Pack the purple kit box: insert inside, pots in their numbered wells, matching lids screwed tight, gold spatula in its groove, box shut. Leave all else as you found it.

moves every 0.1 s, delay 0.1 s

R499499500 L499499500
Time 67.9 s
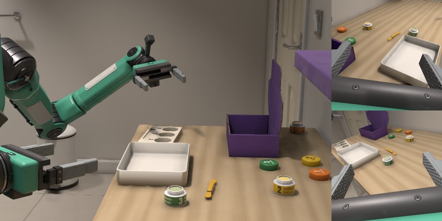C514 R460576455567508574574500433110e360638425 L499576617541519411409513461110e399617664

L499499499
L500499498501500499500
L503500497502499498500
L507500496503498497500
L510501495505498496500
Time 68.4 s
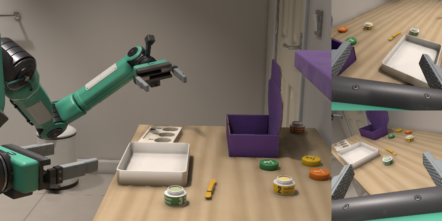C514 R460576455567508574574501433110e360638425 L500576616542519411409514461110e399616664

L512501493506497495500e510500499
L515501492507496493500e511501498
L517501491509496491500e512498500
L520500490510496490500e514497500
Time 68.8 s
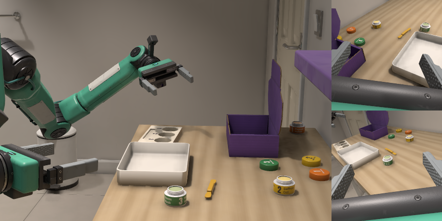C514 R461576455567508574574500433110e360638425 L506577613547523415413525458110e403616664

L522499489512495489500e516497500
L523497488513495487500e517496500
L525495487514495484500e518495500
R498499499 L526491487516495482500e519494500
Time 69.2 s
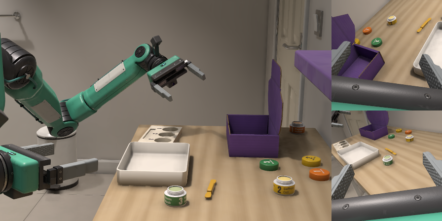C514 R461576455567508574574501433110e360638425 L516577609557529423421547459110e410615664

L525488487517495481500e520493500
L525483486518495479500e521492500
L524479484519495476500e521491500
L522473482520495473500e521489500
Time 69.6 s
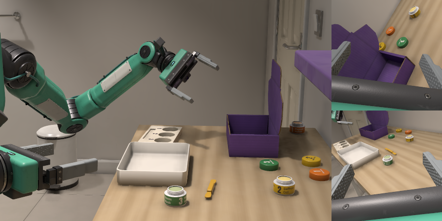C514 R460576455567508574574500433110e360638425 L528573603571529435442576470110e419612664

L519468481522496472500e522488500
L515463479523496470500
L511459476523497467500
L508453471523499464500
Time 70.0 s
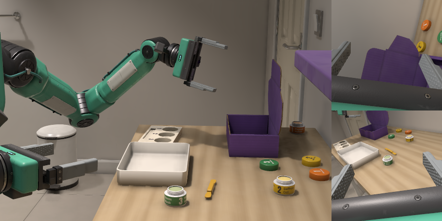C514 R460576455567508574574500433110e360638425 L538559594584515448482598498110e428606664

L507452469520501463500e523480500
L504456466517503463500e520478502
L498464464515506464500e517478502
L490471462516508464500e516477502
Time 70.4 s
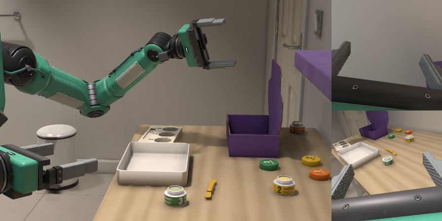C514 R460576455567508574574500433110e360638425 L541540581583483447536589529110e438597664

L482479460518510464500
L474487458520512464500
L467492459520514464500e512472503
L454487461520517462500e512468503
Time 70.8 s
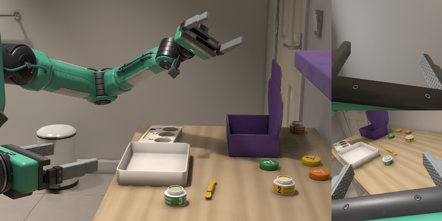C514 R460576455567508574574501433110e360638425 L534530563558461428580546539110e444586666

L441478466520520462500e511465503
L435479474520521464500e509463503
L435490483523521465500e505461504
L441506492527519467500e500462505
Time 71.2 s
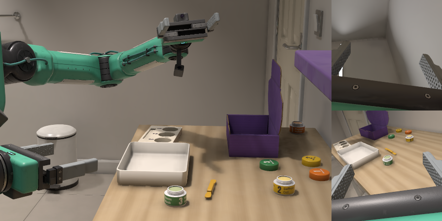C514 R460576455567508574574500433110e360638425 L511523548512466407597484518110e449572667

L454523498529513467500e496466507
L469537500529506464500e493472506
L482541503527502463500
L492540507525500464500e492481505
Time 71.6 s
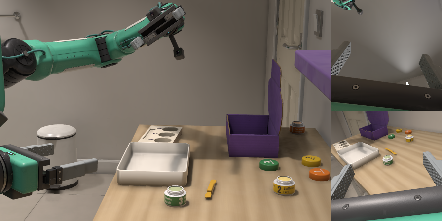C514 R460576455567508574574501433110e360638425 L492533545487511402576437483110e447556670

L498538513525500465500e490483506
L503534519525500467500e488485506
L508528523524500469500e488488506
L511524526523500470500e488491505
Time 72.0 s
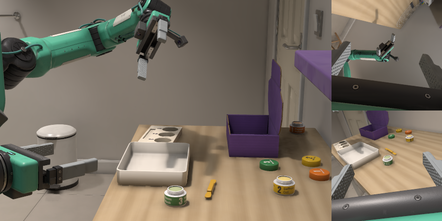C514 R460575455567508574574500433110e360638425 L492550550503550414536419454110e441547673

L513519529523500472500e488493505
L514514531522500474500e487493505
L515509531521499476500e487493505
L514505532521499477500e486493505
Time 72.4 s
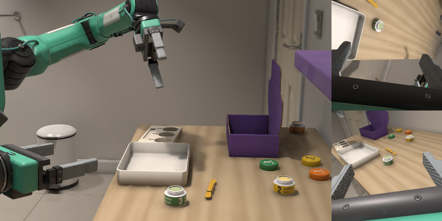C514 R460576455567508574574500433110e360638425 L498559563529570435503431428110e434543676

L513501531519499479500e486495505
L512498530518498481500e488497504
L510495528517498483500e489498504
L509494526515498484500e489499503
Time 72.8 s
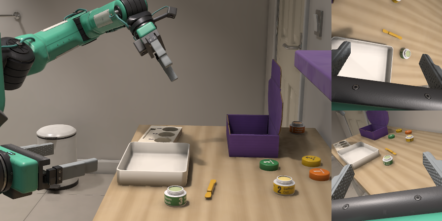C514 R460575455567508574574500433110e360638425 L504560577554572457486457411110e427540678

L507492524514498486500e490499503
L505491522513497488500e491499504
L504492519511498489500e491500503
L503492517509498490500e493501501
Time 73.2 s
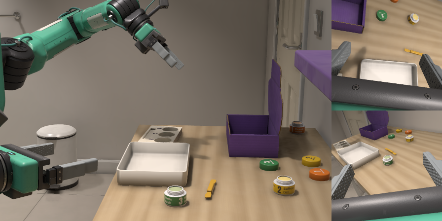C514 R460575455567508574574500433110e360638425 L508557588570567475483481403110e422539680

L502492515508498492500e493500502
L501493511507498494500e497499501
L500494508505499495500e498503501
L500495506504499496500
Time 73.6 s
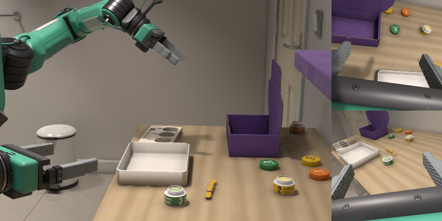C514 R460575455567508574574500433110e360638425 L509554594579560485484496401110e418539680

L499497504
hold
hold
hold
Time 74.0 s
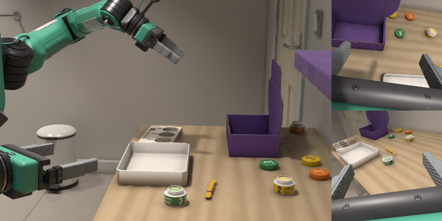C514 R460576455567508574574500433110e360638425 L510553596581558488485500401110e417539681

hold
L498498499
hold
L497498499
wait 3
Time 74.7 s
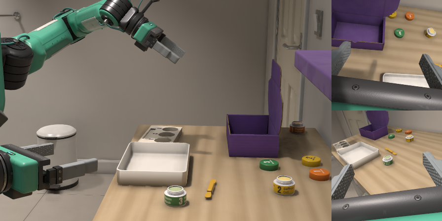C514 R460576455567508574574500433110e360638425 L509553596581558487485500401110e417539681

L494513511501500503484
L489528522502501508500
L485537530502501511500
L484542533502500512500
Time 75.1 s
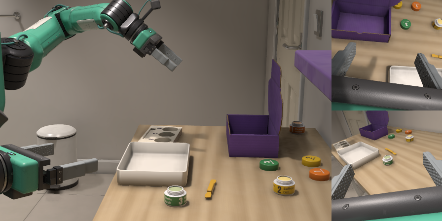C514 R460575455567508574574500433110e360638425 L507561603576564488484500401094e410536682

L483543534502500512500
L483543534502501513500
L483543534502501513500
L483543534503501512500
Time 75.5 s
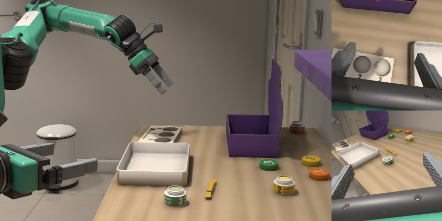C514 R460576455567508574574500433110e360638425 L500581618562578489483500401094e394530682

L483544534503501513500
L486542531502500512500e499497499
L494536521501500508500
L501529510501500504500
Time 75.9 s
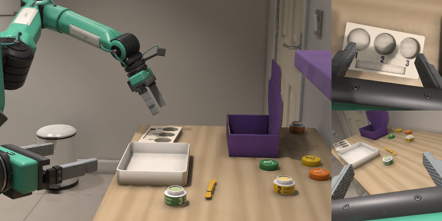C514 R460575455567508574574500433110e360638425 L494601632547588491482500402094e390527681

L502515502501500502500
L500504500
hold
hold
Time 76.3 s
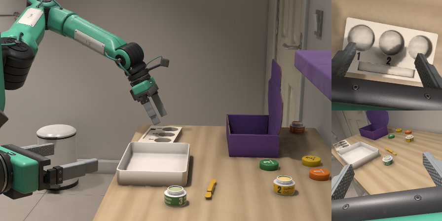C514 R460576455567508574574501433110e360638425 L495607633545589492482500402094e393527681

hold
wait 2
L500498499
hold
hold
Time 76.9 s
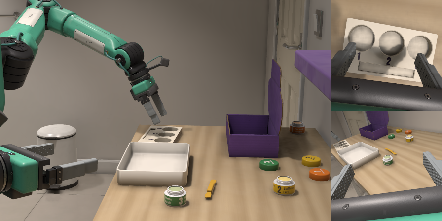C514 R460576455567508574574500433110e360638425 L495607633545589492482500402094e394527681

hold
L504514494
L510528490
R500500500 L513530491
L511524494
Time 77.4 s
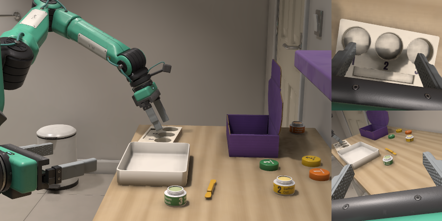C514 R460575455567508574574500433110e360638425 L498613631545589492482500402094e400529681

L505513497
L500503499
hold
hold
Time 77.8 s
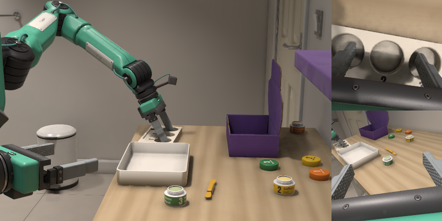C514 R460576455567508574574500433110e360638425 L501620630545589492482500402094e406532682

L499499500500500500493
hold
L499498500500500500493
hold
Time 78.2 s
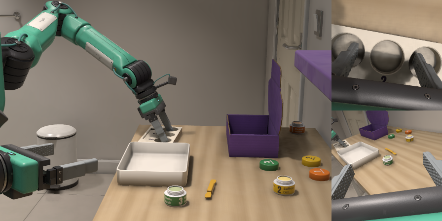C514 R460576455567508574574500433110e360638425 L501620630545589492482500402087e406532681

L499499500500500500493
hold
L499499499500500500493
hold
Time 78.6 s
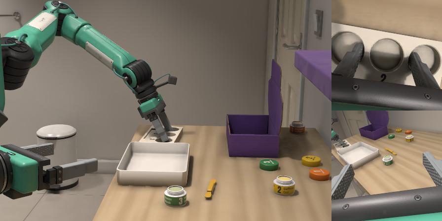C514 R460576455567508574574500433110e360638425 L501620630545589492482500402074e406532681

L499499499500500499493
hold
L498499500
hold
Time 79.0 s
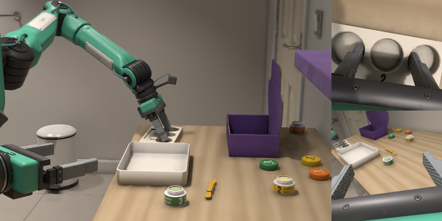C514 R460576455567508574574500433110e360638425 L501620630545589492482500402072e406532682

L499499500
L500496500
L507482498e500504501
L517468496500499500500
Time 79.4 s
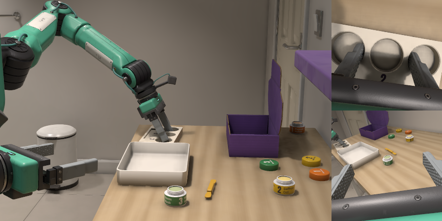C514 R460576455567508574574500433110e360638425 L501620630545589492482500402072e406532681

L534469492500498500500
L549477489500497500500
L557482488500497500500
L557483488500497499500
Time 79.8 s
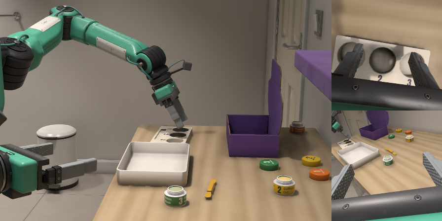C514 R460576455567508574574500433110e360638425 L515608627545589493484500401073e415537681

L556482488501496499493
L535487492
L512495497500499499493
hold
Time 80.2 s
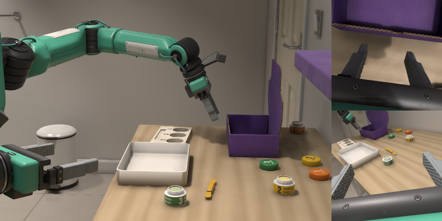C514 R461576455567508574574501433110e360638425 L538602622544589495489500401059e435548676

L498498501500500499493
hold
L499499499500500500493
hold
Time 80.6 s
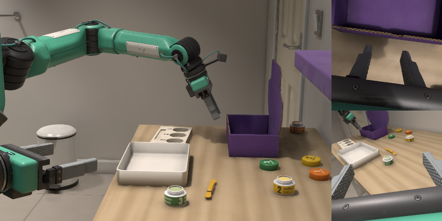C514 R460576455567508574574500433110e360638425 L538602622545589495489500401045e435548676

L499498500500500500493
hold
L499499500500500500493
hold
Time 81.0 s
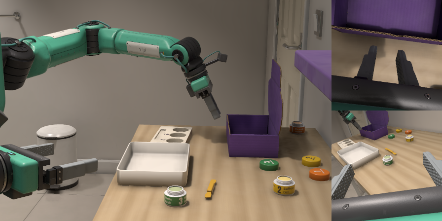C514 R460576455567508574574500433110e360638425 L538602622545589495489500401031e435548676

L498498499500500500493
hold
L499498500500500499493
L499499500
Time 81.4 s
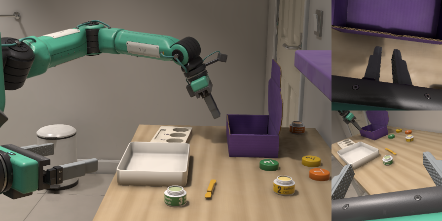C514 R460576455567508574574500433110e360638425 L538602622545589495489500401017e435548676

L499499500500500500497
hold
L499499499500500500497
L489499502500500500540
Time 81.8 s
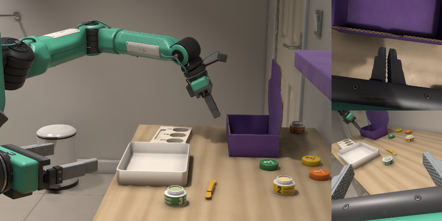C514 R460576455567508574574500433110e360638425 L538602622545589495489500401004e435548676

L472499507500501500540
L458498511500502500540
L449498513500502500540
L446499513500502500540e450475509
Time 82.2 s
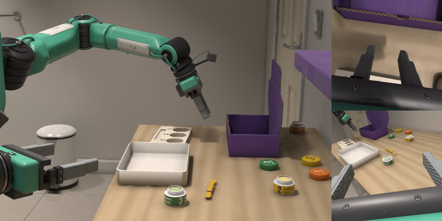C514 R460576455567508574574500433110e360638425 L528602625545589494488500401045e425542679

L445499514500502500528
L456504511500502501500
L475513507500502501500
L490516503
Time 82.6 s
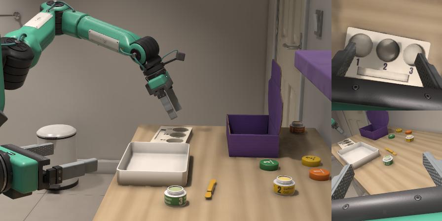C514 R460575455567508574574500433110e360638425 L506602631545589493485500401094e403531682

L497508501
hold
hold
hold
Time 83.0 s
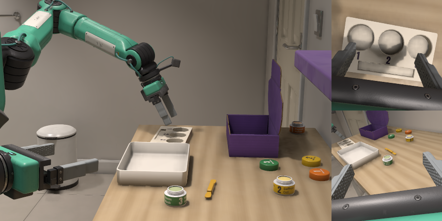C514 R461576455567508574574501433110e360638425 L503607632545589492484500401094e402530681

L506514495
L512528490
L513531491
L511524495
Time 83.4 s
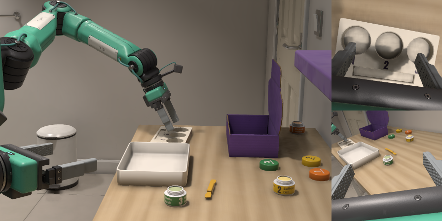C514 R460576455567508574574500433110e360638425 L506613629544589492483500401094e408533681

L505513498
L501503500501500499500
hold
hold
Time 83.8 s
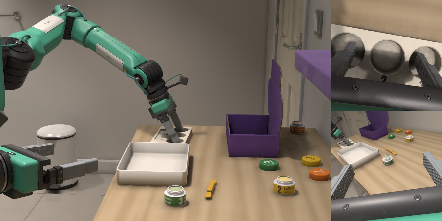C514 R460576455567508574574500433110e360638425 L509620628545589493484500401094e414535681

L499499500500500500493
hold
L499499500500500500493
hold
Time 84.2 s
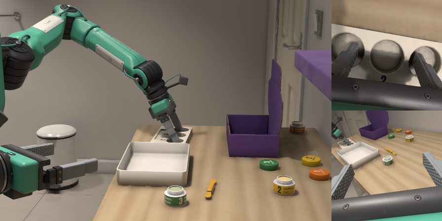C514 R460576455567508574574500433110e360638425 L509620628545589493483500401087e414535681

L499499499500500500493
hold
L499499500500500500493
hold
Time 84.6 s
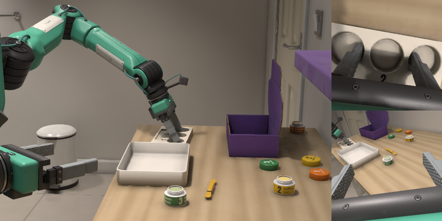C514 R460576455567508574574500433110e360638425 L509620628545589493483500401074e414535681

L499499500500500499493
hold
hold
L504483498e499504501
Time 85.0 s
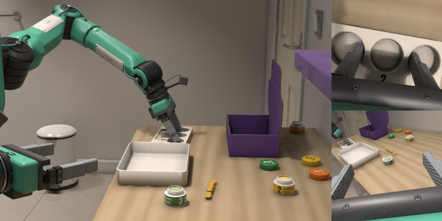C514 R460576455567508574574500433110e360638425 L509620628545589493483500401072e413535681

L512468497500499500500
L527468493500498500500
L542475490500498500500
L550480488500497500500
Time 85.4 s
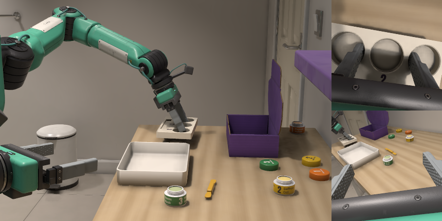C514 R460575455567508574574500433110e360638425 L516611627545589493485500401072e416538681

L550482489500497499500
L550481489500497499500
L550481489500497499500
L550482488501497499500
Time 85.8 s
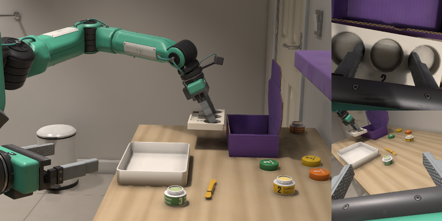C514 R461576455567508574574500433110e360638425 L538603622545589495489500401072e435548676

L548486490501497499500
L541493493
L530499496
L516500498
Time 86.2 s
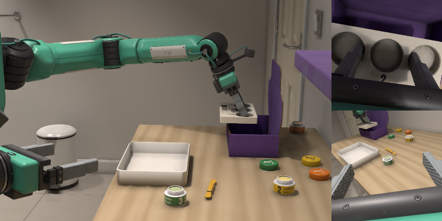C514 R461576455567508574574501433110e360638425 L559598618545589497493500400072e454560665

hold
hold
L498499500
hold
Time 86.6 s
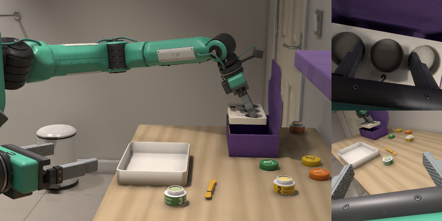C514 R460576455567508574574500433110e360638425 L564598617546589497493500400072e457561663

hold
L507509498
L513520497
L510529497
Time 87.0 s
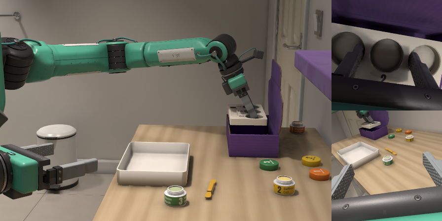C514 R460575455567508574574500433110e360638425 L565600617546589497493500400072e458562662

L503530499
L499528500499499500500
L498523500
L498518500500500500500
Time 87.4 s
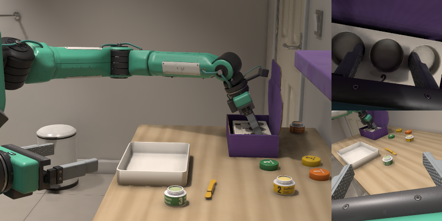C514 R460576455567508574574500433110e360638425 L568613617545589497493500400072e459566660

L499513500e501500499
L499506500
hold
hold
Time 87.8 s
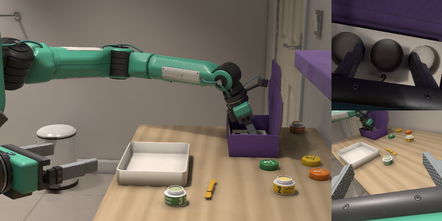C514 R460576455567508574574501433110e360638425 L568619617545589497493500400072e459566660

L499501500500500500510
L499501499500500500507
hold
L498500499
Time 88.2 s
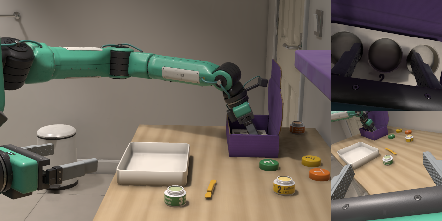C514 R460576455567508574574500433110e360638425 L568619617546589497493500400079e459566660

hold
hold
R482487501 L495484500
R466475502 L491468500
R462472502 L482455500
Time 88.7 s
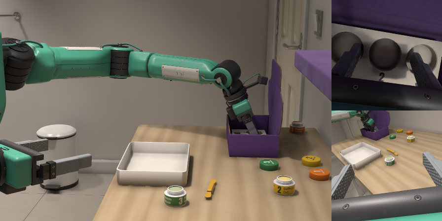C514 R456572455567508574574501433110e359638424 L567615617545589497493500400079e459565660

R469477502 L474454500
R482487502 L467459502
L463465503
R499499500 L466472502
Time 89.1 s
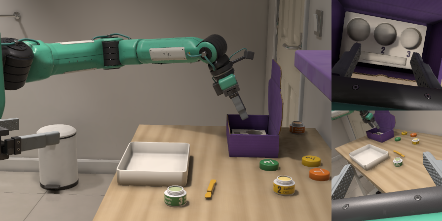C514 R445564456567508574574500433110e355636419 L555597618546589497493500400079e452559666

L473479501
L485489500
hold
hold
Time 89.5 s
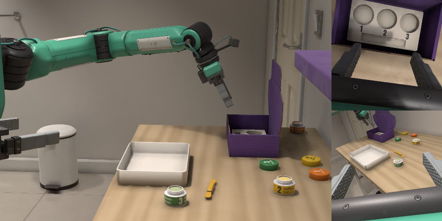C514 R445564456567508574574500433110e355636419 L546590618546589497493500400079e444554671

hold
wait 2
R498499499 L498498500
R497498499
hold
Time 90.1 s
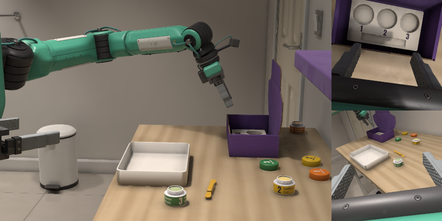C514 R445564456567508574574501433110e355636419 L546590618545589497493500400079e444554671

hold
hold
B501502502
B506510507
B512522514
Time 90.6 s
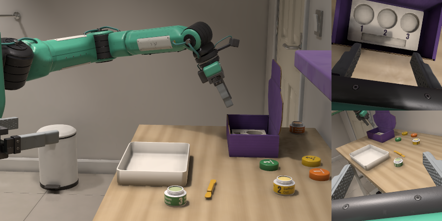C514 R445564456567508574574501433110e356636419 L546590619545589497494500400079e444554672

L501502502 B518534521
B523543527
B526549531
B528553534
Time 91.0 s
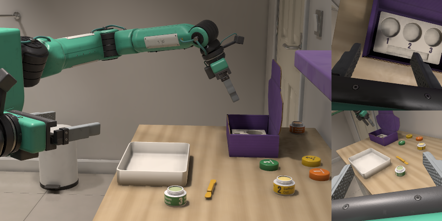C514 R463564471562508578578501438110e376636428 L554590639546589500500500400079e449554686

R498499500 B528553534
B526549532
B523544529
B518535523
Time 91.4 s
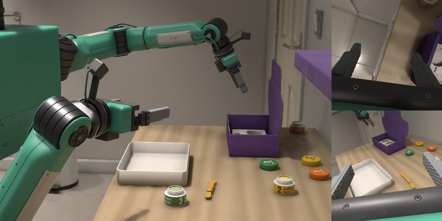C514 R491564498553508584584501446110e408636446 L564590675545589504510500400079e454554710

B513525516
B507513508
hold
hold
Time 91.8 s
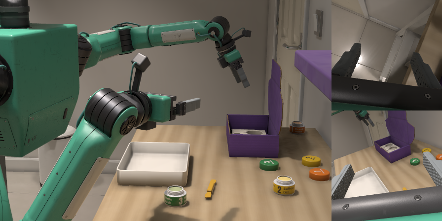C514 R503564513549508587587501451110e423636457 L567590693545589506515499401079e456554723

hold
hold
hold
hold
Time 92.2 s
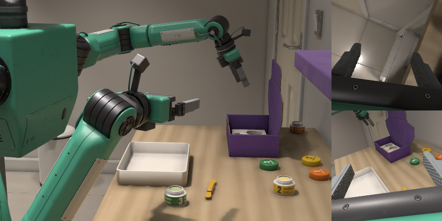C514 R503564512549508587587500451110e423636457 L567590693545589507515500401079e456554723

hold
L498506480499499502493
L498513461499499505500
L499515448499499506493
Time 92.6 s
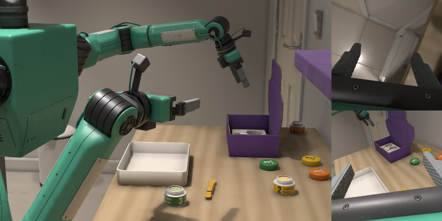C514 R503564513549508587587500451110e423636457 L567591690544590506516499401078e458555722

L498512442499499505500
L497507439499499503500
L498502439499499502500
L499498439500500501500
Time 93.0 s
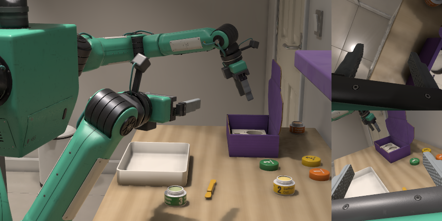C514 R503564513549508587587501451110e423636457 L567597665537593505517499401071e472562716

L499495439e540511472
L499493439e540511468
L500492439e540512464
L499493439e539509461
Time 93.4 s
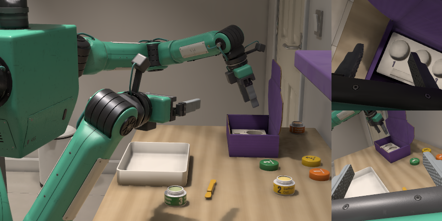C514 R503564513549508587587501451110e424636457 L567595638536593506517499402071e489568704

L499493439
L500493439500500499500
L499493438
L499493439e531497452
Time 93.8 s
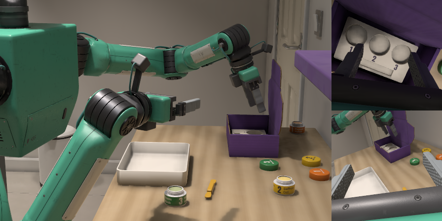C514 R503564513549508587587501451110e423636457 L567593611537593506517499402071e505572686

L499494439e528487453
L500500441499499504500e525482452
L499508444497498510500e521487451
L499521457496496519500e514496460
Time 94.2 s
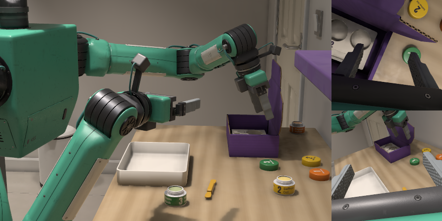C514 R503564512549508587587500451110e423636457 L567591584535594506518499402071e518567665

L498531470495494524500e509502468
L499535483495494520500
L499532492497497512500
L498519497499499505500
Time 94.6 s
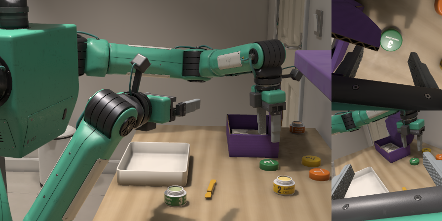C514 R503564512549508587587501451110e423636457 L567604569505600501526500403071e522568650

hold
L499499500499500500500
hold
L500502501
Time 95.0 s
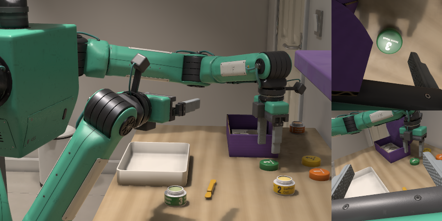C514 R503564512549508587587500451110e423636457 L567609568500600500527500404071e522570649

L500514498
L500526496
L500529497
L499525499
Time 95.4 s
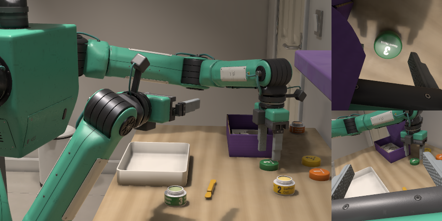C514 R503564512549508587587501451110e423636457 L567615567500600500527500404071e522573648

R499499501 L499513500
hold
L500500501
hold
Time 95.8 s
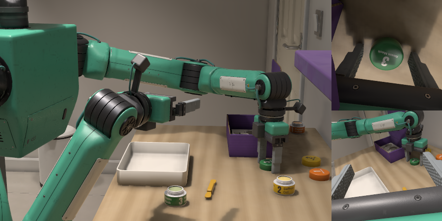C514 R503564512549508587587500451110e423636457 L567622567500600500527500404071e521576648

L500500501500500500460
L500500501500500500460
L499500501500500500460
L499500501500500500490
L499500501500500500490
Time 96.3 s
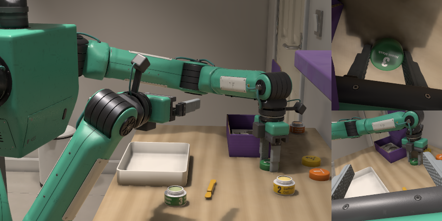C514 R503564512549508587587501451110e423636457 L567622567500600500527500404048e521576648

L499500501500500500490
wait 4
R494502485495504507500 L496484493500499500500
R490504469490509515500 L491471482500497500500
R486505457488513518500 L482474465500495500500
R485506452487517519500e480466455 L475487451500494500500
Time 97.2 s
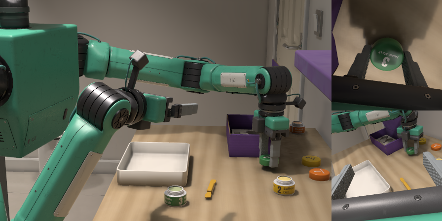C514 R501565506553520582583506445110e421631448 L566616564500600500529500404048e522574645

R485506451487519519500e479465459 L470494448500493500500
R484505452487520517500e477465463 L466493452500493500500
R484505451488522515500e474466467 L459490458500493500500
R484504451488524512500e472469473 L454488463500492500500e501489473
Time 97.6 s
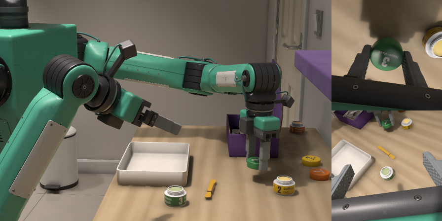C514 R495568484563550559561514422110e411616430 L553612542500600500539500408048e524573629

R484503451488525510500e471472478 L451487467499492500500e502485476
R485503452489525508500e472475483 L449486470499493500500e502483476
R487502460491522505500e477483488 L449486471500493501500e499482473
R490500470493517502500 L450486471500493501500e497488468
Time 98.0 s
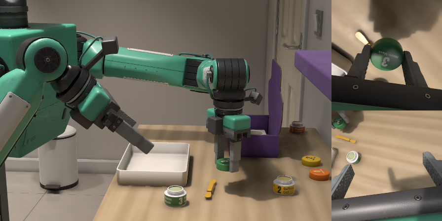C514 R488570462569568523526506404110e398603420 L532607526501600500549499413048e524568618

R494500483496509501500 L449486471500493501500e495492466
L452487473500493500500e495481469
L461496479500495500500e495483474
L474504486500497501500
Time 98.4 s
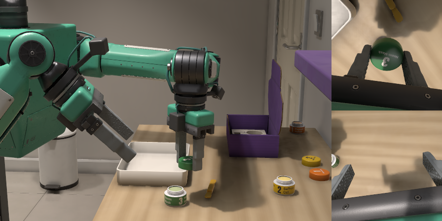C514 R485571453570571508511500401110e393601418 L510601513500600500558500419048e523561604

R500499502 L487505494499498501500
L496501499
hold
hold
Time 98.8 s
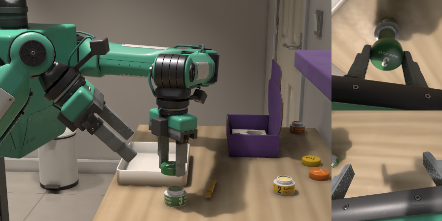C514 R486571453570571508511500401110e393600418 L503603509500600500561500421048e522560600

hold
hold
R500499502 L500500502
R500499503 L500500503
R500499503
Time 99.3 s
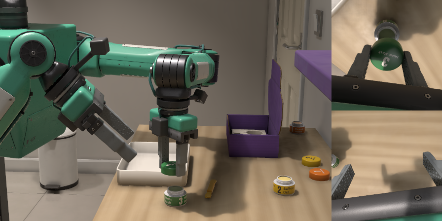C514 R486571453570571508511500401110e393600418 L503603509500600500561500421048e522560600

hold
L500499501
hold
L500503502
L503514504501500500500
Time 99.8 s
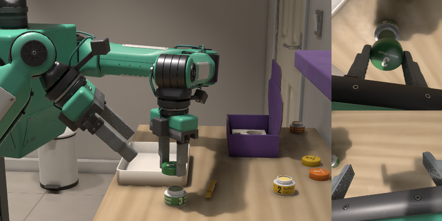C514 R486571453570571508511500401110e393600418 L504603509500600500561500421048e522560600

L505522506
L503522505
L501517503500500499500
L500513502
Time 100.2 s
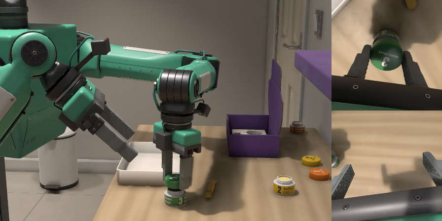C514 R486571453570571508511500401110e393600418 L505612511500600501561501421048e522564602

L499509501500503500500
L499505501500513500500
L500504501500525500500
L500504501500538501500
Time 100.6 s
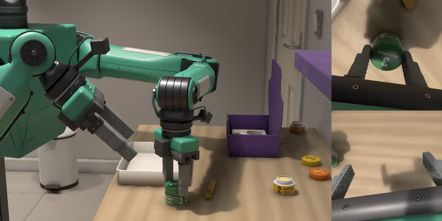C514 R486571454570571508511500401110e393600418 L505615511501600501550500413048e522566602

L500504501500547501500
L500504501500551500500
L500504500500552500500
L499504500500552501500
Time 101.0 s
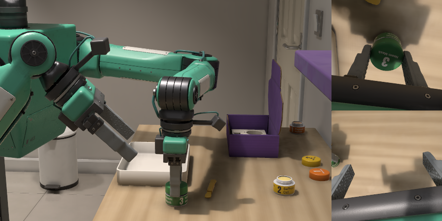C514 R486571454570571508511500401110e393600418 L506615511501600501482501402048e522564602

L499504501500551501500
L499504501499551501500
L499504500499552501500
L498504500500552501500
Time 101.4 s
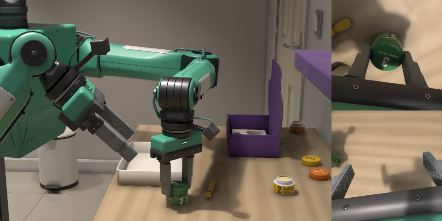C514 R486571454570571508511500401110e393600418 L506615511501600501418501442048e522563602

L498504500500552501500
L498504501499552501500
L498504501499552501500
L498504501500553501500
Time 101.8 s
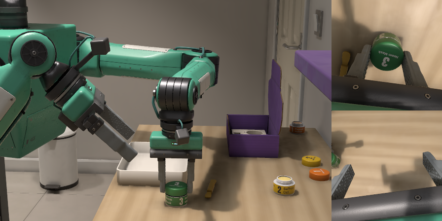C514 R486571453570571508511500401110e393600418 L506615511501600501401501517048e522562602

L498504501500552502500
L497504501500552502500
L497504501500551501500
L497504501500551501500
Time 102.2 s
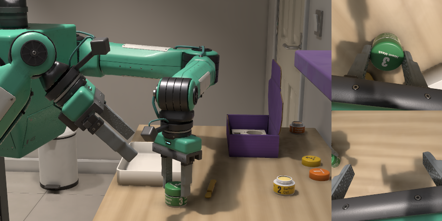C514 R486571453570571508511500401110e393600418 L506615510501600500442501581048e522561602

L498504502500552501500
L498504502500552501500
L498504502501552501500
L498504502500551501500
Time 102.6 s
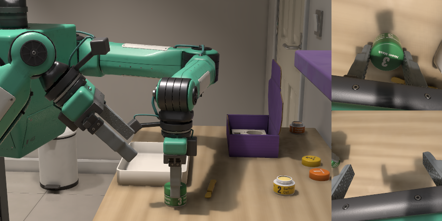C514 R486571453570571508511500401110e393600418 L505615510501600500515500599048e522560602

L499504502500550501500
L499504502500544501500
L499504502500534501500
L499504502500518501500
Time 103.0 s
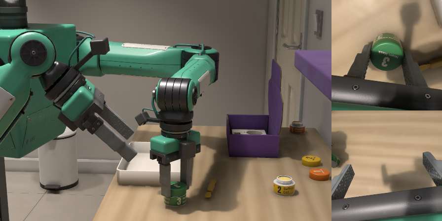C514 R486571453570571508511500401110e393600418 L505615510501600500575499566048e522559602

L499504502500506501500
hold
hold
R500499501500501500466 L500490503501490501500
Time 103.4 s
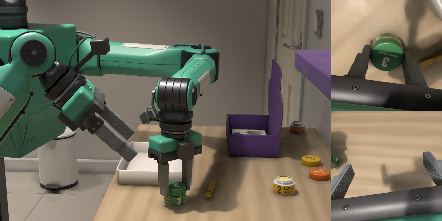C514 R486571453570571508511500401110e393600418 L505616511501600500581499558048e522559602

L500478505501477501500
L500476506500464500500
R500499504500499499500 L499483508500454499500
R511504516502495497500 L500488508500450499500
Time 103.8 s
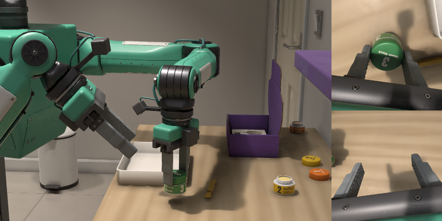C514 R486571454570571508510501401076e394600418 L505608512500600501551499586048e523556603

R524510530505490494500 L501491508501449500500
R533514539507487491500 L501491508501449500500
R537515544508485489500 L501490508500448499500
R536516547508485487500e521541532 L500490508500448499500
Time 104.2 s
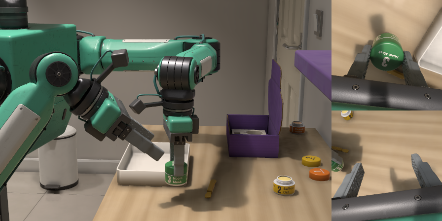C514 R497576467575562524526507404076e400608422 L506604515500600501476499597048e523553606

R532516549508486485500e516544538 L500490509500449500500
R522518552508486483500e504545541 L500491508500449500500
R510519555508486482500e492544543 L500491508500449500500
R497519556509488482500e479543546 L499490508501448500500
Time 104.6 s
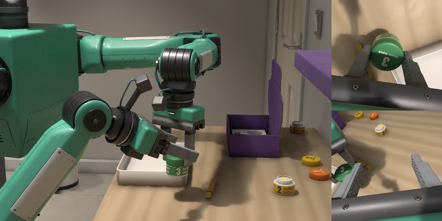C514 R510584489578540548548509413076e406626437 L506601519500600501414500552048e524550610

R486518555508489482500e468538547 L500489508501448499500
R479517553507491482500e461531545 L500490508501449499500
R478516550507492483500e460525542 L500491508500449500500
R486513542506494487500e474517534 L501491508500449499500
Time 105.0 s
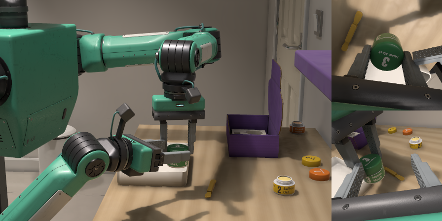C514 R504591511578511562562504421070e393642457 L506597523500600502403501477048e524546612

R491513544503493492500 L506484501498444499500
R500499498498500502500 L500499497499508501500
hold
hold
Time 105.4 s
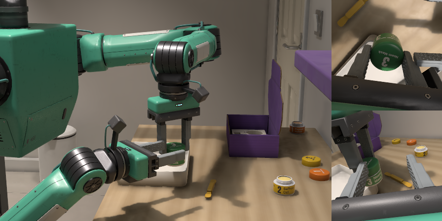C514 R504591512580502560560504420072e386647466 L505598527502600504409503459048e524545616

hold
hold
R491500499
R484500494 L501498498500496500500
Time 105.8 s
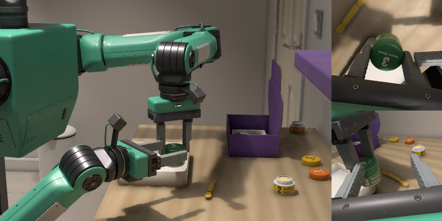C514 R503592512579502561561503421074e387646464 L504598526501600504407502463048e524546615

R482501500499496500500 L503495500500485499500
R487503507499495499500 L502493502499474499500
R490504511499496498500 L502491503499465499500
R490505512499496498500 L503490503499458500500
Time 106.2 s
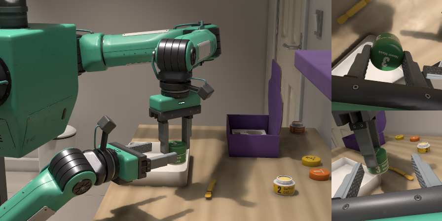C514 R497593513576502565565502424076e381644462 L505596526501600503422503438048e524545615

R491504511499496499500 L502489503499456500500
R493503511499497499500 L502489503499456499500
R502502513500498499500 L502489503499456499500
R511501516 L502490503499458500500
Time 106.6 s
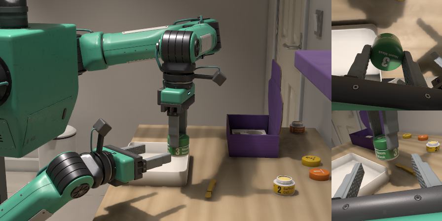C514 R494595517573501568568499427076e377644463 L507592527501600501477501403048e524541618

R516500517 L502492503499465500500
R516499516 L501494503499474500500
R510499510 L500496502500486500500
R503499504
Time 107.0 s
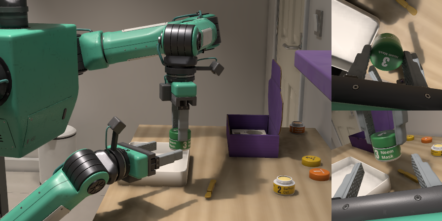C514 R501595524573501569569500427076e386647467 L508589528500600499524499403048e524538620

hold
hold
L499499501
hold
R499499500
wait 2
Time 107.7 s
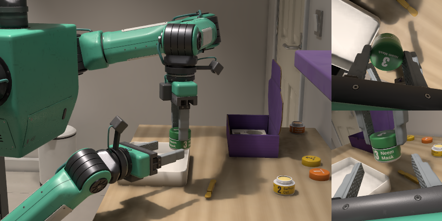C514 R501595524573501568568500427076e387647468 L508589528500600500525500403048e524538620

hold
R509499509
R519498517500501500500
R521498520
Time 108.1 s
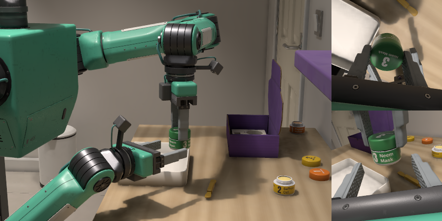C514 R504595526573501568568499427076e389648469 L508589528500600500525500403048e524538620

R519498518501501500500
R510498511
R502499505500501500500
hold
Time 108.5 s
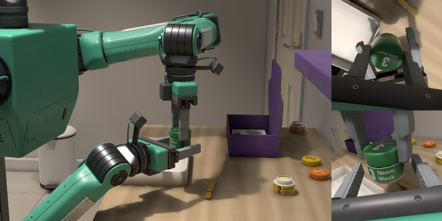C514 R511594533574500567567500426076e398650476 L508589528500600500525500403048e524538620

R499499500
hold
hold
R499499501500500500460
R499499501500500500460
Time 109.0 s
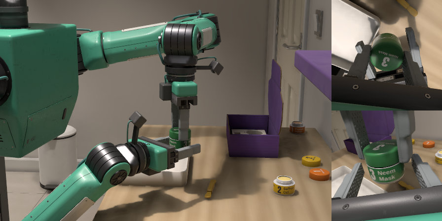C514 R511594532574500567567500426076e398651476 L508589528500600500525500403048e524538620

R499499501500500500460
R499499501500500500460
R499499501500500499490
R499499501500500499490
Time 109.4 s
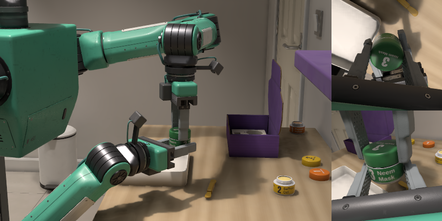C514 R511594532574500567567500426047e399651477 L508589528500600500525500403048e524538620

R499499501500500500490
hold
hold
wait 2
L499499500499509500500
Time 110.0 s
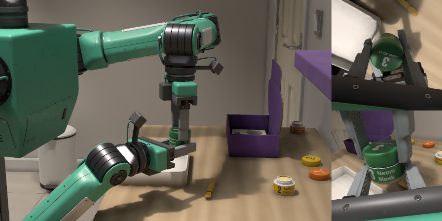C514 R511594532574500567567500426047e398651477 L508589528500600500525500403048e524538620

L499499500499521500500
L500499500499533500500
R499499501 L500499500499541500500
L500499500499545500500
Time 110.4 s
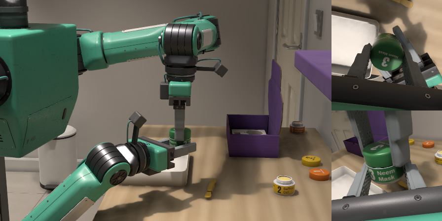C514 R511594532575500567567500425047e398651477 L508589528500600500488500401048e524539619

L499499500499546500500e501505501
L499499500499546499500
L499499500499546499500
L500499500499547500500
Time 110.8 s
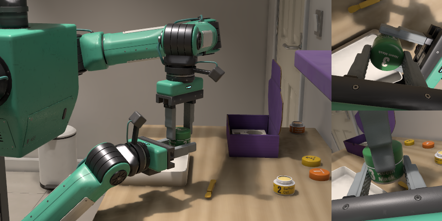C514 R511594532575500567567500425047e398651477 L508589528500600500427501432048e524541619

L500499499499547500500
L499499499499546500500
R499500502499499500500 L499499500499546500500
L499499500498541500500
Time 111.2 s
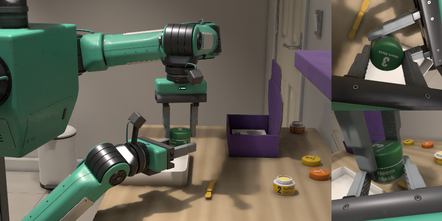C514 R511594532575500566566500425048e398651477 L508589528500600500400500493048e525544619

L499499500499535500500
L499499500500521500500
L499499501500508500500
L498499501500504500500
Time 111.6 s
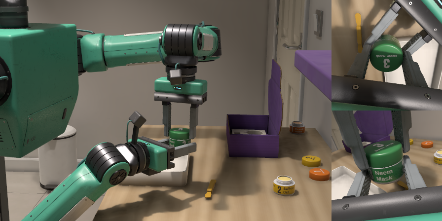C514 R511594532576501566566500424047e398651477 L508589527500600500405500532048e525546619

hold
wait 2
L499499501
L499499501500501500515
hold
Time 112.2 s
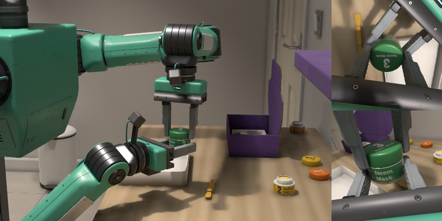C514 R511594532576500565565500424047e398651478 L508589528500600500406500533048e525546619

hold
hold
hold
hold
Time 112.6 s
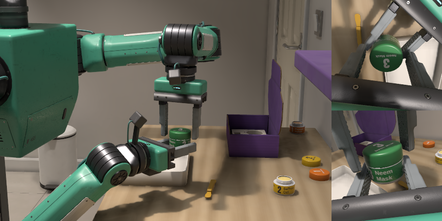C514 R511594532574501567567500426047e399650476 L508589528500600500406500534063e525546619

L499500501493488501500
L498501500486475502500
L499500500482467502500
L499500500480462501500
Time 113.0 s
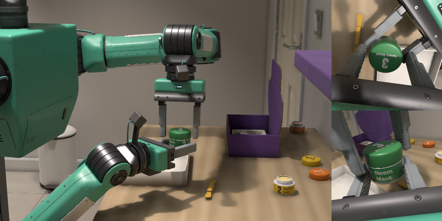C514 R511594532574501567567500426047e399650476 L507589527500599486400501509063e525548624

L500500500479461497500
L501500499481464495500
L500499499485471495500
R499499500 L500499500490479495500
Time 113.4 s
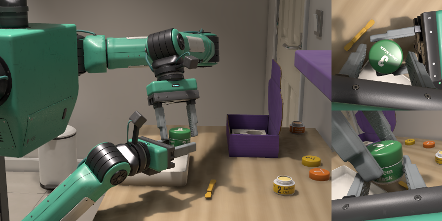C514 R511594533574501567567500426047e399650476 L508589527519590461411500455063e525553636

L500499500495489497500
hold
L499500501500499500500
hold
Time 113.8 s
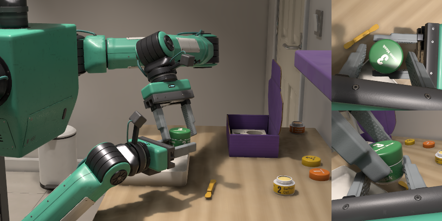C514 R511594532574501567567500426047e399650476 L508589527528586458418499443063e525553636

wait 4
L499499500
hold
hold
L499499500500500500460
L499499500500500500460
L499499500500500500460
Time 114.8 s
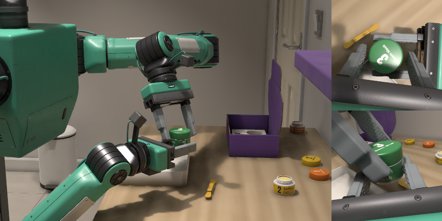C514 R511594533574501567567500426047e399650476 L508589527529586459418500443053e525553636

L498499500500501500490
L499500500500501500490
L499500500500500500490
hold
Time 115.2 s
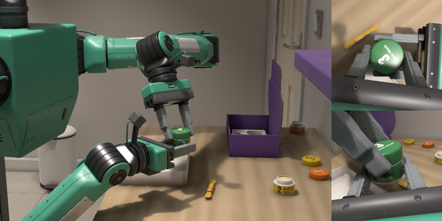C514 R511594532575500567567500425047e398650476 L508589527529587459418500443049e525553636

L498499500
hold
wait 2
R500499501500500500529
hold
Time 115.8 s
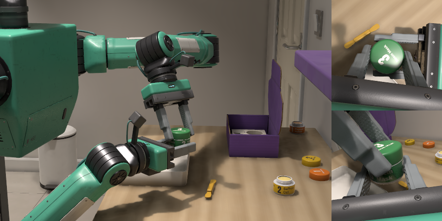C514 R511594532574500567567500426047e398650476 L508589527529587459418500442049e525553636

hold
hold
hold
hold
R486499489 L511496516e498496523
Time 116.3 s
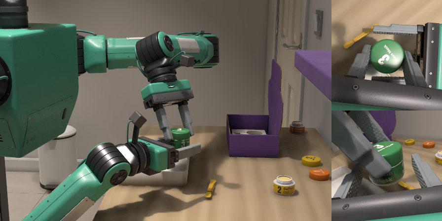C514 R511594533574500567567500426076e399650476 L508589527529587459418500443049e525553636

R474499478 L523494533
R471499477 L527496546
R477499481 L528500552
R487499489 L529503554
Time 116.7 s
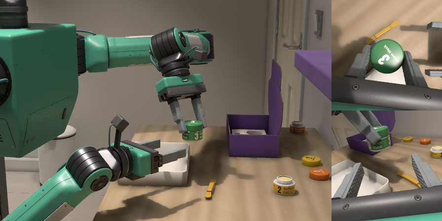C514 R501594524574500567567500426076e388648469 L518588542528587459418500443049e523553651

L529504554500501500500
L528504554e472503557
L528503554
L528502554500500499500
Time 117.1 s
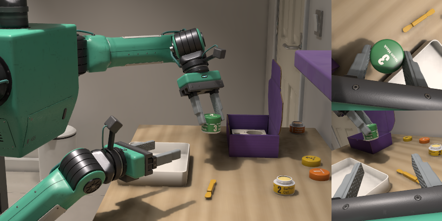C514 R499594522574500567567500426076e384647467 L531590566528586458417499444049e512556678

L528503554
L528503554
L529503554500500500500
L528503552e471500527
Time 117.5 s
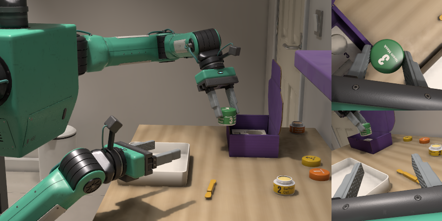C514 R499594522574500567567500426076e384647467 L544592590528586458417500444049e497558697

L529504549e475498522
L530507535
L528509518
L516505505
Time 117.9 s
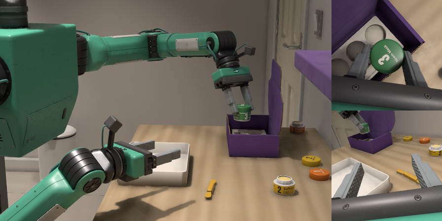C514 R499594522574500567567500426076e384647467 L557595608528586458417499444049e487558706

L504500500
hold
hold
hold
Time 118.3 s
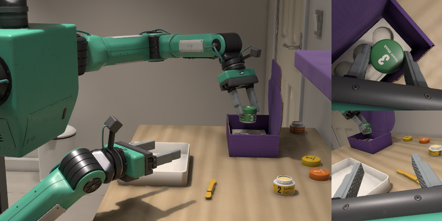C514 R499594522574500567567500426076e384647467 L560596609528586458417500444049e488559706

hold
R499500499
R499500498 L499498498
hold
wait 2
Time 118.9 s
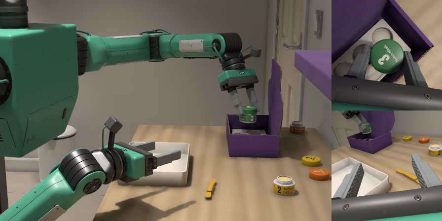C514 R499594522574500567567500426076e384647466 L560596609528586458417500444049e488559705

L510508488
L520518478
L518527481
L509529490
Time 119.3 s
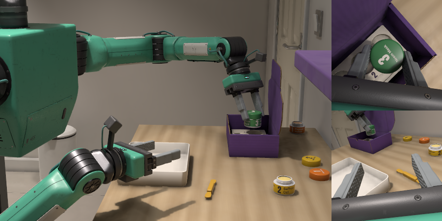C514 R499594522574500567567500426076e384647466 L564600604528587458417499444049e493560701

L502523497
L499517499
L499514500
L499512500
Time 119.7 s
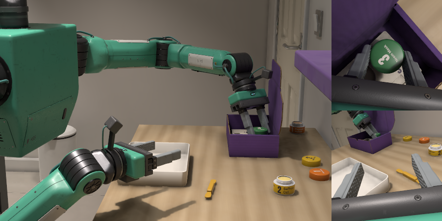C514 R499594522574500567567500426076e384647466 L567611602528586458417500444049e495564699

L499506500
hold
hold
hold
L499499499500500500510
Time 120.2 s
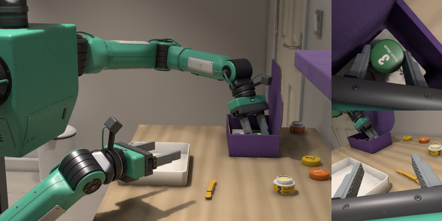C514 R499594522574500567567500426076e384647466 L567614602528586458417500444049e495565699

L499499499500500500509
hold
L499499500
hold
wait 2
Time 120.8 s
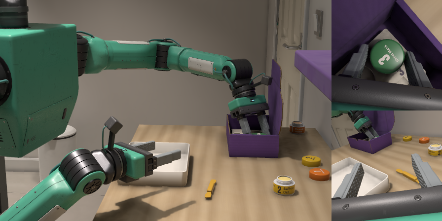C514 R499594522574500567567500426076e384647466 L567615602528586458417500444058e495565699

hold
hold
L499498500
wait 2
L499499500
hold
L498496501
L494483507
L490469516500501500500e488485513
L490467530e481485518
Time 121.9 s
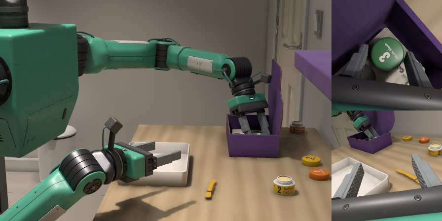C514 R500595522574500567567500426076e384647466 L566612603528586458417500444058e494564700

R498499500 L494472542500502500500
L499482551501503500500
L504491555501504501500
L506495556501504501500
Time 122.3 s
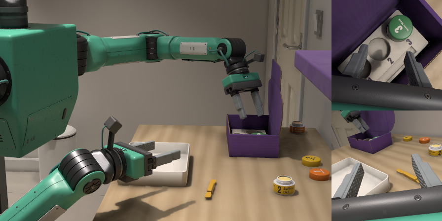C514 R499594522574500567567500426076e384647466 L564600620527587458416500446058e483559709

L507496556501504500500
L508496556501504500500
L511497555501504500500
L518499551501504500500
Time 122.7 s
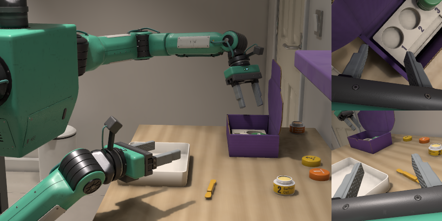C514 R499594522574500567567500426076e384647466 L567599646523587457412500452058e473558715

L527501545502503500500
L539505524501502500500e530501483
L549508503501501500500
L553509487
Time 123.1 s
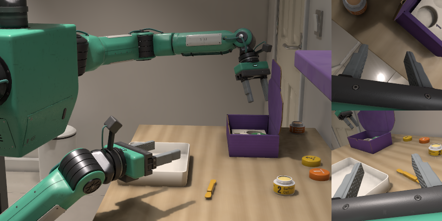C514 R499594522574500567567500426076e384647466 L579600664521588457410500456058e478559712

L550510480
L537514479
L521518483
L509512490
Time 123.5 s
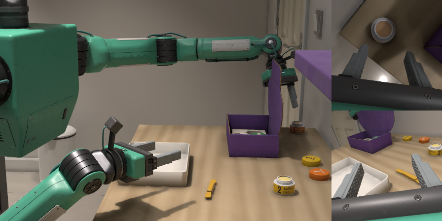C514 R500595522574500567567500426076e384647466 L600605658520588457410499457058e497561697

hold
hold
R499499499
hold
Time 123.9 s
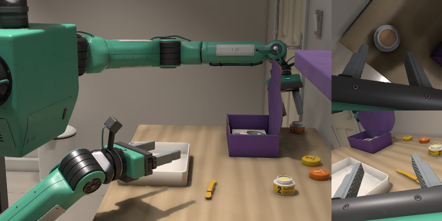C514 R499594522574500567567500426076e384647466 L603609656521588458410500457058e499563695

hold
L503511491500500500512
L507523484
L508526483
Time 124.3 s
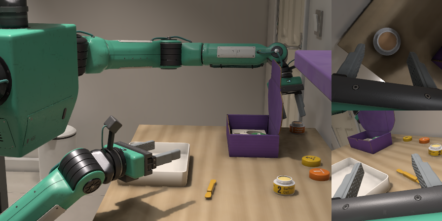C514 R499594522574500567567500426076e384647466 L604612653521588458410500457070e500564694

L506522487
L502512493
hold
hold
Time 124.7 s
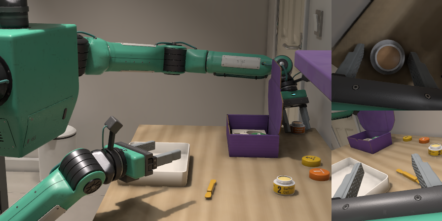C514 R499594522574500567567500426076e384647466 L606621649520588458410500457070e503568689

hold
hold
hold
L499498500500500500460
L499498499500500500460
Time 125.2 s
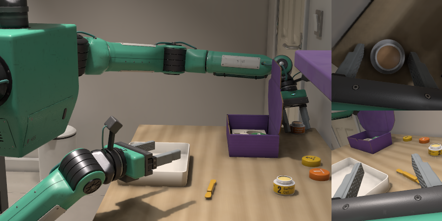C514 R499594522574500567567500426076e384647466 L606620649520588458410500457068e503568690

L498498499500500500460
L498498499500500500490
L499499500500500500490
L499499500500500500490
hold
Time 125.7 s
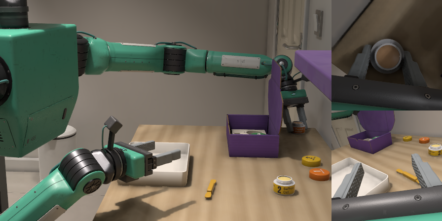C514 R499594522574500567567500426076e384647466 L606620649520588457410500457047e503568690

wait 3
L500485511
L500471523
L493468535
L483473539
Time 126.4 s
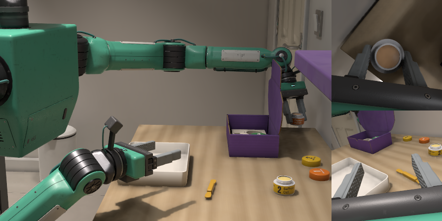C514 R499594522574500567567500426076e384647466 L606613656520588457410500457047e502565691

L467476529
L452478513
L444480503
L442483497500501500500
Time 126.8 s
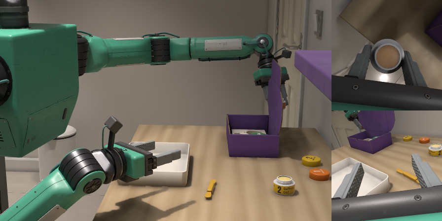C514 R499594522574500567567500426076e384647466 L590603667521588458410500456047e489561704

L443488489500503500500
L444492480500504501500
L448497471500505501500
L452501465499505501500
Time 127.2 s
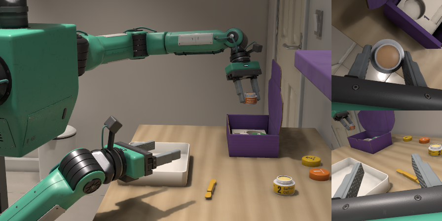C514 R499594522574500567567500426076e384647466 L566599661519588458409501460047e470558717

L453503461499506501500
L455504459500506500500
L455505459500506500500
L455505459499506501500
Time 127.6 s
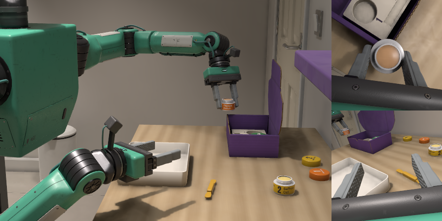C514 R499594522574500567567500426076e384647466 L546601645516588456405501467047e461556721

L455505459499506501500
L455505459500506500500
L455504460500506500500
L456506461500506500500
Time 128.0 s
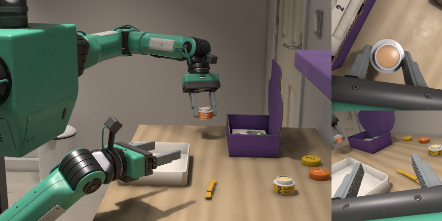C514 R499594522574500567567500426076e384647466 L527604627512588455403501476047e458556722

L463513466500505501500
L471521474499504501500
L484526485
L494527495500501500500
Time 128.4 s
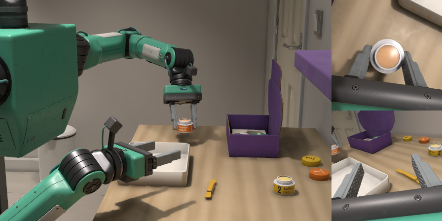C514 R499594522574500567567500426076e384647466 L513611614508588454402500482047e462558721

L498523499
L500516500
L500507500
L499501500
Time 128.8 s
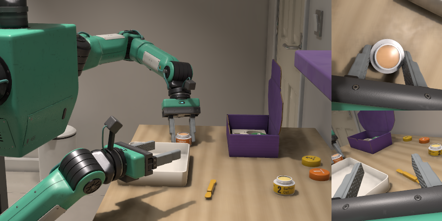C514 R499594522574500567567500426076e384647466 L512620614507588454401499483047e463559720

hold
hold
L499499500500500499518
hold
L499499500500500500500
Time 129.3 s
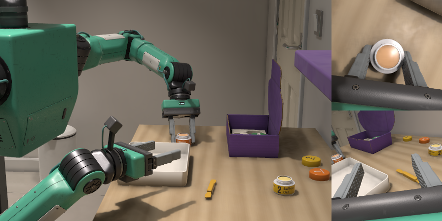C514 R499594522574500567567500426076e384647466 L512620614508588454401500483053e463559720

hold
hold
L499499499
hold
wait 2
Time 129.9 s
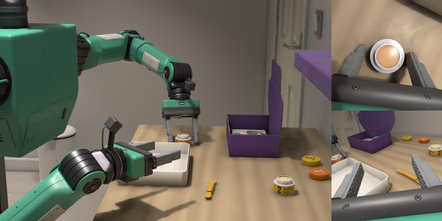C514 R499594522574500567567500426076e384647466 L512620614508588454401500483065e463559720

L498483502
L498468505
L498466506
L498471505
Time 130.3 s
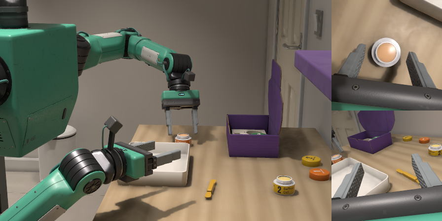C514 R499594522574500567567500426076e384647466 L512612615508588454402500483065e461558721

L498483502
hold
hold
hold
hold
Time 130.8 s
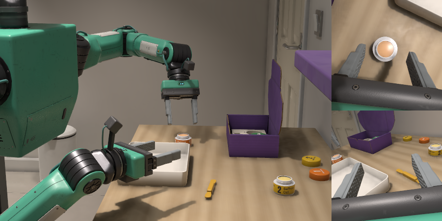C514 R499594522574500567567500426076e384647466 L512606616508588454401500483065e459556722

Re500498495
Re500487473
Re500473452
R499499499e502465445
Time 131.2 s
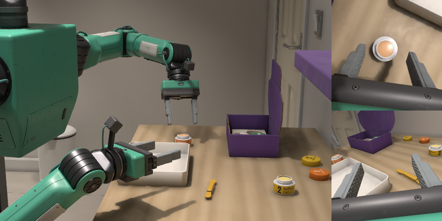C514 R499594522574501567567500426076e384644461 L512606617508588454401500483065e459556722

Re505463449
Re507463454
Re508464461
Re508466468
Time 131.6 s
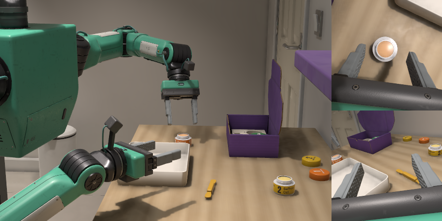C514 R499594522574501567567500426076e385629439 L512606616508588454401500483065e459556722

Re509469473
R499499500e509472477
Re509476482
Re508479486
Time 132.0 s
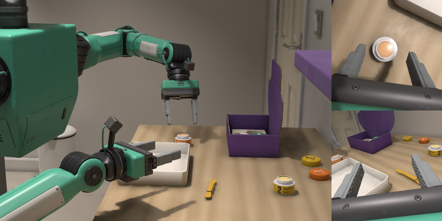C514 R499594522575501567567500425076e389616427 L512606616508588454401500483065e459556722

Re507482488
Re506484490
Re506487492
hold
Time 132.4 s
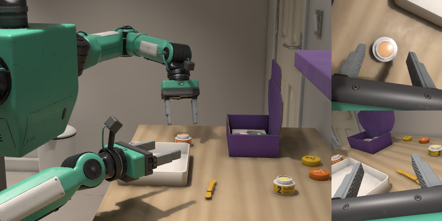C514 R499594522575501567567500425076e392608422 L512606616508588454401500483065e459556722

hold
hold
B500502503
R499499500 B499508514
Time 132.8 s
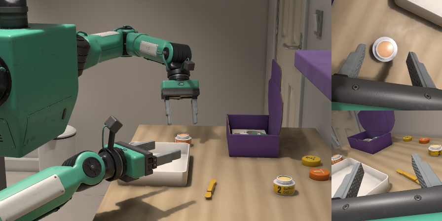C514 R499594522574501567567500426076e392606421 L512606616508588454401500483065e459556722

B498518529
B497527544
B495534556
B494538563
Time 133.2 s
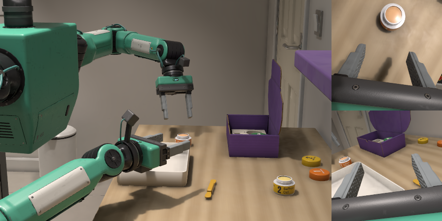C514 R505594542567501574574500433076e406606428 L508606637513588455404500473065e448556734

B494541567
B494540568
L500499500 B494537562
B495532553
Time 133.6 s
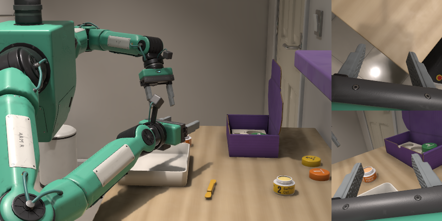C514 R511594584551501586586500449076e436606452 L494606678522588458411500454065e416556759

B497524541
B499514526
hold
hold
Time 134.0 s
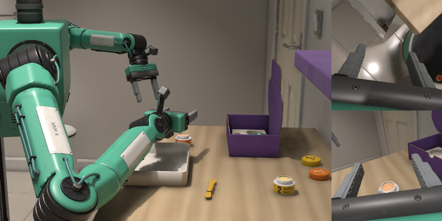C514 R510594606541501591591500459076e452606469 L483606697526588461417500444065e393556772

hold
hold
hold
hold
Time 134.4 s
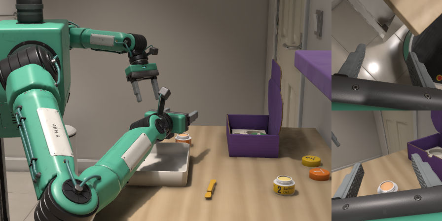C514 R510594605541501591591500459076e453606469 L483606696526588461417500445065e393556772

hold
R501498498499500500493
R510492494493500500500e517474492
R520486489486499500500e527452487
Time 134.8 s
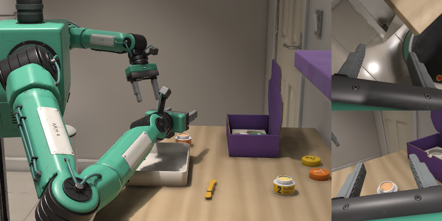C514 R511594605541503591591499459069e453605469 L483606696526588461417500445065e393556772

R527487484482499500500e527444488
R530492481481499501500e521452492
R531496480480499501500e517467498
R537501477478497501500e518476503
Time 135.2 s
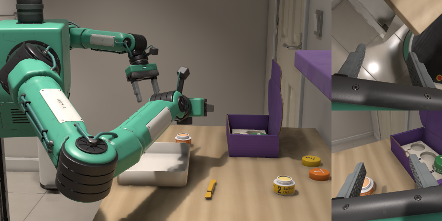C514 R524590597540527587592489462069e463585464 L484606696526588461417500445065e393556772

R544508472475496501500
R548510470474495502500
R549510469473494503500
R548511469473493503500
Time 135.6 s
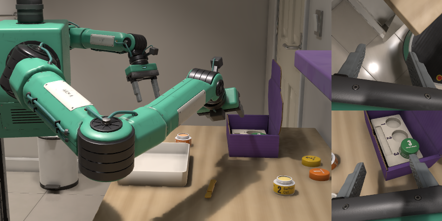C514 R544593585533559574594479474069e472576467 L484606696526588461417500445065e393556772

R548511468473492503500
R548510468474492504500
R548510467474492505500
R547510467475491505500
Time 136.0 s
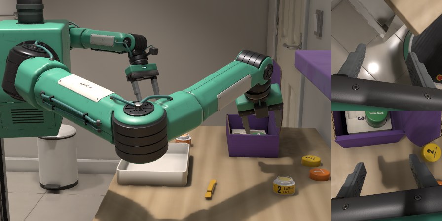C514 R565598571521585549598478496069e487571478 L484606696526588461417500445065e393556772

R548510467474490506500
R549510466474490507500
R549510467475490507500
R537514474481492506500
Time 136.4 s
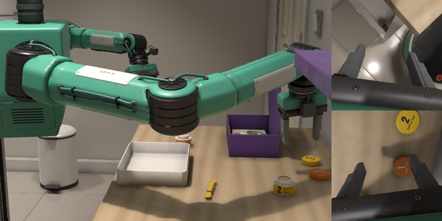C514 R587602557506599516598492518069e503563497 L484606696526588461417500445065e393556772

R521521484488495503500
R509518491493498501500
R503510495
hold
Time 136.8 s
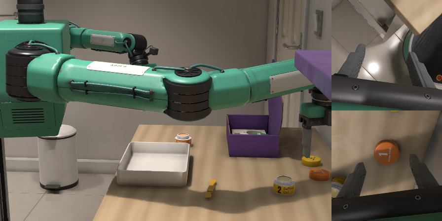C514 R596608551499600500597501525069e510561513 L484606696526588461417500445065e393556772

hold
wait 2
R499499500
R499499501
hold
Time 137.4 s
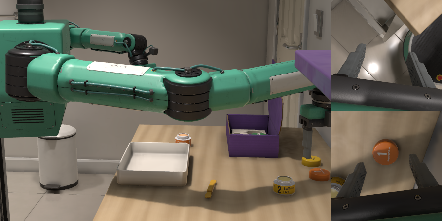C514 R596609550500600500597500525069e510561513 L484606696526588461417500445065e393556772

hold
R498514498
R497529496
R498532496
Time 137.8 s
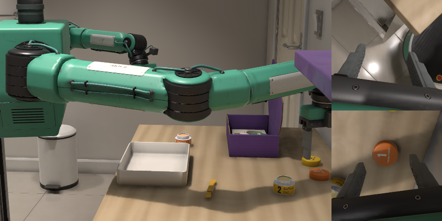C514 R596611551500600500597500525069e510562513 L483606697526588461417500445065e393556772

R499526498
R499514500
R498504500
hold
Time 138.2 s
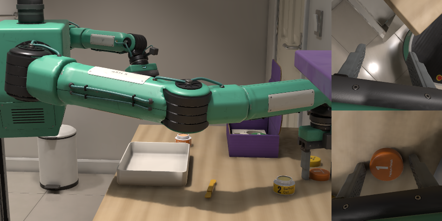C514 R595623550500600500597500525069e510567512 L484606696526588461417500445065e393556772

hold
R499499499501499500460
R499499499501499500460
R499499499500500500460
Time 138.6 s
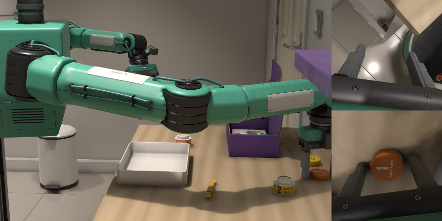C514 R595623550500600500597500526058e509567512 L483606696526588461417500445065e393556772

R499499499500500500490
R499499500500500499490
R499499500500500499490
hold
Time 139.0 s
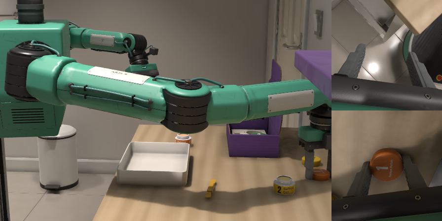C514 R595623550500600500597500526049e509567512 L484606696526588461417500445065e393556772

hold
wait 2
R495481500500497500500 L515487492498493495500
R489462503500492500500 L531475484495486491500
R476454507500482500500 L540467478492482488500
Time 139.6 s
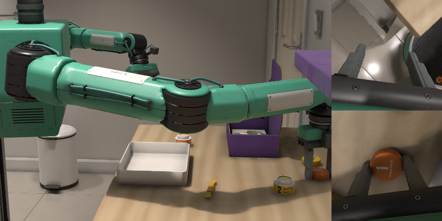C514 R594620550500600500596500527049e509566511 L486604695530587461419502441065e394557772

R464458512500472500500 L545464477490480486500
R457462516500467500500 L546461477488481485500
R454466521500464501500 L545462477486482485500
R453476528500463501500 L538467480487485487500
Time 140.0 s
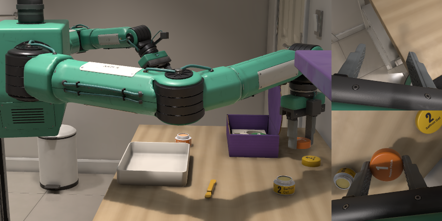C514 R581601555501600500580499561049e505559501 L505589686557573461439505421065e408560772

R454486534500464501500 L528475486490489491500
R454495538500464501500e500498500 L515485492495494494500
R455501541500465501500 L504495497e506499499
R456503543500466500500
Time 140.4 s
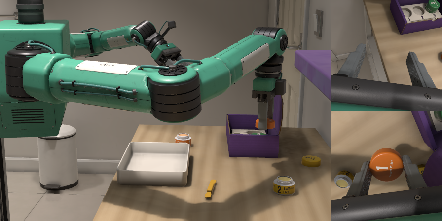C514 R561595569501600500535500594049e503557498 L518578679573558463454500411065e419564770

R456504543500467500500
R456505542500467501500
R457505542500466501500
R457505542501466500500
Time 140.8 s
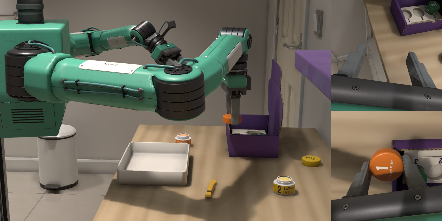C514 R542596588501600500485500599049e506558503 L518578679573557463454501411065e419563770

R457504542501467500500
R456503542500467500500
R458505540500468500500
R468510531500475500500
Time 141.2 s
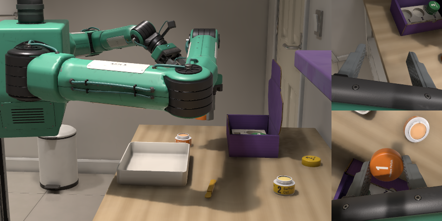C514 R523598607501600500438500579049e511559516 L518578679573557463454501411065e419563770

R479513519501484501500
R489509508501492501500
R497503501
hold
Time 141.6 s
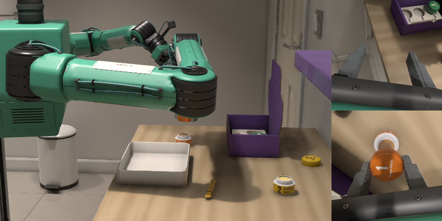C514 R513603617500600500419500559049e514562524 L518578679573557463454500411065e419563770

hold
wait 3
R499498498
hold
hold
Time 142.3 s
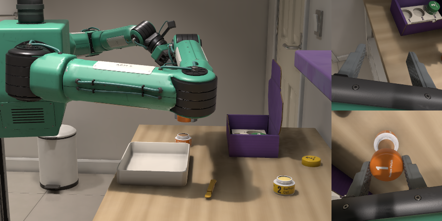C514 R513603617500600500419500559049e514562524 L518578679573557463454501411065e419563770

hold
R497512496
R495525494
R495525495
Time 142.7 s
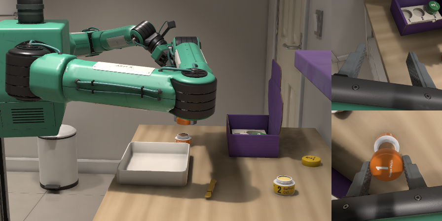C514 R512607616500600500419500559049e513563523 L518578679573557463454500411065e419563770

R496519497
R498515498
R499511499500502499500
R499506499500511499500
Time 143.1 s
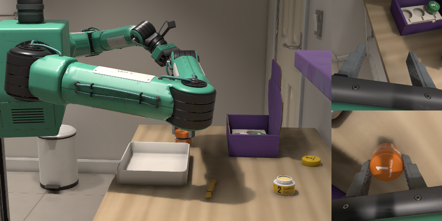C514 R511615615500600500419500559049e512568522 L518578679573557463454501411065e419563770

R499504499500522500500
R499505499500535501500
R499505499500546501500
R499505499500551501500
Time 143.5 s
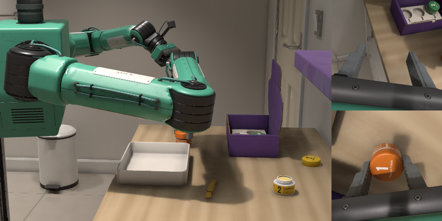C514 R511616615501600500449500586048e512570522 L518578679573557463454501411065e419563770

R499505500500552501500
R499505500500551501500
R499505500500551501500
R499505500501552501500
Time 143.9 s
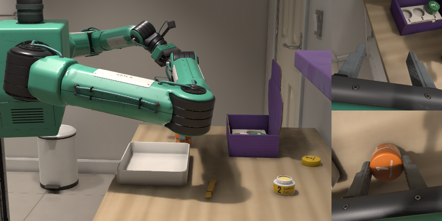C514 R511616615501600500525500597049e512572522 L518578679573557463454501411065e419563770

R499505500501552501500
R499505500501551500500
R500505500500551500500
R500505500501551500500
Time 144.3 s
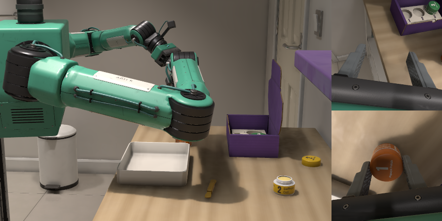C514 R511616615500600500586500552049e512575523 L518578679573557463454501411065e419563770

R500505499501551500500e498506499
R500505499500552501500e501493498
R500505499500552500500e501494498
R500505499500552500500e499505499
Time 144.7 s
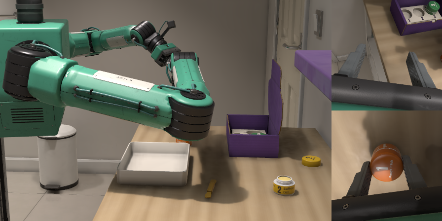C514 R512616615500600500597500477049e512575523 L518578679573557463454501411065e419563770

R500505498500552501500e498509500
R500505498500551501500
R500505498500552500500
R499505498500552500500e500498498
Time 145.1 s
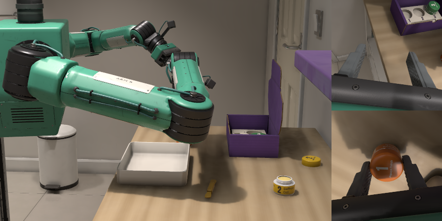C514 R512616615500600500553500416048e511576523 L518578679573557463454501411065e419563770

R499505498501552501500e501492498
R499505497501552501500
R499505497500551501500
R499505497500545501500
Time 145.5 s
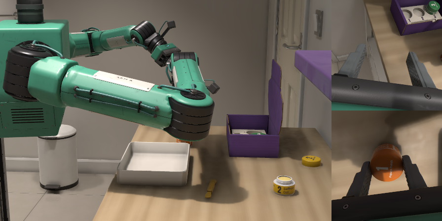C514 R512616615501600500478501402048e512575522 L518578679573557463454501411065e419563770

R498505498500537501500
R498505498500522501500
hold
hold
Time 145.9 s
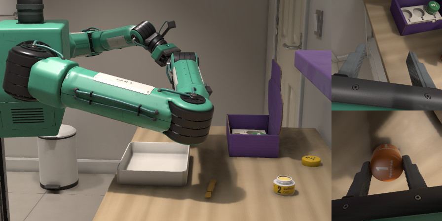C514 R512616615500600500439500421048e511577523 L518578679573557463454501411065e419563770

R499492498500501500500e502490499
R498482498e504476498
R499482499e503479498
Re501493499
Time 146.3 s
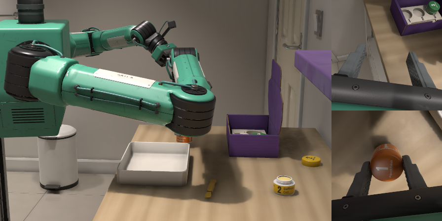C514 R512612614501600500438500421048e512572522 L519578679573557463454501411065e419563770

hold
hold
hold
L499499499e502506499
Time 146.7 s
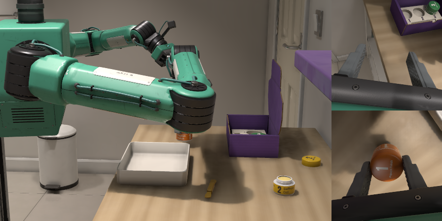C514 R512611615500600500438500421048e512570522 L518578679573557463454500411065e419562770

Le504515498
Le505520497
R499499499 Le506521496
Le505521496
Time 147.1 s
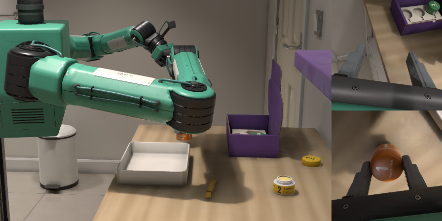C514 R512611615500600500438500421048e512570523 L518578679573557463454500411065e420568769

Le505523495
Le507524493
L499499499500500500500e507528492
Le508530490
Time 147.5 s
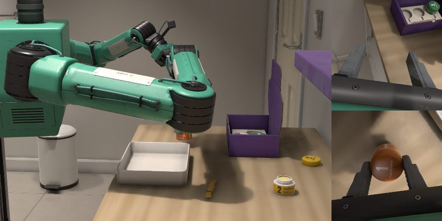C514 R512611615500600500438500421048e512570523 L518578679573557463454500411065e422577767

Le509532488
Le510534486
Le510531485
hold
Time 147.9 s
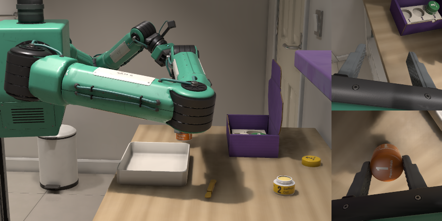C514 R512611615500600500438500421048e512570523 L518578679573557462454500411065e425590762

hold
L499499499
hold
hold
R499493503500484500500 L499499499500500500510
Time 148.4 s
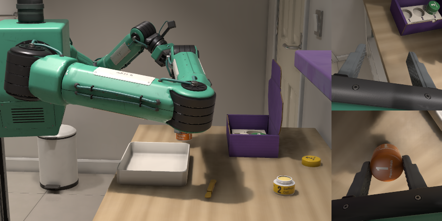C514 R512611615500600500438500421048e512570523 L518578679573557463454500411065e426594760

R499487507500468500500
R499483510500459500500
R500481511500454500500
R500480512501452499500e504483512
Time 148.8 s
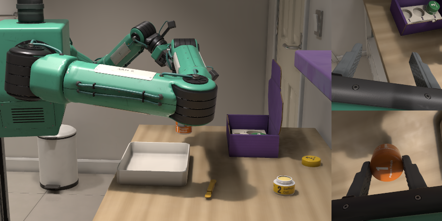C514 R512606618500600500484500401048e514567526 L518578679573557462454500411075e426594760

R499481512501452499500e504471510 L499499497500501499500
R499480511500451500500 L495502485496505496500
R499480511500451500500 L490505473492509493500
R499480512500451500500 L487506464489512489500
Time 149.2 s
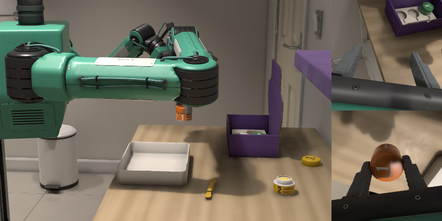C514 R512597624500600500555500416048e515557531 L517579675573553456450498414075e426596760

R499481511500451499500e502487513 L485508459488514487500
R500481511501451499500e500475511 L484508458487513485500e478532484
R499481511501451500500e500478511 L483508458487512484500
R500481511500451500500 L484509458487512484500
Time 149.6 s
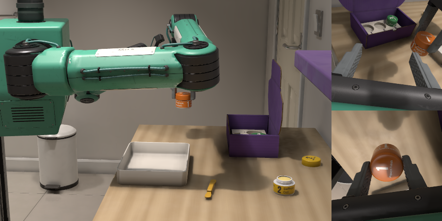C514 R512589629501600500597500476048e516549537 L511583658570528435433496426075e417607755

R500481511500453499500e499483513 L486506461488510484500
R499484509500460499500e498478510 L492505466490506488500
R499487507500470500500e499487508 L499502474494503492500
R499493503500484500500 L502500484497502496500
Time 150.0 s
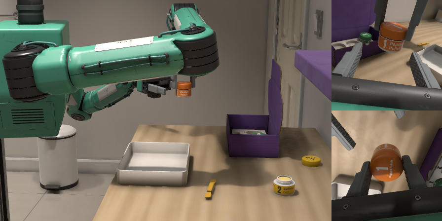C514 R512582634501600500592500539048e516542542 L507586642565503424424499435075e412623746

R500498500500495500500
hold
hold
hold
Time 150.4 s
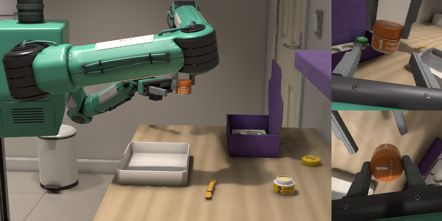C514 R512581635500600500588500548048e516541543 L507586640564500423423500436075e413625743

hold
L508499490
L516498481
L519498478
L516498481
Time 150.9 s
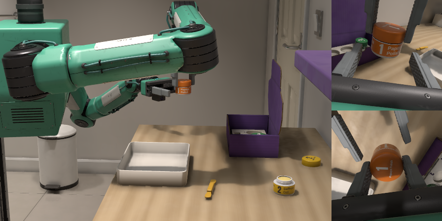C514 R512581635500600500588500547048e516541543 L511586636564500423423500436075e418629737

L508498489
hold
L499499500
hold
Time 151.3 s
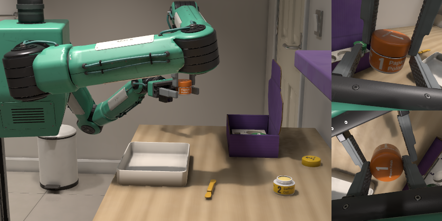C514 R512581635500600500588500547048e516541543 L515585631564500423423500436075e424632731

hold
hold
L499499499501500500460
L499499499501500500460
L499499499500500500460
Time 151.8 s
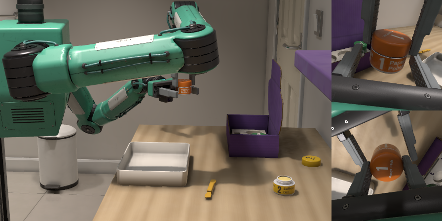C514 R512581635500600500588500547048e516541543 L516585631564501423423500436065e425632731

L499499499500500500460
L499499499500500500490
L499499499500500499490
L499499499500500499490
L499499499500500500500
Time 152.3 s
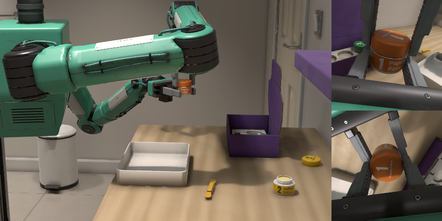C514 R512581635500600500588500547048e516541543 L516585631564500423423500436047e425632731

hold
hold
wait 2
R499499499500509500500
R499499499501521500500
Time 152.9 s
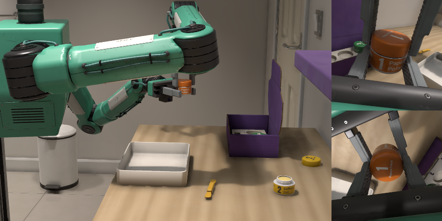C514 R512581635500600500589500546048e516541543 L516585631564500423423500436047e425632731

R499499499501532500500
R499499499500541500500
R499499499500545501500
R499500499500546501500
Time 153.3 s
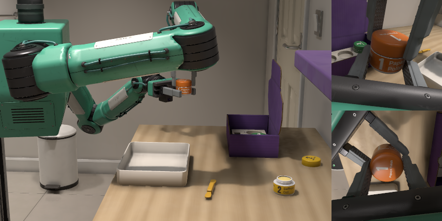C514 R512581635500600500600500494048e515539543 L516585631564500423423500436047e425632731

R499499499500546500500
R499499499500546500500
R500499499500546500500
R500499499500546501500
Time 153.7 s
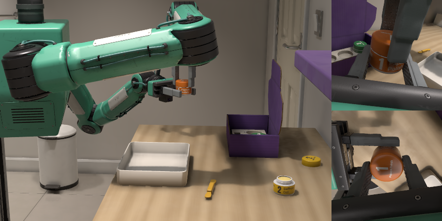C514 R512581635500600500572500431048e515536542 L516585631564501423423500436047e425632731

R500499498500545501500
R499499498500545500500e497488498
R499499499500541500500
R499499499500535500500
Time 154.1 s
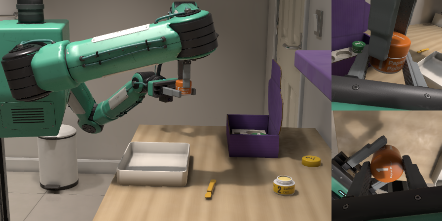C514 R512581634500600500515500401049e514532542 L515585631562500422422500438048e425632732

R499499499500521500500
R499499498500508500500
hold
hold
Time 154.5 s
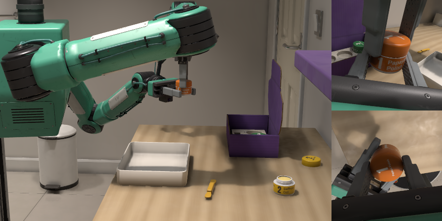C514 R512581635500600500490500401049e513530541 L516585631563501422422500437047e425632732

R499500499500501500515
hold
hold
hold
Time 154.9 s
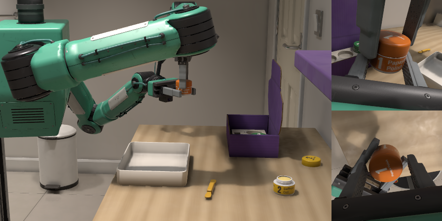C514 R512581634500600500489500401064e513530541 L516585631564500423423500436047e425632731

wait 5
R499499500
hold
hold
hold
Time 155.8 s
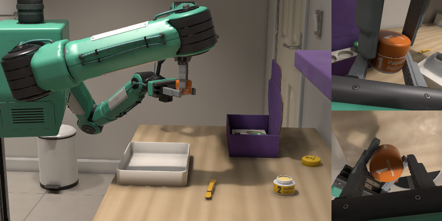C514 R512581635500600500489500401064e513530541 L516585631564500423423500436047e425632731

R499499498500488493500
R500500498500475485500
R500500499503467481500
R500499500505462480500
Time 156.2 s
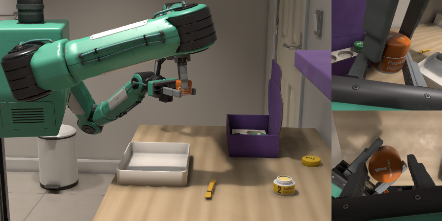C514 R512581635514599502514500401064e513529541 L516585631564500423423500436047e425632731

R500499500508462480500
R500500501510464482500
R499499500509471486500
R499499500507479491500
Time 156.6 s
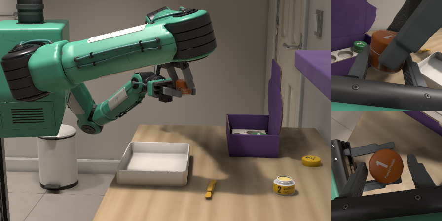C514 R513582635533590528565500424064e512531530 L516585631564500423423500436047e425632731

R499499501505488496500
R499499500502497499500
hold
hold
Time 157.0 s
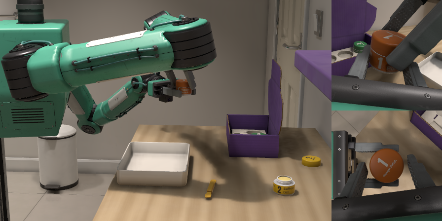C514 R512581635533586538575500434064e512535523 L516585631564500423423500436047e425632731

R499499499500500500460
R499499499500500500460
R499499499500500500460
R499499500500500500490
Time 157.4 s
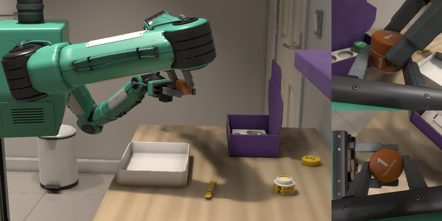C514 R512581635533586538575500434049e512535523 L516585631564500423423500436047e425632731

R499499500500500500490
R499500500500500500490
hold
hold
R499499499
hold
hold
L499499499500500500529
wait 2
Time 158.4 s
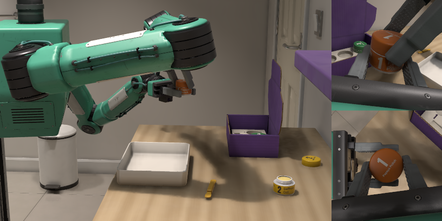C514 R512581635533586538575500434049e512535523 L516585631564500423423500436052e425632731

hold
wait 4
L499500500
hold
hold
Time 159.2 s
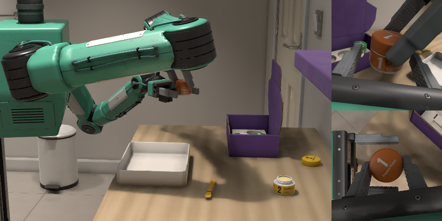C514 R512581635533586538575500434049e512535523 L516585631564500423423500436076e425632731

L499499500
hold
R501499498 L497499502
R513499491e497501489 L488499512
R528499485e495503480 L479499523
R540505485 L477499526
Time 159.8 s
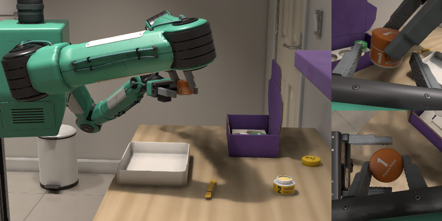C514 R515582634533587537575500434049e511535521 L514585634564500423423500436076e422631734

R547514488 L480499522e473474531
R552518490500501500500 L489499512
R553518490 L496499503
R551518490
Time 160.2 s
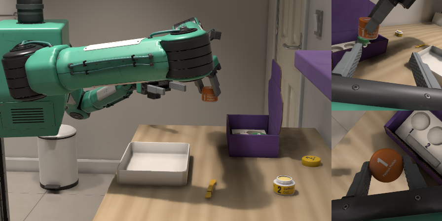C514 R535587629533587537575500434049e510541515 L506585643564501423423500436076e410621747

R549518490
R541515493
R531511496e502507504
R515505498
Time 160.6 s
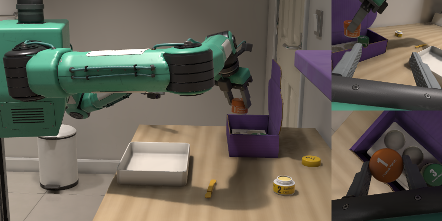C514 R557595625533587537575500434049e511548515 L506585643564500423423500436076e410621747

R504500499
hold
hold
R507506509
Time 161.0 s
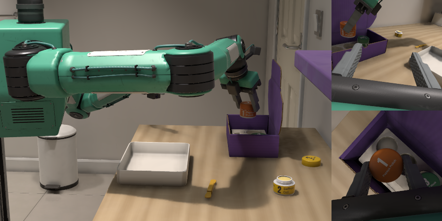C514 R561596624533587537575500433049e511549516 L506585643564500423423500436076e410621747

R515514518
R516521520
R512523515501500499500
R506522507
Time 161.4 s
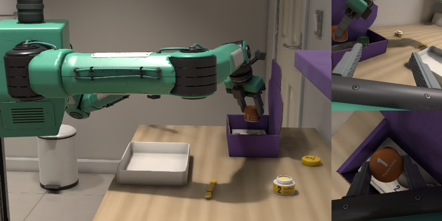C514 R566602631533587537575500434049e514552523 L506585643564500423423500436076e410621746

R501519500
R499514499
R499511499
R499510500
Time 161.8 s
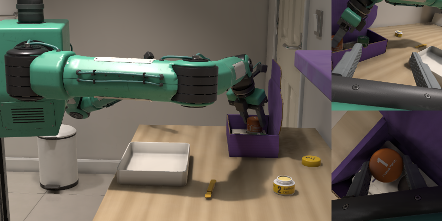C514 R568611633534586538575500434049e514557525 L506585643564500423423500436076e410621747

R499509500
R499505499
hold
hold
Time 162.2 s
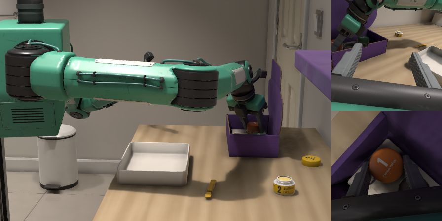C514 R568615633534586538575500434049e514559526 L506585643564500423423500436076e410621747

R499500499500500500510
R499500499500500500509
hold
hold
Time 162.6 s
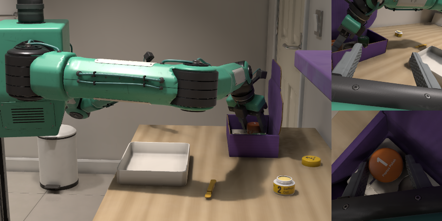C514 R568615633534586538575500434058e514559526 L506585643564500423423500436076e410621747

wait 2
R493482492
R486466483
R486461470e491478470
R489466459
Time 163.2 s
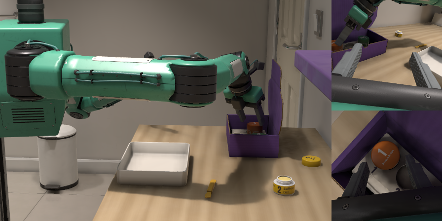C514 R564606628534586538575500434058e513556521 L506585643564500423423500436076e410621747

R494472450
R498477445499499500500
R499481443
R499481444
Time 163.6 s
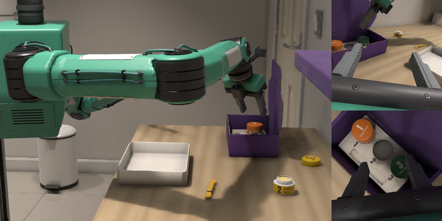C514 R562595605534586538575499434058e506550503 L506585643564500423423500436076e411622747

R499481444499499500500e475494463
R500481444498498500500e473493464
R502484444497496500500
R506487443494493501500
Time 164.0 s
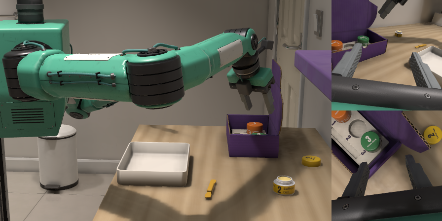C514 R563587581533587537577498436058e494547485 L506585643564500423423500436076e410622747

R512493443490488501500
R517498444487483501500
R523504446484477501500
R527508449482473502500e511494512
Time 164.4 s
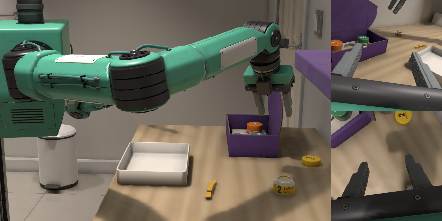C514 R569585556525592529589490455058e487547477 L506585643564500423423500436076e410622747

R530511450481469504500
R531512455481468505500
R534517473483467507500
R534520496485469508500
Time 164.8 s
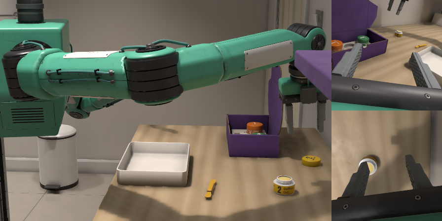C514 R583590535508599511600491503058e493545484 L506585643564501423423500436076e410621747

R526519525490479505500
R515516548495491501500
R509513557
R507512557
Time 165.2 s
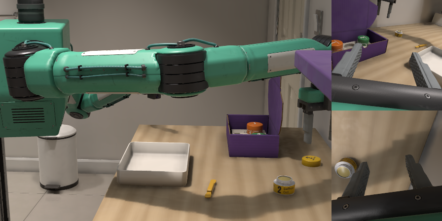C514 R593598548500600501596500529058e507547505 L506585643564500423423500436076e410621746

R507513558
R506514555500500500500
R504518539
R502522521
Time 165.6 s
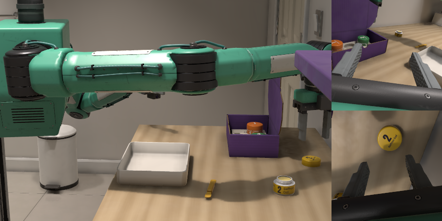C514 R596604572500600500596500529058e514549524 L506585643564500423423500436076e410621746

R500515508
hold
hold
hold
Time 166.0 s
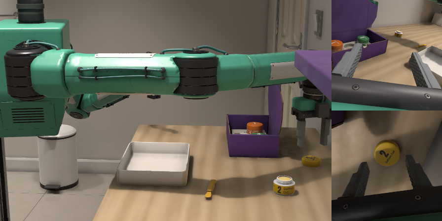C514 R596610575500600500596500529058e515553529 L506585643564500423423500436076e410621747

R499513498500500500512
R500527497
R500531497499499500500
R499524498
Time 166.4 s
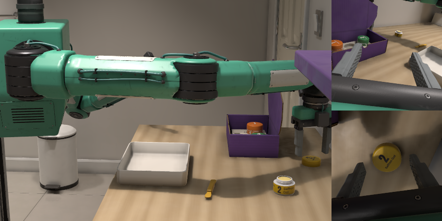C514 R597617575500600500596500529070e515556529 L506585643564500423423500436076e410621747

R498513499500500500500
hold
hold
hold
R499499500500500500460
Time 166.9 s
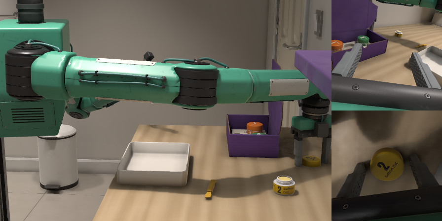C514 R597623574500600500596500529070e515559529 L506585643564500423423500436076e410621747

R499499500500500500460
R499499499500500500460
R499499499500500500490
R499499499500500500490
R499499500500500500490
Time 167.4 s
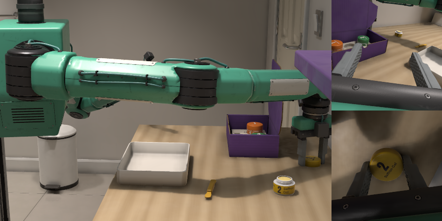C514 R597622574500600500596500529049e515559529 L506585643564500423423500436076e410621747

hold
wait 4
R499482493500496499500
R500466483500491499500
R500466466501482500500
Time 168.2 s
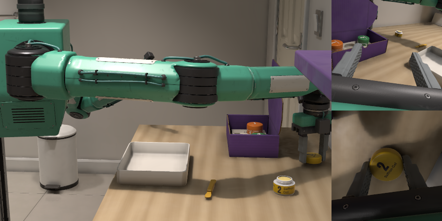C514 R597618572501600500594500533049e515558528 L506585643564500423423500436076e410621747

R500474450500473500500
R496480444500468500500
R489481444500467500500
R477483449500466500500e479490453
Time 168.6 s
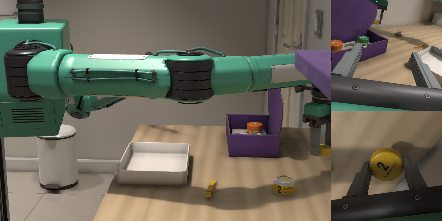C514 R596607551500600500573499569049e511552515 L506585643564500423423500436076e410621747

R466485454500466500500
R458488460499467500500
R455491466499469501500
R463500476500476501500
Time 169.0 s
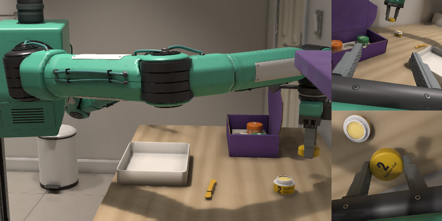C514 R581601532501600500530500595049e499549492 L506585643564500423423500436076e410621747

R474507484500484501500
R487507493500492501500
R495503498
hold
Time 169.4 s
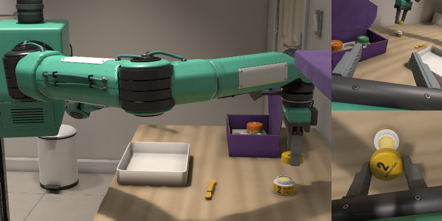C514 R572603526500600500509500600049e490550480 L506585643564500423423500436076e410621747

hold
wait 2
R500498501
R500498502
hold
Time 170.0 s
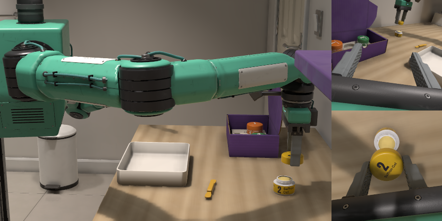C514 R572603526500600500510500600049e490550480 L506585643564500423423500436076e410621747

hold
hold
R493512501
R488523503
R489524502500500499500
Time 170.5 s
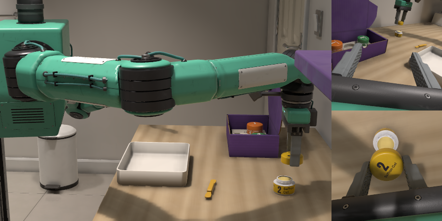C514 R571605526500600500510500600049e490551480 L506585643564500423423500436076e410621747

R494518501
R497514501
R498511501500502500500
R499507500500511500500
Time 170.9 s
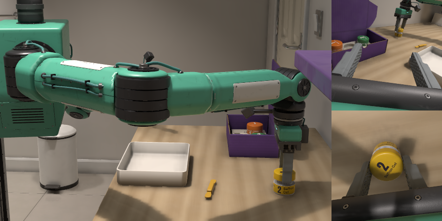C514 R568615527500600500510500600049e488554478 L506585643564500423423500436076e410621747

R499504500500522500500
R499504500501535500500e503499503
R499504500501546501500
R499504500501551501500
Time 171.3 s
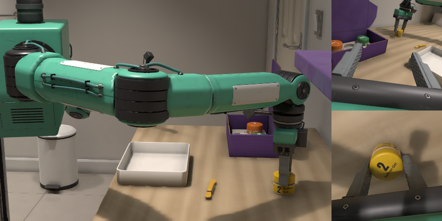C514 R568616527501600500541500591049e488554478 L505585643564500423423500436076e410621747

R499504500501552500500
R499504500500552500500
R499504500501551500500
R500504500501552500500e500499501
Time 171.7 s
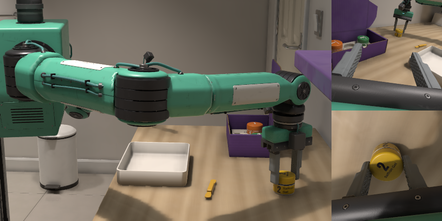C514 R568616527500600500593500537049e488554478 L505585643564500423423500436076e410621747

R500504500500551500500
R500504499500552500500
R499504499501552500500
R499504499501552500500
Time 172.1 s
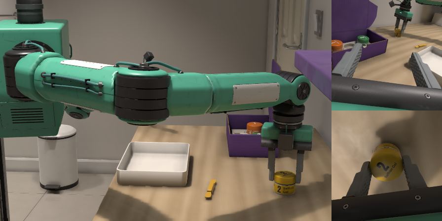C514 R568616527500600500592500462049e488554478 L506585643564500423423500436076e410622747

R499504499500552501500e503499503
R499504499500552501500
R499504499500552501500
R498504499501552501500
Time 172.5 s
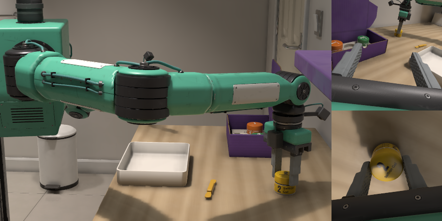C514 R568616527501600500539500408049e488554478 L506585643564500423423500436076e410621747

R498504498501552501500
R498504498500551501500e500498501
R499504498500551501500
R499504499501552501500
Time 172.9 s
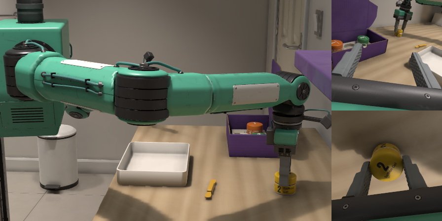C514 R568616527501600500463500407049e488553478 L506585643564500423423500436076e410621747

R498504499501552501500
R498504499500552500500
R498504499500550501500
R498504499501545501500
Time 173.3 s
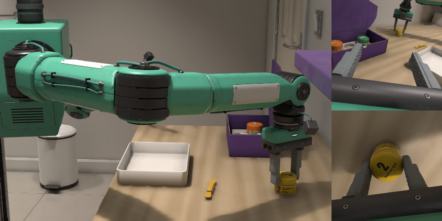C514 R568616527501600500408501460049e488554478 L506585643564500423423500436076e410621747

R498504499501538500500e501498501
R498504499500522500500e501498501
hold
hold
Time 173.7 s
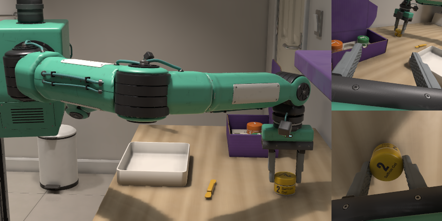C514 R568616527501600500401501512049e488553478 L506585643564500423423500436076e410622747

R498504500500501500500
hold
hold
R495489506500493500500
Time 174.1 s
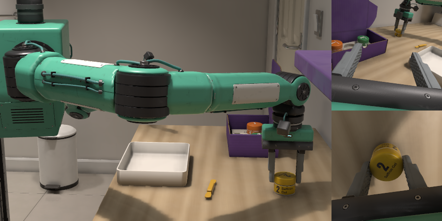C514 R568616527501600500401501513049e488553478 L506585643564500423423500436076e410622746

R490476515500484500500
R483473530500470500500
R476480544500457500500
R474484550500452500500
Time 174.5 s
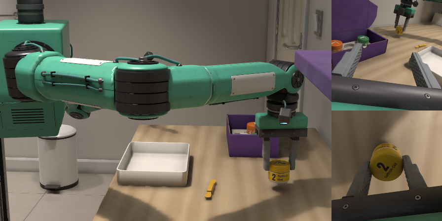C514 R564609534500600500401500488049e489551478 L506585643564500423423500436076e410622746

R474485549500451500500e512492514
R473485549500450500500
R473485550500450500500
R473485550500450500500
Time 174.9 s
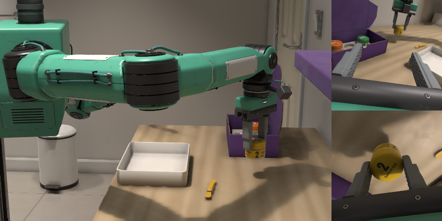C514 R553603555500600500436500423049e493548484 L506585643564500423423500436076e410622746

R473485549500450500500
R473486549500451500500e517491526
R474486548500451500500
R473485549500450500500
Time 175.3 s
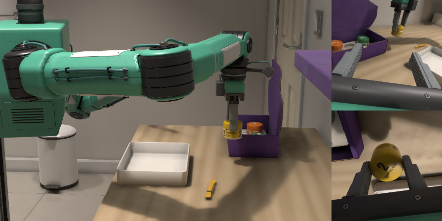C514 R541597577500600500507500400049e500545494 L506585643564500423423500436076e410622746

R473486549500451500500
R474486549501451500500
R474485548501450500500
R474485548500451500500
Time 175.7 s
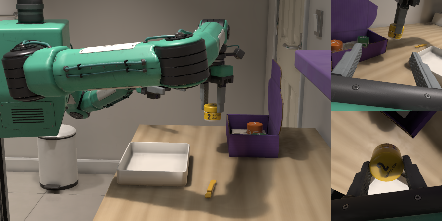C514 R530590599500600500574500433049e508542509 L506585643564500423423500436076e410622746

R473486549500451500500e513493545
R473486549500450500500e511494546
R474486546501452499500e508495546 L500500498
R478488538501460500500 L504500492
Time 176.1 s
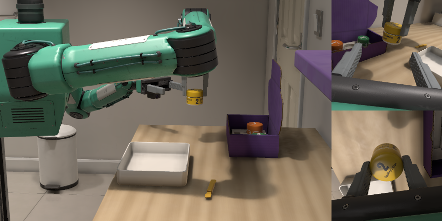C514 R518584621500600499600500503049e514539529 L506585643564500423423500436076e410621746

R483491528500469500500 L507499487
R491495514500483500500 L506498490
R497498504
R499498499501500500500 L499499498
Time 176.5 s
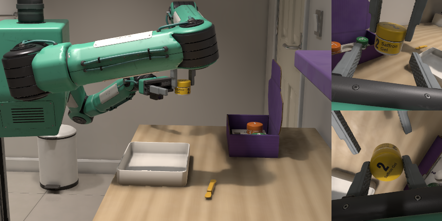C514 R511581634500600499588500548049e515538542 L508585640564500423423500436076e414626742

hold
hold
L504499493
L510499484
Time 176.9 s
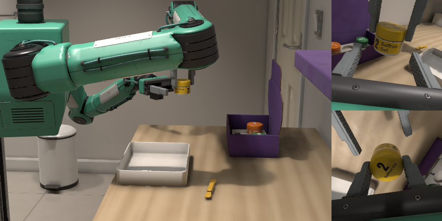C514 R511581634500600500588500548049e515538542 L508585640564500423423500436076e414626742

L514499479
L514499479500500499500
L509499486
hold
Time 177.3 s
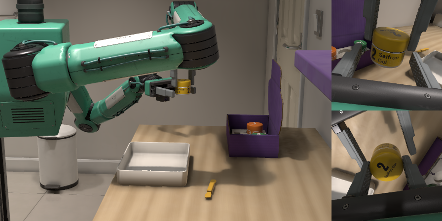C514 R511581634500600500588500548049e515538542 L514585632564500423423500436076e423632732

hold
hold
L499499499500500500460
L499499499500500500460
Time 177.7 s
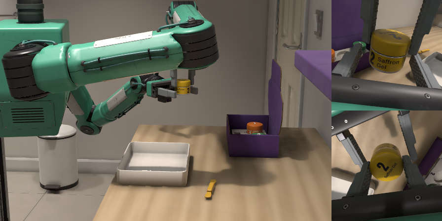C514 R511581634500600500588500548049e515538542 L515585631564500423423501436076e424633731

L499499499500500500460
L499499499500500500460
L499499499500500500490
L499499499500500500490
L499499499500500500490
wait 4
R500500499500510500500
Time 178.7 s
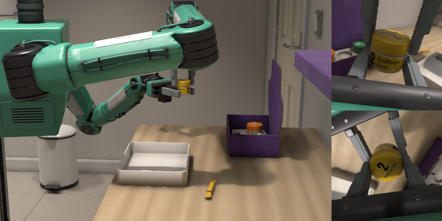C514 R511581634500600500588500548049e515538542 L515585631564500423423500436047e424633731

R500500499500521500500
R499499499500533499500
R499499499500541499500
R499500500501545500500
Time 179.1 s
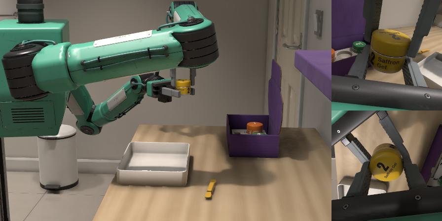C514 R511581634500600500598500519049e515537542 L515585631564500423423500436047e424633730

R500500500501546500500
R500499499500545500500
R500499499500546499500e497488499
R500499499500546499500
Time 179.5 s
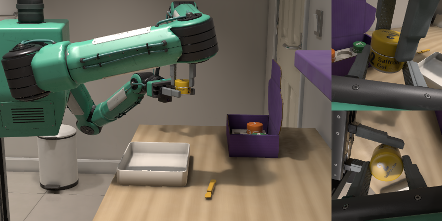C514 R511581634499600500588501453049e514534541 L515585631564500423423500436047e424633730

R500499499500546499500
R500499499500547500500
R500500499500545500500
R500499499500540499500
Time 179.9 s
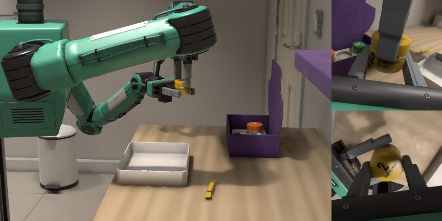C514 R511581634500600500536501407049e513529541 L515585631564500423423500436047e424633731

R499499499500534500500
R499500499500521500500
hold
R499499499
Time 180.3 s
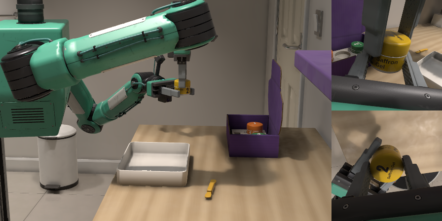C514 R511581634500600501491501400049e512526541 L515585630562500422422500438047e425632732

R499499499500502500500
hold
R499499499500502500515
hold
hold
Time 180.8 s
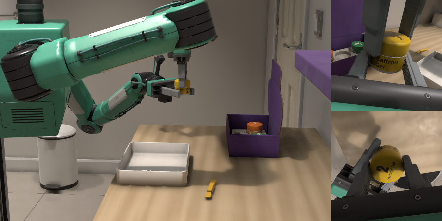C514 R511581634501600500490501401054e512526541 L515585631563500422422500437047e424632731

hold
R499499499500500500500
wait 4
R499500498
hold
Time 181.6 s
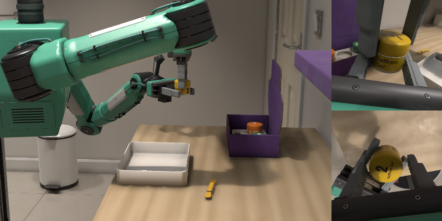C514 R511581634500600500489500401064e512526541 L515585631564500423423500436047e424633730

hold
hold
R499499499500488493500
R500500499500475486500
R500500499502466481500e497494491
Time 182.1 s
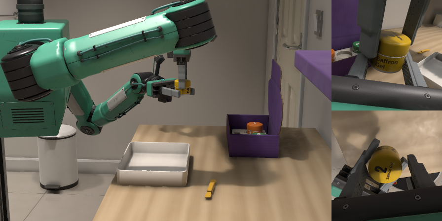C514 R511581634504600500496501400064e512526540 L515585631564500423423500436047e424633730

R501500499505462480500
R501499500508462480500
R500499501510464482500
R499499501509471487500
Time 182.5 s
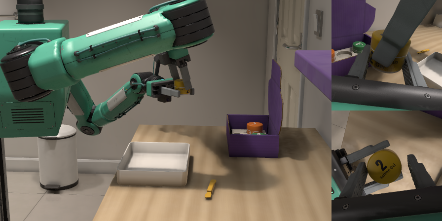C514 R512581634529594517549500413064e511525533 L515585631564500423423500436047e424633730

R499499500508479491500e498513474
R499499500505489495500
hold
hold
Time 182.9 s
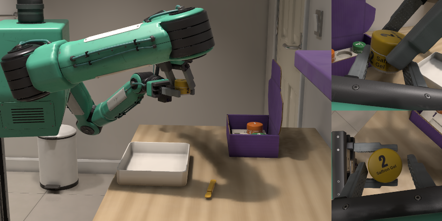C514 R512581634534586538575500434064e510530523 L515585631564500423423500436047e424633730

hold
R499499499500500500460
R499499499500500500460
R499499499500500500460
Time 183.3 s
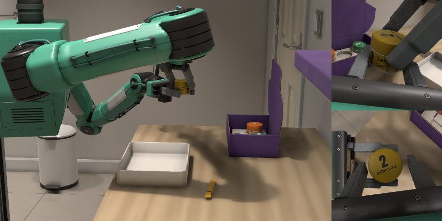C514 R512581635534586538575500434056e510530522 L515585631564500423423500436047e424633730

R500500499500501500490
R500500499500501500490
R500499499500500500490
hold
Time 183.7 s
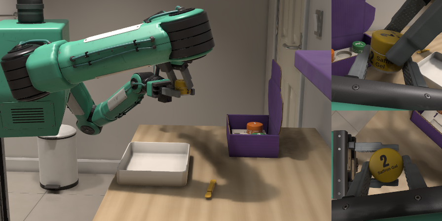C514 R512581635533586538575500434049e510530522 L515585631564500423423500436047e424633731

hold
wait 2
L498499500500500500529
hold
hold
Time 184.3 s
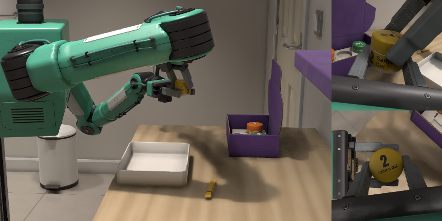C514 R512581635533586538575500434049e510530522 L515585631564500423423500436050e424633730

hold
hold
hold
R513499488 L489499512
R529500476 L478499525e472481533
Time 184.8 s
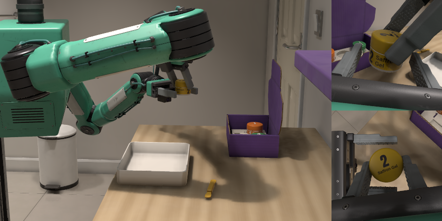C514 R512581634533586538575500434049e510530522 L515585631564500423423500436076e424633730

R540506471 L475499527e467475537
R546513471 L479499521e472476531
R550518471 L489499512e485484518
R551519471500501500500 L496499503e496494506
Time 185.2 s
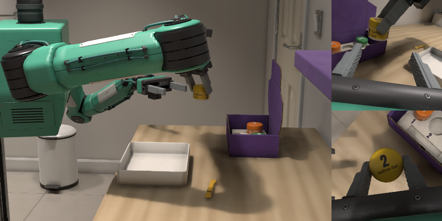C514 R528584624533586538575500434049e507536510 L505585642564500423423500436076e411624744

R550518471
R547517473
R541515481
R532512490e502508502
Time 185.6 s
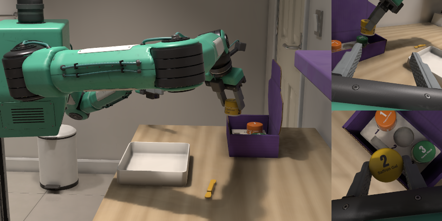C514 R551593611533587538575501434049e505544502 L505585642564500423423500436076e410622746

R517506496e502501504
Re501500502
R499498500
hold
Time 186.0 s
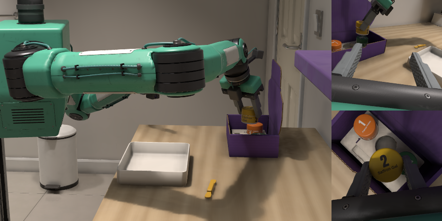C514 R560597609533587538575500434049e505546502 L505585642564500423423500436076e410623746

hold
hold
R498499501
L499499500
hold
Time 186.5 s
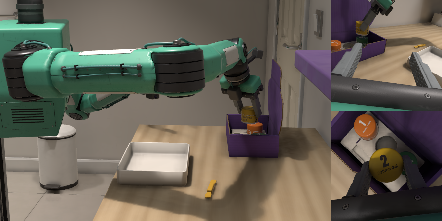C514 R560597609533587538575500433049e505546502 L505585642564500423423500436076e410622746

R499498500
hold
hold
R508506509500500499500
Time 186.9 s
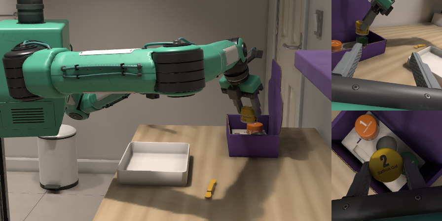C514 R560597609533587538575500433049e505546502 L505585643564500423423500436076e410622746

R516514519
R517521520
R513523515
R506522508500500499500
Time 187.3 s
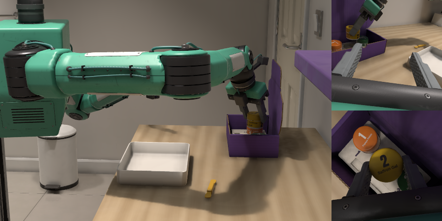C514 R566604616533587537575500434049e509549510 L505585643564500423423500436076e410622746

R501520502
R499515499
R499511499
R499510499
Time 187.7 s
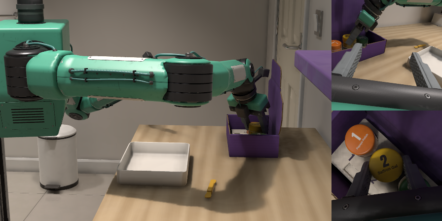C514 R567612618534586537575499434049e510554512 L505585643564500423423500436076e410622746

R499509499
R500505499
hold
hold
hold
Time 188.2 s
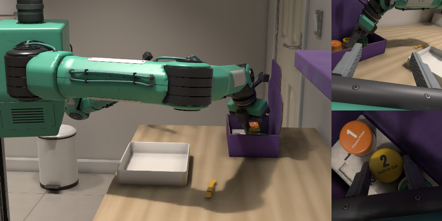C514 R567615618534586537575499434049e510556513 L505585643564500423423500436076e410622746

R499501499500500500510
hold
hold
R499498500
hold
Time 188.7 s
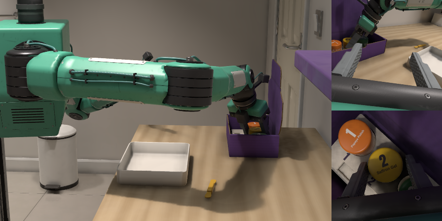C514 R567616617534586537575499434059e510556512 L505585643564500423423500436076e410622746

hold
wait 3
R500499499
hold
hold
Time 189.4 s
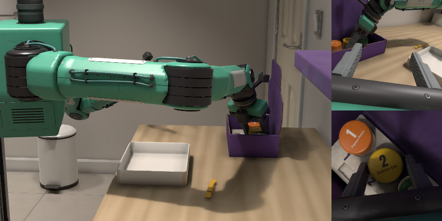C514 R567615618534586537575499434059e510556512 L505585643564500423423500436076e410622746

hold
R492482491
R484466481e491482479
R478466467499497500500e484480467
R475478455498494501500
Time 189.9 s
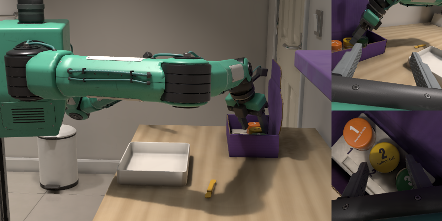C514 R564608614534586537575499434059e508552507 L505585643564500423423500436076e410622746

R475490446498492501500
R476497443498491501500
R476501442498491502500
R475502441498491502500e461504456
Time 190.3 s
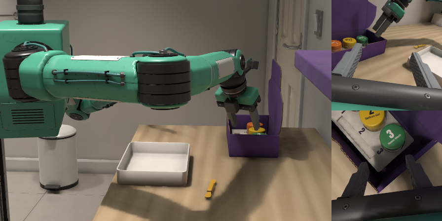C514 R554602592530587538582498442059e496550487 L505585642564500423423500436076e410623746

R475502442498490501500e458501459
R475502441498490501500
R476502441498490502500
R476501442498490502500
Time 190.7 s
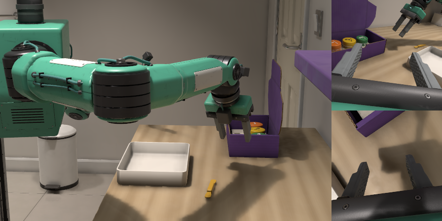C514 R543603566523589540589498454059e477551468 L505585642564500423423500436076e410622746

R475501441498490501500
R475500442498490501500
R476501442498491501500
R478503446499491501500
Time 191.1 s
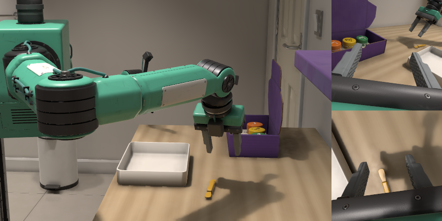C514 R533604540515590541595498468059e455554455 L505585642564500423423500436076e410622746

R483510462499493501500
R490516481499495501500
R495512493
R498504499
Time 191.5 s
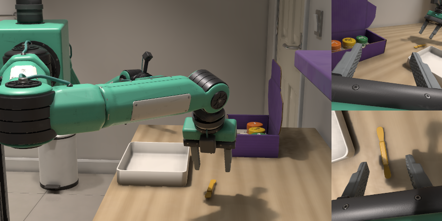C514 R526608523510591541598499479059e441556451 L505585642564500423423500436076e410622746

hold
hold
hold
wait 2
R500499502
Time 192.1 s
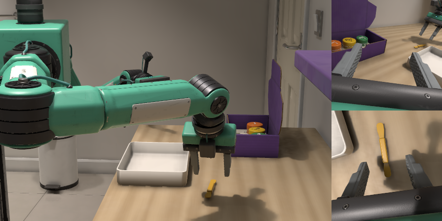C514 R525609523509591541598500479059e441556451 L505585642564500423423500436076e410622746

hold
hold
hold
R498511508500500500481
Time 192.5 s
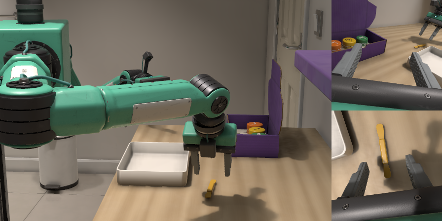C514 R526609523509591541598500479059e441556451 L505585642564500423423500436076e410622746

R497523515
R499526515501501500500
R500522512
R500511507500500500500
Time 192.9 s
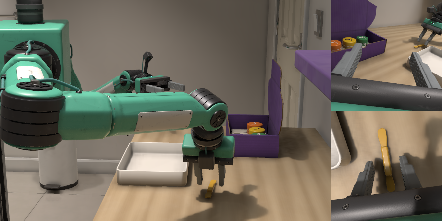C514 R525619528509590542598500479040e444557452 L505585642564500423423500436076e410622746

hold
R499499500
hold
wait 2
R499499500500500500460
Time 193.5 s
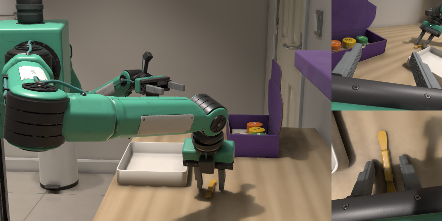C514 R525621529509591542598500479040e446557452 L505585642564500423423500436076e410622746

hold
hold
hold
hold
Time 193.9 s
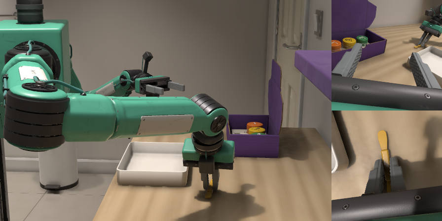C514 R525621529509590542598500479011e446557452 L505585642564500423423500436076e410622746

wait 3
R507483502
R513467507e515493504
R510467527500498500500e525491509 Le500496500
R503474548500497500500e533493513
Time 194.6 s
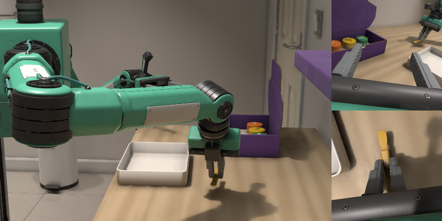C514 R529612532509590542598500479011e448556453 L505585642564500423423500436076e410622746

R501479557500497500500e539494517
R502480558500498500500e543491522
R506484558500498500500
R512487558501497499500
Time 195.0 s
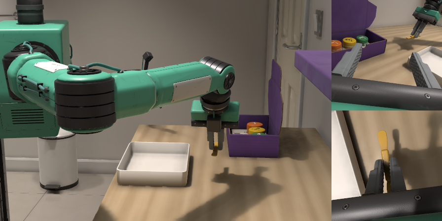C514 R530603556507591541599500483011e465552460 L505585642564500423423500436076e410623746

R517489558501497499500
R520492556500497500500
R521493555500497500500
R522493555e540493545
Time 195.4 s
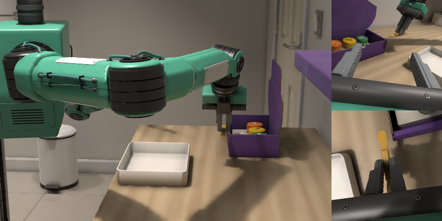C514 R539599581505591542599501488011e486549476 L505585642564500423423500436076e410623746

R522492555501498499500e536492547
R522492555501497499500
R524496554500497499500
R524501550500498500500
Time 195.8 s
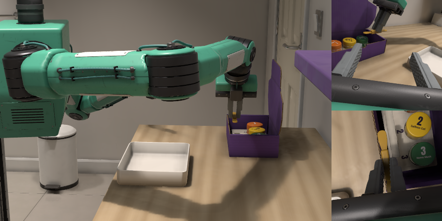C514 R549597606503591542600500492011e502547497 L505585642564500423423500436076e410622746

R521512534
R517520515501499499500
R509515503
R503505499
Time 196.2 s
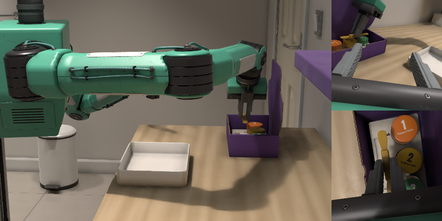C514 R557603619502591542600501494011e510550513 L505585643564500423423500436076e410622746

hold
hold
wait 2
R499499498
R499499497
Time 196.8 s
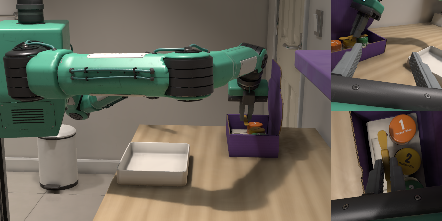C514 R558603619502590543600500494011e511551514 L505585643564500423423500436076e410622746

hold
hold
hold
R490509501
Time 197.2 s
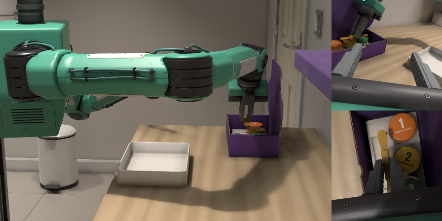C514 R558603618502590543600500494011e510551513 L505585643564500423423500436076e410622746

R482519502499501500500
R486524501
R495523500500500500500e501508502
R499520499
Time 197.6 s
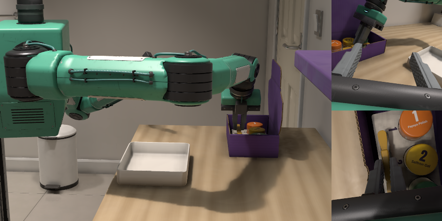C514 R553612619503591542600500493011e510553512 L505585643564500423423500436076e410622746

R499514499
R499507499
hold
hold
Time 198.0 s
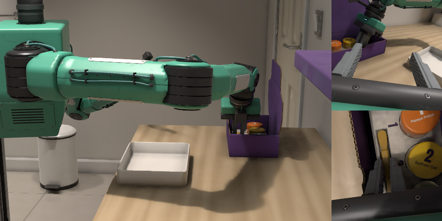C514 R553617619503591542600500494011e510555512 L505585643564500423423500436076e410622746

hold
R499501499500500500510
R499501499500500500505
hold
hold
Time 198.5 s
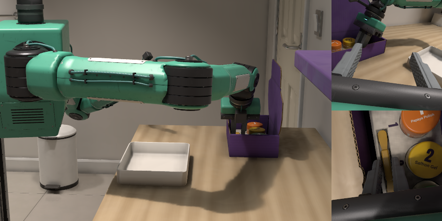C514 R553617619503591542600500494016e510556512 L505585643564500423423500436076e410622746

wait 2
R499486492 L515497500510500502460
R499470485 L532495502521501505460
R499459480 L539492503526502506465e568472502
R498458478499500500500 L539491504527503507500e569466498
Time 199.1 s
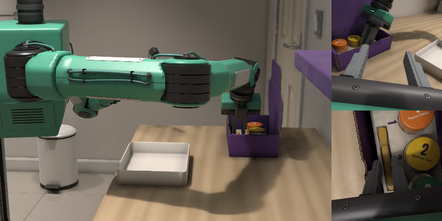C514 R553611616503591542600500493016e509553509 L512584643563514424423507437045e422619747

R500459472498500500500 L540491504528505508500e571459493
R503464465496500500500 L542491505529506508500
R505466460494500501500 L543489506529508509500
R506467458493500501500 L543488507529509510500
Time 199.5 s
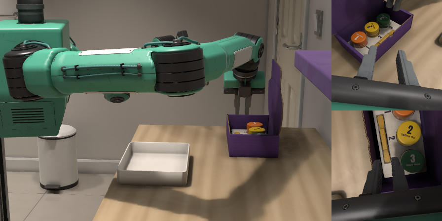C514 R554594603503592539600500493016e504545501 L531581645554551434417522449031e452602744

R508466456493500500500 L543487508529510510500
R510468456493500500500 L542488507527511511500
R519473463493501501500e497486500 L542487508526512512500
R534482473493501501500e506487515 L542487508526512513500
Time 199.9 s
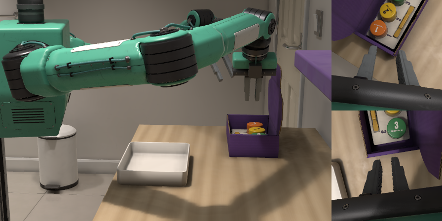C514 R558579584502596529600500493016e500538495 L550576648534583456407524474031e477579732

R537491485495500500500 L541488508524512513500e535445448
R530499494 L538489507520512512500
R521502498 L535490506517510511500e520446444
R511501499499500499500 L534495504512507508500e516457442
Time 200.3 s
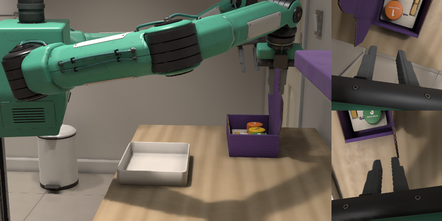C514 R572575576501597523600500492016e502534501 L568571652509598484400509499031e493555709

L530498503507504503500e511477447
L517502501
R499499502 L505503501
hold
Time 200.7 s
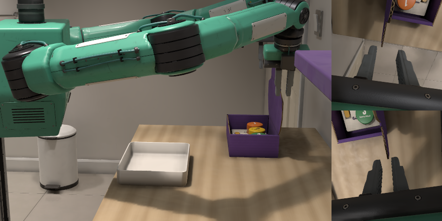C514 R575575575502597523600500493016e504534503 L580569652499600497400500507031e497542690

L499501501
hold
hold
hold
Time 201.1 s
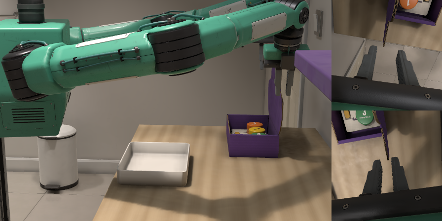C514 R575575576502597522600500493016e504534503 L580570653501600497400501506031e497542690

hold
R499512502500500501516 L500513500
R500524502 L502526498500500501500
R501528503 L502530498
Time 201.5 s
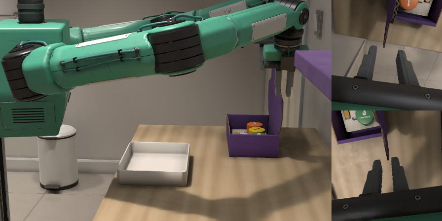C514 R575577576502597522600500492021e504535503 L581572652501600497400501506031e498543690

R500521504 L500523499
R498511504 L498512501
R498502502 L497503501
hold
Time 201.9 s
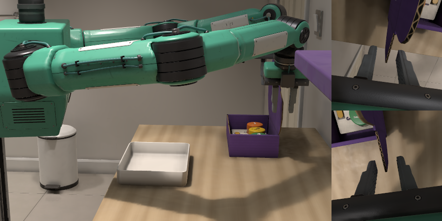C514 R576587577501597522600501492032e505540503 L582582652499600497400500506031e498549691

hold
hold
L499499501
R498498502
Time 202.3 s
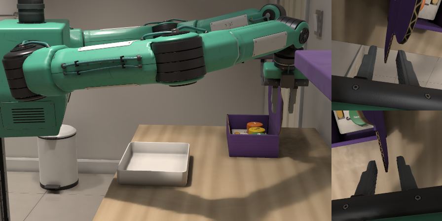C514 R576587577501597522600500492032e505540503 L581583652500600497400500506031e498549691

hold
hold
hold
R499499501500501500468 L498499500499500500468
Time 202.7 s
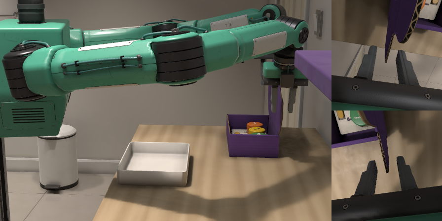C514 R576587578501597522600500493032e505540503 L582582652500600497400500506031e498549691

hold
hold
hold
hold
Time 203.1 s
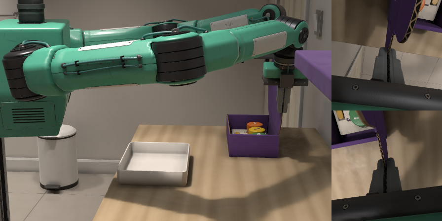C514 R576587578501597523600501492002e505540503 L582582652500600496400500506002e498549691

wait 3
L498499502
hold
hold
R495499501500507499500 L494499502500492500500
R492499501500515499500 L491499502500484499500
R489499503500522499500 L489499501500478499500
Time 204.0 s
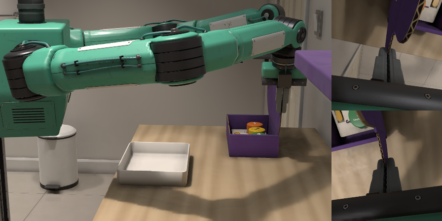C514 R575587578504597522599500484002e504540502 L580582652501600496400501498002e498549692

R487499504500527499500 L488499500500473499500
R487499505500528499500 L487499499500471499500
R487499507500529498500e496491497 L487499498500471499500
R486500508501529496500e496489498 L486500496499471497500
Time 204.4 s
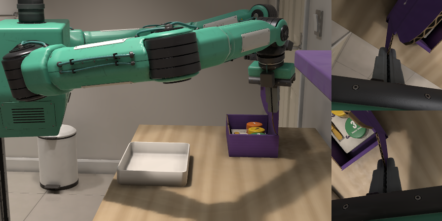C514 R570587580514597519585498447002e502537498 L576583651505600496409503460002e496552700

R485501509501529494500 L485501495498470495500
R485502510502529492500 L484502495497470494500
R487503511503529492500 L485503494496471493500
R488504512504529491500 L486504493495471493500
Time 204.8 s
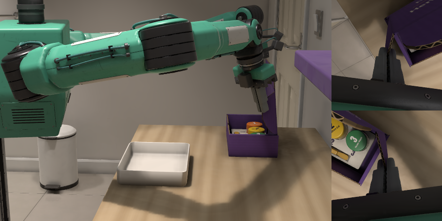C514 R564588583531594511553493416002e499533496 L570584649516599497435508424002e493556708

R489505512504529491500 L487504492494472493500e496517508
R491505512505527492500 L488504492493473493500e496516507
R492505511506526491500 L489504492493474493500e496514506
R493505509505520491500 L491504494493479493500
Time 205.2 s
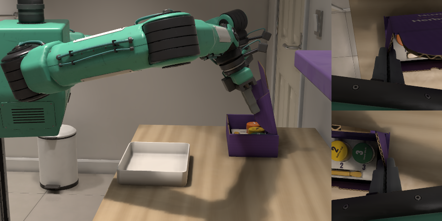C514 R560590588547588501513495401002e501531500 L565586645529596497473505404002e491563713

R494505507504515491500 L492504495494485493500
R494506506504512491500 L492505496495488493500
R495507505504511490500 L492506497495490491500
R494507503502506490500 L492506499496494490500
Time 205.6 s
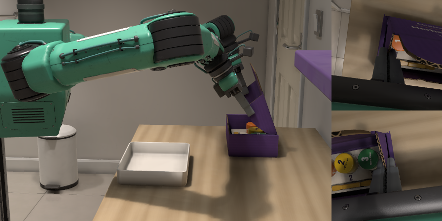C514 R558593592559581495490501400002e504531505 L562588643542591497496499400002e489568717

R494508501500502490500 L492507500498498490500
R494508500500501489500e503505504 L493508501498499490500
R495509499499501489500e503503504 L493508501499500490500
R496508499499500491500 L494507501499500491500
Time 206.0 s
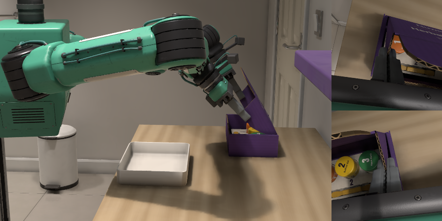C514 R556596592572569493487504401002e505533507 L559592642557582496499496400002e485573722

R496506499500500494500 L495505501499500494500
R498503500500501497500 L497503500499500497500
hold
R499501499
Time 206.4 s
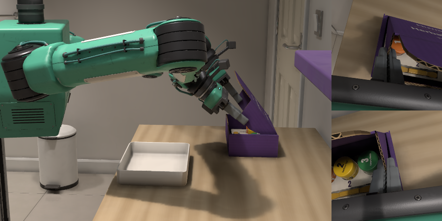C514 R555598592578562493488504401002e506534508 L557594643565576496498496400002e482577725

hold
L499499501500500501514
hold
L499499500
hold
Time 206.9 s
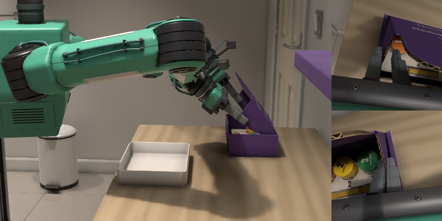C514 R555598592578562493488504401002e506534508 L557594643564577496498496400016e482577725

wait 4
L500499499
hold
L500499499
hold
hold
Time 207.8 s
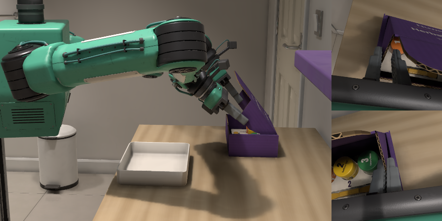C514 R555598592578562493488504401002e506534508 L558594643564577496498496400016e482577725

L489486500500500500540
L478472501500500500540
L471463502500500500540
L471459501501502501530
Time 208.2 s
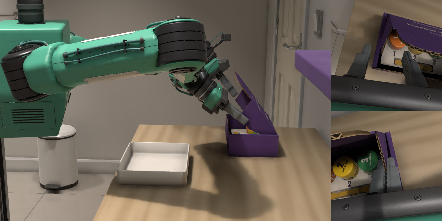C514 R555598592578562493488504401002e506534508 L552586643564577496498496400060e482574726

L480457497507510506500
L492459491515519512500
L507468482519527516500
Re500500500 L519479474519532519500e522461459
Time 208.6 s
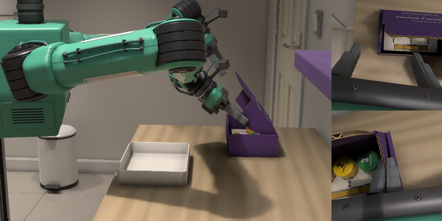C514 R555598592578562493487504401002e506534508 L545568641553585496478509403079e485561724

L526490470516535520500e519459456
L528495470513534518500
L524497475509528514500
L517499481506521511500
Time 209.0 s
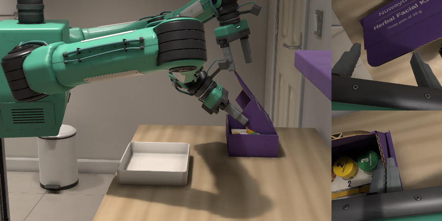C514 R555598592578562493487504401002e506534508 L557564628524597498431516430079e494544705

L509499491503512505500
L502499497500504501500
L499500501
hold
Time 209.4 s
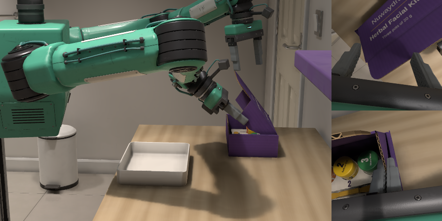C514 R555598592578562493488504401002e506534508 L560564624516599498420512441079e496541694

hold
hold
L499505501500499499500e499497503
L498511502e497495508
L494512503501499498500
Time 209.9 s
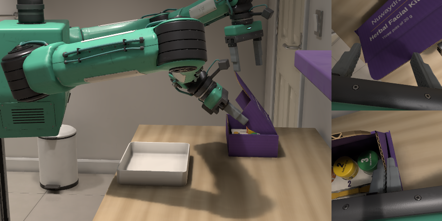C514 R555598592578562493488504401002e506534508 L560565624517598498420513441079e496541695

L491510502500500496500
L491511502500500494500
L491512502500500493500
L492513502500500492500
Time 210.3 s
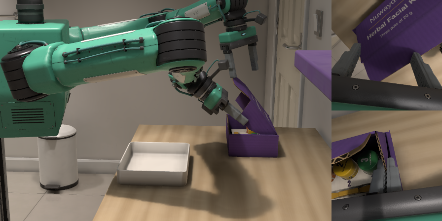C514 R555598592578562493488504401002e506534508 L557569625523597498422517440079e495542700

L493514502500500491500
L495514501500500490500
L496514501500500489500
L497514501500500489500
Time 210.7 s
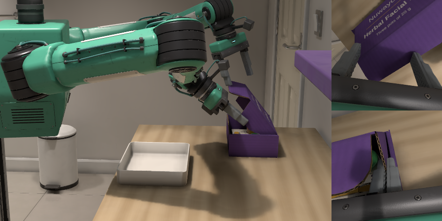C514 R555599592578563493487504401002e506534508 L554574625535594497424526440079e493545707

L498515501501500490500
L500514501501500494500
L500507501
hold
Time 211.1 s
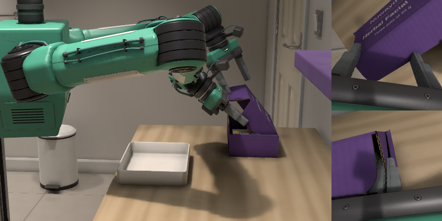C514 R555599592578563492487504401002e506534508 L554579625547588497428536440079e492548711

hold
R499499500501500500513
hold
L499500500
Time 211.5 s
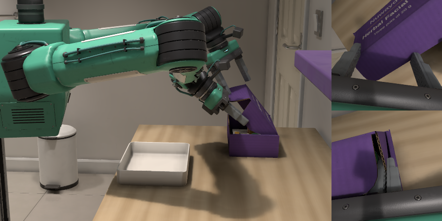C514 R555599592578563493487504401010e506534508 L554579626547588497428536440079e492548711

R499499501
hold
hold
R486503501
R474506499500499501500
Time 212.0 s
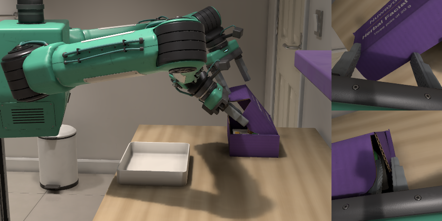C514 R554599592578563493487505401015e506534508 L553579626547588497428536440079e492548711

R478502482500495504500
R489498463499490508500
R505497456496483512500e462494442
R520497462493476514500e463492453
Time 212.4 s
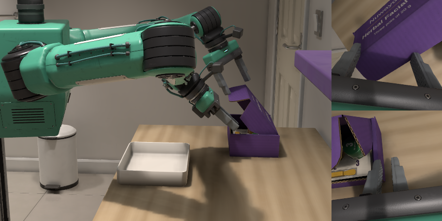C514 R547600582572570500498502400015e500535496 L553579626547588497428536440079e492548711

R532497476491472513500e476490474
R539498487491470512500e491489494
R540498494492469510500e501492504
R539498495493468508500
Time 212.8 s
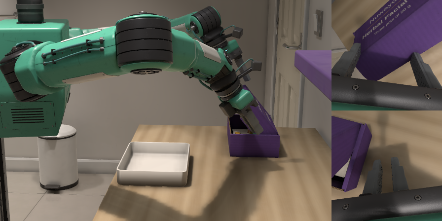C514 R562599572553583517540494408015e489531483 L553579625547588497428536440079e491548712

R537499499495468507500
R534501510497466506500e522523519
R533502519499464505500e529540526
R530506529501463503500e533547536
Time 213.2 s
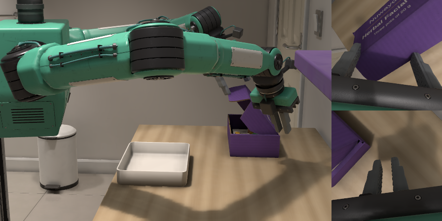C514 R578599574530589533579495439015e495535489 L553579625547588497428536440079e492548711

R526509541504462502500e534539550
R520511552505468501500e532529559
R514513556504478499500
R507515555503488498500
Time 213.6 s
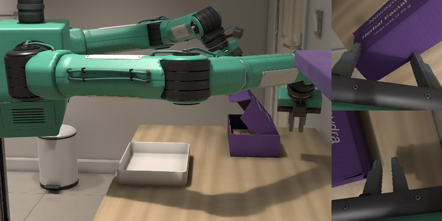C514 R589604593506588548599502485015e509551509 L554579625547588497428536440079e492548711

R502515553501495499500
R495511541
R487507524
R488503508500501499500
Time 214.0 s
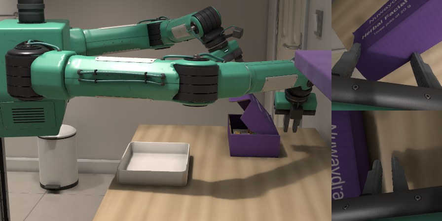C514 R589610613502587550600501493015e515556527 L553579625547588497428536440079e492548711

R494500501
hold
hold
hold
hold
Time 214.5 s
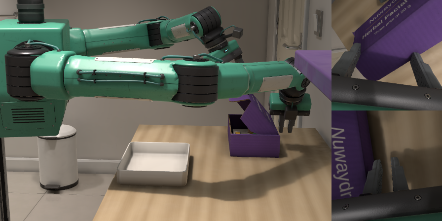C514 R587611614503587550600500493015e514556526 L553579625547588497428536440079e492548711

hold
R499499499
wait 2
L500501500
L504506500500499499500
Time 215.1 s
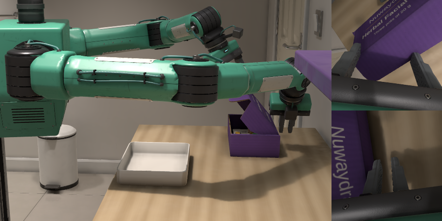C514 R587611614503587550600500493015e514556526 L553579625547588497428536440079e492548711

L507512500500499498500
L508515500500500499500
L507516500
L505517500501500502500
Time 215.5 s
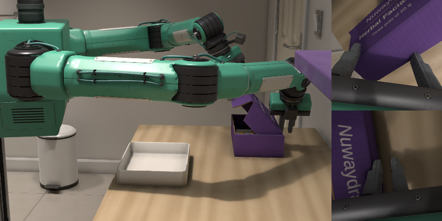C514 R587611614503587550600500493015e514556526 L556584625547588497429536440079e492550711

L503518500501500504500
L504517500501499506500
L505516501501499508500
L507515501501499511500
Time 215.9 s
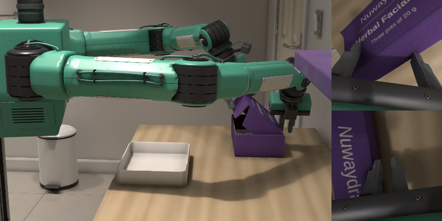C514 R587611614503587550600500493015e514556526 L558591625540592498426531440080e493553709

L508514500500500512500
L509511500500500510500
L509510500501499508500
L506510501501500506500
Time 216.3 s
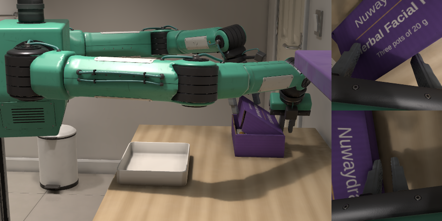C514 R587611614503587550600500493015e514556526 L561596625525597498421519441080e495555703

L503511502501503504500
L499511504501509503500
L496510506502514503500
L495509508502517504500
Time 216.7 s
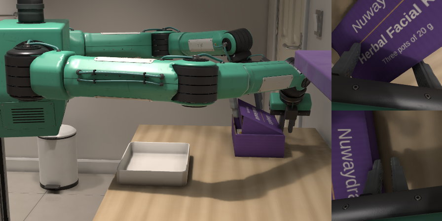C514 R587611614504587550600500493015e514556526 L561600626519598499415516450080e496556701

L494509509502518505500
L494509510503519507500
R499498499 L495508510503520508500
R502489490 L495507509501519509500
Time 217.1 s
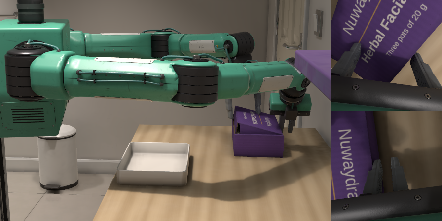C514 R587611614503587550600500493015e514556525 L559603629511599500403511477079e495557702

R504480482 L496507507501517509500
R505478479 L496508507501515509500
R503483483 L497508505500513508500
R502489490 L498506504500508506500
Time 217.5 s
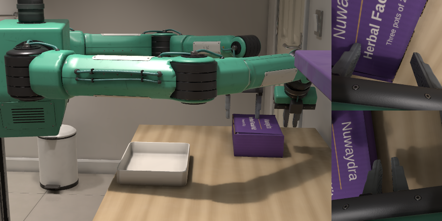C514 R589604607503587550600500493015e513554522 L558605632499600500400499501079e496558701

hold
hold
hold
hold
R491489485500500500540 L494487503497496499500
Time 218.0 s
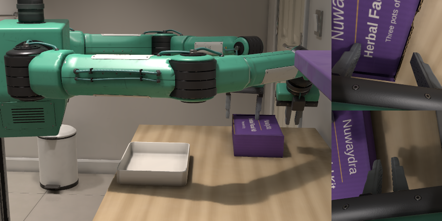C514 R589602605503587550600501493015e513553521 L558605632496600500400496506079e496558700

R481479468500500500540 L488471505492489495500
R475470457500500499540e482484456 L479465508485480491500
R472467454500500499521 L472470512479473489500
R472467453 L470474515475470489500
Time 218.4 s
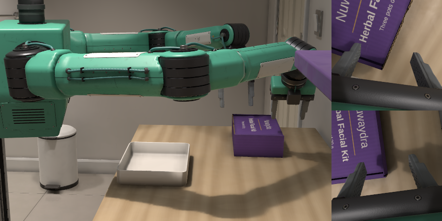C514 R582593590504587550600500492070e508548507 L552595635509598485402506483079e492557712

R473470455 L472475514473471491500
R477474460 L476479511475476494500
R482480469 L481484508480483497500
R490489483 L489492505489491499500
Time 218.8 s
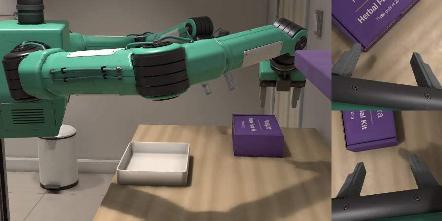C514 R571581572504587550600499492070e496544489 L541585640532585458417504445079e476565737

R497496495 L497497502
hold
L500499500500500500500
R498498500 L498499500
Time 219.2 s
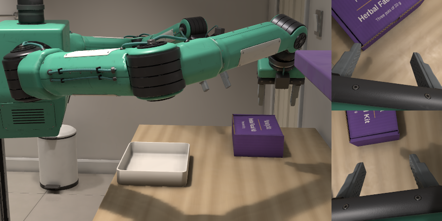C514 R570580569504587550600500492070e494543485 L540584641534582454420501441079e472567741

hold
hold
hold
L500500501
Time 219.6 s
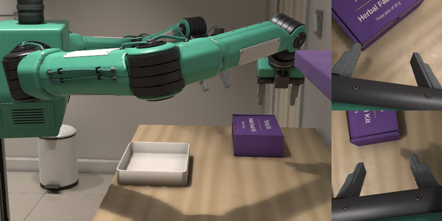C514 R570579569504587550600500493070e494543485 L539584641535582454420501440079e472567741

hold
L499500501
hold
hold
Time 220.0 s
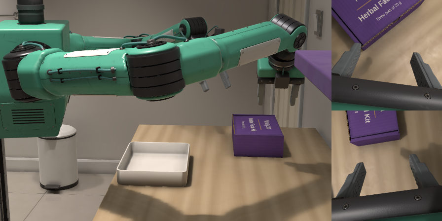C514 R570579569504587550600500493070e494543485 L540584641535582454420501441079e472567741

hold
hold
hold
hold
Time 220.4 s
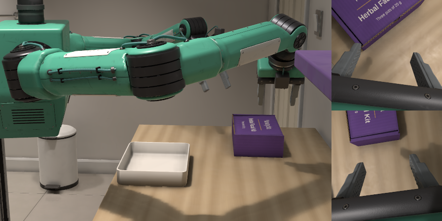C514 R570579569504587550600500493070e494543485 L540584641535582454420501441079e472567741

done
